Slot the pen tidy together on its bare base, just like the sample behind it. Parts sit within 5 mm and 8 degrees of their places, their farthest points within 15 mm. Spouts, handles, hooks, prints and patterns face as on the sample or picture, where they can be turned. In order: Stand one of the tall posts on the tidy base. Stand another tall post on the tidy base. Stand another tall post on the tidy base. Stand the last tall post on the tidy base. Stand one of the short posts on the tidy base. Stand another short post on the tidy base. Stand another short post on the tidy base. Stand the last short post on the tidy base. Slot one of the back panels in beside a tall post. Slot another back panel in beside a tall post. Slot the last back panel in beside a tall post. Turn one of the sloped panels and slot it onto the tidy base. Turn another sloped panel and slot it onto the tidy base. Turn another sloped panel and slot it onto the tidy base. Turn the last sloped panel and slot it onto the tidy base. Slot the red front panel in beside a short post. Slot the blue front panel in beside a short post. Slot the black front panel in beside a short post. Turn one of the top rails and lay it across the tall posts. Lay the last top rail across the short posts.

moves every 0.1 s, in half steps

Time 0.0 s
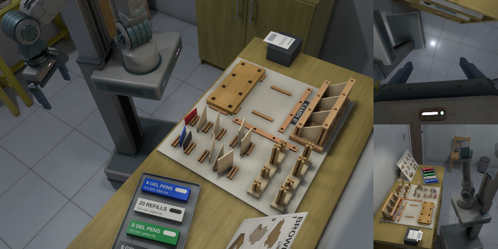C552 R388676416500600501474501403110e440601485

R500500500500500500460
R510500498500500500460
R527500495500500500460
R552500491500500500462
R576500489
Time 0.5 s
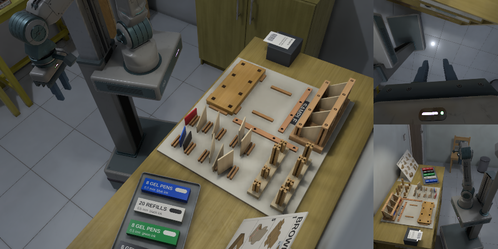C552 R395676415500600501474501403033e440601487

R597500487
R610500488
R616500491
R619500494
R619500497499500499500
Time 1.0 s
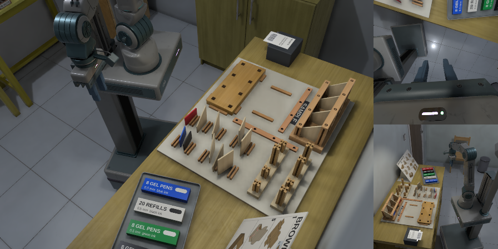C552 R424676413500600501474501403033e439599497

R617500501
R616500505
R616500508
R612500510
R604500513
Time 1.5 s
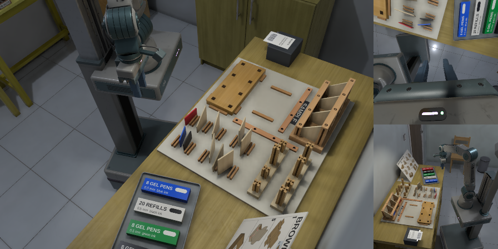C552 R454676415500600500474500403033e439598499

R584500513
R561500511e520502502
R533500506
R514500502
hold
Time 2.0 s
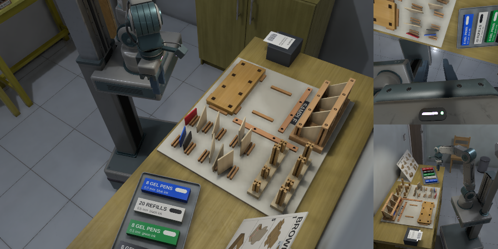C552 R465676417500600500474500403033e443599500

hold
B500500499
B499500495
B497500486
B495500475
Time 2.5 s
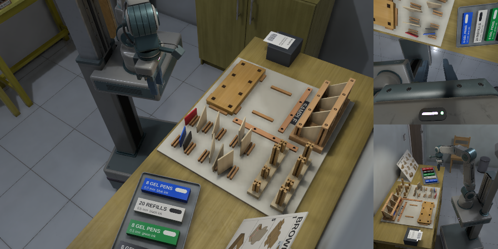C552 R462676416500600500472500404033e442599500

B492500464
R499500499 B490500455
R497500500 B489501447
B488501440
B486501433
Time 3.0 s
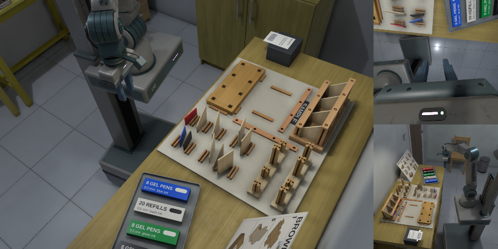C552 R438676411500600500455500411033e435599497

R498500499500502500500 B484501428
B483501422
B482501419
B482501416
B482502414
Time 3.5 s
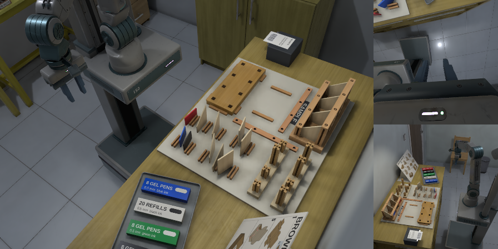C552 R400676413500600500431500427033e421599497

B482502413
B482502414
B482502418
B483502421
B484501426
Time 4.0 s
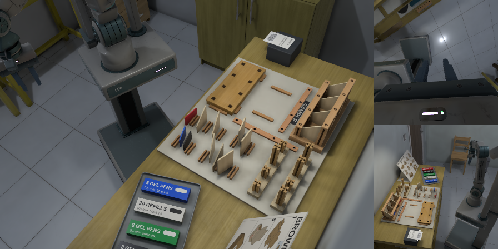C552 R362676427500600500413500451033e407599500

B485501432
B486501438
B488501444
B490501452
R502500500 B492501462
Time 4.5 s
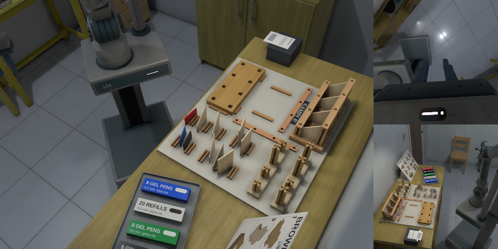C552 R339676442500600500405500470033e398599505

B494501471
R502500500 B496501481
R501500498500498500500 B498501490
R501500498 B506501497
B520501500
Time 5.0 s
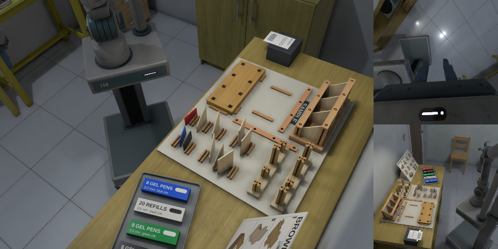C552 R335676446500600500404500473033e396599507

B536501499
B547500496
B548500495
B539500495
B523500497
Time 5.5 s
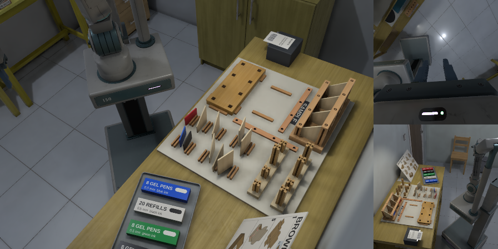C552 R341677424500600500404500473033e401599487

B508500500
B502500510
B504500525
R503500497 B509500541
B513501552
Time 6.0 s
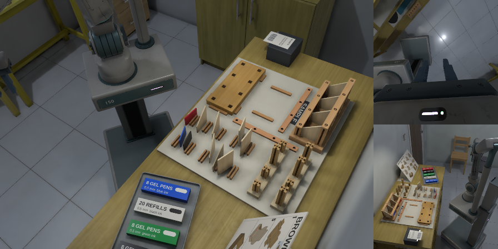C552 R349676417500600500406500466033e404599483

R502500500 B515501561
R502500500 B517501567
B518501572
B520501577
B520501580
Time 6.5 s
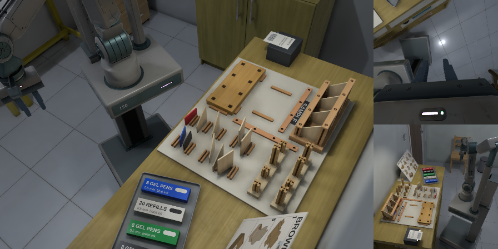C552 R379676398500600500418500443033e415599476

B520502580
B519501578
B519501574
B517501567
B515501561
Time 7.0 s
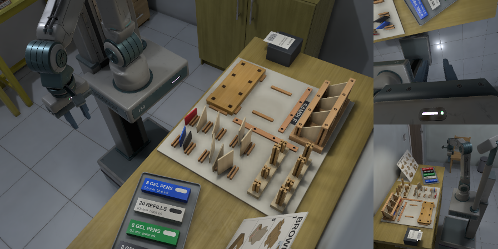C552 R415676387500600500436500424033e429599472

B512501550
B510501539
B506501527
R498500499 B503500515
R496500500
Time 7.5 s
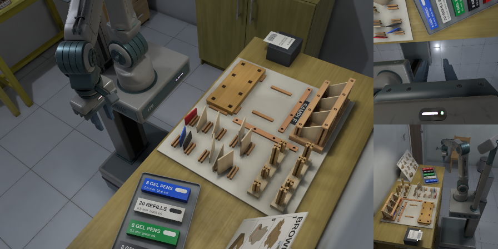C552 R429676385500600500444500417033e436599471

hold
hold
hold
E503500
E521502
E551505
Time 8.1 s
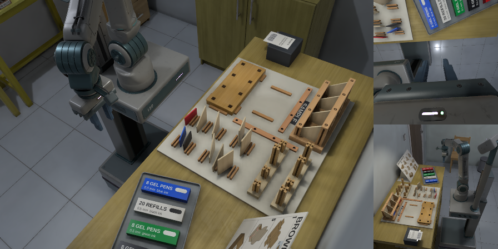C552 R429676385500600500444500417033e436599471

E583508
E603510
E602509
E580507
hold
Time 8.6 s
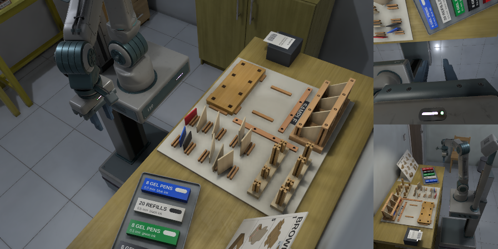C552 R429676385500600500444500417033e436599471

hold
hold
hold
hold
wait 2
R514504500
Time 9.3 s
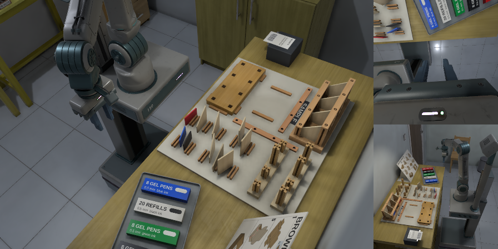C552 R429676385500600500444500417033e436599471

R534508501499500498500
R560516500
R580520501498498497500
R599526501498498497500
R609526501497498495500
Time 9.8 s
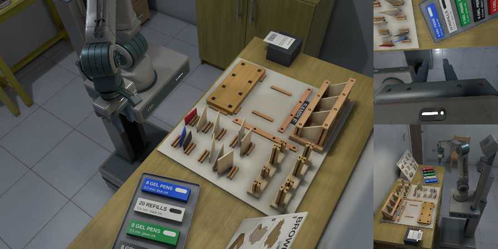C552 R445681386502600499445500417033e438599471

R612528502497498495500
R612528502497498495500
R611528500497498495500
R612528502497498495500
R612528502497500495500
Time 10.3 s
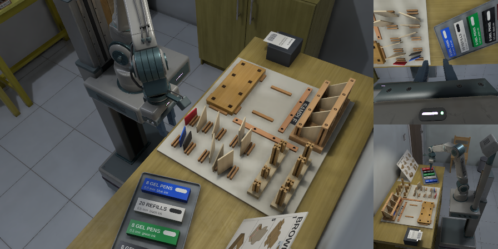C552 R474688386505600496446500416033e449601469

R612528502497500495500e559518491
R611528500498498494500e564520491
R611528500498498494500e562522492
R611526500496498493500e559524491
R610526503
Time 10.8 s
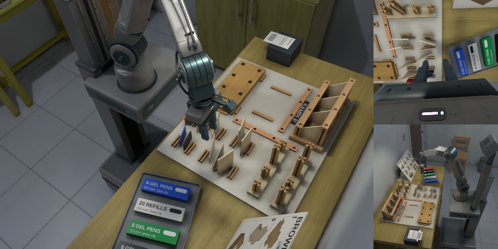C552 R500695387509599494447500415033e465606466

R612528502497498495500
R611528500497498495500
R611528500496498493500
R610528503
R612528502497498495500
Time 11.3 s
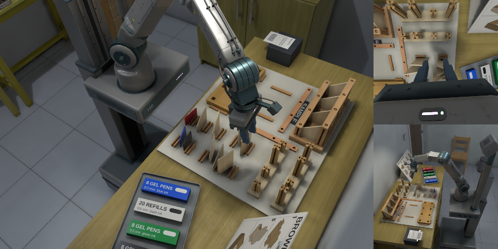C552 R532703387513599491448500415033e481616464

R611528500498498494500
R599528501498498494500e557548491
R586530502497500495500
R562530502
R534528501
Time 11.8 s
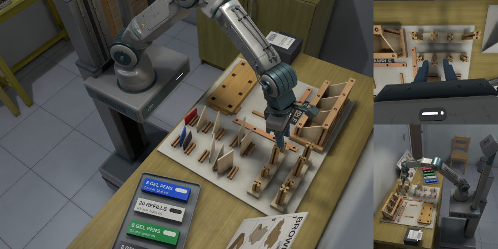C552 R556711388517598490449500414033e494627461

R511518498
R502506499
R499500498
hold
hold
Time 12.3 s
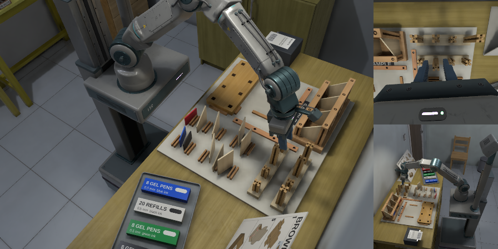C552 R557713387517598489449500414033e496629460

hold
R498506504
R496512508
R492516510502498499500
R491516508
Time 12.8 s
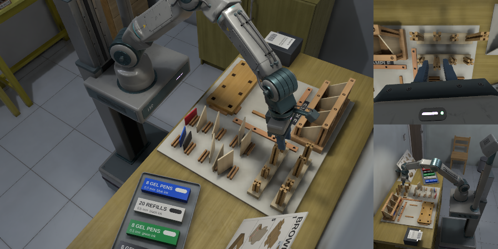C552 R556716389518598490449501414033e495629461

R491516504
R492518506
R494526506
R496538505
R497554502
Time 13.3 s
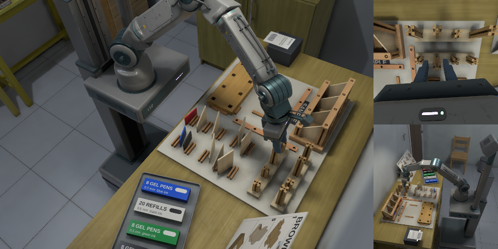C552 R554723390518598490449501414033e496629461

R500566500
R500572500
R500570500
R499558498
R500544500e514522493
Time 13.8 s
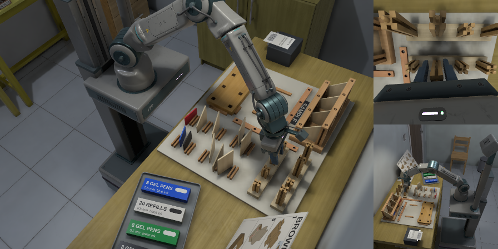C552 R554740390518598490449501414033e500635457

R500524500e509514499
R500508500e503506501
hold
R500502500500500500467
hold
hold
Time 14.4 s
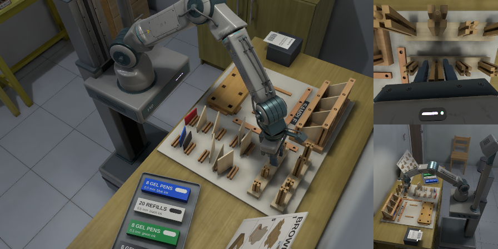C552 R554742390518598490449501414032e501637457

hold
hold
hold
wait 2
R501490502
R501474502
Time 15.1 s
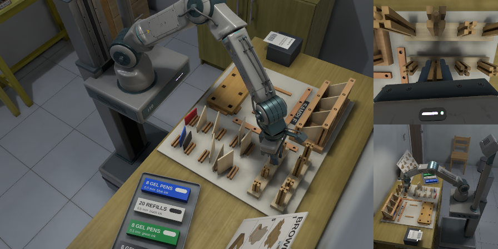C552 R554741390518598490449500414020e501637457

R501458504
R500450510502500499500
R501442526
R500436546500502500500
R502452578500502500500
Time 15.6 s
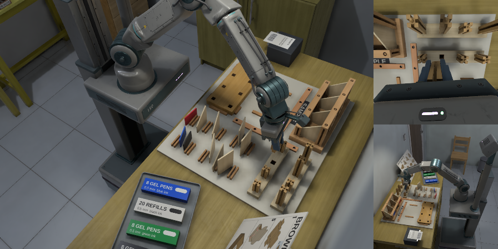C552 R554726397518598490449501414020e496629463

R502474600500502500500e482460573
R502494610500502500500
R501502613500504500500
R503504611
R503504611
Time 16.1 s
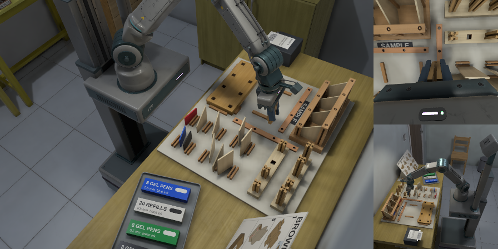C552 R555725426518598489447501415020e491620481

R503504611500502500500
R503504611
R504504613503502501500e481492566
R504506613503502501500
R504504613500504500500
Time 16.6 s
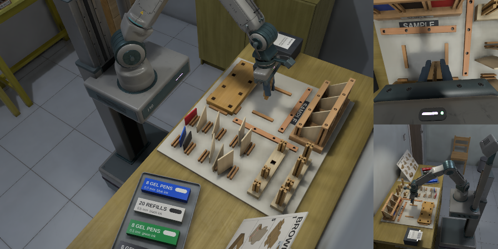C552 R556726455518598489445501416020e485617497

R503504611
R502504614500502500500
R502504614
R504504613502502499500
R502504610
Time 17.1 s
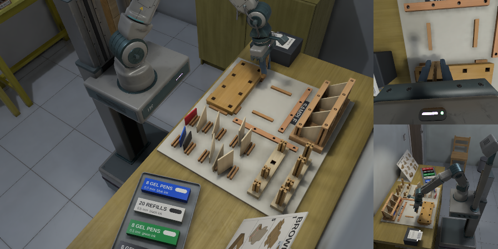C552 R556727484518598489443501418020e480617513

R502508603500502500500
R503510590e489518556
R504518563501502502500
R502522535
R501516512
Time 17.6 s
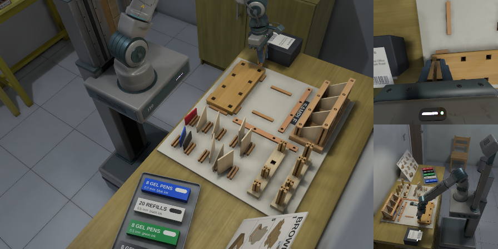C552 R556732501517598488442500419020e478621524

R499506503
hold
hold
R498504497
R496510493
R495514489
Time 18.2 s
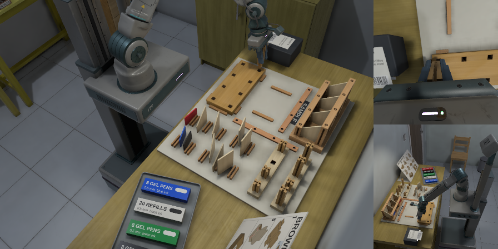C552 R556733501517598488442501419020e478621524

R495514489498500501500
R497512492
R499514498
R500516500
R500520500
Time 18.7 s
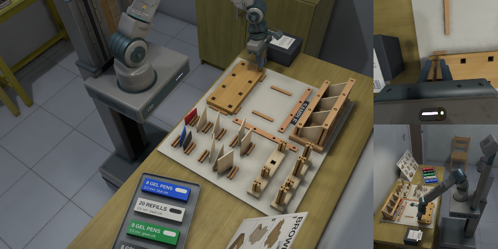C552 R555736499517598488442500419020e480622524

R500524500
R498526501
R498522501
R498518501
hold
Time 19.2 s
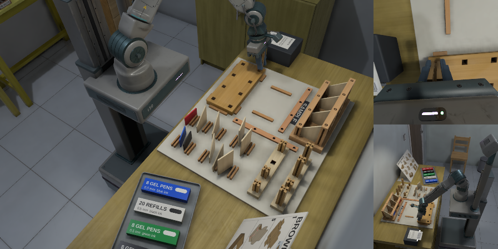C552 R555739499517598488442500419020e482623524

hold
R500518500
R500526500
hold
hold
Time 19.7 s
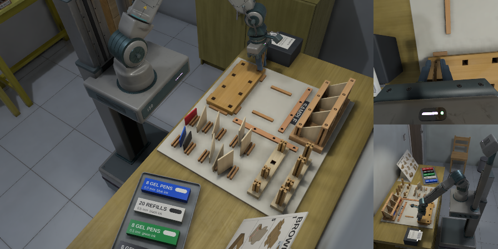C552 R556740499517598488442500419020e483624524

R498510501
R498502501
R500500500
R500500500500500500512
R498500501
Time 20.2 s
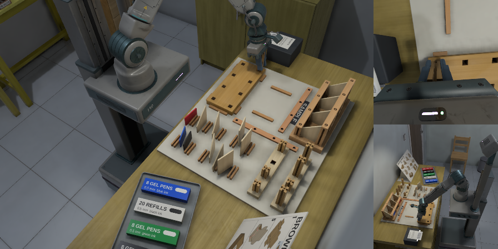C552 R556740499517598488442500419028e482624524

hold
hold
R502496499
R501482497
R499464498
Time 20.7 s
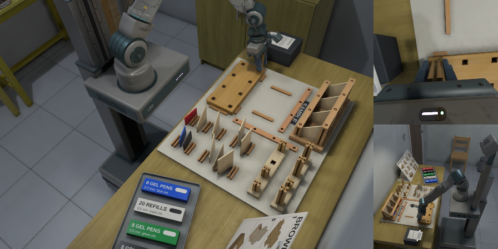C552 R556739499517598488442500419032e481623524

R500442500
R500426500
R500416500
R498412497e458472492
R503406486e464472486
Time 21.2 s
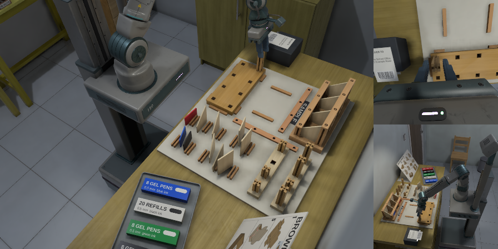C552 R555720499517598488442500419032e472616522

R506406469e472474476
R514424438500502500500
R518448408
R522476393
R524496385
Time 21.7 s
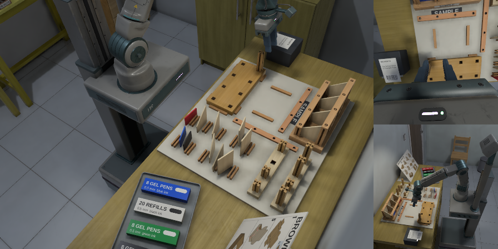C552 R559703482517598488441500419032e471612513

R524508385
R524512385
R523512388
R523512388e554526454
R525512387e554530451
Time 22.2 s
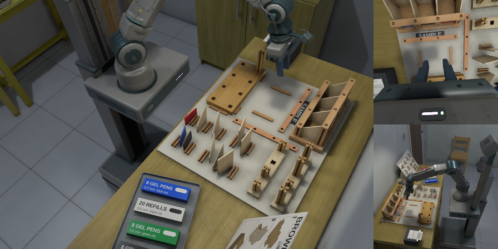C552 R566705452517598488441500419032e484617500

R525514387e552534445
R524512385
R522512386
R522512386
R524512385
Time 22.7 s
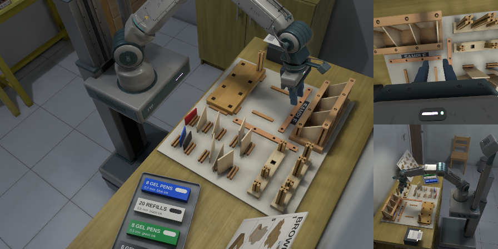C552 R572709423517598489441501419032e497626484

R524512385
R523512388500502500500
R522514396
R519518407
R514524438
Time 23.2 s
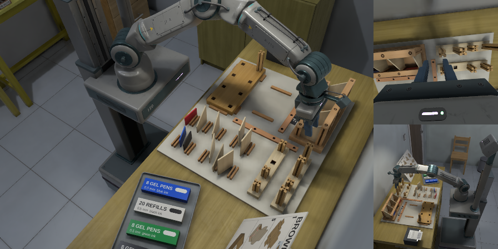C552 R578713395516598489441501420032e506641462

R509526463
R505516487
hold
hold
hold
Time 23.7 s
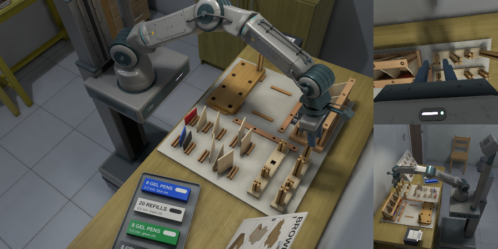C552 R579716390517598489441501420032e507645458

hold
R499514498498498501500
R497528499
R497544499e512516504
R500552500
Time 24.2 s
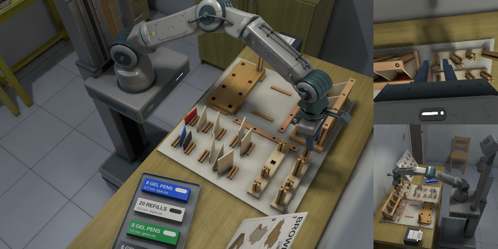C552 R579722390516598488441500419032e508647458

R499560498
R499562498
R499560498
R500558500
R500548500
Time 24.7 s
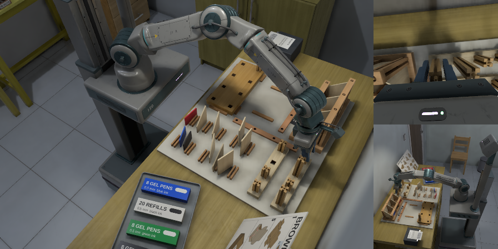C552 R579737390516598488441500419032e511652458

R500536500
R500520500
hold
hold
R500498500500500500468
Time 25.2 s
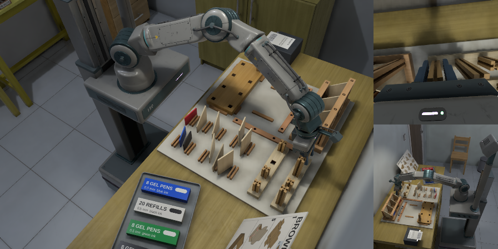C552 R579742390516598488441500419031e512654457

R501498502
hold
hold
R500500500
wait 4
R499500498
hold
hold
hold
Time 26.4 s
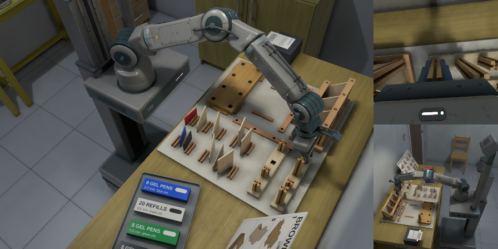C552 R579742390516598488441500419020e512654457

R500484500
R500468500
R498454501
R498446504
R492430517e487460521
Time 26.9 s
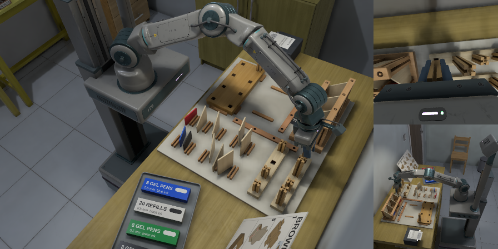C552 R579733390516598488441500419020e510651458

R487418535e482446538
R476426564e475432560
R468446585e468426575
R462472601e463428581
R460494609503500501500e462438579
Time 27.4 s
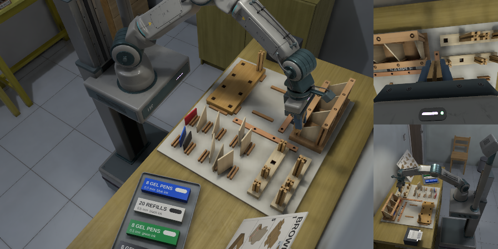C552 R571718410517598488441500419020e503633474

R458510610e462448576
R460516609
R459518607
R459518607
R459518607500500500500
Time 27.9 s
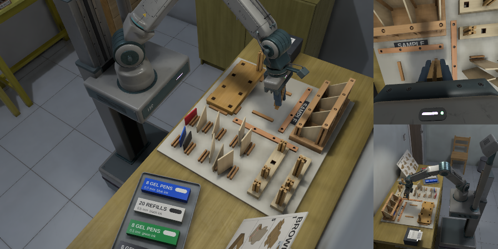C552 R560722438517598488441500419020e492621492

R462520608
R463520609e458478560
R461520611e458482560
R460518609e456484556
R462518608500498500500e457486551
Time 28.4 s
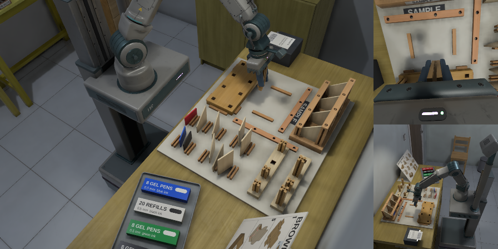C552 R550727467517598488442500419020e481615507

R465520601e462490547
R468524589e470496542
R476526562e486502529
R487528535e500506517
R495518513e504506507
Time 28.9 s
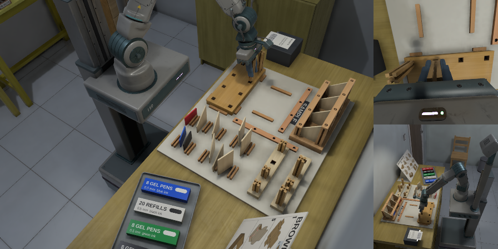C552 R544733483517598488442500419020e475615516

Re503502501
hold
hold
R501508502
R501514502
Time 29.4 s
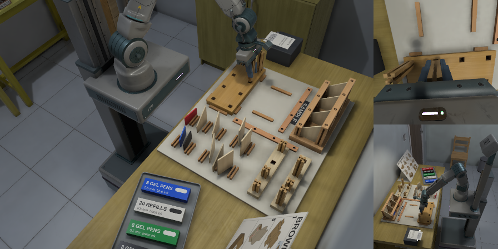C552 R544734484517598488442500418020e475615516

R500518500501502502500
R500518500
R500520500
R500528500
R499534498
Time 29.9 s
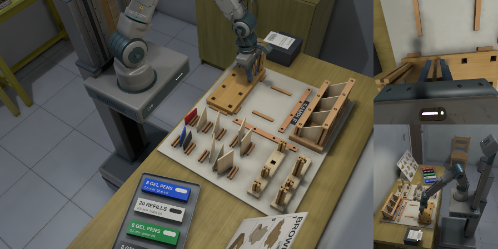C552 R544739484517598488441500419020e479617516

R499534498
R499526498
hold
hold
R499512498
R499502498
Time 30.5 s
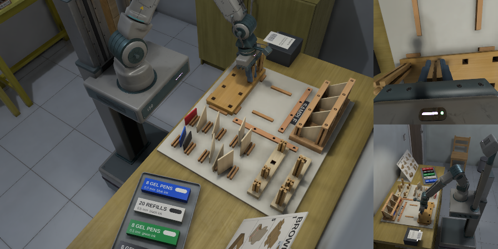C552 R544740484517598488441500419020e480618516

R499500498
R499500498500500500511
hold
hold
hold
R500496500
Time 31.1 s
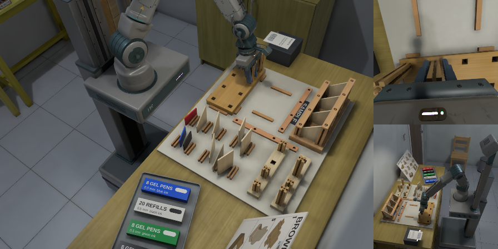C552 R544740483517598488441500419031e480618515

R501482502
R501466502
R499444503
R499426498e453474502
R499416498e450472500
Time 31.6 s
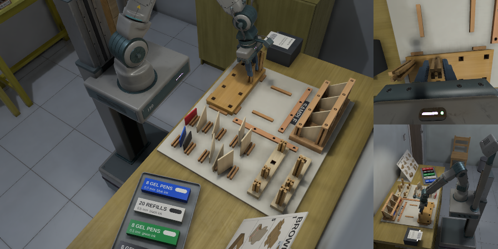C552 R544729484517598488441500419031e473613516

R499414498e449472493
R502410489e453472484
R505408472500500500503e462476475
R514422442
R521444416
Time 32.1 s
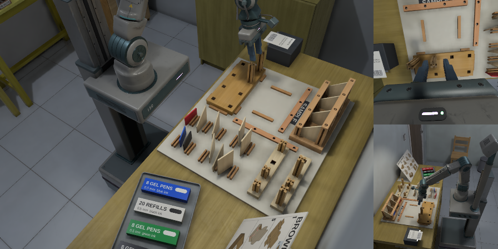C552 R545708480517598488442500419034e462607511

R526472396500502500500
R526494388
R527508386498502501500
R527510386
R526512388500502500500e565530461
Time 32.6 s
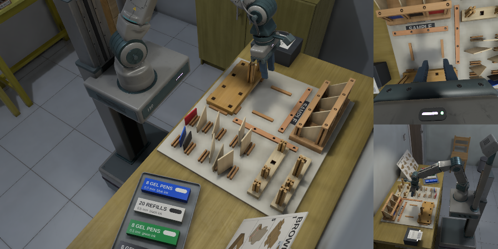C552 R552704450516598488440500420034e475611501

R526512388
R527514390
R527512390499502498500
R526512388
R526512388
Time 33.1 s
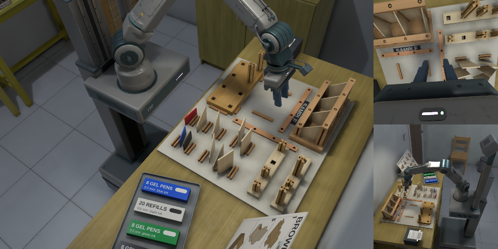C552 R559707421516598488439501420034e491620486

R528512387500502500500
R528512387e549558426
R526512388497502499500
R527514393497502499500
R527514400
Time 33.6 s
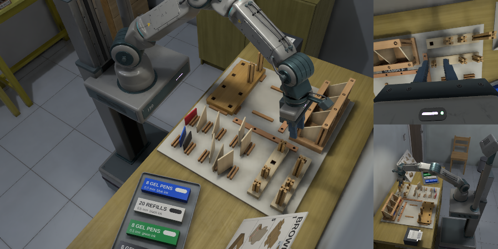C552 R567711392516598488438500421034e502635466

R522518411
R515524437
R510524464
R504516485
hold
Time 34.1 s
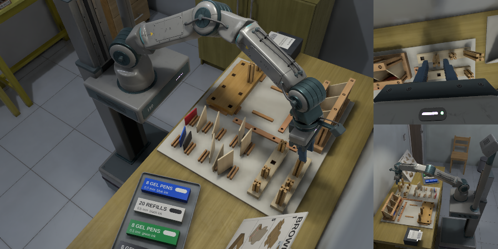C552 R570716378516598488438500422034e505646453

hold
hold
R501512502500498500500
R499526503503494501500
R499544503
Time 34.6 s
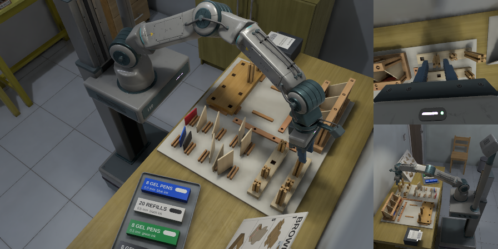C552 R570719378516598488439501420034e506646452

R499554498500498500500
R499560498
R500560500
R500560500e514528500
R500558500
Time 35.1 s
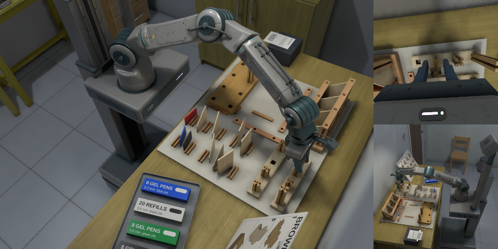C552 R570734378516598489440501420034e508652451

R500548500
R499534498
R499518498
hold
hold
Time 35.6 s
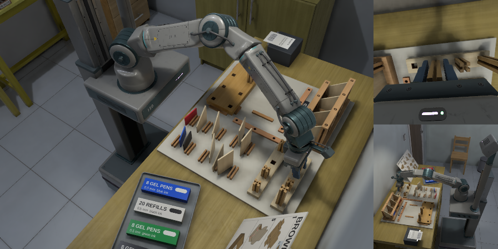C552 R570741378517598489440501420034e510655451

R500500500500500500466
R501500502
hold
hold
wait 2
R500486500
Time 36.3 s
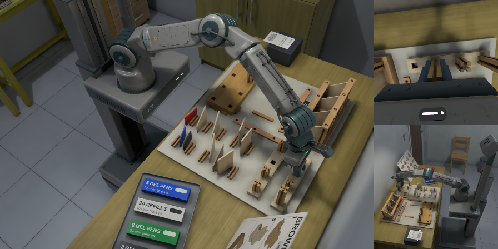C552 R570741378516598489440501420020e510655451

R500470500
R501456502
R498448504
R493430514
R484420530
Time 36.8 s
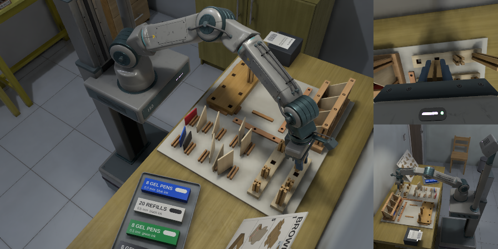C552 R570730379517598489440501420020e507649453

R476424557
R467444583e475424577
R461470599e470426588
R457492604e466434586
R455508605501498502500e463442578
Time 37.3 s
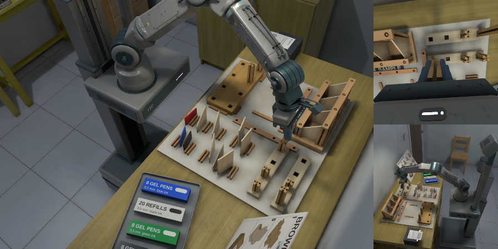C552 R561718400517598488440501420020e500630472

R455516605e462448572
R457518604e458454567
R457518604500500500500e456460563
R458520606
R456520607
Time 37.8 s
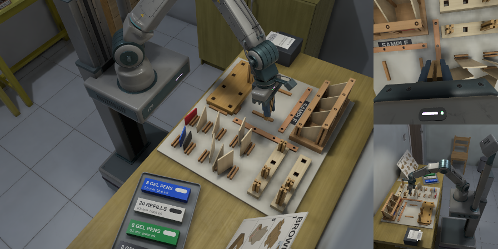C552 R550722427517598488441501419020e488618489

R458518606
R458518606
R458520606501498502500
R458520606e456480549
R461520596e461486546
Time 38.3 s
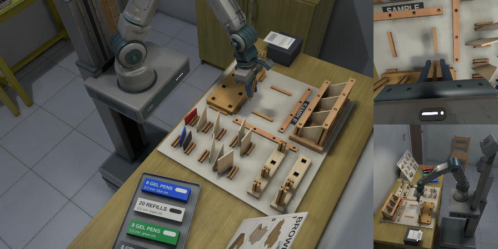C552 R539727455517598488441500419020e476611502

R466522586e470492537
R477526559e485498524
R486528533e501504512
R495520513e505504504
Re503500501
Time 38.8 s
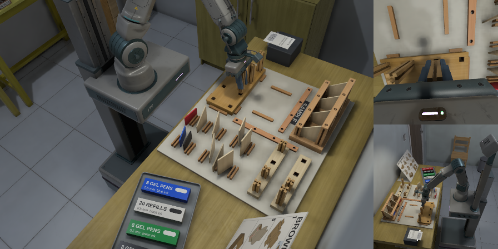C552 R533733468516598488441500419020e473611508

R499498498
R501498497
hold
hold
R500506500499498498500
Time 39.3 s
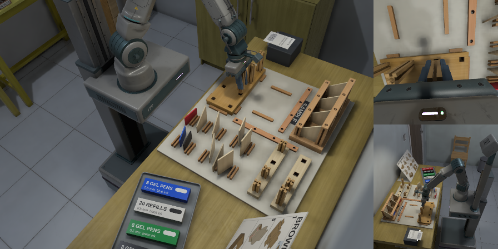C552 R533733468516598488441500419020e473611507

R502514499
R500518500
R500518500
R500522500
R500532500
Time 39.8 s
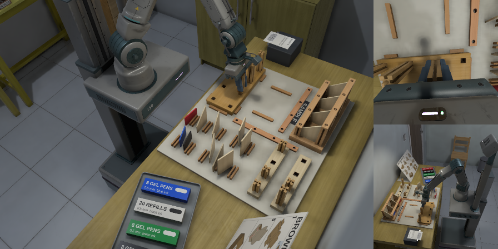C552 R533737468517598488442500418020e475612506

R500534500
R501534497
R501526497
hold
hold
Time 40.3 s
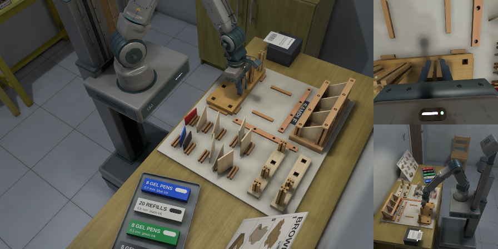C552 R533739468517598489442501418020e478613505

R499512498
R499502498
R499500498
R501500497500500500511
hold
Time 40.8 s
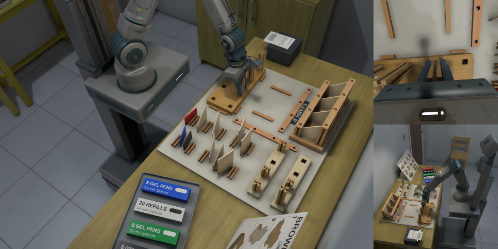C552 R533739468517598489442500418031e477613505

R500500500
hold
R499496503
R501484502
R500466500
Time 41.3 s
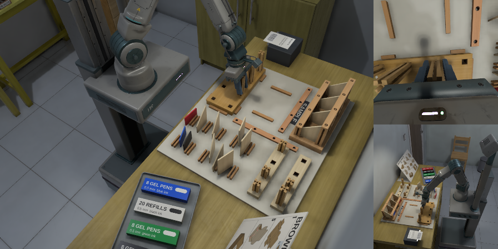C552 R533738468517598489442500418031e476612506

R500444500e458482514
R500428500e448476513
R500418500e442474508
R499416496e441474499
R502414484500500500500e446476488
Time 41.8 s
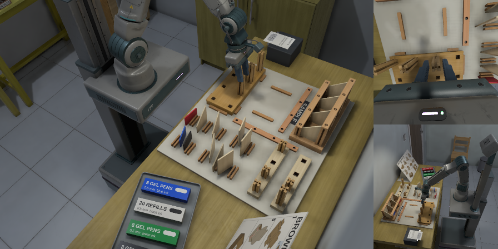C552 R533720468517598488442500418031e463606507

R505414468500500500503e458480477
R511432434e488490472
R515456408e520502469
R517480390e546510469
R519492386
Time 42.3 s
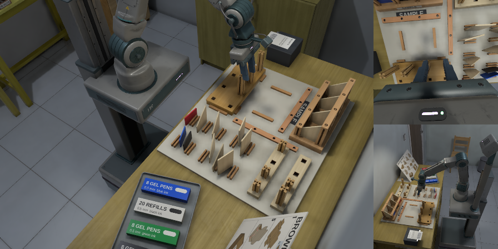C552 R536705450517598489442501418034e462605500

R519498386500502500500
R520500387
R519500388
R518498387
R518498387
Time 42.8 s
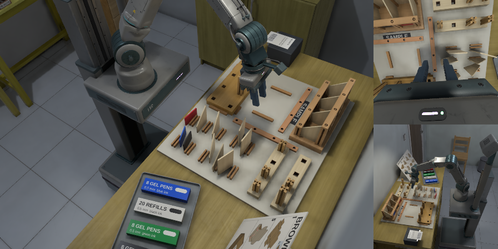C552 R541705421517598489442501419034e479611488

R519498388497500499500e556540443
R519498388e553544440
R520498390
R519498388
R519498388
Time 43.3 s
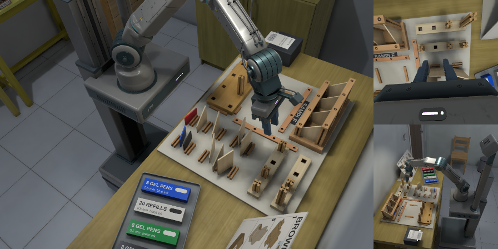C552 R547704392517598489442501419034e492622470

R519496388
R519498388500502500500
R520504390
R519514396
R516534412
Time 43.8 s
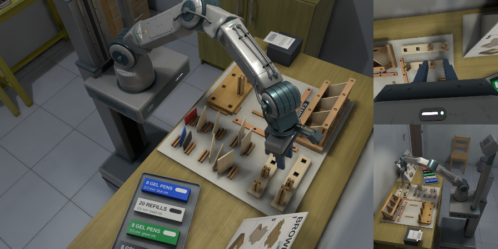C552 R551705366516598489441501419034e497639446

R513552433
R509552463
R504542485e510526491
R502522499
hold
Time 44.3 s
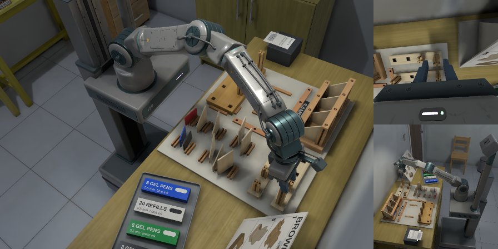C552 R553716354517598489441501419034e499650437

hold
hold
hold
R502512499
R501526497500498500500
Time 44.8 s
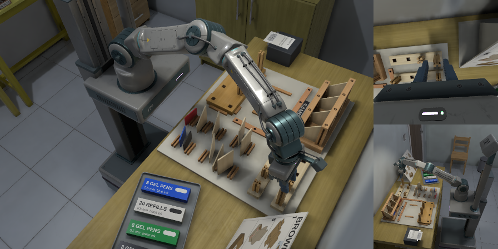C552 R553717354517598489441501419034e499650437

R499544498
R499554498
R500560500
R500560500
R500560500
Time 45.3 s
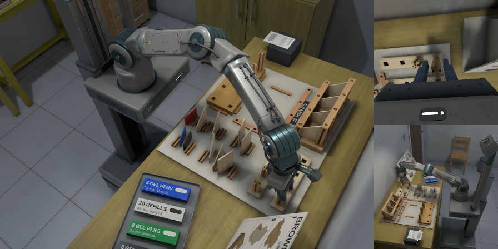C552 R553730354517598489442501419034e501655436

R500558500
R500548500
R500536500
R500518500
hold
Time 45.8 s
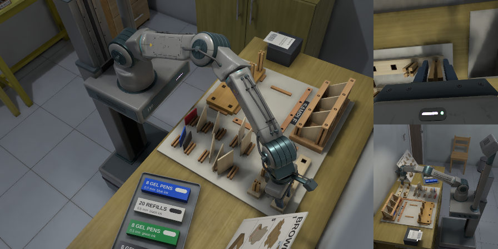C552 R553742354517598489442501419034e502659435

hold
R501500502500500500466
R500500500
R500500500
hold
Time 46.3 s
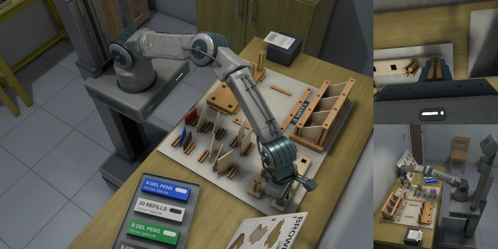C552 R553741354517598489442501419020e502659435

hold
hold
R500486500
R500470500
R499456503e500484510
R498450504
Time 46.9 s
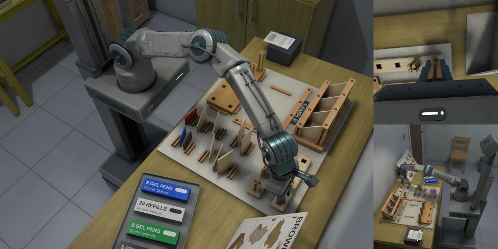C552 R553735354517598489442501419020e502657435

R496436512
R491420523
R483418550
R478428571
R473446588
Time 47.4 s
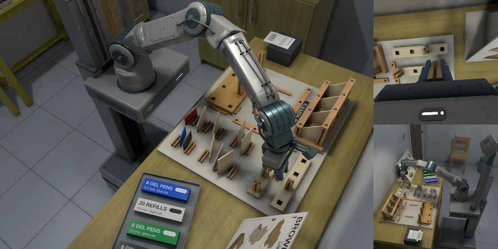C552 R550716366517598489442501419020e499642446

R468462599e481422593
R464480604e476430593
R465490606
R465496606
R466498607
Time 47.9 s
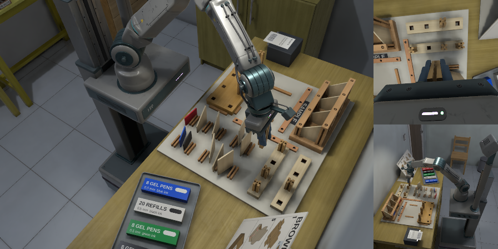C552 R541712393517598488442501419020e492623469

R466498607
R468498606
R468498606e447456567
R466498607e442460564
R466500607e437464557
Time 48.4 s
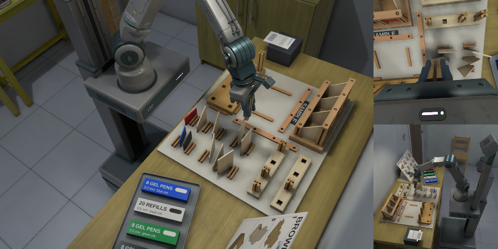C552 R532712420517598488442500419020e478611486

R468502606e433468550
R468510603e436472541
R471522599e446478534
R474540590e466488528
R478556578e488498522
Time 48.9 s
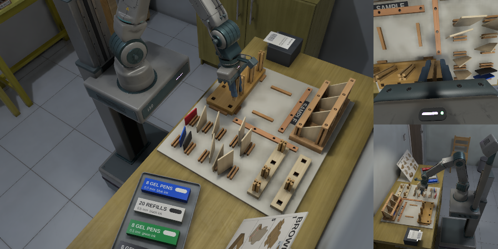C552 R525716444517598488442500419020e463604497

R482570556e517508515
R487574535e535516505
R494562516e538516496
R499544506e530514492
R499522503e517506493
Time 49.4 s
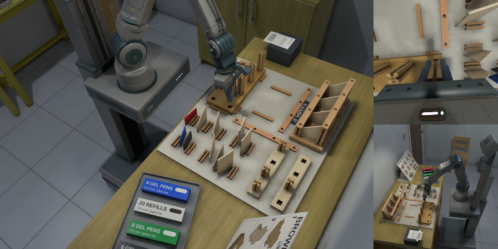C552 R522733452516598488442500419020e470608498

Re505502497
R500500500
hold
hold
R500506500
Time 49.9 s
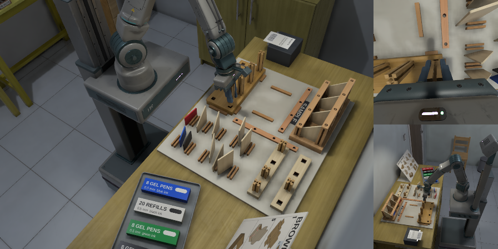C552 R522733452516598488442500419020e471608497

R500512500502500499500
R500518500
R500518500
R500522500
R500528500
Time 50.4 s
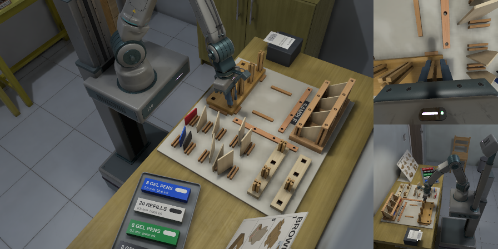C552 R522737452517598489442501419020e473609495

R499534498
R499534498
R499526498
hold
hold
R499512498
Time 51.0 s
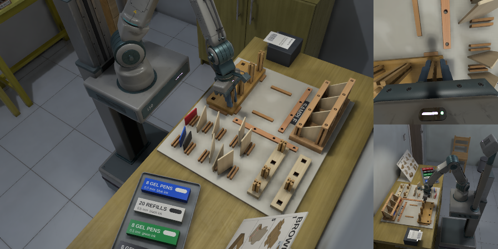C552 R522740452517598489442501419020e476610493

R499502498
R499500498
R499500498500500500511
hold
hold
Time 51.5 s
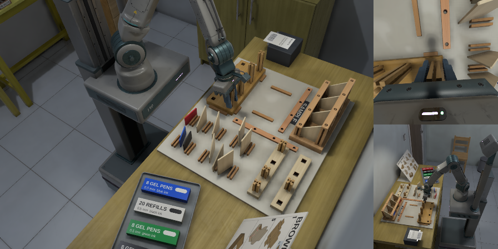C552 R522740452517598489442501419031e475610493

hold
R501496502
R501482502
R501466502e478490525
R500444500
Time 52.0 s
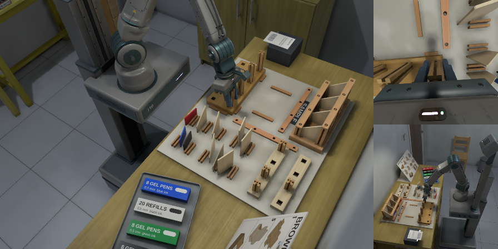C552 R522736452517598489442501419031e473609496

R500426500
R500416500
R501414497
R513416484
R527424465500500500503
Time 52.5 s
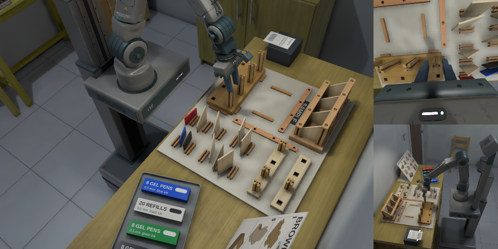C552 R523715451517598489442501419031e457603498

R545456438
R561494418
R569522410e615548485
R569532410498502501500e613554474
R566534412e601556461
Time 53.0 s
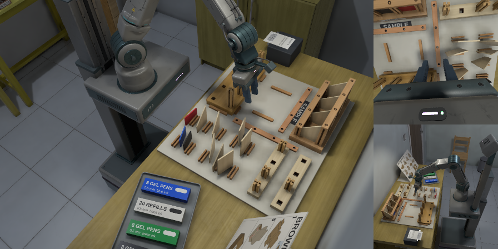C552 R538713432516598489441501419034e477611494

R566534412e589558450
R569534413e583562444
R568534415e575564442
R563536421
R554536430
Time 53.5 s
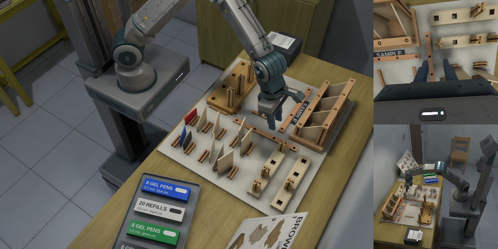C552 R555722410516598489441501419034e498627480

R537534451
R523530473
R510518493
R504506499
hold
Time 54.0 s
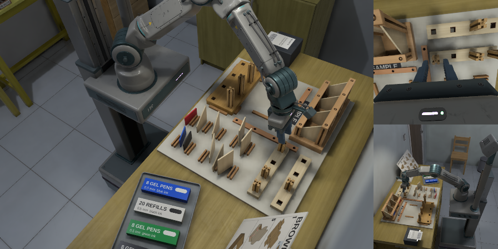C552 R561728403517598489441501419034e503634474

hold
R500514500
R500528500498498501500
R500540500
R500542500
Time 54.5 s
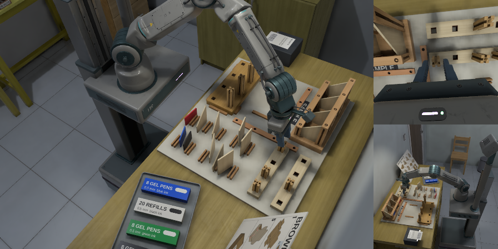C552 R561733403516598488442500419034e504636473

R500540500
R500534500
R500520500
hold
hold
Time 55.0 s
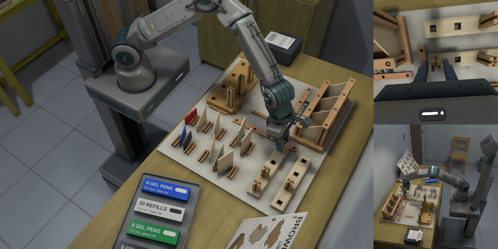C552 R561740403516598488442500419034e506638472

R500500500500500500466
hold
hold
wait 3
R499486498e500498507
R497472499
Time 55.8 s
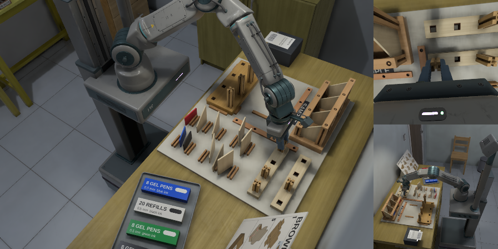C552 R561739403517598488442500419019e506638472

R498458501
R498452508
R495444528
R489440556
R483446582
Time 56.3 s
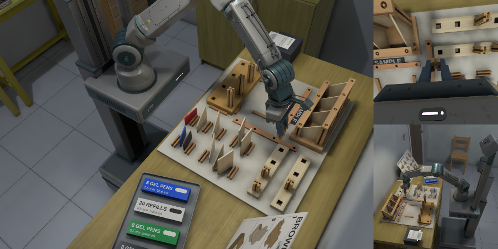C552 R559725411517598488442500419019e501630478

R479456598
R478464604503500501500e453454573
R478464604
R478464604
R479464606500500500500
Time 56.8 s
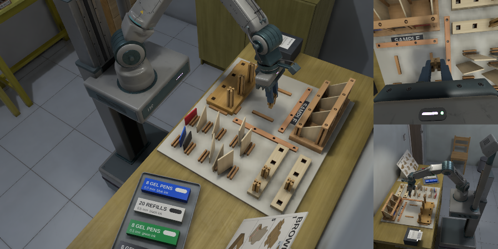C552 R554715437517598489442500419019e488618496

R478464604
R478464604
R478464604e435474551
R478466604e436478548
R480470606e438480540
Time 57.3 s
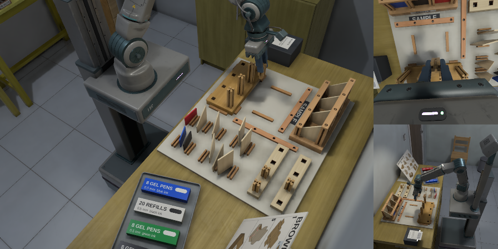C552 R548706464517598488442500419019e471610509

R480474606e439484534
R478480604e442488532
R480488606e449492532
R480502606e457498534
R479516601e467504537
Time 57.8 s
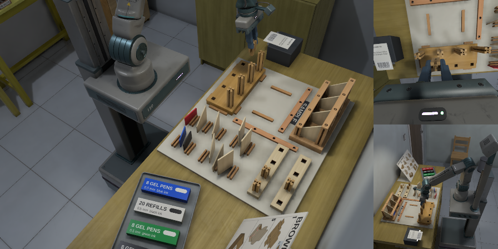C552 R542703492517598488442500419019e456607518

R481534593502500499500e479510541
R484550583
R487568567
R492580549
R494586531
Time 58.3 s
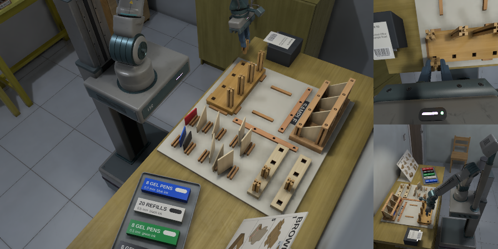C552 R539719509517598488441500419019e456612529

R496582519
R498566508
R501546502
R499522498
R497506499
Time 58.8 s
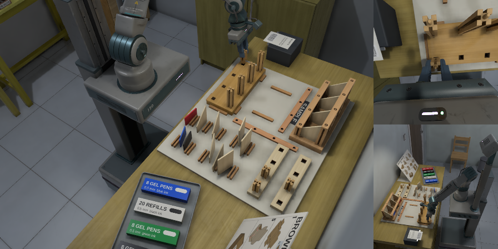C552 R538732511517598488441500419019e463617533

hold
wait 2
R500500500
R500504500
R501510502498498501500e505510511
R501516502e508512512
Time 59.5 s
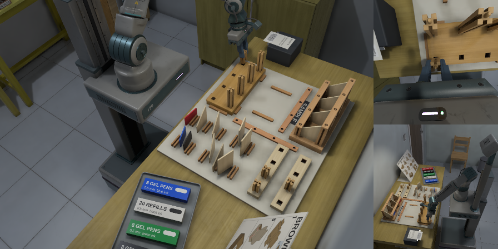C552 R538733511517598488442500419019e463618533

R500518500e510510508
R499520498
R499524498
R500530500
R499534498
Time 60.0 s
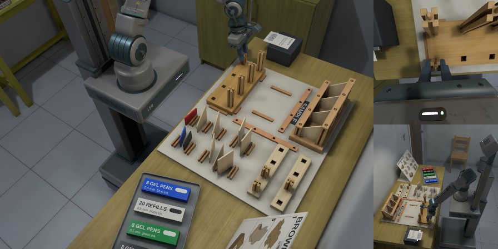C552 R538737511517598488442500418019e466620534

R499532498
hold
hold
R499512498
R500502500
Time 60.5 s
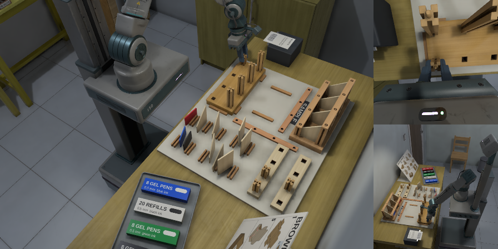C552 R538738511517598488442500418019e467620534

R500500500
R500500500500500500512
hold
hold
hold
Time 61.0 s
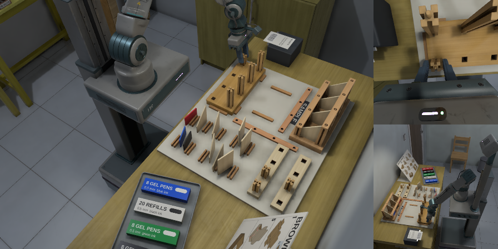C552 R538739511517598488442500418031e467620534

R498496501
R498484501
R500466500
R499442498
R500424493500500500503
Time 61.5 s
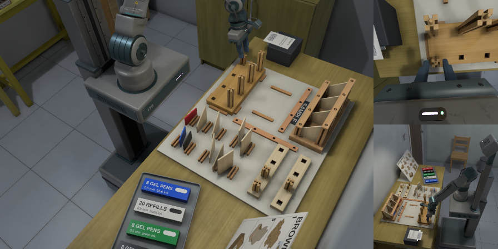C552 R538730511517598488442500418031e463617533

R500412476e459468475
R501410456501502502500e465468466
R502426428
R504450406500502500500
R504476388
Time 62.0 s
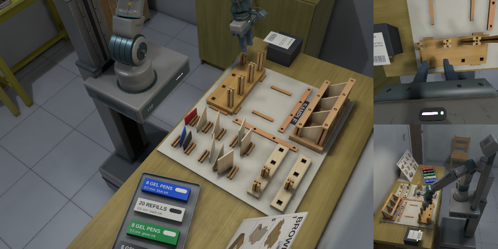C552 R539711495517598488441500419034e456609523

R503494387498504501500
R503506387
R504512388
R504514388500502500500e546506461
R504514388e547510463
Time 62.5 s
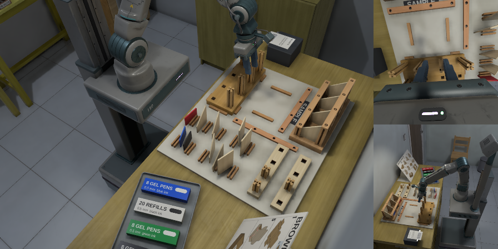C552 R540713465516598488440500420034e465608511

R504514388499502498500
R503514387499502498500
R503514387
R503514387498502501500
R504514388498504501500
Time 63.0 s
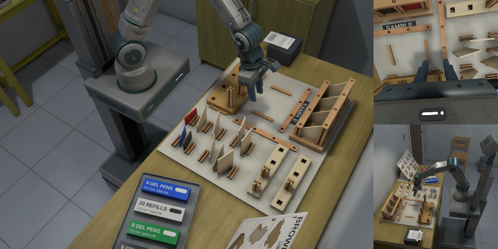C552 R542717436516598487438500421034e478612498

R504514388e551526444
R503514387e549528440
R503512387500502500500e546532435
R502512388e541534432
R502514388499504498500e537536429
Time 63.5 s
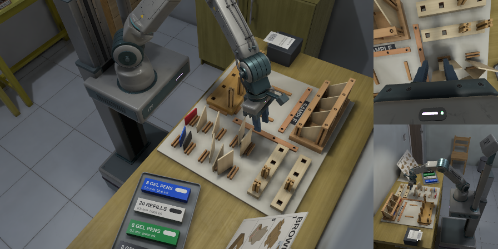C552 R543721407515598488437500422034e490620481

R504514388e535540426
R504514388e531544424
R504516398500502500500
R504518413
R503524440
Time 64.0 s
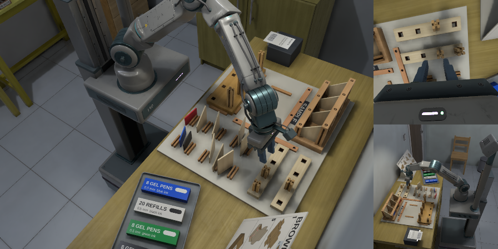C552 R544725382515598488435500424034e498631462

R501526466
R500516486
hold
hold
hold
hold
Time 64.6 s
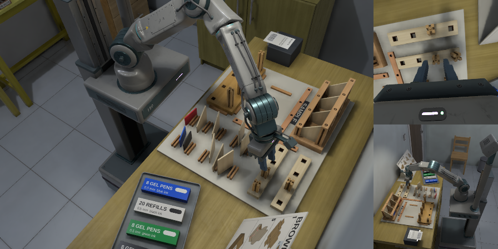C552 R544728379516598487435500424034e499634458

R501514502
R501530502500498500500
R500540500
R499542498
R499540498
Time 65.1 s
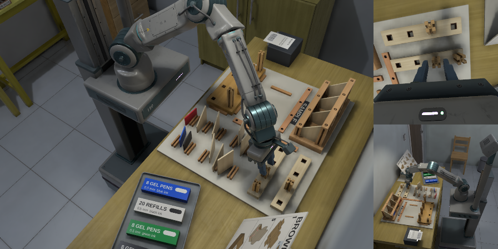C552 R544737379516598488436500423034e501637457

R499534498
R500520500
hold
hold
R500500500500500500466
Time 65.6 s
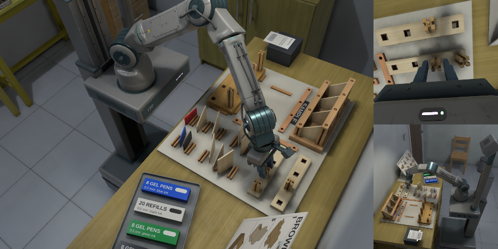C552 R544740379516598487436500423032e502639455

hold
hold
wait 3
R500486500
R500470500e498490511
R501456502
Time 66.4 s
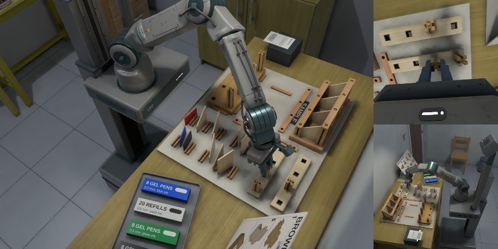C552 R544736379516598487436500423019e501638456

R501450504
R498434511
R495420525
R492416549
R489422570500498500500
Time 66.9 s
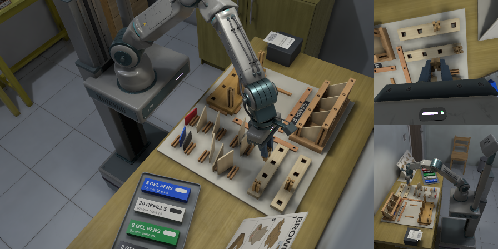C552 R543718386516598487436500423019e496628464

R486436587e460444573
R487452598502498499500e458450577
R487470605
R486478608501498502500
R485484609501498502500
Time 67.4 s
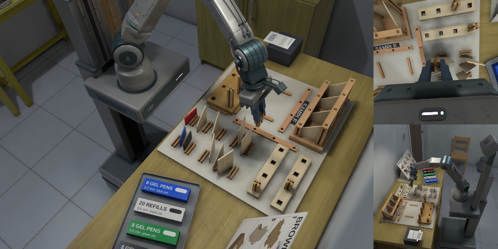C552 R539708412516598487438501422019e484615483

R485486609
R483488610501498502500
R485486609
R486486611502498499500
R486486611502498499500e432476539
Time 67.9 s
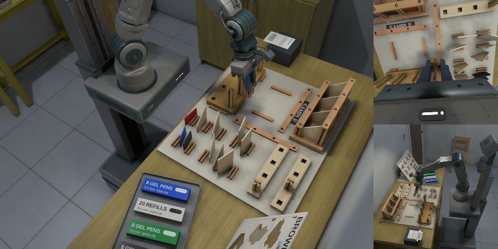C552 R535704441517598488439501421019e466606496

R485488609
R486490611501496502500
R486494611
R486500611
R486510608500498500500
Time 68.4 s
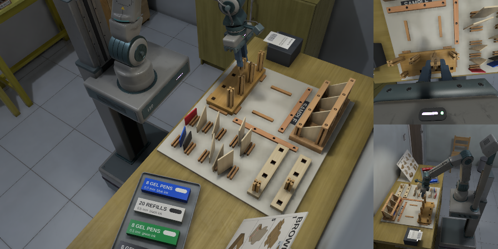C552 R531703469517598488440500420019e450601501

R488522604e475500527
R487536595501498502500e491506540
R487550588501498502500e505512547
R490566572e518516548
R492576556502498499500e532522548
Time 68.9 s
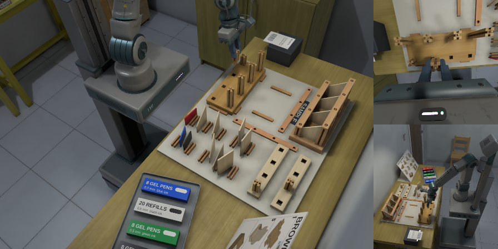C552 R528715491516598488441500419019e449603512

R496582537
R498580523
R498564511500500500500
R499544503
R497522499
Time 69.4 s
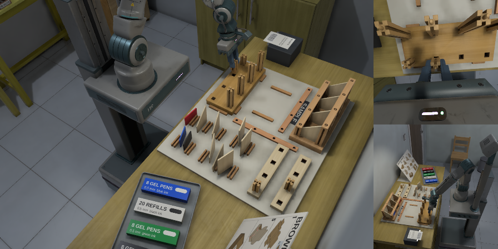C552 R527732496516598488442500419019e460609519

R499508498
hold
hold
hold
R500506500
R500512500
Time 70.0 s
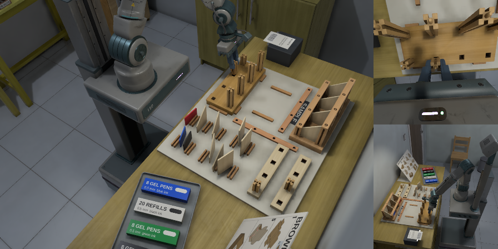C552 R527732496517598489442500419019e461609519

R500518500
R500520500
R499522498
R497528499
R498534501
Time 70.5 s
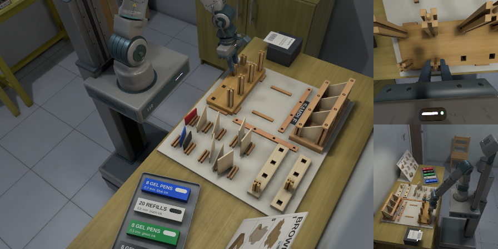C552 R527736496517598489442501419019e464611519

R500538500
R500532500
hold
hold
R498512501
R499502498
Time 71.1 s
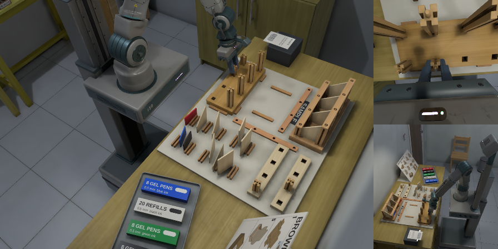C552 R527738496517598489442501419019e466612520

R499500498
R498500501498500501512
hold
hold
hold
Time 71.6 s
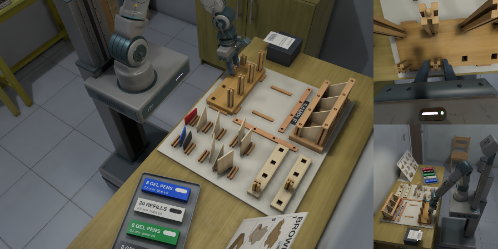C552 R527739496517598488442500419031e465612520

R502496499
R500482500
R500464500
R499438498
R500418493503498501503
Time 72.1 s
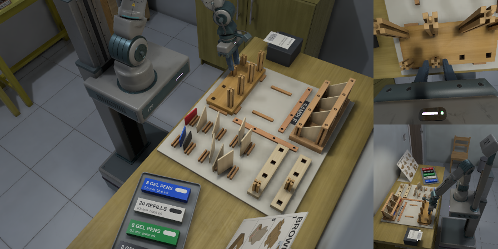C552 R527731496517598488442500419031e460609519

R501408470e441468463
R504410445e451470453
R505430417
R504456396498498501500
R507484382
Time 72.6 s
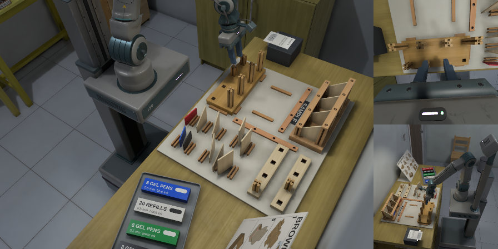C552 R528712480517598489443501418034e450602507

R507500382497496499500
R507510382
R507514382499496498500
R507516382
R507516382500498500500e563520465
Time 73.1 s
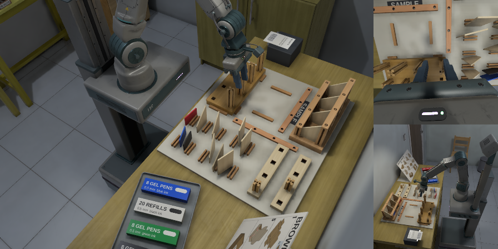C552 R530714449517598489446501416034e462604497

R504516381498498501500e565524461
R504514381498496501500e564526452
R504514381
R507514382500498500500
R507516382499498498500
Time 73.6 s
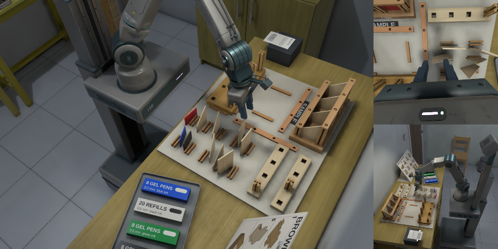C552 R532718419517598490448500415034e478611483

R507516382499496498500
R504514381
R505514383498498501500e543548425
R505514383498498501500e539552425
R507516385500496500500e534554422
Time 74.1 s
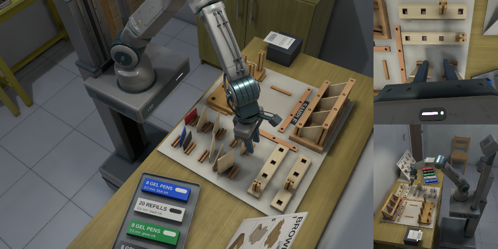C552 R534722388517598490450500414034e490622464

R507518392499496498500
R506520405
R506524433
R503526462
R502518484
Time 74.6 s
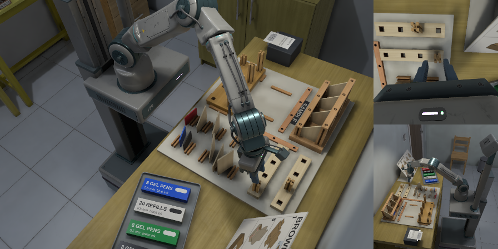C552 R535728367518598491451501413034e494634448

hold
hold
R500498500500498500500
R500500500
R500500500500500500500
R500502500
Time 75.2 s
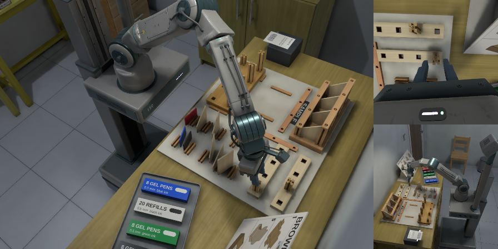C552 R535729367518598491452500412034e494635447

R500514500
R500528500
R500538500
R499542498
R497540499
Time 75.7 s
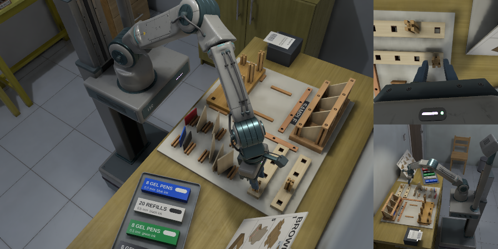C552 R535736367518598491452501412034e496637445

R500534500
R500520500
hold
hold
R500498500502502499466
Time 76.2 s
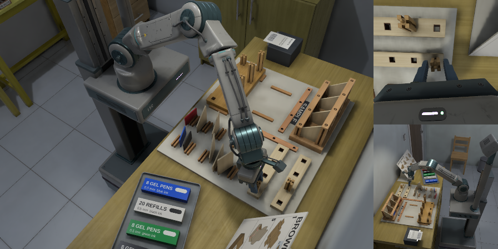C552 R535740367518598491452501412034e496639444

hold
R500500500500500500500
R501500502
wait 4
R501500502
hold
hold
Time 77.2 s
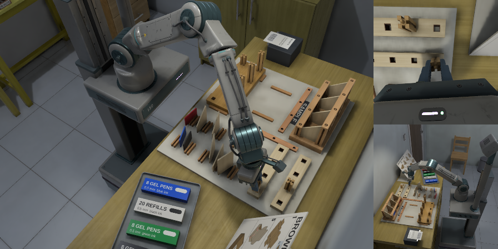C552 R535740367518598491451501413019e496639444

R501486502e501496509
R501470502e496490512
R501450504e491480516
R500442507e488472518
R497426517e482460527
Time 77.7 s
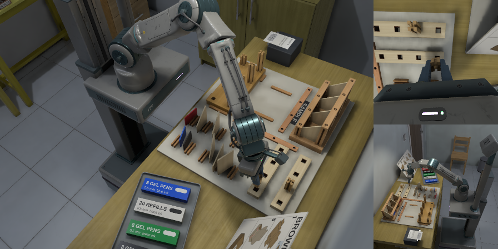C552 R536730368518598491451501413019e495636447

R493416529e476450540
R488412554500502500500e470440559
R485422578500504500500e464434572
R483440596e459434583
R482456606500502500500e455440583
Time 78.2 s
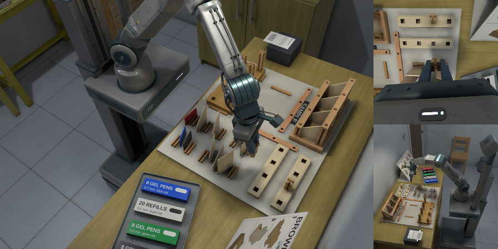C552 R532711386518598490450501413019e487620462

R481472612503504501500
R481480614503504501500
R481484614501504502500
R482486616
R482486616500502500500
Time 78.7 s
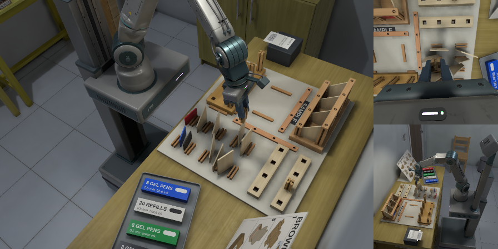C552 R527706415518598489447500415019e471607481

R482486616502504499500
R481486614e419470538
R483486615501502502500e416474523
R485490617501502502500
R482496616501504502500
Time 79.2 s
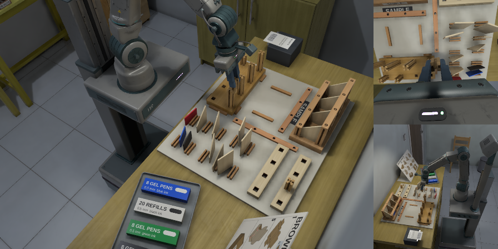C552 R523703442517598489445500416019e448599489

R482506613503504501500
R484516612
R484530605
R486544597500504500500
R487564581
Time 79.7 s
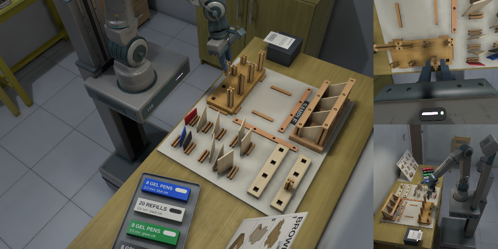C552 R518710472517598488443500418019e438598484

R490578564
R493584543
R496584527
R498570511502502499500
R499550503
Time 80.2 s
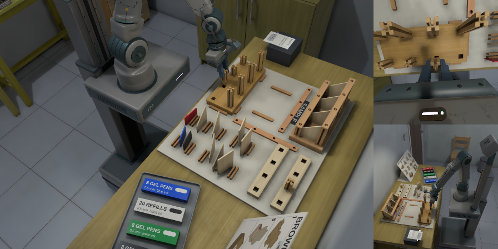C552 R516730480517598489442500419019e454602500

R499524498
hold
hold
hold
R501500502
hold
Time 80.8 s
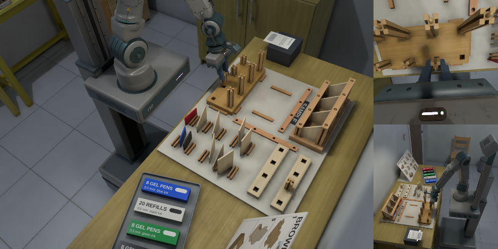C552 R516732480517598489442501419019e457603501

R500506500498500501500
R499512498
R499518498498500501500
R499520498
R497522499
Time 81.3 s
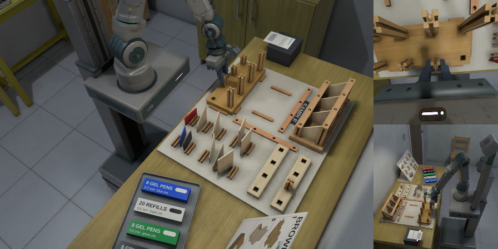C552 R516736480516598488442500419019e460604502

R498528501
R500530500
R500530500
R498524501
hold
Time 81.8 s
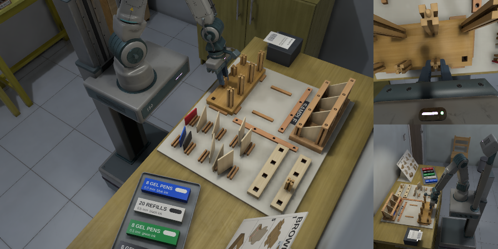C552 R516738480516598488442500419019e464605502

hold
R498512501
R499502503
R499500503
R498500501501500502512
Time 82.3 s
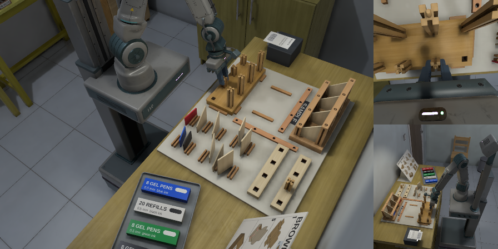C552 R516738480516598488442500419020e463606502

hold
hold
hold
R501496502
R503484501
R502466499e467490508
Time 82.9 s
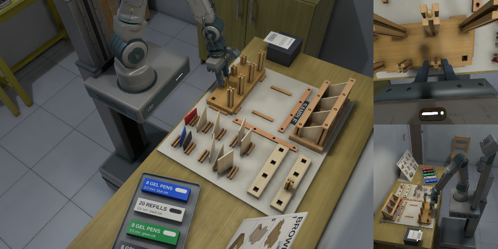C552 R516737480516598488442500419031e462605502

R501442497e444480499
R501424494500500500503
R507412478
R516410456
R525428430
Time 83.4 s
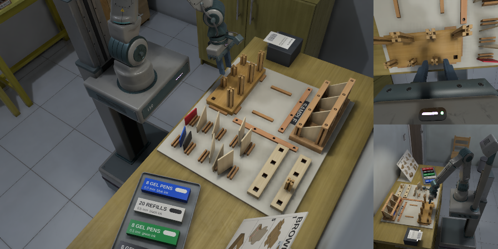C552 R518718476516598488442500419034e446599495

R533452410
R538478399
R540496395
R541508393
R541514393
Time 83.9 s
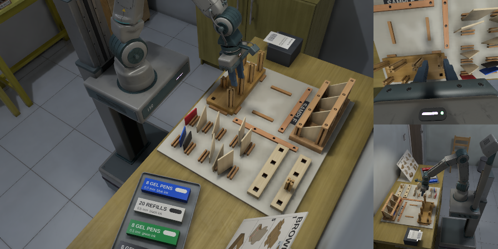C552 R527712451515598489442500419034e457602493

R542516394497500499500
R540516395
R540516395
R539514394e574540455
R539514394e570544450
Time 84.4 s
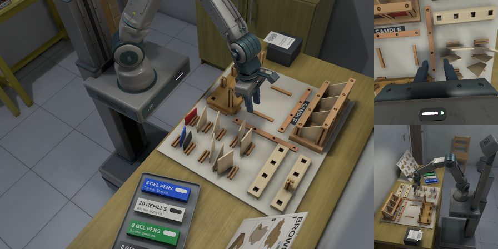C552 R538716424515598488442500419034e478611485

R540516395e564546445
R540516395e558550436
R539516394499502498500e553554435
R540514395
R540514395
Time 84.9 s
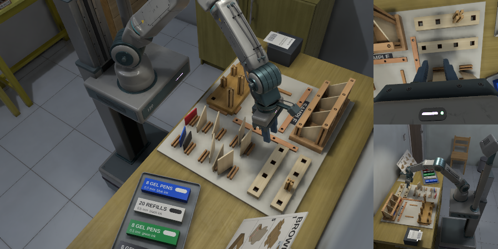C552 R549720396516598488441500419034e494625468

R540514395
R539516397
R536518406
R532522418
R524524443
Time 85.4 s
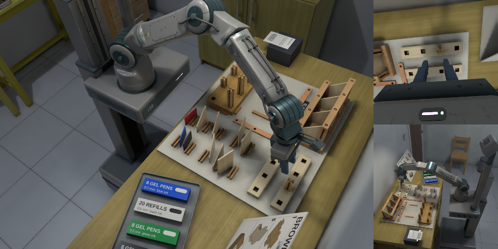C552 R559725371516598489441500419034e501643448

R514526467
R505516487
hold
hold
hold
hold
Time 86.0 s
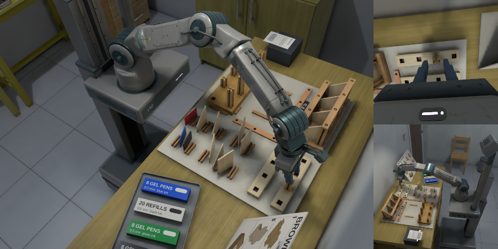C552 R561729367517598488441500419034e502648444

hold
hold
R499500498
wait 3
R499514498500498500500
R499528498502496499500
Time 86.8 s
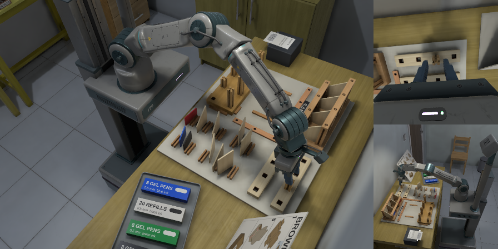C552 R560731367517598488442500419034e502648444

R500540500
R500540500e511518498
R500540500
R501534502
R500520500
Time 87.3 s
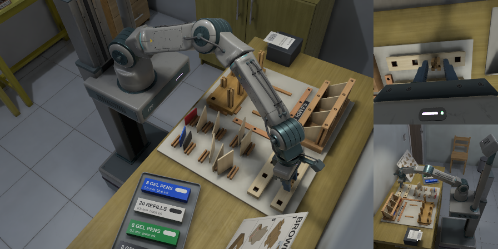C552 R560740367517598489442501418034e504652442

hold
R500500500
R500500500500500500466
hold
hold
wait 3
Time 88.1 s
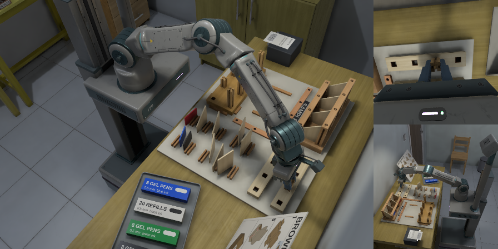C552 R561740367517598489442501418019e504653442

R500486500
R498470501
R499456503
R496450508
R485444527
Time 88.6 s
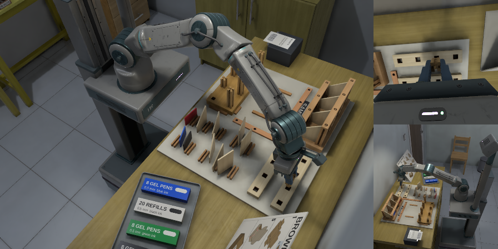C552 R560731368517598489442501418019e503649444

R471440551
R458446574
R450456587e469416579
R447464593
R447464596
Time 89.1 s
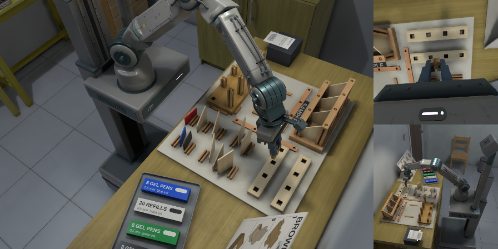C552 R549719388518598489442501418019e495628461

R446464595
R446464595
R447464593
R447464593501502502500
R447464593
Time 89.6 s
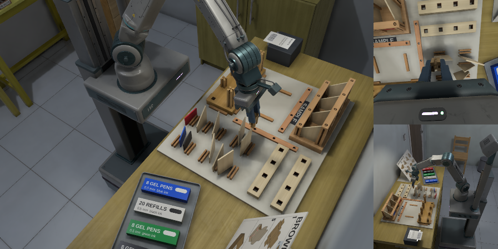C552 R534710413517598489442501419019e478611478

R447464593e412454552
R447468593e403458542
R447474596e393462527
R447480596
R448488595
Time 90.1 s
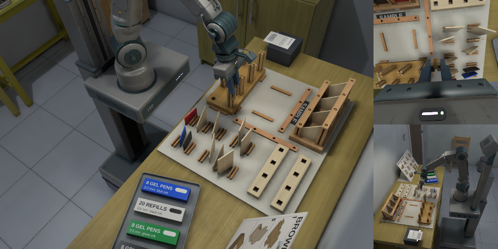C552 R520702437517598488442500419019e451600486

R449500592503500501500
R449514590
R453532585
R458550577
R468568563
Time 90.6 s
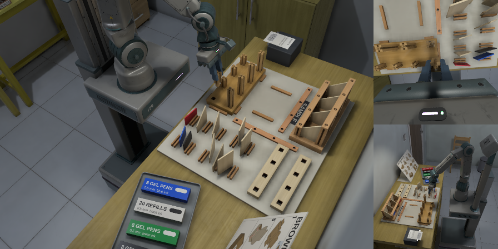C552 R508710459517598488442500419019e430598478

R476580547
R485586532
R492582517
R496566505
R500546500
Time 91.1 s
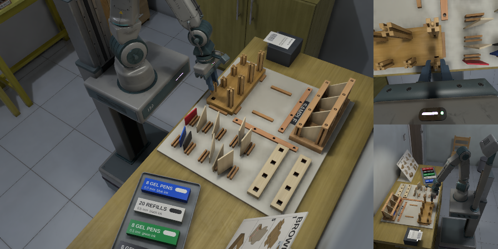C552 R505729464516598489442500419019e448599489

R500522500
R500506500
hold
hold
R500500500
R500502500498500501500
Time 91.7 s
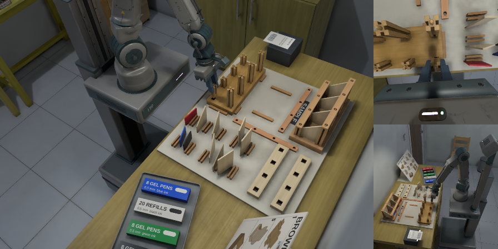C552 R505732464516598489442501419019e451600490

hold
hold
hold
hold
R500498500
Re483508497
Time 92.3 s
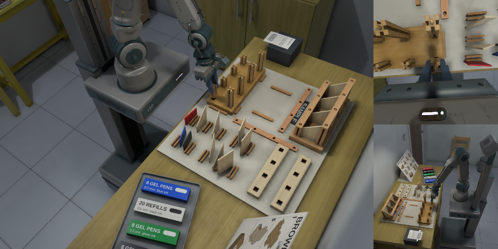C552 R505732464516598488442500419019e452600490

Re471514493
Re462522487
Re455524480
Re449530471
R500500500502500499500e447534464
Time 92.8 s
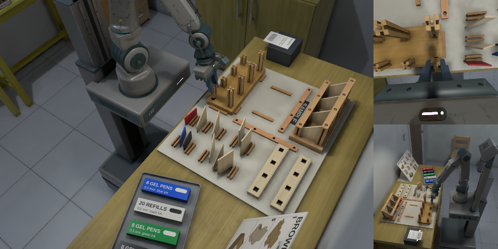C552 R505732464516598488442500419019e442606486

Re449536460
Re453538462
Re460538469
R500500500e467534476
R500502500e476528482
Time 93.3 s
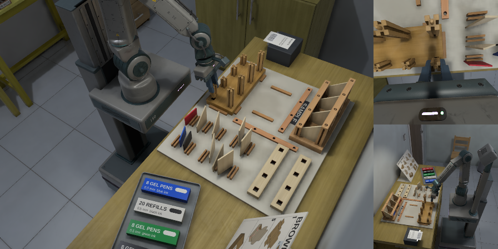C552 R505732464516598489442500419019e430615477

Re484520487
hold
hold
hold
hold
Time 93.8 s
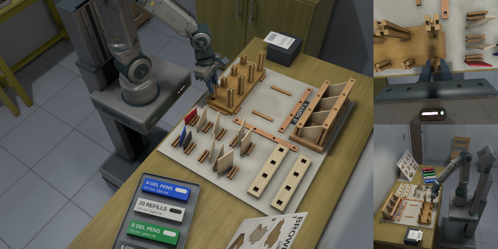C552 R505732464516598489442500419019e428618476

R497506499498500501500
R496512498
R496518498
R499520498
R500524500
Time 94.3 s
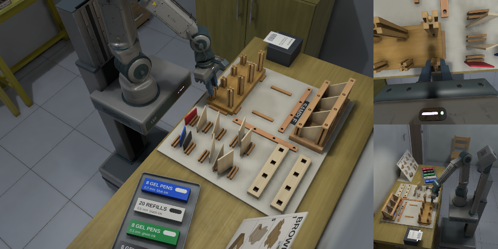C552 R505735464516598488442500419019e431617478

R498530501
R497532499
R497532499
R497526499
hold
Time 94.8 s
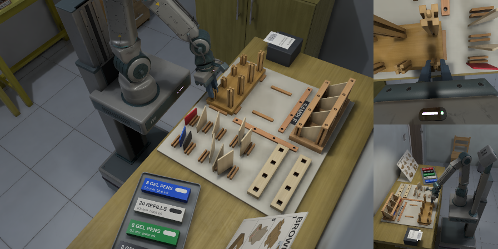C552 R505738464517598488442500419019e435617481

R497524499
hold
R497522499
R497512499
R497502499
R497500499
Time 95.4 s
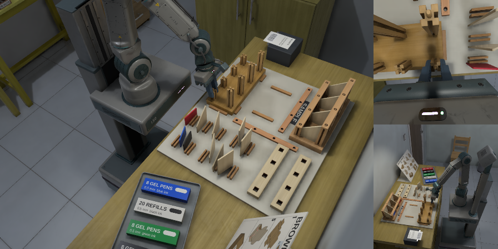C552 R505738464517598488442500419019e434618480

R499500498498500501512
hold
hold
hold
R498498501
R498484501
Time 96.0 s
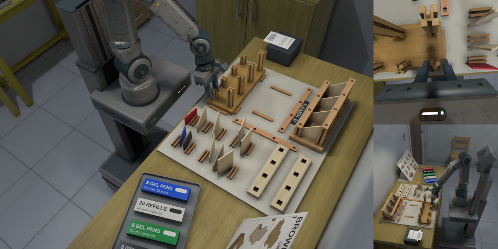C552 R505738464516598487442499419031e434617480

R500468500
R502444499503502501500
R504426495503506501484e439508452
R508420480501516502500e451508463
R514428464502528503500
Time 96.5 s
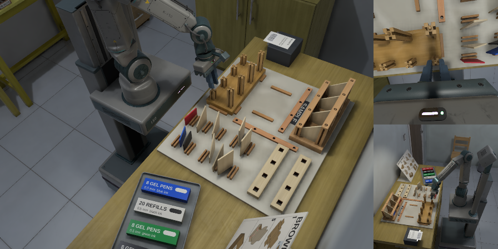C552 R506723462515598487438500422015e422619471

R520446458503534505500
R521466457503538505500
R520482455503538505500
R522490454505538504500
R522494454504538502500
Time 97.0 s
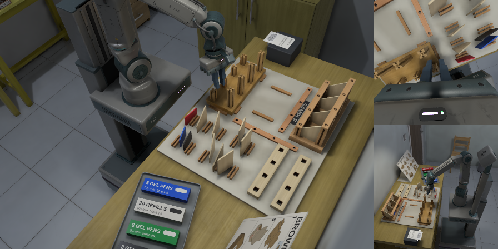C552 R511714451507599487416499446015e429618477

R522496454504538502500
R520500455504538502500
R520502455506538501500
R520504455506538501500
R520504455506538501500
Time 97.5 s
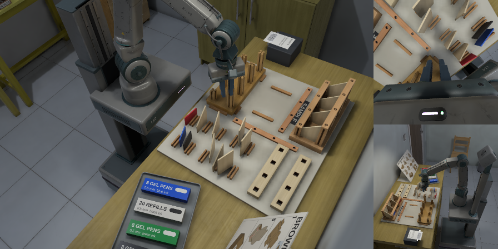C552 R517714440501600491403499478015e447619486

R520504455506538501500
R522502454504538499500e572520517
R523502455504538499500
R523504458504538499500
R521506457506536498500
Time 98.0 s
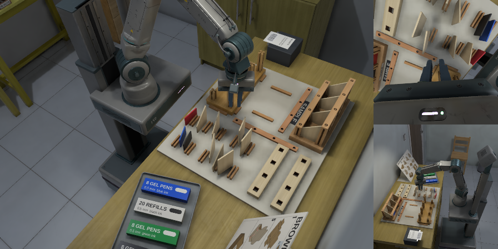C552 R523715428498600496401499512015e465624489

R521508457506536498500
R521518459504534499500
R518528466503530498500
R512534478503520498500
R507532488502512499500
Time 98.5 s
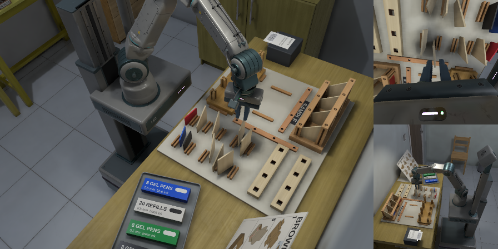C552 R527721419499600501408499539015e478631485

R503520498
R502508499
hold
hold
R496492498499502498500
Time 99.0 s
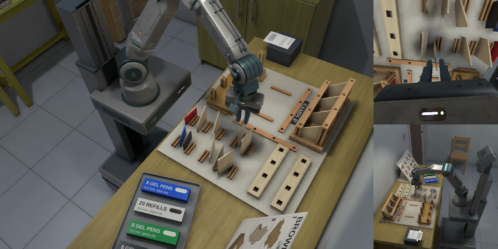C552 R528723419499600501409499541015e480632485

R491486497499506498500
R484490491500512500500
R481498489500518500500
R478506486500520500500
R478506486500520500500
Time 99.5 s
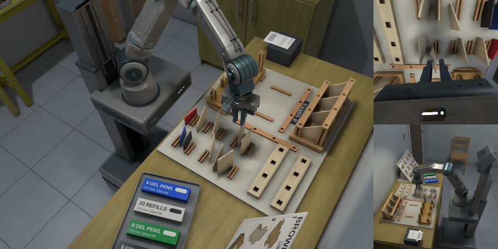C552 R524722416500600500414500551015e478631484

R482508488500516500500
R487506492500512500500
hold
hold
hold
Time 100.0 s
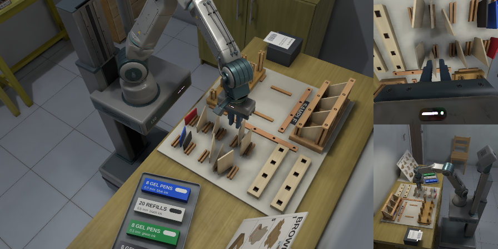C552 R521723414500600500419500558015e479631484

R504498502500496500500
R509496506500492500500
R516494509500486500500
R521492513500482500500e504502507
R522494514500480500500
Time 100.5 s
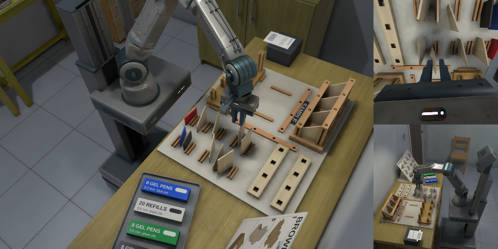C552 R525722417500600500413500549015e479631485

R522498514500480500500
R517506510500484500500
R512512507500490500500
hold
hold
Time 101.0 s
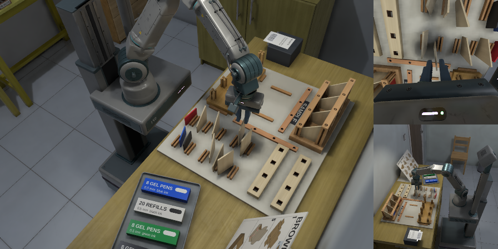C552 R528723419500600500409500540015e480632485

hold
R496494498500504500500
R492488496500506500500
R486490490500512500500
R481496489500518500500
R478504486500520500500
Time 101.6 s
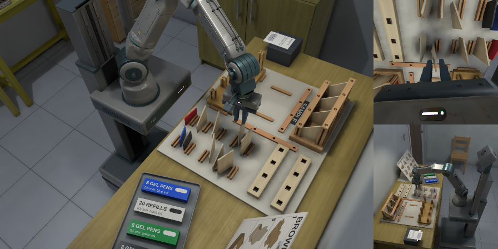C552 R525721417499600500412499548015e479631485

R478508486500520500500
R482508488500516500500
R487506492500512500500
hold
R497502499
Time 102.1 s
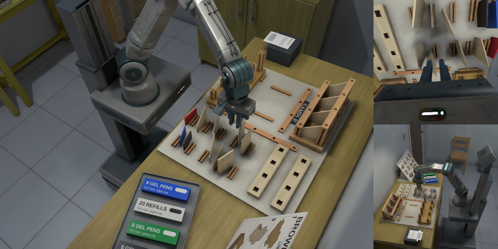C552 R521723414500600500419500559015e479631484

hold
hold
R504498502500496500500
R509494506500492500500
R516492509500486500500
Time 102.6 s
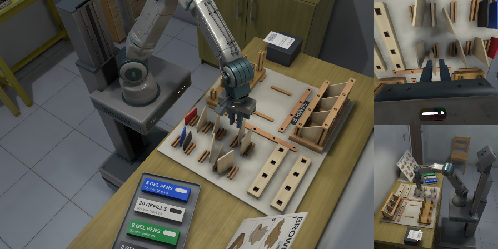C552 R522723415500600500417500556015e479631484

R521492513500482500500
R522494514500480500500
R522498514500480500500
R517506510500484500500
R512512507500490500500
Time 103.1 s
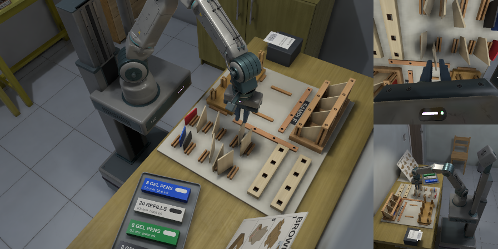C552 R527722418500600500409499542015e479631485

hold
hold
R499500498
hold
R500502500
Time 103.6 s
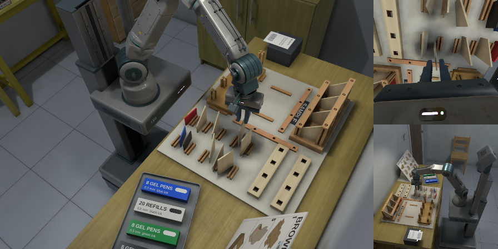C552 R528723419500600500409500541015e480632485

R500510500
R500522500
R500532500
R500536500
R500532500
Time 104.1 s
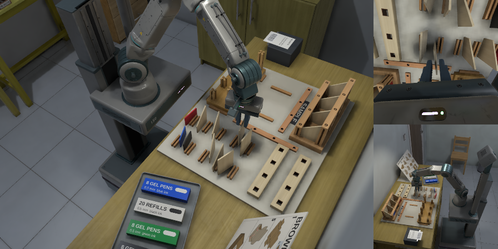C552 R528729419500600500409499541015e482633484

R500528500
hold
R500506500
hold
R500500500500500500485
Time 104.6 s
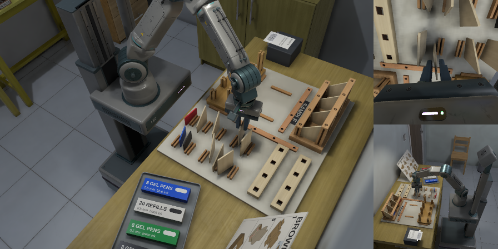C552 R528733419500600500409500541015e484634484

hold
hold
hold
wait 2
R500486500e499500506
R500470500
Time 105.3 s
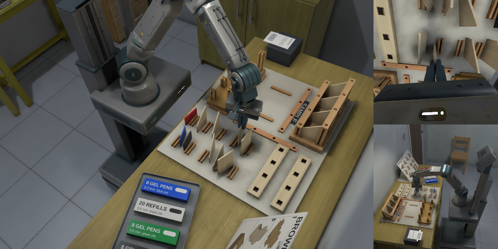C552 R528732419500600500409499541003e483634484

R501452504
R502440513
R508430533500502500500
R518426558500504500500
R523436584501506502500
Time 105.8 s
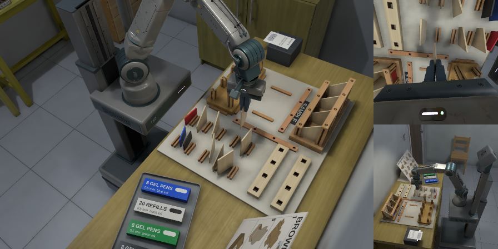C552 R530714427500600500409500542003e475629489

R527448597503508501500
R529460604502510499500e463486542
R528464606502508499500
R529466608500508500500
R531464607500508500500
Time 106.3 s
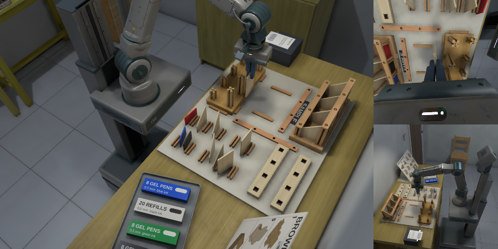C552 R538704455500600500413500549003e465625499

R530464605502510499500
R530464605503508501500
R528464606501508502500
R530468605500508500500
R527480600500508500500e502510539
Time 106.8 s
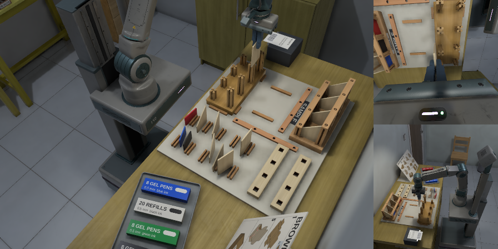C552 R545695482500600500417500556003e461625506

R525496587502506499500e507514539
R518516558502504499500
R509528528
R502520506
hold
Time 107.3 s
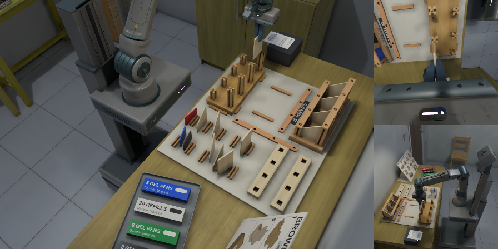C552 R548699493500600501418499558003e463628512

R499500498
hold
R499502498
R500508500
R498512501498502501500
R498516501
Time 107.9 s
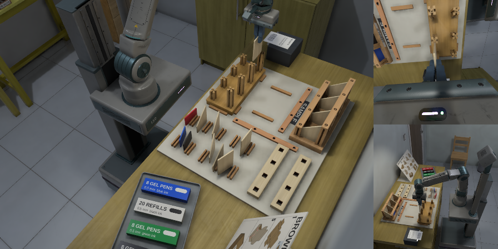C552 R548701493500600500419500558003e463628513

R498516501
R500514500
R500512500
hold
hold
hold
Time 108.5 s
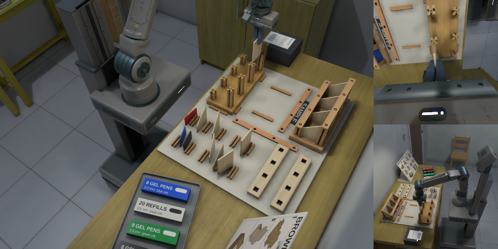C552 R548702493499600500419500558003e464628513

R500502500503500501500
R498498501
hold
R498500501
R502502499
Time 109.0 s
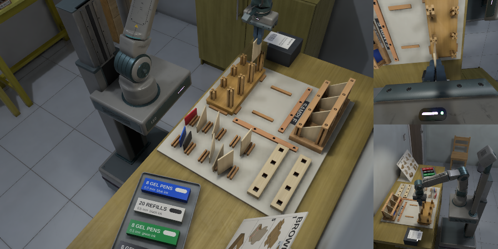C552 R547702493499600501419499559003e463628513

R503502498
R504504495
hold
R501506497
R500510500
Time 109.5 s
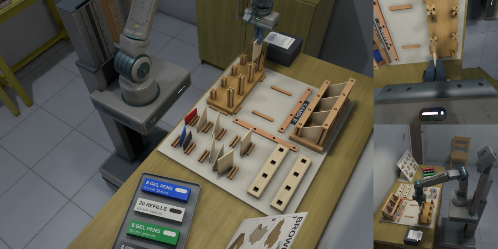C552 R548702493499600501419498559003e464629513

hold
hold
hold
R501502494
R503498493
hold
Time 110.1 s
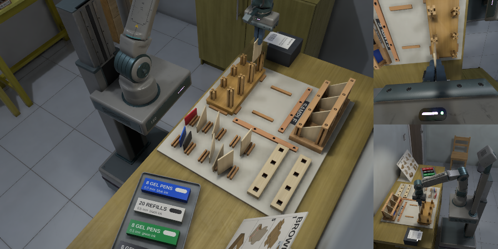C552 R548702492499600501419499559003e464629513

R500500500
R498502504
R497504507
R496502508
hold
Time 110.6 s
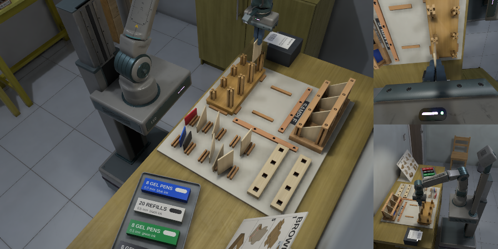C552 R548703493499600500419499559003e464628513

R498504501
R499506498
hold
hold
R500500500
hold
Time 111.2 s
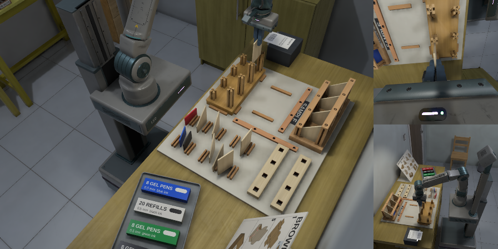C552 R548703493499600501419499558003e464628513

R500502500
R500516500
R499532498
R500548500
R500556500
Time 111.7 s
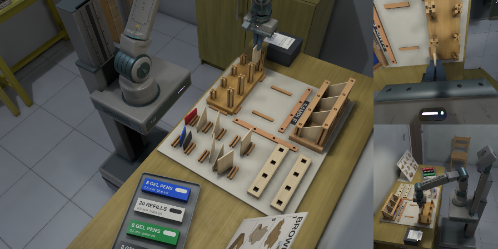C552 R548711493499600501419499559003e465629514

R500560500
R499560498
R499554498
R500546500e518514517
R500532500
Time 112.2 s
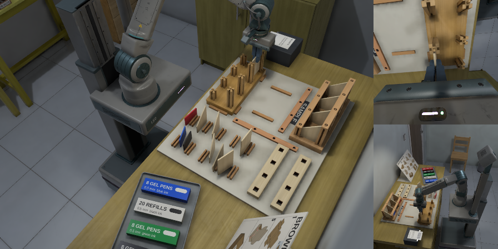C552 R548725493499600501419499559003e470633517

R500522500
R500512500
hold
hold
R500500500
R500500500500500500510
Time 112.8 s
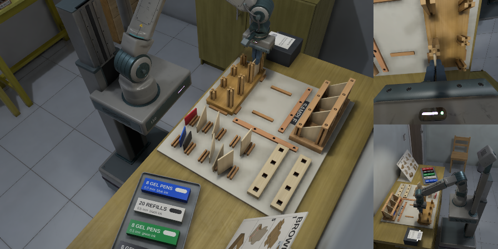C552 R548727493499600501419499559003e471634518

hold
R498498501
hold
R500496500
R500484500
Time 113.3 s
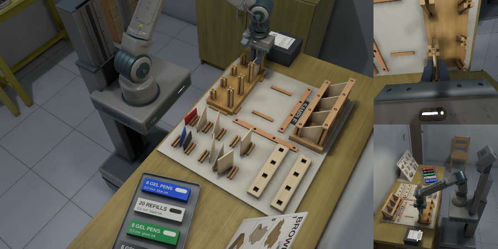C552 R548726493499600500419499559013e471633518

R499466496
R496444483
R492436467500500500503
R485454435
R478482404
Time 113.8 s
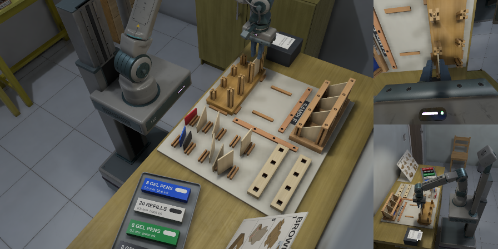C552 R546714486499600500419499558016e467629513

R477502388500502500500
R478506385
R476508386
R476508389e526506468
R476510389498502501500
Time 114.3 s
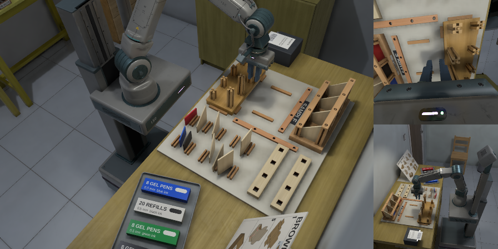C552 R540716457500600501419499559016e471629502

R476508389
R476508386
R476508386
R477508388
R477510390500502500500
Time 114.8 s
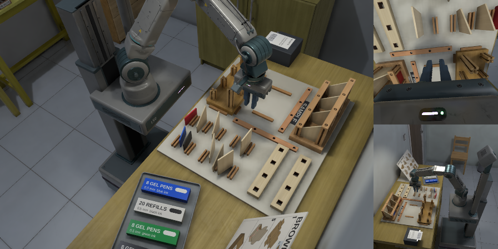C552 R535718430499600501420499560016e480632490

R478510396
R480514410
R486520437
R493524464
R497516485
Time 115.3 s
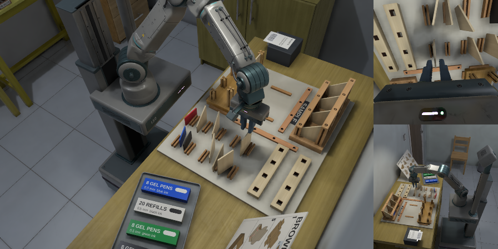C552 R530722408499600501420499561016e487637479

R499506496
hold
hold
hold
R500510500e507506507
R500522500497502499500
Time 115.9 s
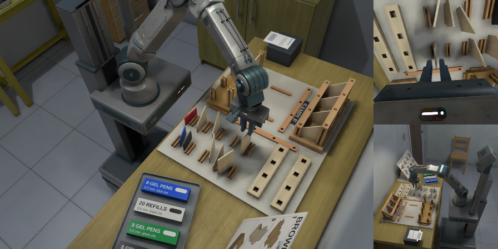C552 R530724407500600501420499561016e487638478

R501532502
R500534500
R499532498
R499528498
R498516501
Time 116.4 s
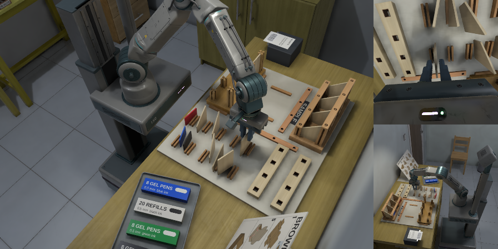C552 R530732407500600500421500561016e490640478

R500506500
hold
R500500500500500500484
hold
hold
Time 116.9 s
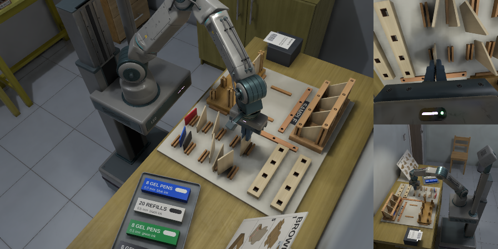C552 R530733407500600500421500561003e491640478

hold
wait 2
R500486500
R500472500
R499458503
R501450509
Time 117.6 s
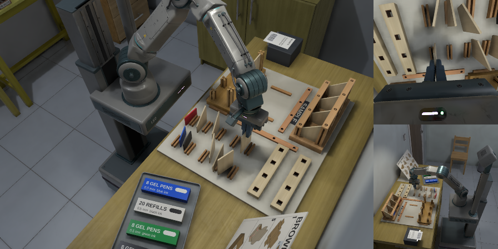C552 R531727408500600500421500561003e489639479

R502436525
R504430545
R505436572501498502500
R507450589
R511462599
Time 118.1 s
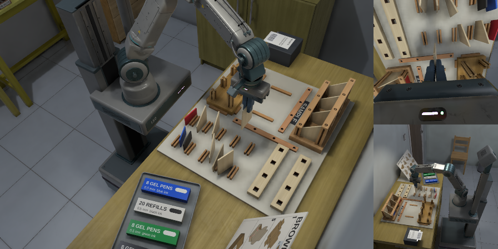C552 R532711424499600500420500561003e478631487

R511466601502498499500e449474549
R509470603
R509470603
R511470601
R511470601501498502500
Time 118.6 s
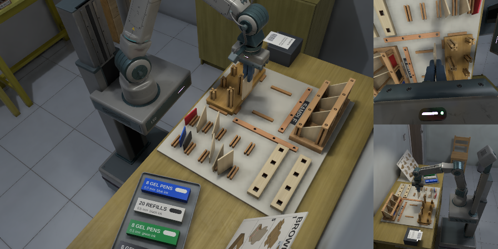C552 R534703450500600500420500560003e464625498

R509470603
R509470600
R509476593500498500500
R509484581
R506498559
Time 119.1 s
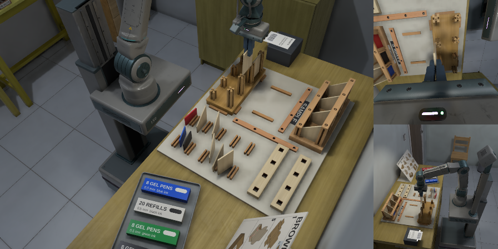C552 R536697474499600499419500558003e455622501

R502510535
R501512516
hold
hold
hold
R500508500502498499500
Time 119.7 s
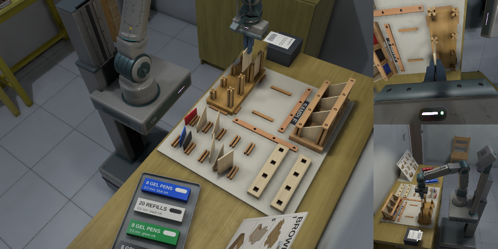C552 R537699477499600500419499558003e455622503

R500514500502496499500
R500516500e506504508
R500514500
R498512501
R499512498
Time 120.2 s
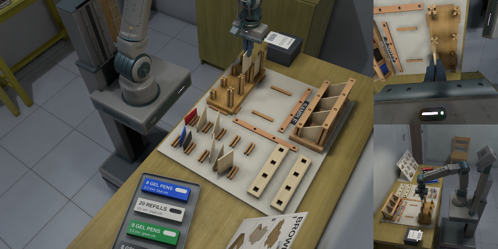C552 R537703477500600500418500557003e455623504

hold
hold
hold
hold
R500516500
R498534501
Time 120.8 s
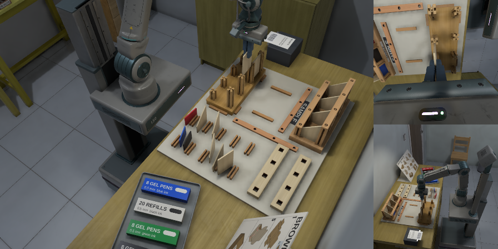C552 R537704477499600500418499557003e456623504

R500548500
R500556500
R500560500
R500560500
R500554500
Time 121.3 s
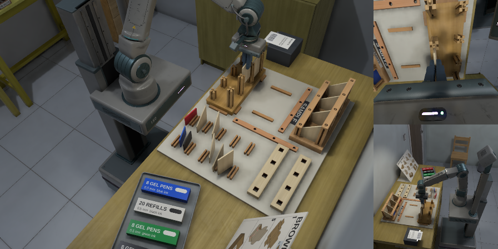C552 R537719477499600500418499557003e461626507

R500546500
R500532500
R498522501
hold
hold
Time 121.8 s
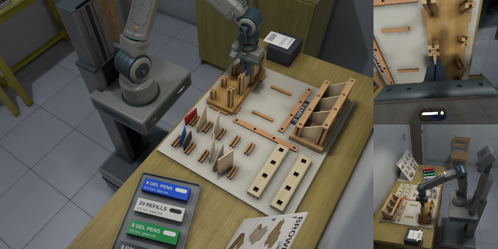C552 R537726477500600500418500557003e465627509

hold
R500500500501498502510
hold
R499496498
R497484499500500500500
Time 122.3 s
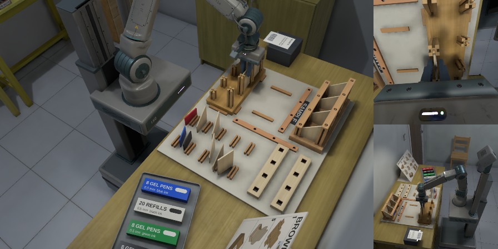C552 R536726477499600500418499557013e465628508

R499466498
R498448489500502500500
R492438474500504500503e476486485
R484452444500506500500
R475478413500510500500
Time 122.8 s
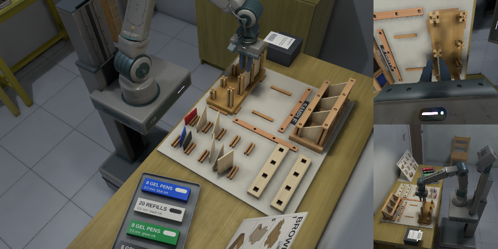C552 R534714469499600500419499559016e460624505

R472498394500512500500
R469506393500512500500
R468508396500512500500
R470508395498512501500
R470508395498512501500
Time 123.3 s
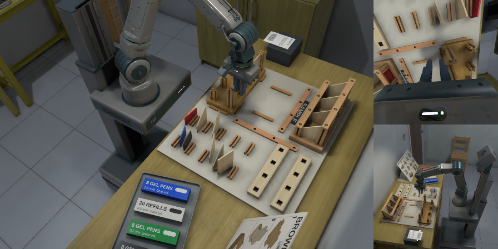C552 R527715442499600501426499568016e465625497

R471506396500512500500
R470506395500512500500e543518466
R470508395498512501500e545522463
R471508396498512501500e546522457
R470506395499512498500e543522449
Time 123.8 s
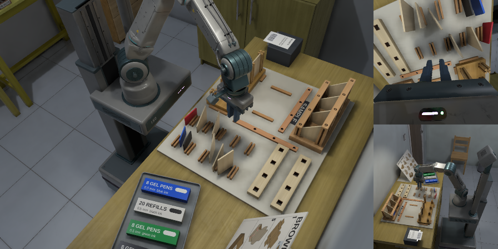C552 R519717415499600501434499575016e475629487

R470506395499512498500e541526443
R469508398500512500500
R472510405498512501500
R477514419498510501500
R485520445
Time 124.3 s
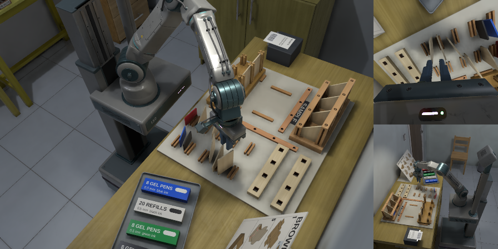C552 R513720391499600501442499581016e485637471

R492524467499504498500
R497516485
hold
hold
hold
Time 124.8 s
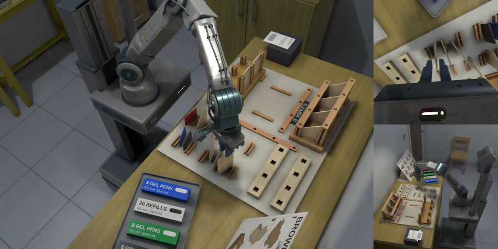C552 R512723388500600500443500582016e486639468

R499510503
R499522503501498502500
R501532502
R502536499
R500534500
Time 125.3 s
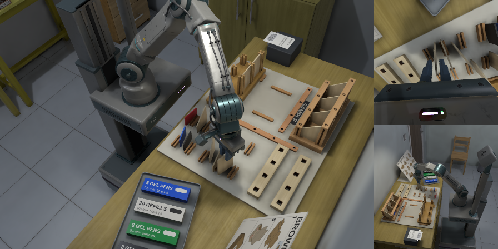C552 R512730388499600501442499582016e488640467

R497526499
R497516499
hold
hold
R500498500500500500484
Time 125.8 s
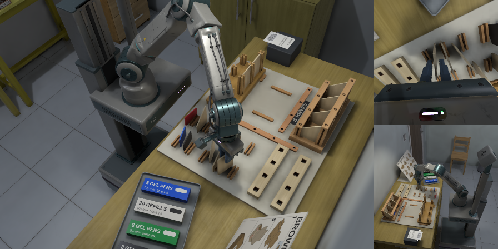C552 R512733388499600501442499582016e489641466

hold
hold
hold
R501500502
hold
hold
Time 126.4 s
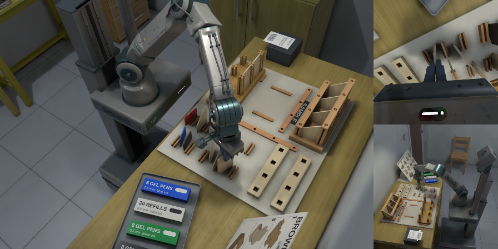C552 R512733388499600501442499582003e489641466

hold
R500486500
R500470500
R500454500
R499444503
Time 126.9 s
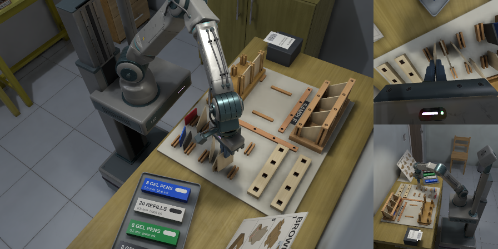C552 R512726388499600501442499582003e487640467

R502426511500498500500
R504410524e470472530
R507404543500494500500e464468539
R510410558502492499500e456464546
R514422575502490499500
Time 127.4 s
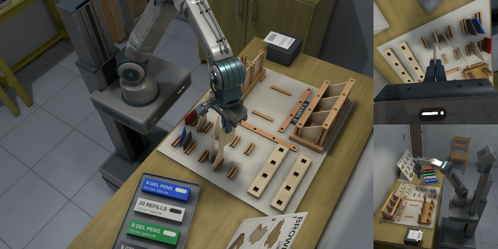C552 R514703398500600501439499579003e479632475

R517436585500490500500
R520452598501488502500
R522464604501486502500
R521476606500486500500
R519484608500486500500
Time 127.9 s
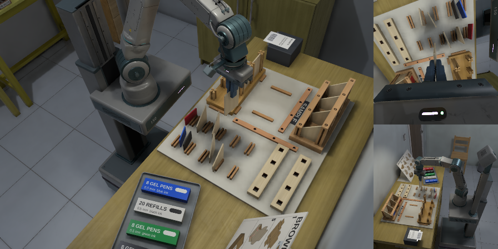C552 R518693421499600500431499572003e462623488

R519492608500486500500
R522496608503484501500
R522498611503484501500
R522498608500486500500
R520510598500488500500
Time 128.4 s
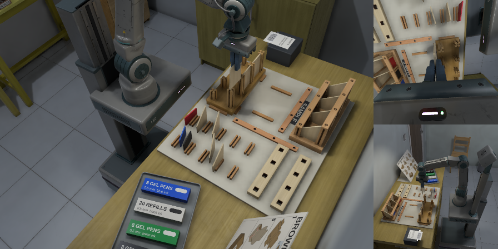C552 R524692452499600499421500562003e446619489

R516524581500490500500
R510534551e502502513
R504534524502496499500
R502522506
hold
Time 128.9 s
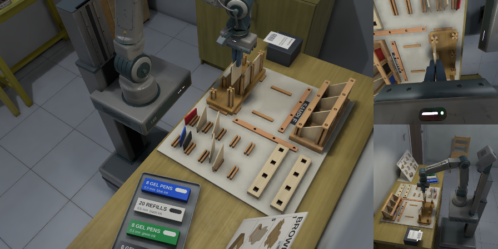C552 R526699461499600500419499558003e446619491

hold
hold
R500506500
R500512500
R500516500498500501500
R500514500
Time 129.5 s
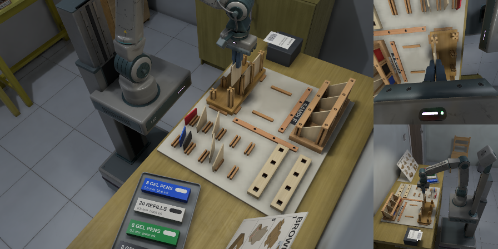C552 R526701461499600500419499558003e447619492

R499512498
R499512498
hold
hold
hold
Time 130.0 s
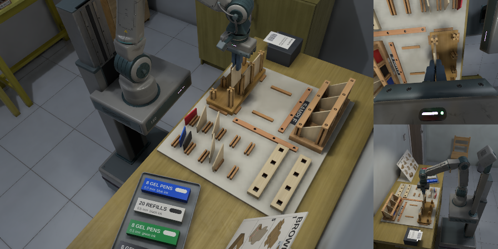C552 R526703461499600499419499558003e447619492

R500516500
R500532500
R500548500
R498556501
R500562500
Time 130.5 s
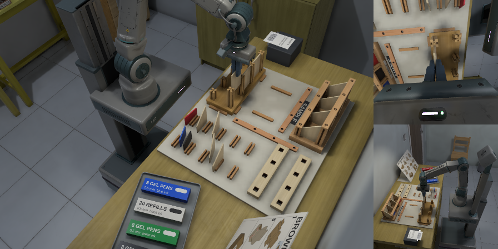C552 R526712461499600500419499558003e451621495

R500560500
R500554500
R497544499
R499532498
R499522498
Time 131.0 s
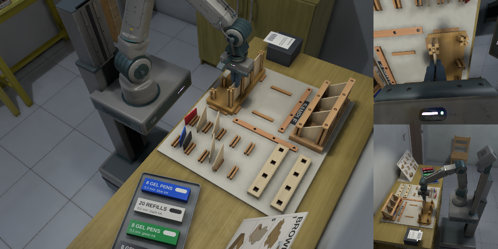C552 R526725461499600500419500558003e459623499

R499512498
hold
hold
hold
R500500500500500500510
hold
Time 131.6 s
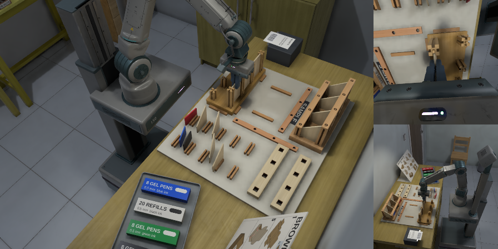C552 R526726461499600500419499558004e459623499

hold
hold
R500496500
R500482500
R499466498500498500500
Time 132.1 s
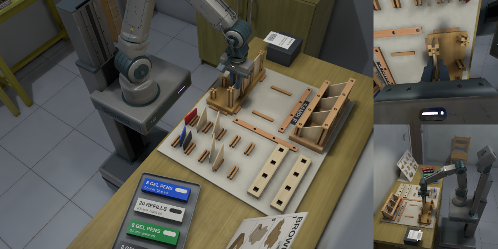C552 R526725461499600500419499558013e459623499

R497450492500490500500e473490489
R494444485500480500503
R493458478498470501500
R491476472498464501500
R492490470500460500500
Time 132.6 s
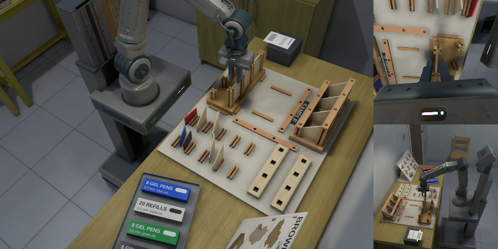C552 R524714457499600499409500541016e452621494

R492496470500460500500
R490500468500460500500
R492502470500460500500
R492502470500460500500
R492502470500460500500
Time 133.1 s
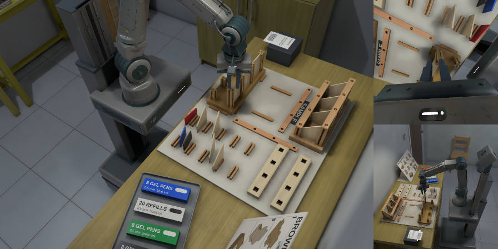C552 R522714449500600500400500506016e452620490

R492502470498460501500
R492502470498460501500
R492502470500460500500
R490504468500460500500
R490504468500460500500
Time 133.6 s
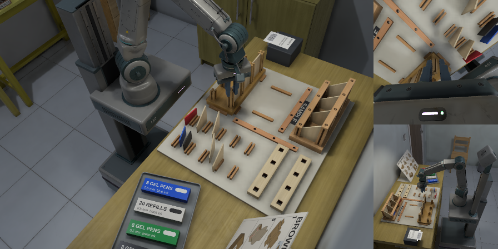C552 R520715441500600499405500470016e454621488

R492502470500460500500
R490502471500460500500
R489502469498460501500
R490504468498460501500
R492504470500460500500
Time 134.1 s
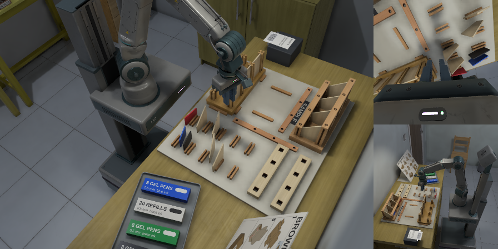C552 R518715434500600499419499441016e455621485

R493502471500460500500
R492502470500460500500
R492502470500460500500
R492502470500460500500
R490502471500460500500
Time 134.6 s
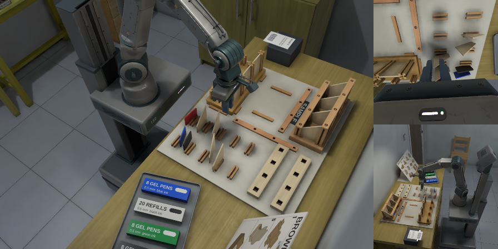C552 R515716425500600500449500414016e457622482

R490502471500460500500e513504494
R492504470498460501500
R492504470498460501500
R490502468500460500500
R490502468500460500500
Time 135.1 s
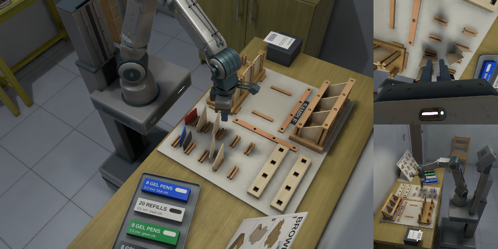C552 R513717417500600500482500402016e460623479

R492502470500460500500
R492504470500460500500
R490502471500460500500
R490502471498460501500
R492502470498460501500
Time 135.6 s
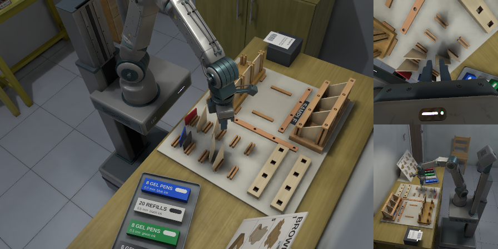C552 R511717410500600501515501401016e462624474

R492504470500460500500
R490504468500460500500
R490502471500460500500
R490502471498460501500
R490504471498460501500
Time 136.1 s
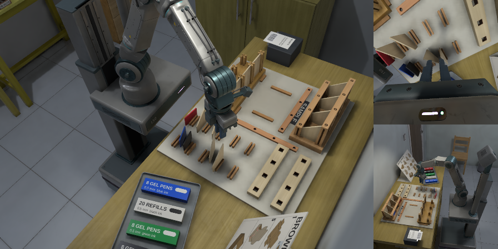C552 R508718402500600501552501415016e464625469

R492506470500462500500
R493506471500462500500
R491508472500464500500
R493512476500468500500
R494516480500476500500e514510488
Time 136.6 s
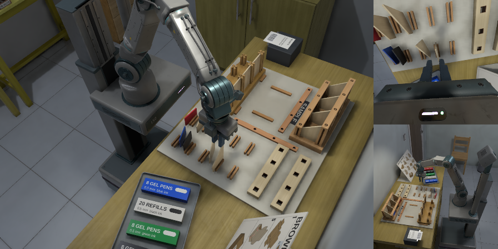C552 R506720395500600501575501434016e465627464

R497518488498484501500
R499512496498492501500
R499504498
hold
hold
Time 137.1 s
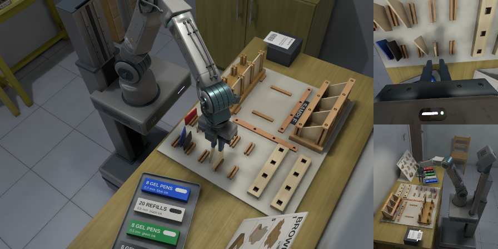C552 R506723393499600500581501442016e467628463

R501512502502500499500
R501526502
R501538502
R500540500
R500542500
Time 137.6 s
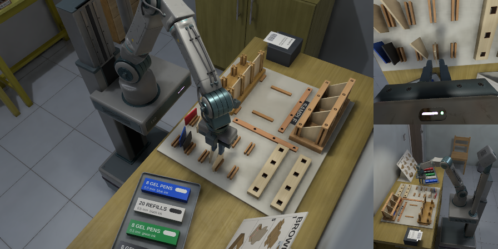C552 R506730393500600501582501442016e469630461

R500542500
R500536500
R500530500
R500518500
hold
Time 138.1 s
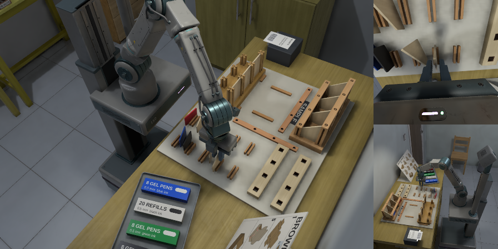C552 R506738393500600501581501442016e472632459

R500500500
R500500500500500500484
hold
hold
hold
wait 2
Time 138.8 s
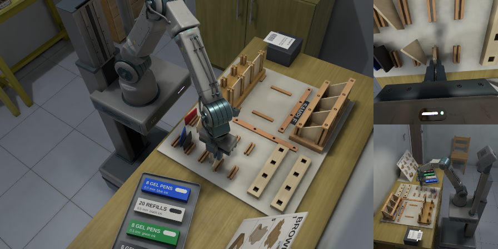C552 R506738393500600501581501442003e472632459

R500486500
R500470500
R501452502500502500500
R502440506
R507422517500506500500
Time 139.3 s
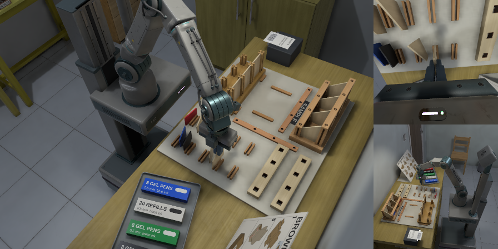C552 R506730393500600501581501441003e469630461

R510410532500512500500
R519410553500522500500
R525422570502528499500
R531438585502534499500e463478549
R532454594502538499500
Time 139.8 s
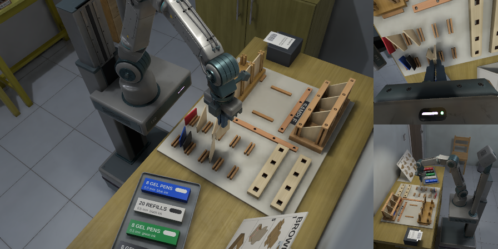C552 R511709408501600501568500426003e458623473

R536470599501540502500
R536480599501540502500
R536486596500540500500
R536490596502540499500
R534492597502540499500
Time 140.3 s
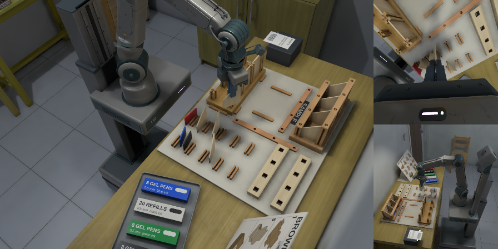C552 R519703431500600500541500409003e450620480

R537494598502540499500
R536492599500540500500
R534492597501540502500
R536492599503538501500
R536492599502538499500
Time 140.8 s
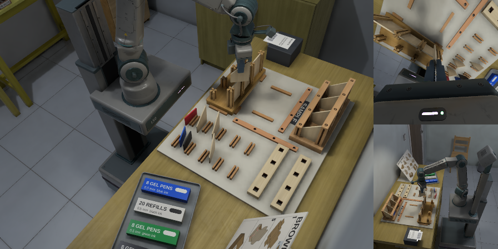C552 R529701459500600500503500400003e448619485

R536492599502540499500
R537492598502540499500
R537492598501540502500
R536490599501540502500e524508532
R536492599502540499500e526508535
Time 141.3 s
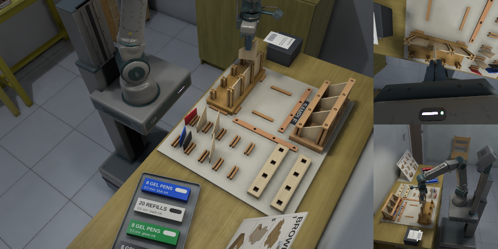C552 R538699484499600500468500405003e453621490

R534494597502538499500
R530506588500536500500
R526520574500532500500
R518530548502520499500
R507532522502510499500
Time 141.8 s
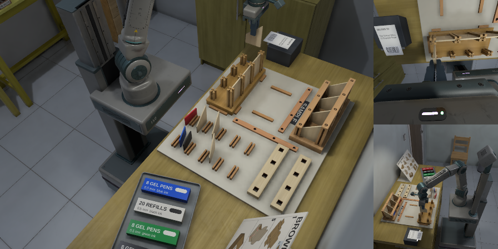C552 R545702505499600500443500418003e460623498

R502522503
hold
hold
hold
R500506500
R498514501
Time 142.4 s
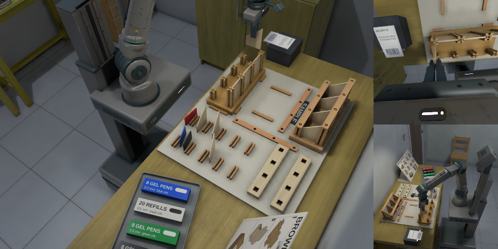C552 R546705506500600501442500419003e461624499

R498516501
R498514501
R498512501
R500512500
hold
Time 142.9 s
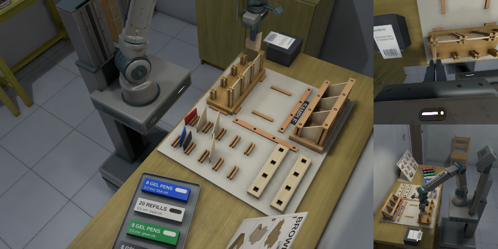C552 R546709506500600501442500419003e461624499

hold
hold
R500514500498498501500
R500528500
R500540500500500500500
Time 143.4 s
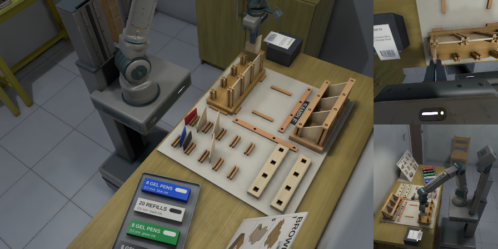C552 R546713506499600500442499418003e463625500

R501544497
R501538497
R500528500
R500520500
R500516500
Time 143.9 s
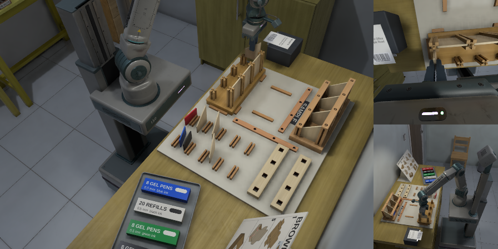C552 R546721506500600500442500419003e465626501

hold
hold
hold
R500510500
R500522500
R500532500
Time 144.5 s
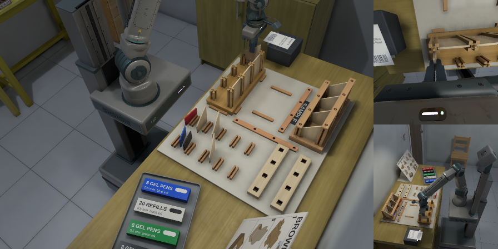C552 R546724506499600500442500419003e467627502

R500534500
R499532498
R499528498
R500520500
R500516500
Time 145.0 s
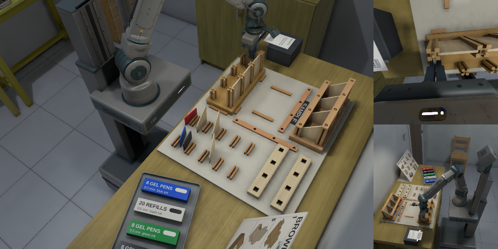C552 R546731506500600500442500419003e470628503

hold
hold
R500502500
R500500500498500501510
hold
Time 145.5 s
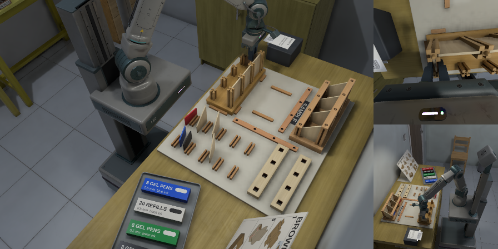C552 R546732506499600500442499419013e470628503

hold
hold
R500496500
R500482500
R499462498
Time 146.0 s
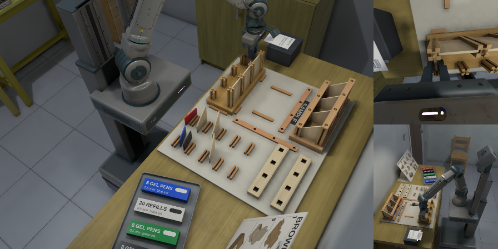C552 R546730506499600500442499419013e470628503

R498438497
R494420494500496500503
R485408481500486500500
R471410464500476500500
R461432446500468500500
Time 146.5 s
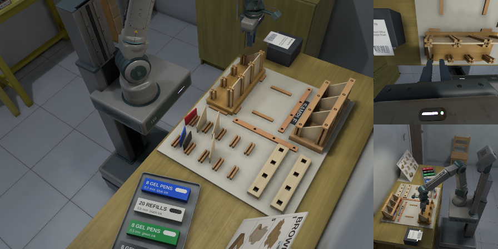C552 R542709501500600500452500412016e460623497

R454460439500462500500
R453484438500460500500
R452496436500460500500
R452506436500460500500
R453512438498460501500
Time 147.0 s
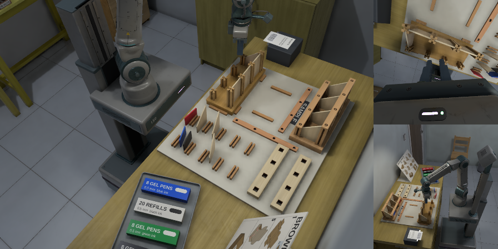C552 R531706486500600501482501402016e447619488

R451516439498460501500
R453516438500460500500
R452516436500460500500
R452516436498460501500
R453516438498460501500
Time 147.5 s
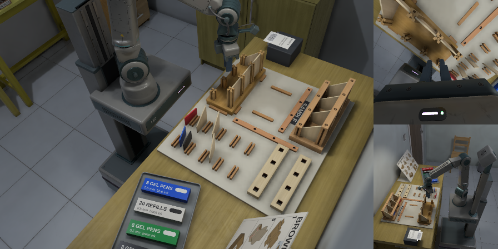C552 R517711468500600500522500402016e438618484

R453514438500460500500
R453516438500460500500
R452516436498460501500
R452516436498460501500
R453516438500458500500
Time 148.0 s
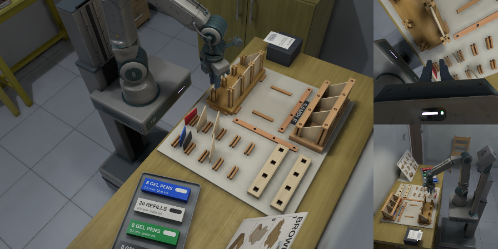C552 R505715452500600501555501416016e432617481

R453516438500458500500
R453516438498460501500e485502488
R455518441498464501500
R461522449500466500500
R471526461500476500500
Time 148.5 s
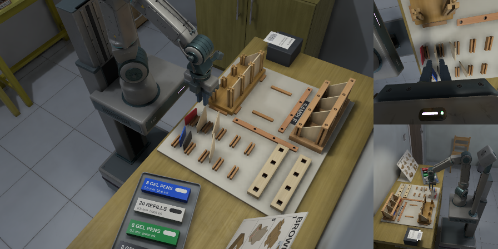C552 R494720437500600501579501439016e430618479

R482526476498484501500
R492516488
R498506497
hold
hold
R501512502500498500500
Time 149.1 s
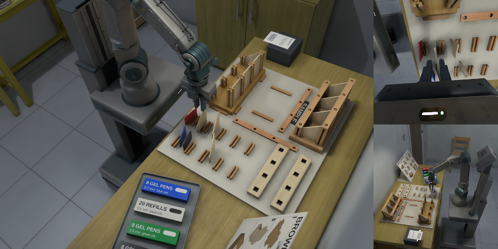C552 R492723435499600500582501443016e432618479

R501526502
R501538502
R500540500
R500542500
R499540498
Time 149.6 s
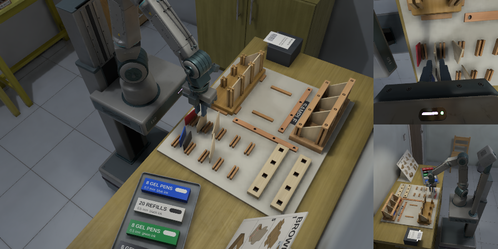C552 R493732435499600501582501443016e440618480

R500536500
R500530500
R500520500
hold
hold
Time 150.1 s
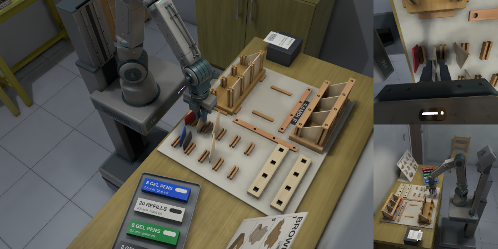C552 R493738435499600501582501443016e447619480

R500498500500500500484
hold
R500500500
hold
hold
hold
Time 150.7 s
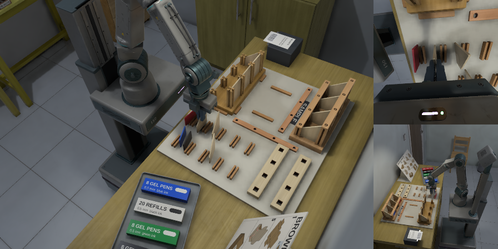C552 R493738435499600501582501443003e447619480

R500486500
R500472500
R500456500
R502444503500504500500
R509426513500510500500
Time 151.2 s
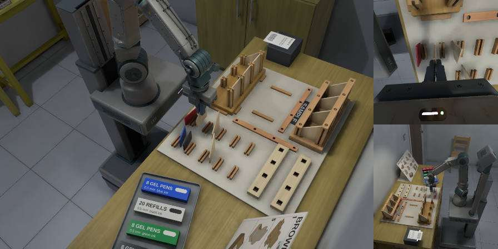C552 R493728435499600500581501442003e439618480

R516414523502518499500
R525416534502526499500
R532428541501534502500
R536444546501538502500
R537456547500538500500
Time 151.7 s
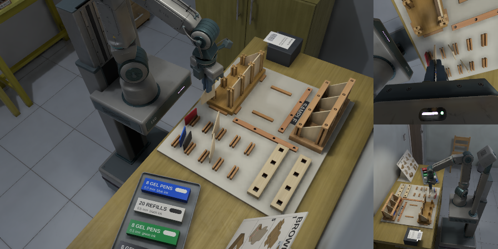C552 R500709445499600500563501422003e426618479

R536466546502538499500
R536474546502538499500
R536480546500538500500
R534482547500538500500
R537486547500538500500
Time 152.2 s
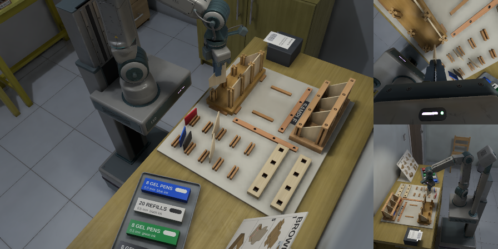C552 R509703457500600500533500406003e428618480

R536488546502538499500
R536490546502538499500
R533492545500538500500
R536492546500538500500
R536492546502538499500
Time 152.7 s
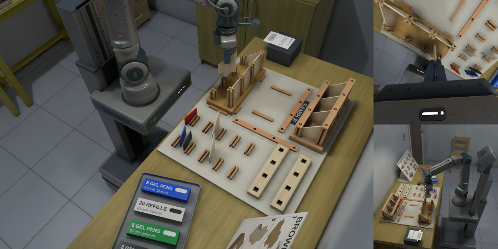C552 R519701469500600500499500400003e434618483

R536492546502538499500
R534492547501538502500
R536492546501538502500
R536492546500538500500
R535494544502538499500
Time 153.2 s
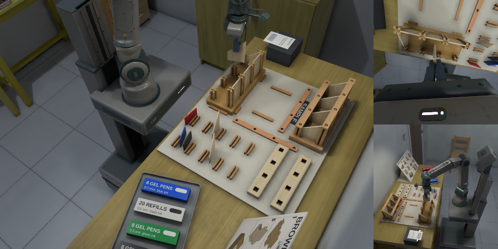C552 R528699481499600500465500406003e442618486

R533498545502538499500
R531508542500534500500
R527518537500530500500
R518528524500520500500
R511532512502512499500e517504515
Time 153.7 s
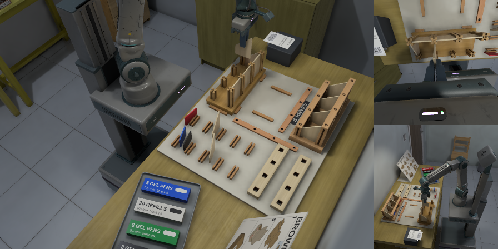C552 R534703490499600500443500418003e449620489

R503522505
hold
hold
hold
R500506500498500501500
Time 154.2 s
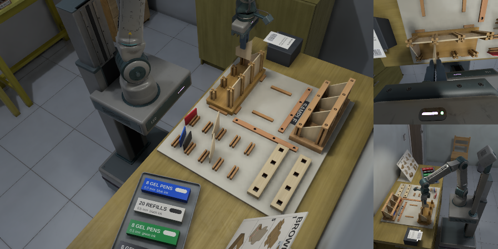C552 R535705490500600501442501419003e450620490

R497512499
R497516499
R498514501
R500514500
R500512500
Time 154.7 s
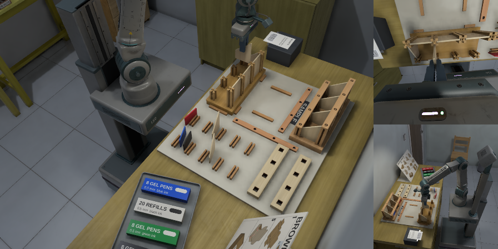C552 R534709490499600500442500419003e451620491

hold
R500502500
hold
hold
R500512500
R500526500
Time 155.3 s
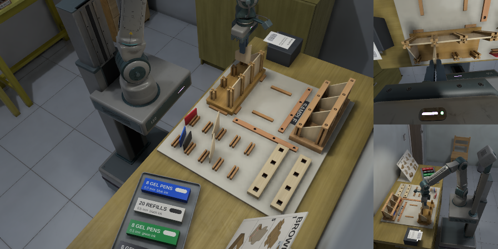C552 R534711491499600500442500419003e452620491

R500540500
R501544497
R501540497
R502530499
R500520500
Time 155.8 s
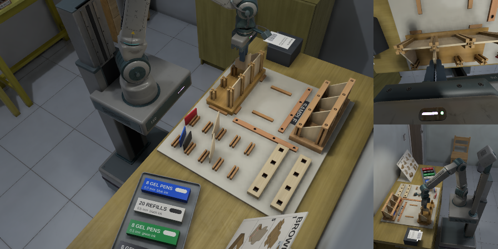C552 R535720490499600500442500419003e456622492

R498514501
R500508500
hold
hold
hold
R499510498
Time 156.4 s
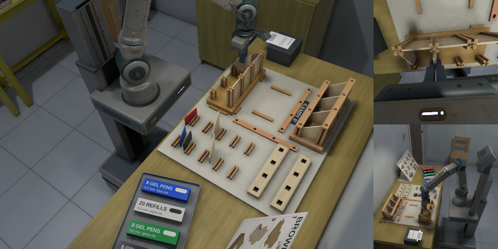C552 R534722490499600500442500419003e457622493

R500522500
R500532500
R500534500
R497532499
R500526500
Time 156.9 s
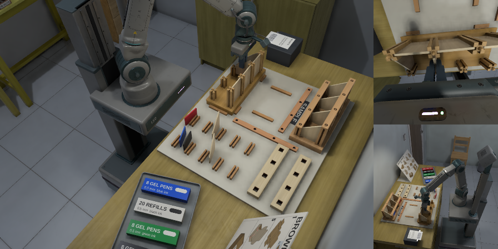C552 R534729490499600500442500419003e460623494

R500520500
R500516500498500501500
R498510501
hold
hold
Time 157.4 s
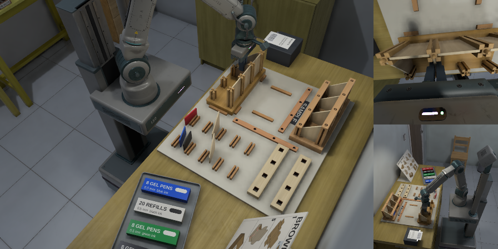C552 R534732490499600500442499419003e462624494

R497502499
R499500498500500500510
hold
R500498500
hold
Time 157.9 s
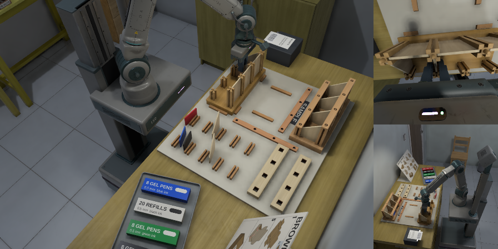C552 R534732490499600500442499419013e462624494

R500496500
R500484500
R500464500
R499438498
R496418493500496500503
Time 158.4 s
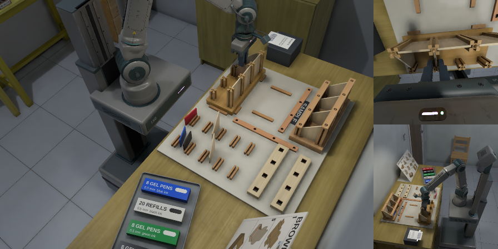C552 R534723490499600500442499419013e458622493

R490412478500484500500
R483418463500472500500
R479440454500464500500
R476464451500462500500
R477484448500460500500
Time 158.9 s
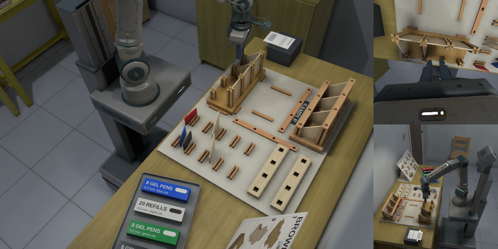C552 R530707480500600500466500406016e447619487

R477494448500460500500
R477500448498460501500
R476504451498460501500
R476508451500458500500
R475510449500458500500
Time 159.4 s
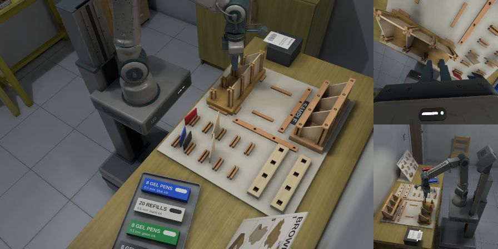C552 R524708467500600500503500400016e443618484

R477514448500460500500
R477516448498460501500
R477514448500460500500
R475514449500460500500
R475514449500460500500
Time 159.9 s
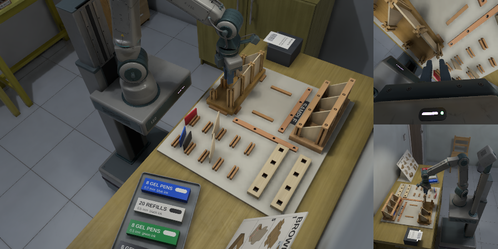C552 R518711455500600501534501406016e442618482

R476514451498460501500
R476514451498460501500
R477516448500460500500
R477514448500458500500
R477514448500458500500
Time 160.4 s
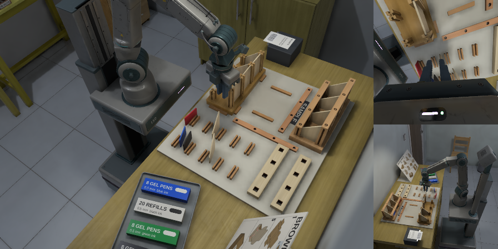C552 R512715440500600501569501427016e443619481

R475514449498460501500
R476516451498460501500
R479518454500462500500
R481520457500466500500
R486524468500476500500
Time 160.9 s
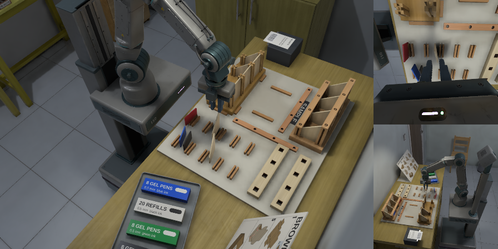C552 R506720428499600501588501453016e446619478

R491526480500484500500
R496518491
R498506497
hold
hold
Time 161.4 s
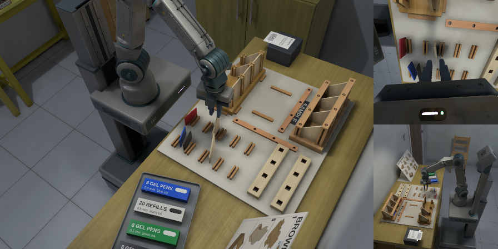C552 R505723427499600501590501457016e449620477

R500512500
R501526502497500499500e518504505
R501536502
R501540502
R499542498
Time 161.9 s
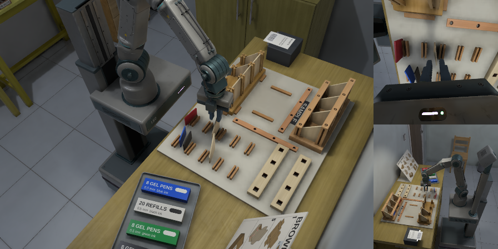C552 R505731427499600500590500457016e453621477

R499542498
R500536500
R500530500
R500518500
hold
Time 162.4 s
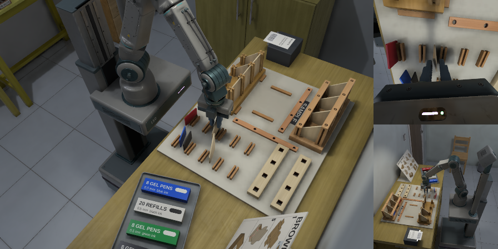C552 R505738427499600500590500457016e459623476

hold
R500500500500500500484
R500500500
hold
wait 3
R500486500
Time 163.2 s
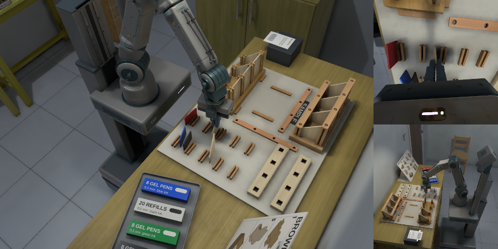C552 R505738427499600500590501457003e459623476

R500470500
R500454500
R502444503500502500500
R505426511501510502500
R506412520501520502500
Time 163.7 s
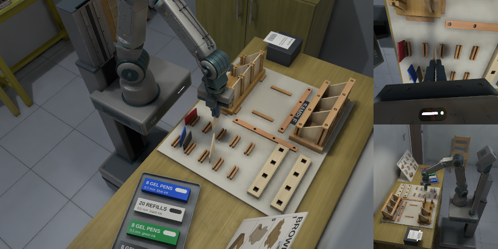C552 R506723428499600500588501453003e450620478

R509414528500530500500
R512426533502536499500
R515444536502538499500
R515456536500538500500
R513466537500538500500
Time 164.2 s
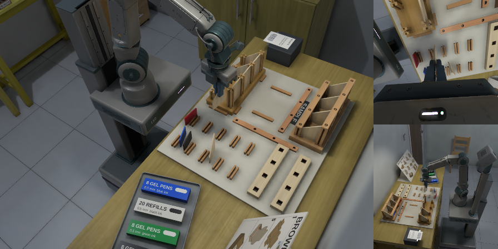C552 R509708436500600500571500430003e439618480

R513470537500538500500
R515476536500538500500
R515478536500538500500
R515482536503538501500
R515484536503540501500
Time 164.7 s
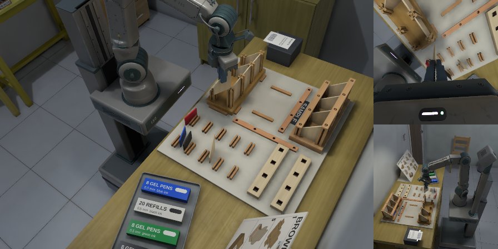C552 R513701446499600500540501408003e436618481

R515488536500540500500
R513488537500538500500
R513490537500538500500
R515492536502538499500
R515494536502538499500
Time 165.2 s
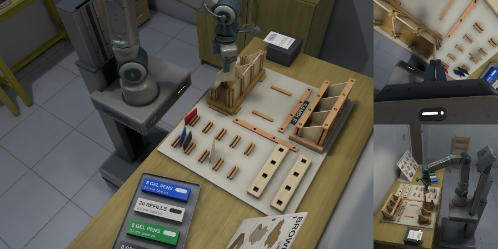C552 R516698456499600500506500400003e435618482

R515494536500538500500
R515494536500538500500
R515496536500538500500
R513498537502538499500
R513498537503538501500
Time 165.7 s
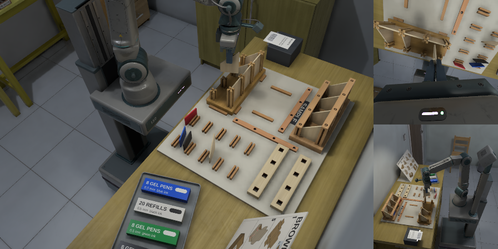C552 R520697465499600500473500404003e436618483

R515502536501538502500
R514506534500538500500
R512514533500534500500
R510522529502530499500
R509530520502520499500
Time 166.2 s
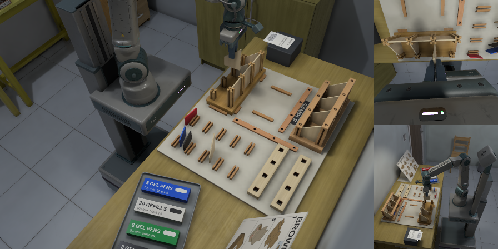C552 R523700473499600501447500415003e439618484

R505532511500512500500
R501520504
R500508500500502500500
hold
hold
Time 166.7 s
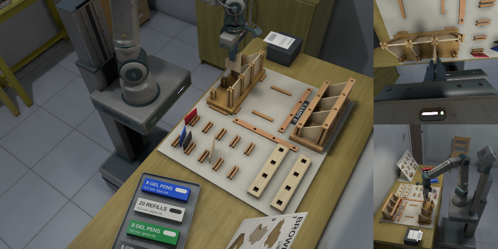C552 R524704475499600501442500419003e441618485

R500500500
hold
R498506501
R498512501
R500516500498500501500
R500516500
R500514500
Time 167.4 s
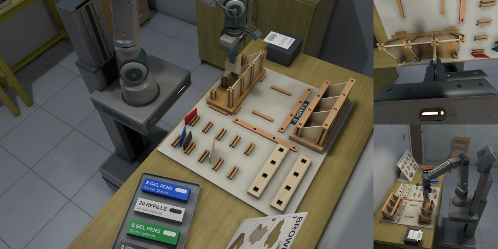C552 R523707475499600500442499419003e442618485

R498512501
hold
R500502500
hold
hold
R502514499
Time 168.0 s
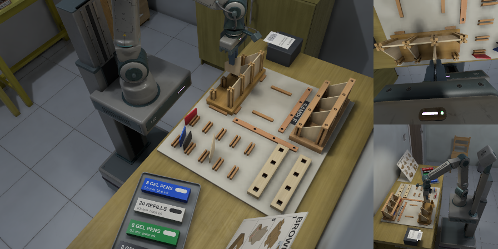C552 R523709475499600500442499419003e442618485

R502528499
R500540500
R500544500
R500538500
R502528499
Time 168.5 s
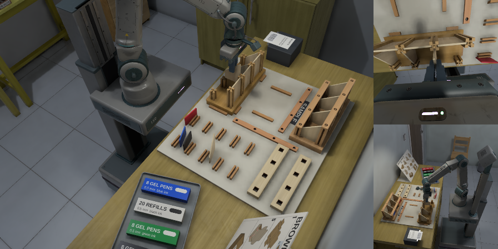C552 R524719475498600500442499419003e446619485

R500520500
R500516500
hold
hold
hold
R499510498
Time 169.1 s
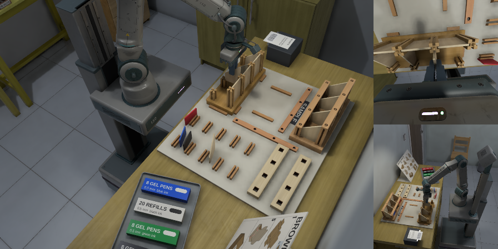C552 R524722475499600500442499419003e448619486

R499522498
R500532500e518504509
R500534500
R500532500
R500526500
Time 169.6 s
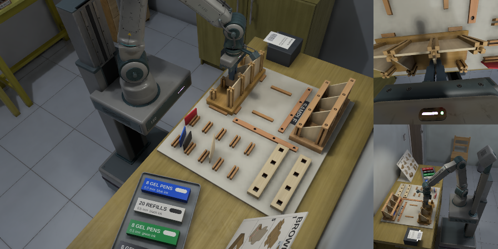C552 R524729475498600500442499419003e452620487

R500520500
R500516500
R499510498
hold
hold
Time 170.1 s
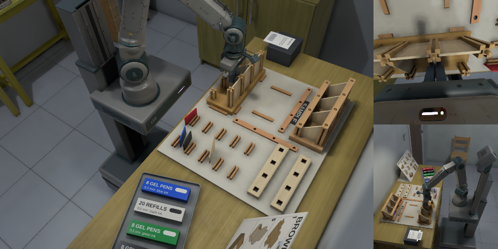C552 R524732475499600501442500419003e454621487

R500502500
R500500500499500498510
hold
hold
hold
R500496500
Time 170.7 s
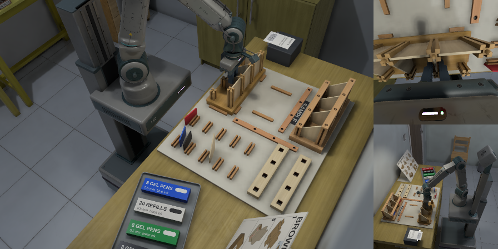C552 R524732475499600500442500419013e454621487

R499482498
R499464498
R499440498500498500500
R497420495500496500503
R494412480500484500500
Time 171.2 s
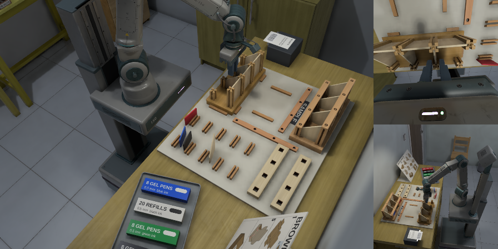C552 R523718474500600500444500417016e447619486

R487416463500474500500
R485438452501466502500
R484462448498462501500
R485482445498460501500
R483492446500460500500
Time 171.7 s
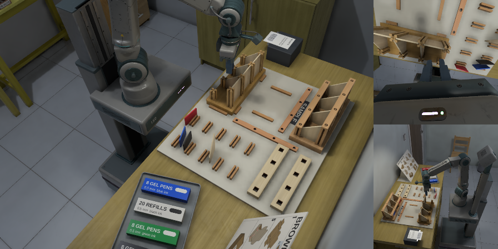C552 R519706461499600500473500404016e439618483

R483500446500460500500
R484504448498460501500
R483508446498460501500
R483510446500460500500
R483512446500460500500
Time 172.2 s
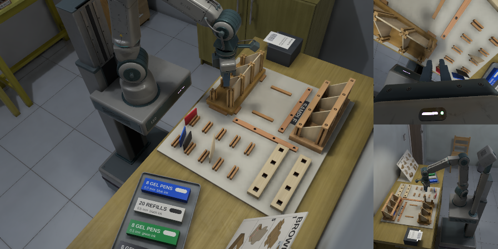C552 R515708447499600500509500400016e440618482

R483512446500460500500
R483514446500460500500
R483514446500460500500
R483514446497460499500
R483512446497460499500
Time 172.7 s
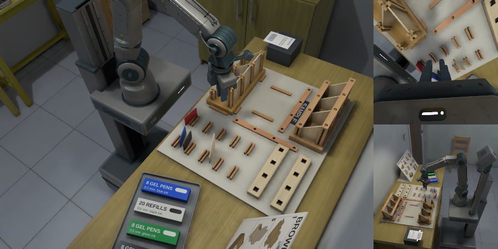C552 R511711434500600500543500410016e443619480

R481512447500460500500
R483514446500460500500
R483514446498458501500
R483512446498460501500
R483512446500460500500
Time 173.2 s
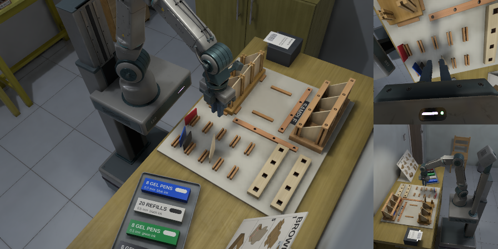C552 R507715420500600500572501431016e449620476

R483514446500460500500
R483514446500460500500
R484514448500460500500
R484518451498462501500e528510481
R485520457498468501500
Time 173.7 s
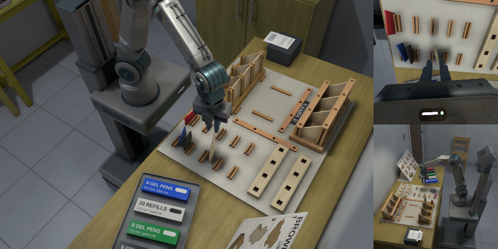C552 R502719406499600501592501460016e455622471

R490524471500476500500
R493524478500484500500
R498516489
R501506497
hold
hold
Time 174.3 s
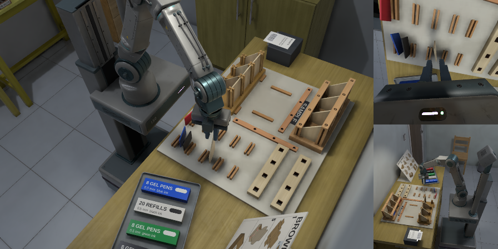C552 R501723402499600501595501469016e459624468

R498512501
R498526501
R500538500501502497500
R500540500
R500542500500500500500
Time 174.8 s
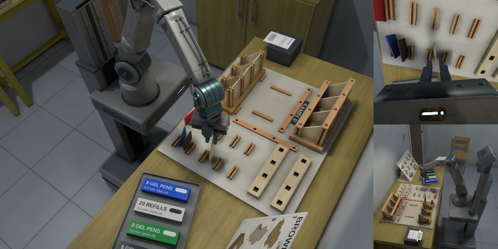C552 R501728403500600501595500468016e461625466

R500542500
R500538500
R500530500
R500518500
hold
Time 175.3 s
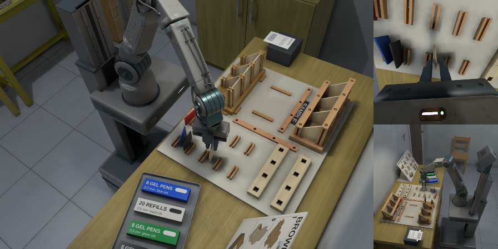C552 R501738403500600501595500468016e465627463

hold
R500498500500500500484
R500500500
hold
hold
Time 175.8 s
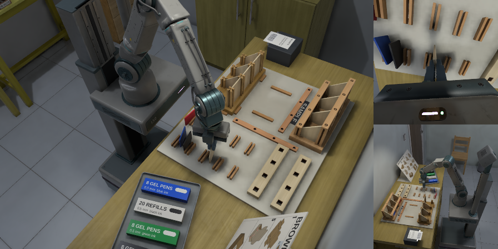C552 R501738403500600501595500468003e465627463

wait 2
R500486500
R499472503
R500460507500506500500
R503460515500514500500
R505462525500524500500
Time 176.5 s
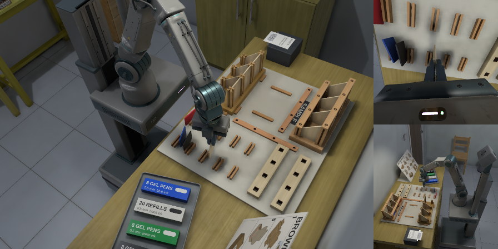C552 R501731404500600501593500464003e461625466

R508466533500532500500
R507470539500538500500
R508474540500538500500
R508476540502538499500
R508476540502540499500
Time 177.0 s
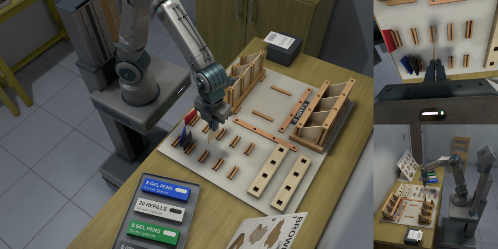C552 R503724414500600500577500437003e454622473

R508476540500540500500
R509478542500538500500
R509476542500538500500
R508476540502538499500
R508476540502540499500
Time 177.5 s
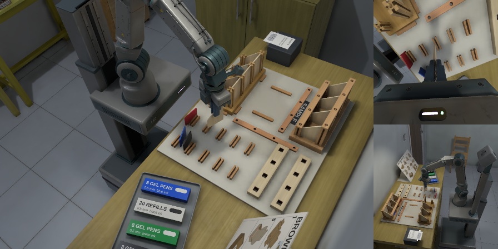C552 R505717424500600500551500414003e447619478

R508476540500540500500
R508476540501538502500
R508476540501538502500
R510476539502540499500
R509476542502540499500
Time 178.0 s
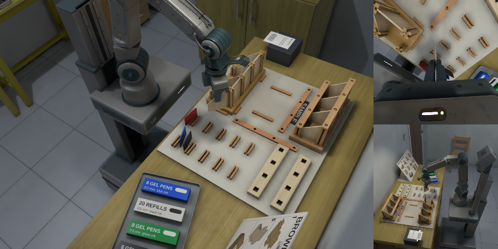C552 R508711435500600500518500402003e440618480

R508476540500538500500
R508476540500538500500
R508476540502538499500
R508476540503540501500
R510476539501540502500
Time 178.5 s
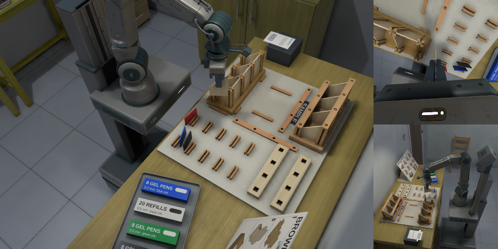C552 R510705445500600500483500401003e434618481

R510478539500538500500
R508478540500538500500
R506482542502538499500
R509492538502536499500
R507504532502530499500
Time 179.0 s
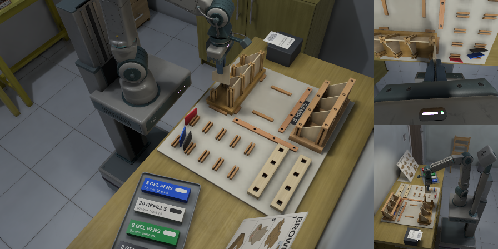C552 R512700456500600500451500413003e431617482

R506518523501522502500
R503528515501512502500
R502520506500506500500
hold
R499500498
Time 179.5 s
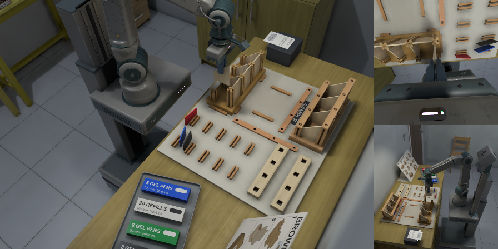C552 R512704459499600500442500419003e432617482

hold
hold
hold
R500506500
R498512501
R498516501
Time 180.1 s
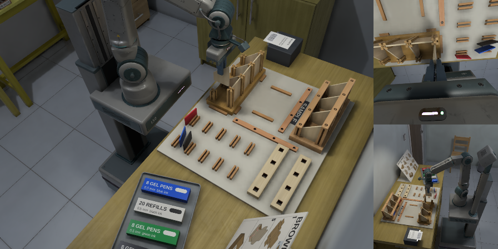C552 R512705459500600500442500419003e432617482

R498516501500502500500
R500514500
R500512500
R500508500
hold
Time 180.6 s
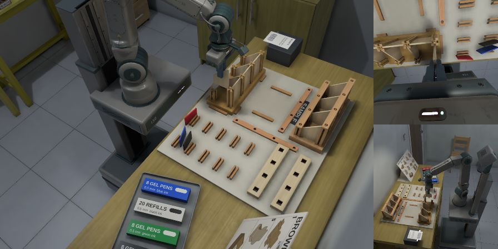C552 R512709459499600500441500419003e434618482

hold
hold
R500512500
R500526500
R501540497
R501544497
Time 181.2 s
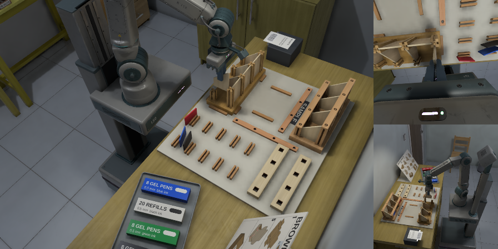C552 R512714459499600500441500419003e436618482

R500538500
R500528500
R500520500
R500516500
hold
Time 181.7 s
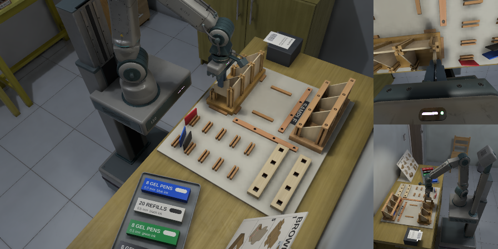C552 R512721459500600500441500419003e440618482

hold
R500500500
hold
R500502500
R500510500
R499522498
R500530500
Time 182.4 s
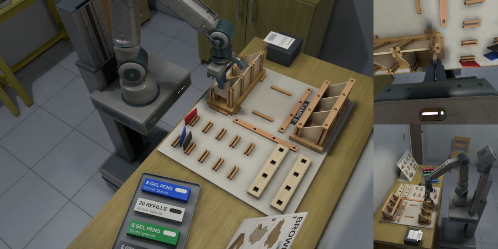C552 R512724459500600500441500419003e441618482

R500534500
R498532501
R500526500
R500520500
R500516500
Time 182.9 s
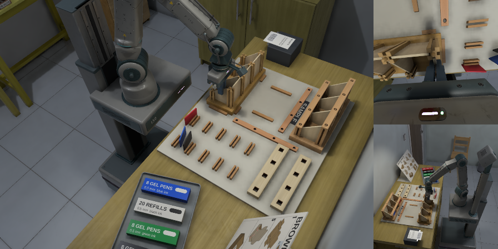C552 R512731459500600500441500419003e446619483

R500510500e507502507
Re503500508
hold
hold
R498502501
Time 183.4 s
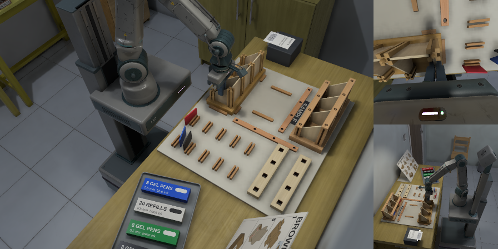C552 R512732459499600501441500419003e447619483

R498500501499500498510
hold
R500498500
hold
R502496499
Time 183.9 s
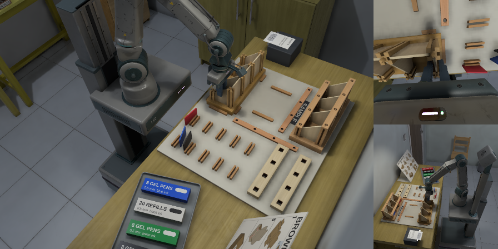C552 R512732459500600500441500419013e446619483

R500484500
R500468500
R497444499500498500500
R496428498501494502503
R488424493500484500500
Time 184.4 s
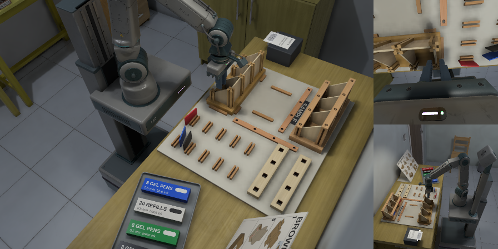C552 R512719459500600500443500418016e439618483

R479434487498472501500
R474454486500466500500
R474472486501462502500
R471488486501462502500
R471494486498462501500
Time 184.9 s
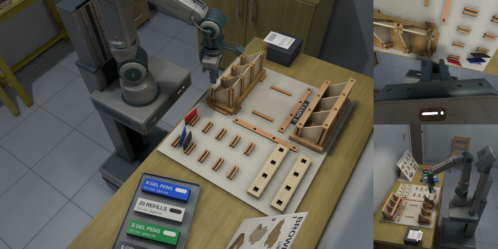C552 R505710455500600501472500404016e429618481

R471500486500462500500
R473504485500462500500
R473506485500462500500
R474506486500462500500
R472510487500462500500
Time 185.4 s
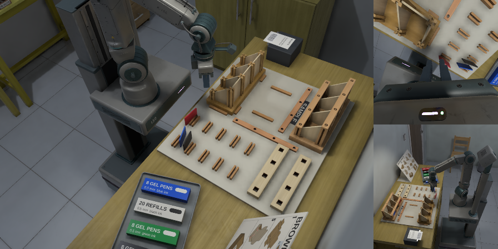C552 R499711452500600501503501400016e423618480

R473512485498462501500
R473512485498462501500
R474514486500464500500
R474518486500464500500e482502488
R474520486500464500500
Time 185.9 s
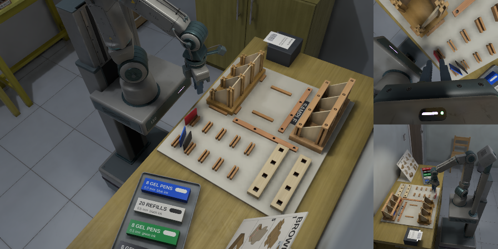C552 R491715448500600500539501408016e418618478

R474522486500464500500
R474526486500464500500
R475534488500464500500
R477542487500466500500
R478554488498470501500
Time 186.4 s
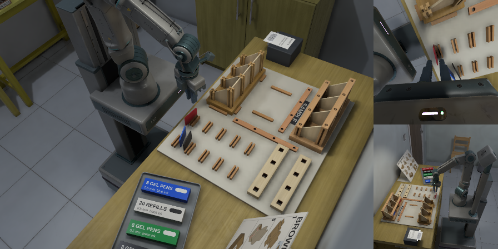C552 R485724444500600501566501425016e417618477

R481562489498474501500
R488558493500484500500
R495544496500492500500
R497522499
R500506500
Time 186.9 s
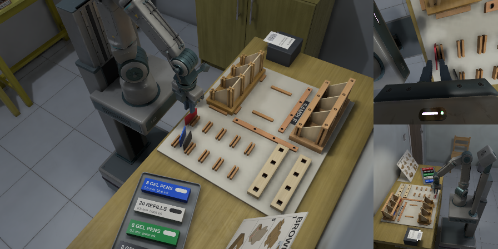C552 R482735443499600501573501432016e427618478

R500500500
hold
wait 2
R500508500
R501518497
R501528497
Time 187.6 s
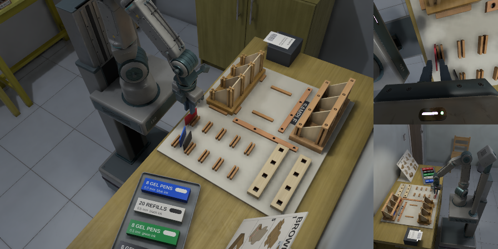C552 R482737443499600501573501432016e429618478

R500532500
R498530501
R500524500
hold
R500504500
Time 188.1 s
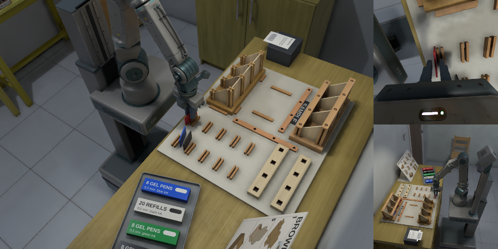C552 R482743443499600501573501432016e438618480

hold
R500500500500500500484
hold
hold
hold
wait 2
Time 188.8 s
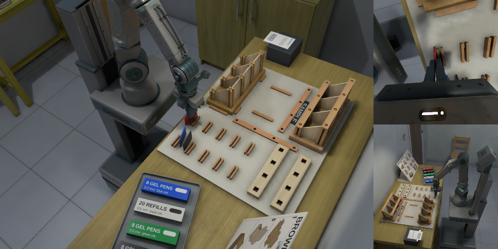C552 R482743443499600501573501432003e438618480

R500486500
R500470500
R501452502
R507440507
R520426523500498500500
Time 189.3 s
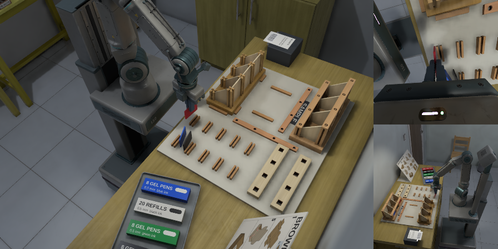C552 R483732444499600500573501432003e426618478

R536420539500494500500
R552428556500492500500
R567444571500492500500
R575462579502490499500
R579476582502490499500
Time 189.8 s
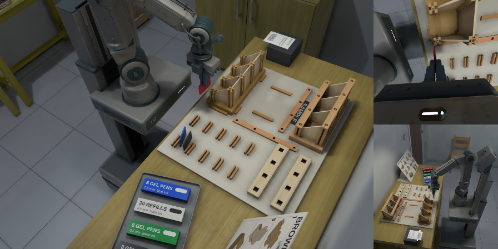C552 R499717461500600500578500438003e421618478

R573494576503490501500
R564510566502492499500
R541526542502494499500
R518532519
R505524504
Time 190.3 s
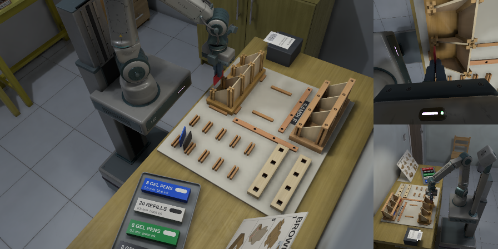C552 R510722473499600501581501442003e435618483

hold
hold
hold
R499506498
R497514499
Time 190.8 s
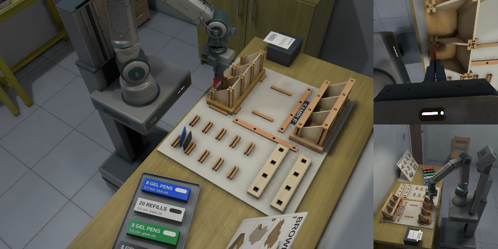C552 R510723472500600501581501442003e436618483

R498516501
R498514501497500499500
R500514500
R500512500
R500508500
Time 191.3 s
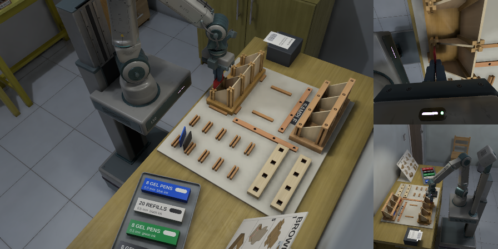C552 R510727472500600500581500442003e438618484

hold
hold
hold
R500510500
R500522500
R500532500
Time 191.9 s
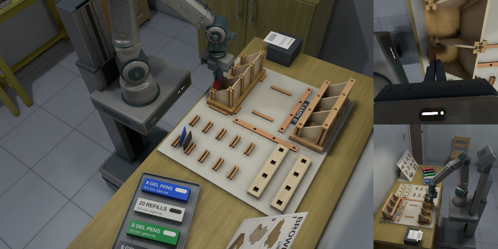C552 R510729472500600500581500442003e440618484

R500534500
R499530498
R499526498
R500522500
R500516500
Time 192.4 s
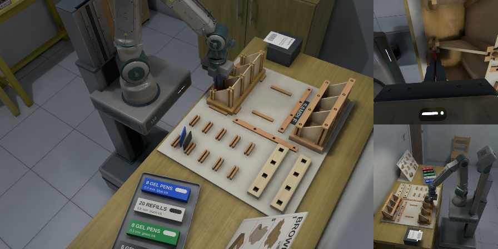C552 R510736472500600500581500442003e445619486

R500510500
hold
hold
R500502500
R500500500500500500510
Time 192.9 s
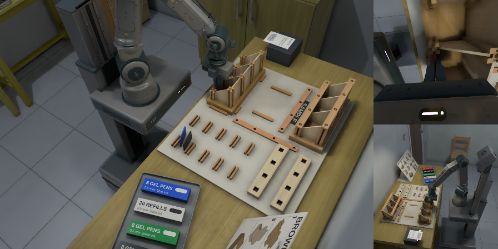C552 R510737472500600500581500442005e446619486

hold
hold
hold
R500496500
R500482500
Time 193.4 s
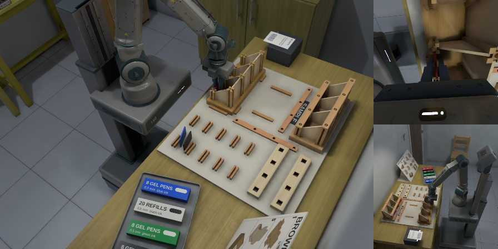C552 R510737472500600500581500442013e446619486

R498466497
R489450483500496500500
R475442466501494502500
R457458440501490502500
R444484417500486500500
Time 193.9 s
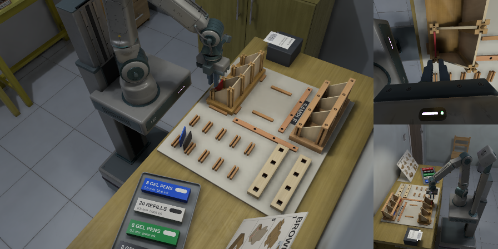C552 R504726463500600500584501446013e434618482

R437502407500482500500e457500476
R435504407500482500500
R436504408500482500500
R436504406498482501500
R436506406498482501500
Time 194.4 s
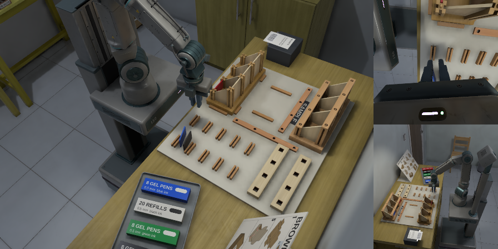C552 R487726439500600501592500461013e426618477

R437508407498484501500
R444518417498486501500
R453530430498488501500
R470538455498492501500
R485536478498496501500
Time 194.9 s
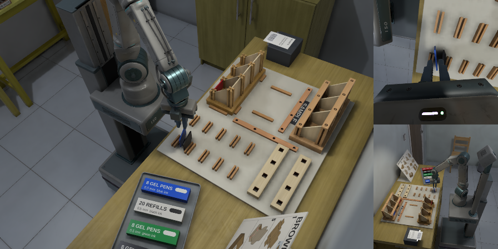C552 R476733422500600501595500470013e436618478

R496522493
hold
hold
R501500502
hold
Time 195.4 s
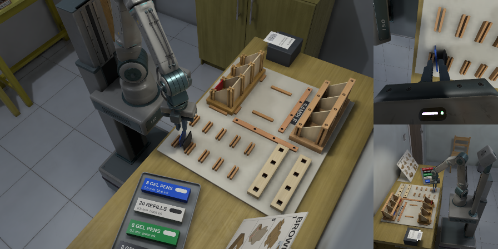C552 R475735422500600500596501470013e441618478

hold
hold
R501500502
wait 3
R500510500
R500520500
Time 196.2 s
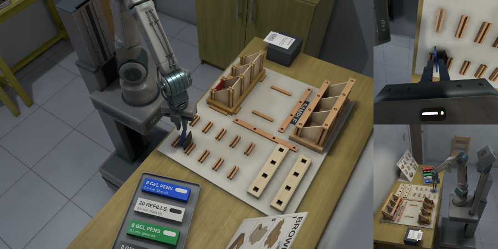C552 R476735422500600500596501470013e442618478

R502528499500498500500
R502530499
R500530500
R500524500
R500514500
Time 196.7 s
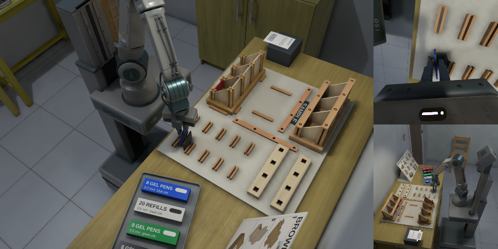C552 R476743422500600501596501471013e451620477

hold
hold
R500500500500500500487
hold
hold
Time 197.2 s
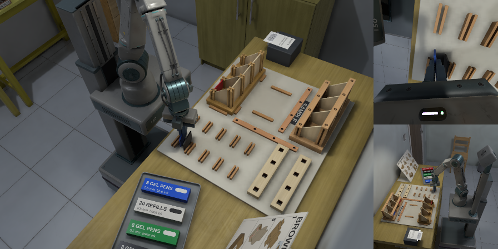C552 R476744422500600501596501471003e452621477

hold
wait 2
R500486500
R500468500
R501452502
R506442508
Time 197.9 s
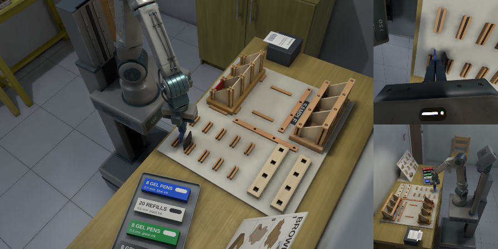C552 R476736422500600500596500471003e445619478

R520430525502504499500
R531424546503506501500
R546434568501508502500
R559454583500510500500e447504490
R565474593500510500500e482502495
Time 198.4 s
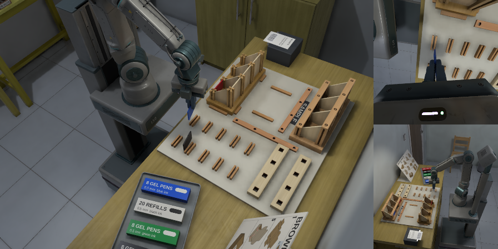C552 R487721438499600500594501465003e421618476

R567486595502510499500
R567492595502512499500
R568494597502512499500
R568494597502512499500
R568494597502510499500
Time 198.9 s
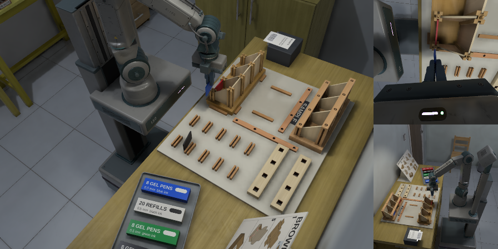C552 R502719460499600500590501457003e427618479

R567492595502510499500
R567492595500510500500
R567492595500512500500
R567492595502512499500
R567492595502510499500
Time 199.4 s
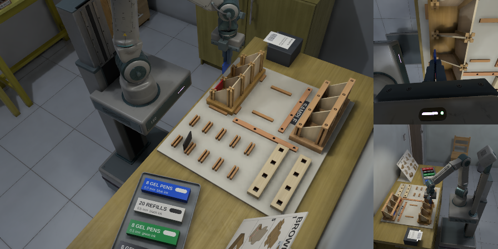C552 R519717485499600500586500448003e440618486

R565494593502510499500
R560508585500510500500
R551520572500508500500e555516545
R533530545e540514538
R515532522502502499500
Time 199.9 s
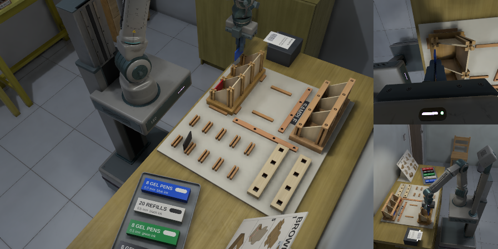C552 R533720505499600500582501442003e455622497

R502522503
hold
R500502500
R500500500
hold
R500506500
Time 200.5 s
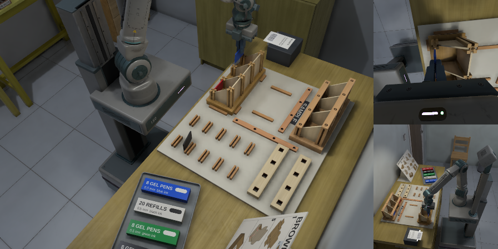C552 R533723505499600500581501442003e456622498

R500514500
R500518500
R500516500
R498514501
R498512501
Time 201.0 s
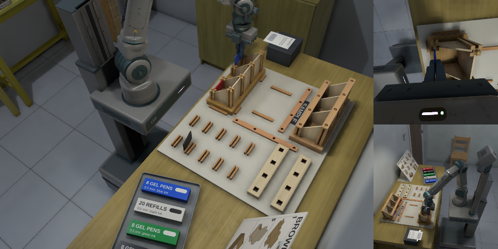C552 R533726505500600501581501442003e458623499

hold
R500510500498500501500
hold
hold
R500508500
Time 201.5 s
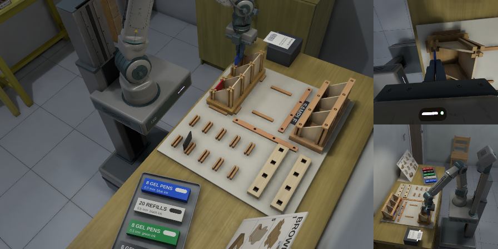C552 R533728505499600500581500442003e458623499

R500520500
R500532500
R500534500
R500532500
R500526500
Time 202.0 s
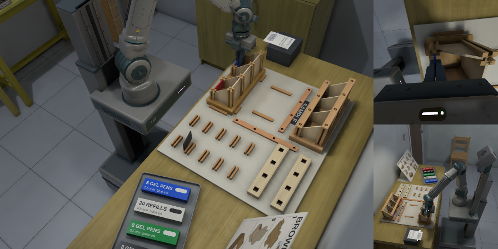C552 R533736505499600500581501442003e462625501

R500520500
R500516500
R500510500
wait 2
R499504498
R499500498500500500510
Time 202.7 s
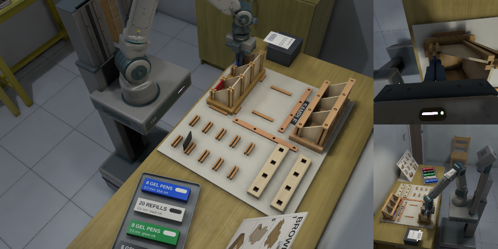C552 R533738505499600500581500442003e464625501

hold
hold
hold
R500496500
R500484500
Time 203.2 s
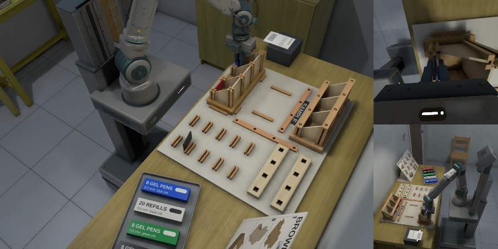C552 R533738505499600500581500442013e463625501

R499464498
R493440490
R484428477500498500503
R467436447500496500500
R451456420500496500500
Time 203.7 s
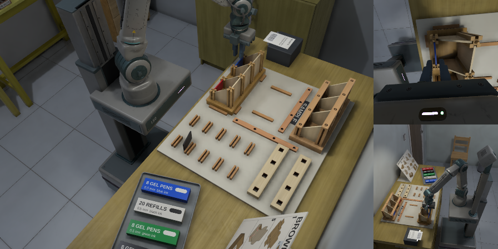C552 R530724500500600500582500443016e454621495

R442480404500494500500
R441494402500494500500
R440502400501494502500
R440504400499494503500
R440504400498494501500
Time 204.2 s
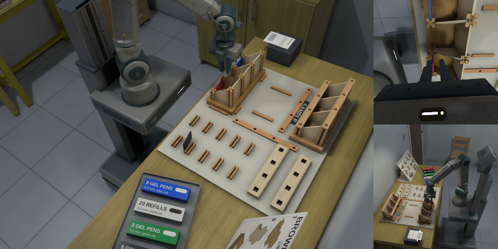C552 R515721475500600501585501447016e440618485

R441502402498494501500
R440502400500494500500
R440504400500494500500
R440504400498494501500
R440502400498494501500
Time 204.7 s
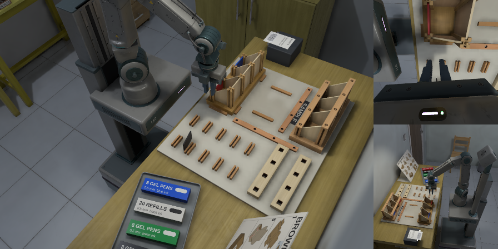C552 R501722452500600501588501452016e431618480

R440502400498494501500
R440504400498494501500
R441508402498494501500
R443516405498494501500
R454536420500494500500e569506495
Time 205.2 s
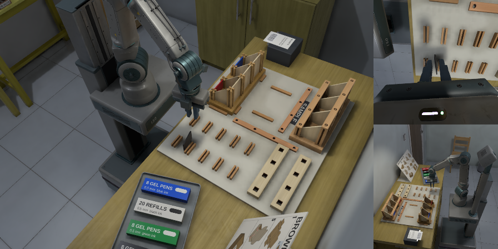C552 R485724424499600501590501457016e435618478

R467554440e588510494
R482554466498498501500e578512493
R490544485e553510493
R497524495
hold
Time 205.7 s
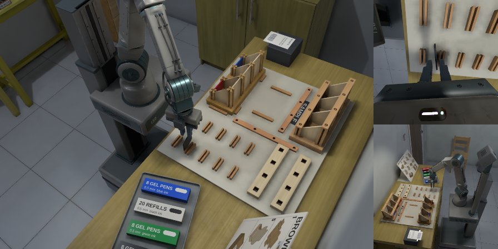C552 R480735415499600501591501459016e451620476

hold
hold
R500510500
R500520500499498498500
R500528500
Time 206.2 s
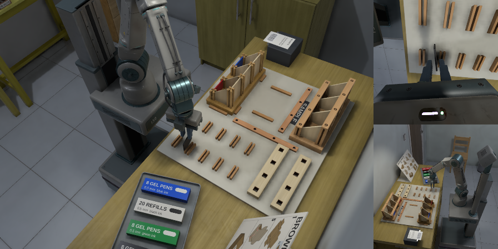C552 R480736415500600501591501459016e453621476

R501530502
R500528500
R500524500
R498514501
hold
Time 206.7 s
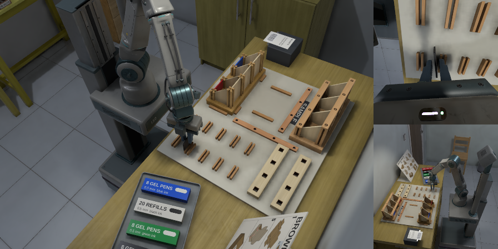C552 R480744415500600500591500459016e458623474

hold
R500500500500500500484
hold
hold
hold
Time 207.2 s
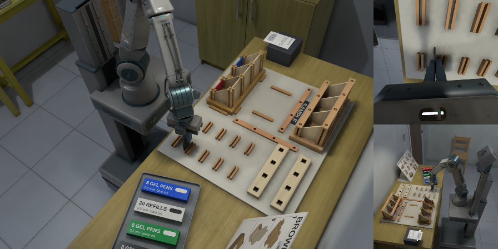C552 R480744415500600500591500459003e458623474

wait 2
R500486500
R500470500
R501454502
R504446507
R513432523500502500500
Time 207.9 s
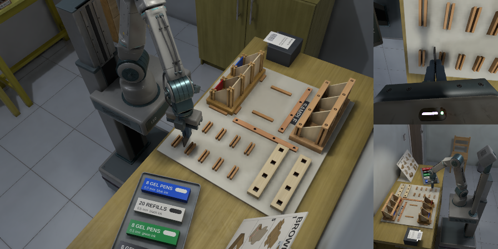C552 R480735416500600500591500459003e450620477

R524424542500504500500
R536434565500506500500
R548452581503506501500
R554470591503508501500
R555482596502508499500
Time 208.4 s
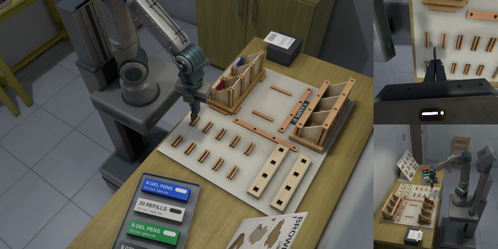C552 R490720433500600500589500455003e428618478

R556490597500508500500
R556492597502508499500
R556492597503508501500
R556492597503508501500
R556492597500508500500
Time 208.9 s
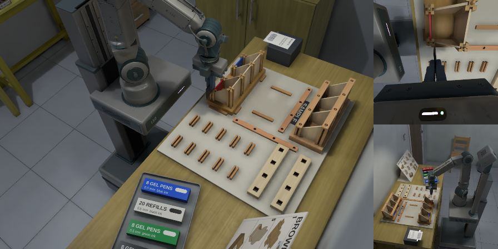C552 R502718455499600500586501449003e430618480

R556490597502508499500
R555490596502506499500
R555494593502506499500
R551508586500506500500
R541520571500506500500
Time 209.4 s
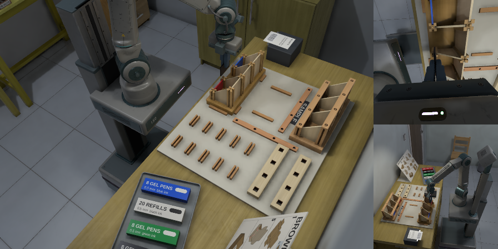C552 R518717482499600500582500443003e440618485

R526530545
R513532520502502499500
R502522503
hold
R499500498
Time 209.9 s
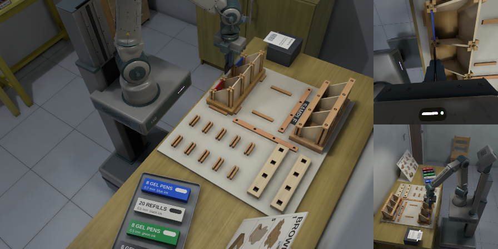C552 R521723488499600500581501442003e446619488

hold
hold
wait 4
R499506498
R499512498
R500516500
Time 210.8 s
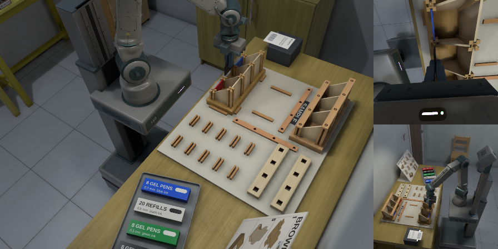C552 R521724488499600500581501442003e446619489

R500514500e508502512
R500514500
R499512503
R500508500
hold
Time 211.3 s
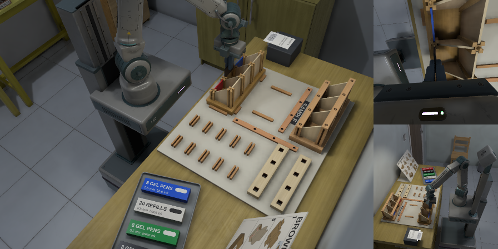C552 R521727488499600500581501442003e448619490

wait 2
R499510498
R499522498
R500532500
R500532500
R500530500
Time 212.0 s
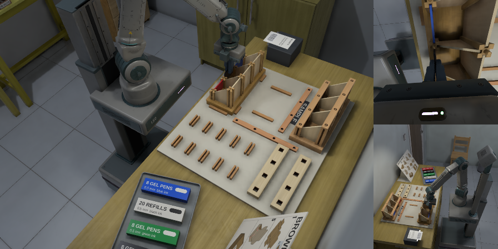C552 R521733488499600500581501442003e452620492

R500526500
R500522500
R500518500
hold
R500506500500500500500
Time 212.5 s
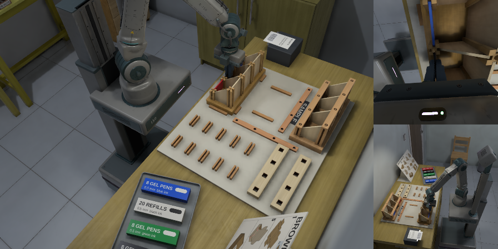C552 R521738488499600500581501442003e455621493

hold
R499506498
hold
R500502500
R499500498500500500510
hold
R500496500
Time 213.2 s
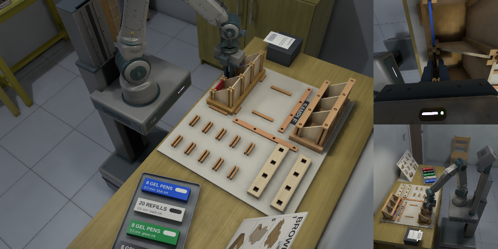C552 R521738488499600500581501442013e455621493

R500484500
R500466500
R502442496500504500500
R503422491500508500519
R509414474500518500500
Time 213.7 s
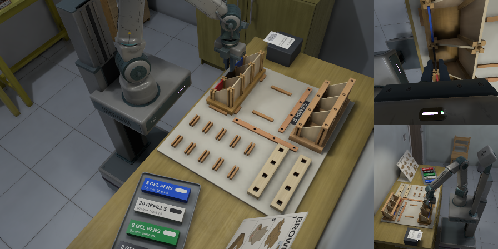C552 R521729488499600500580500440013e448619490

R515418458500528500500
R523440448500534500500
R524462446500536500500
R522480444500538500500
R524488443500538500500
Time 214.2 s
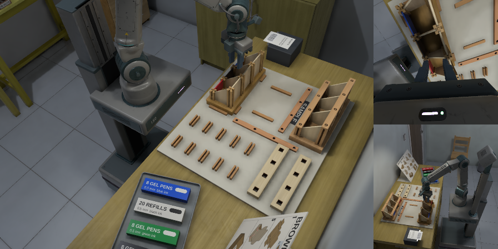C552 R527712475500600500559500419032e447619487

R524496443500538500500
R524502446500538500500
R522504444500540500500
R524508443500540500500
R524512443500538500500e546514508
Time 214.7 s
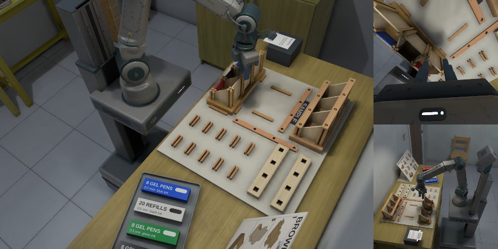C552 R533713460499600500527501404032e456621488

R522514444500538500500
R524514446499538498500
R522514444499538498500
R522516444500538500500
R524518446500538500500
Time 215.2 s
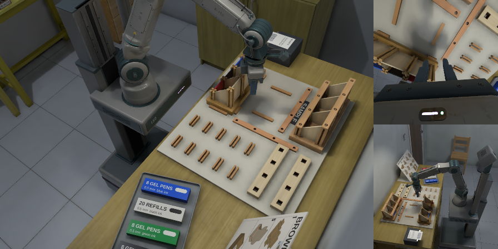C552 R539717446500600500493500400032e469626488

R524522446500538500500
R522526447500536500500
R522532447500536500500
R522538447499536498500
R522550447499536498500
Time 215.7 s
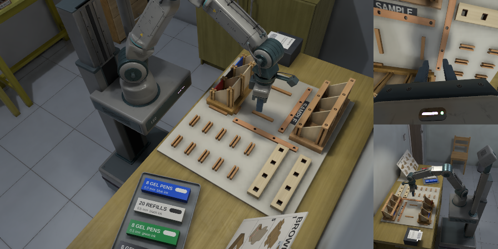C552 R545723434499600501464501407032e482634484

R520562451499534498500e560544486
R518574462500526500500
R512578475500518500500
R506564484500510500500
R503546493
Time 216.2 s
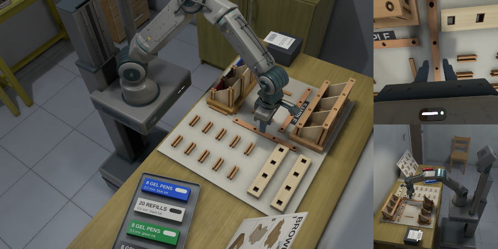C552 R549742423499600501442500418032e495644480

R502522499
R500508500
hold
R498500501
hold
hold
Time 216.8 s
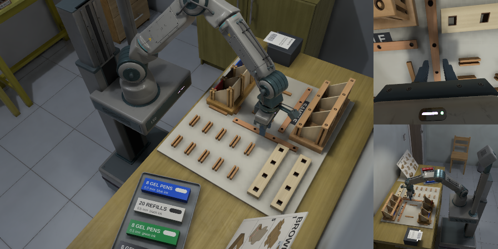C552 R549745423499600501442500418032e496645480

R500510500
R500522500500502500500
R500530500
R500526500
R500516500
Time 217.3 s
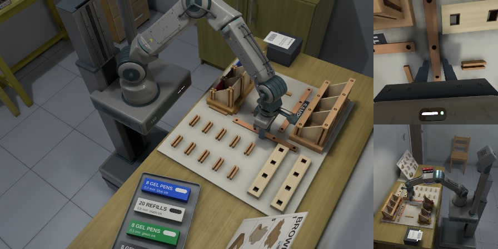C552 R549750423499600501441500419032e498647479

hold
R499500498
R499498498499500498468
hold
R500500500500500500500
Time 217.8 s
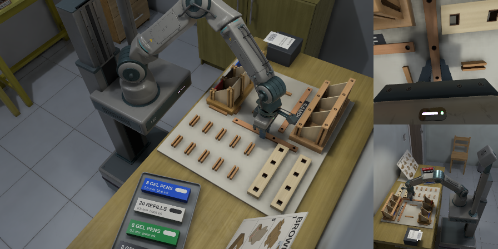C552 R549751423500600500441500419019e498647479

hold
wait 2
R498486501
R498470501
R500450500
R499436503500502500500
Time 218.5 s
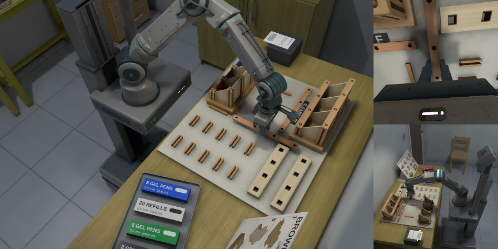C552 R549745423500600500442500419019e496645479

R500416507500506500500e472474519
R496400512500510500500
R495390521500516500500
R492390527500524500500
R491396537500532500500
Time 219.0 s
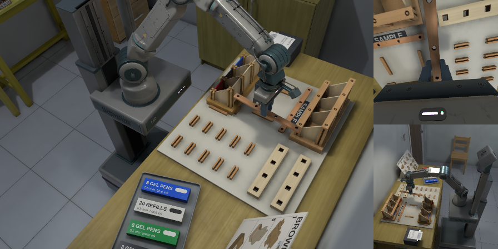C552 R548720427500600500432500426019e486636485

R491406544500536500500
R489422548501538502500
R489436548503540501500e468482531
R488448547502540499500
R489456548500540500500
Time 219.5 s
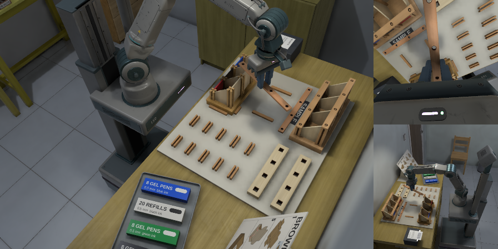C552 R545700439500600500411500454019e476630492

R488462547500540500500
R489468548501540502500
R488472547500540500500
R488474547500540500500
R489478548502540499500
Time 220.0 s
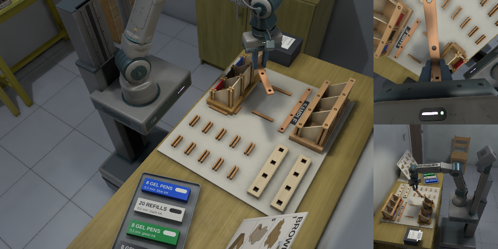C552 R542692451500600499401500488019e468626498

R491484547503540501500e478494525
R491488547501540502500
R491492547500538500500
R490498546500538500500
R489506544500538500500
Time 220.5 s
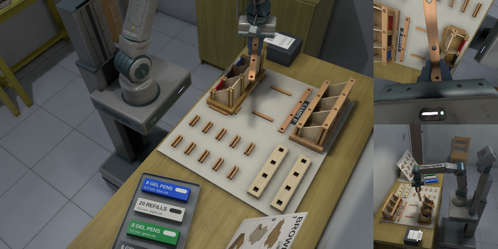C552 R540689464500600500403500523019e461625503

R490520546501538502500
R490532546500536500500
R491552540500534500500
R491572537500530500500
R495586528500522500500e515516536
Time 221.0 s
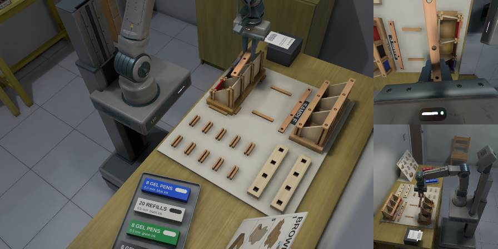C552 R537697474499600500413499550019e458625510

R497586517500514500500
R497570507500508500500
R499550503
R500524500
R499508498
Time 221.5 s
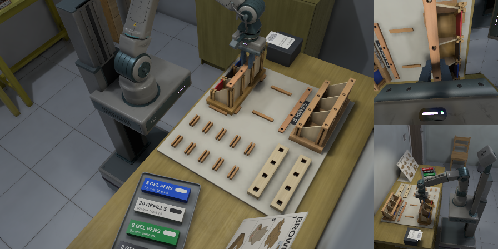C552 R537716477499600500419499558019e463629515

hold
hold
R501506502
R501512502502500499500
R500516500
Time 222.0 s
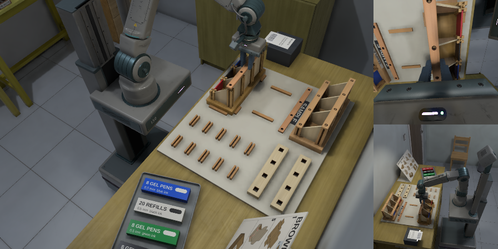C552 R537717477499600500419499558019e463629515

R499514498
R497516499
R498520501
R497522499
R496522498
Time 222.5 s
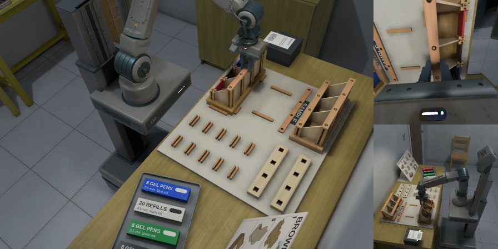C552 R537720477500600500419500558019e464629515

R496524498
hold
hold
R497512499
R499502498501500502512
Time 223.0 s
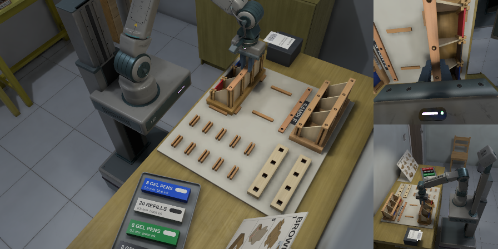C552 R537720477500600500419500558019e464629515

R499500498
hold
hold
R501496502
R501484502
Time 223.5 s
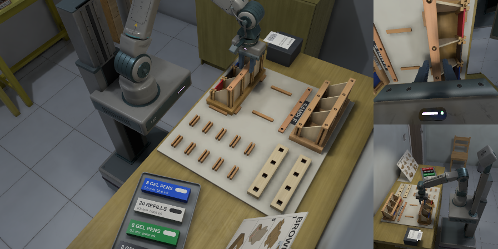C552 R537720477499600501419499558031e464629515

R505470497
R523468484
R550478471
R573504458
R583528451e598554494
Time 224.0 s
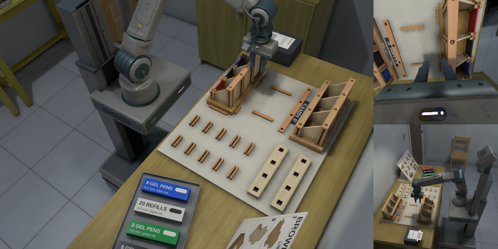C552 R548716470499600501419499558031e472632513

R588542448499502498500
R589544450
R589542450
R588544448
R585550450
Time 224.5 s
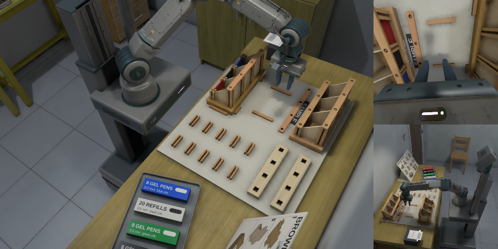C552 R571727457499600501419499559031e497649506

R576558456
R559566465499500498500
R542570476e544558480
R524560489
R511544498
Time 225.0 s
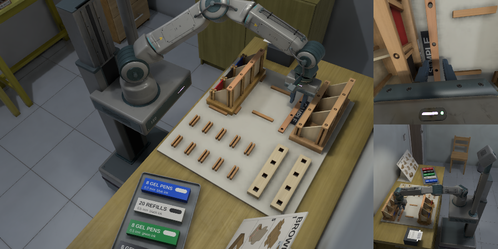C552 R582744451499600500419499559031e511665498

R503522501
hold
R500500500
hold
hold
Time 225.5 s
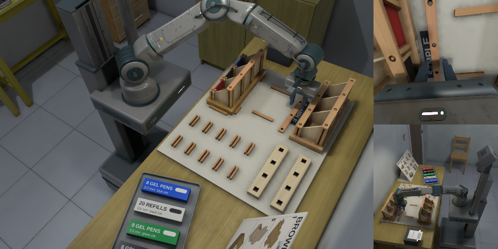C552 R582745451500600500419500559031e511666498

R500510500
R499520498501502502500
R499528498
R500524500
R498516501
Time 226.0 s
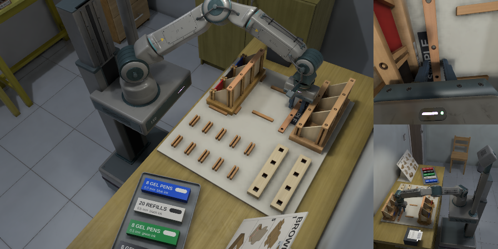C552 R582751451499600501420499560031e512668498

hold
hold
R500500500500500500469
hold
hold
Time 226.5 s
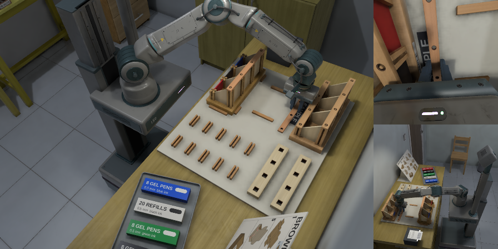C552 R582751451499600501420499560019e512668498

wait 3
R500486500
R500470500
R497452499
R494440502
R482424510
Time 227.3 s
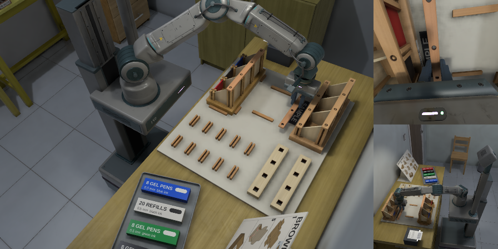C552 R582742451499600501420499560019e510664497

R469412518e463450520
R451410531e449438535
R435420539e437432543
R422436548e425428546
R415448553500498500500e415432545
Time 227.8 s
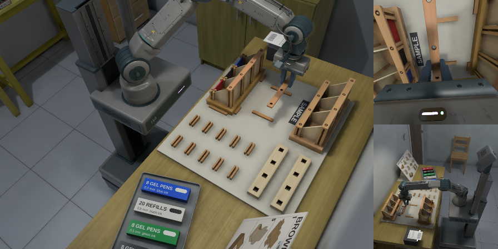C552 R568722459500600501420499560019e496648506

R410460556e410434542
R405468557e404438536
R404472558
R404476558
R407482558
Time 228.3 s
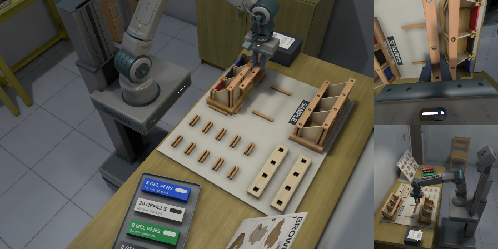C552 R545713474500600500419500559019e470631514

R408492557
R412512555501498502500
R420534549e426476490
R441558537e461492502
R462570526499500503500
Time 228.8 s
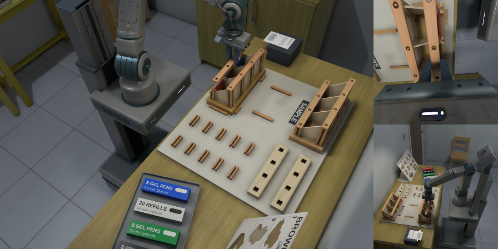C552 R523718486500600500419500558019e448623512

R482562512
R492544503
R498524501
hold
hold
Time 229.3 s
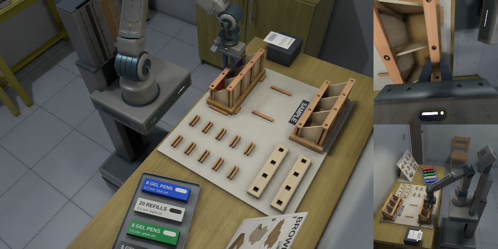C552 R521728488499600500419499558019e451625515

hold
R500506500
R502514499
R502516499
R500514500
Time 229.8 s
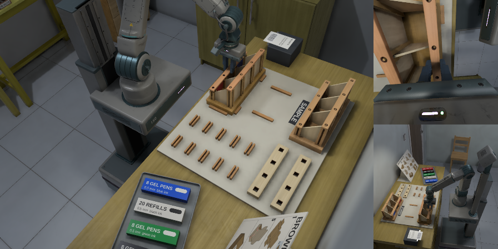C552 R521731488499600500419499558019e452625516

R498514501
R497518499499500498500
R497522499
R497522499
R496524498
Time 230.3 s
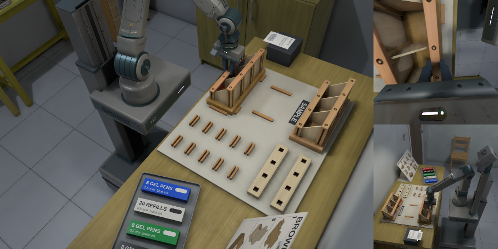C552 R521732488500600500419500558019e453626516

hold
hold
R497512499
R499502498501500502512
R499500498
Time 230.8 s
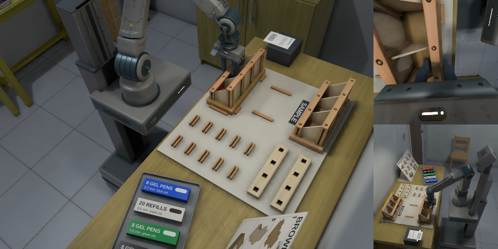C552 R521733488500600500419500558031e453626516

hold
hold
R499496503
R500484500
R497468495
R485454478
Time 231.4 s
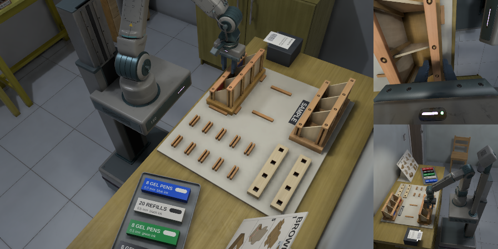C552 R521729488499600500419499558031e451625514

R473444460
R461440439e446476445
R454442428e448482463
R451442424e459494496
R450440425e470502520
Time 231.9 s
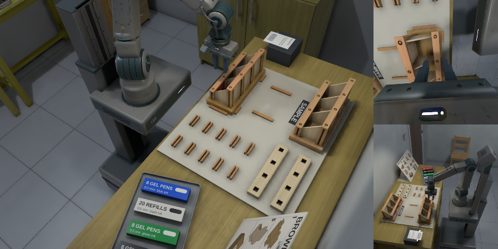C552 R511714473500600501419500558031e438620505

R450440423e482506527
R450440423e489504519
R454446428499500503500e494502509
R459456436e498500501
R470480452e504500499
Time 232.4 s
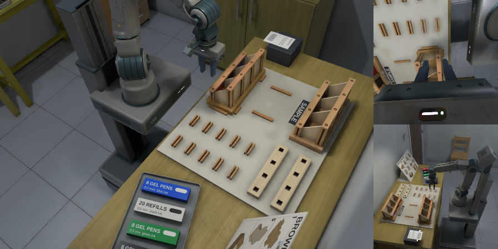C552 R500700454499600501419499558031e435621509

R482498469e507500500
R490506485
hold
hold
hold
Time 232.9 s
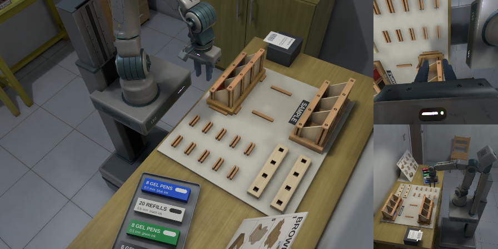C552 R497700450499600501419499558031e436621509

hold
hold
hold
hold
hold
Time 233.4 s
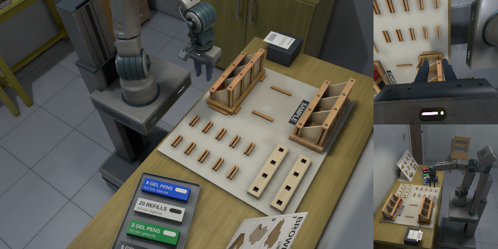C552 R497700450499600500419499558031e436621509

done
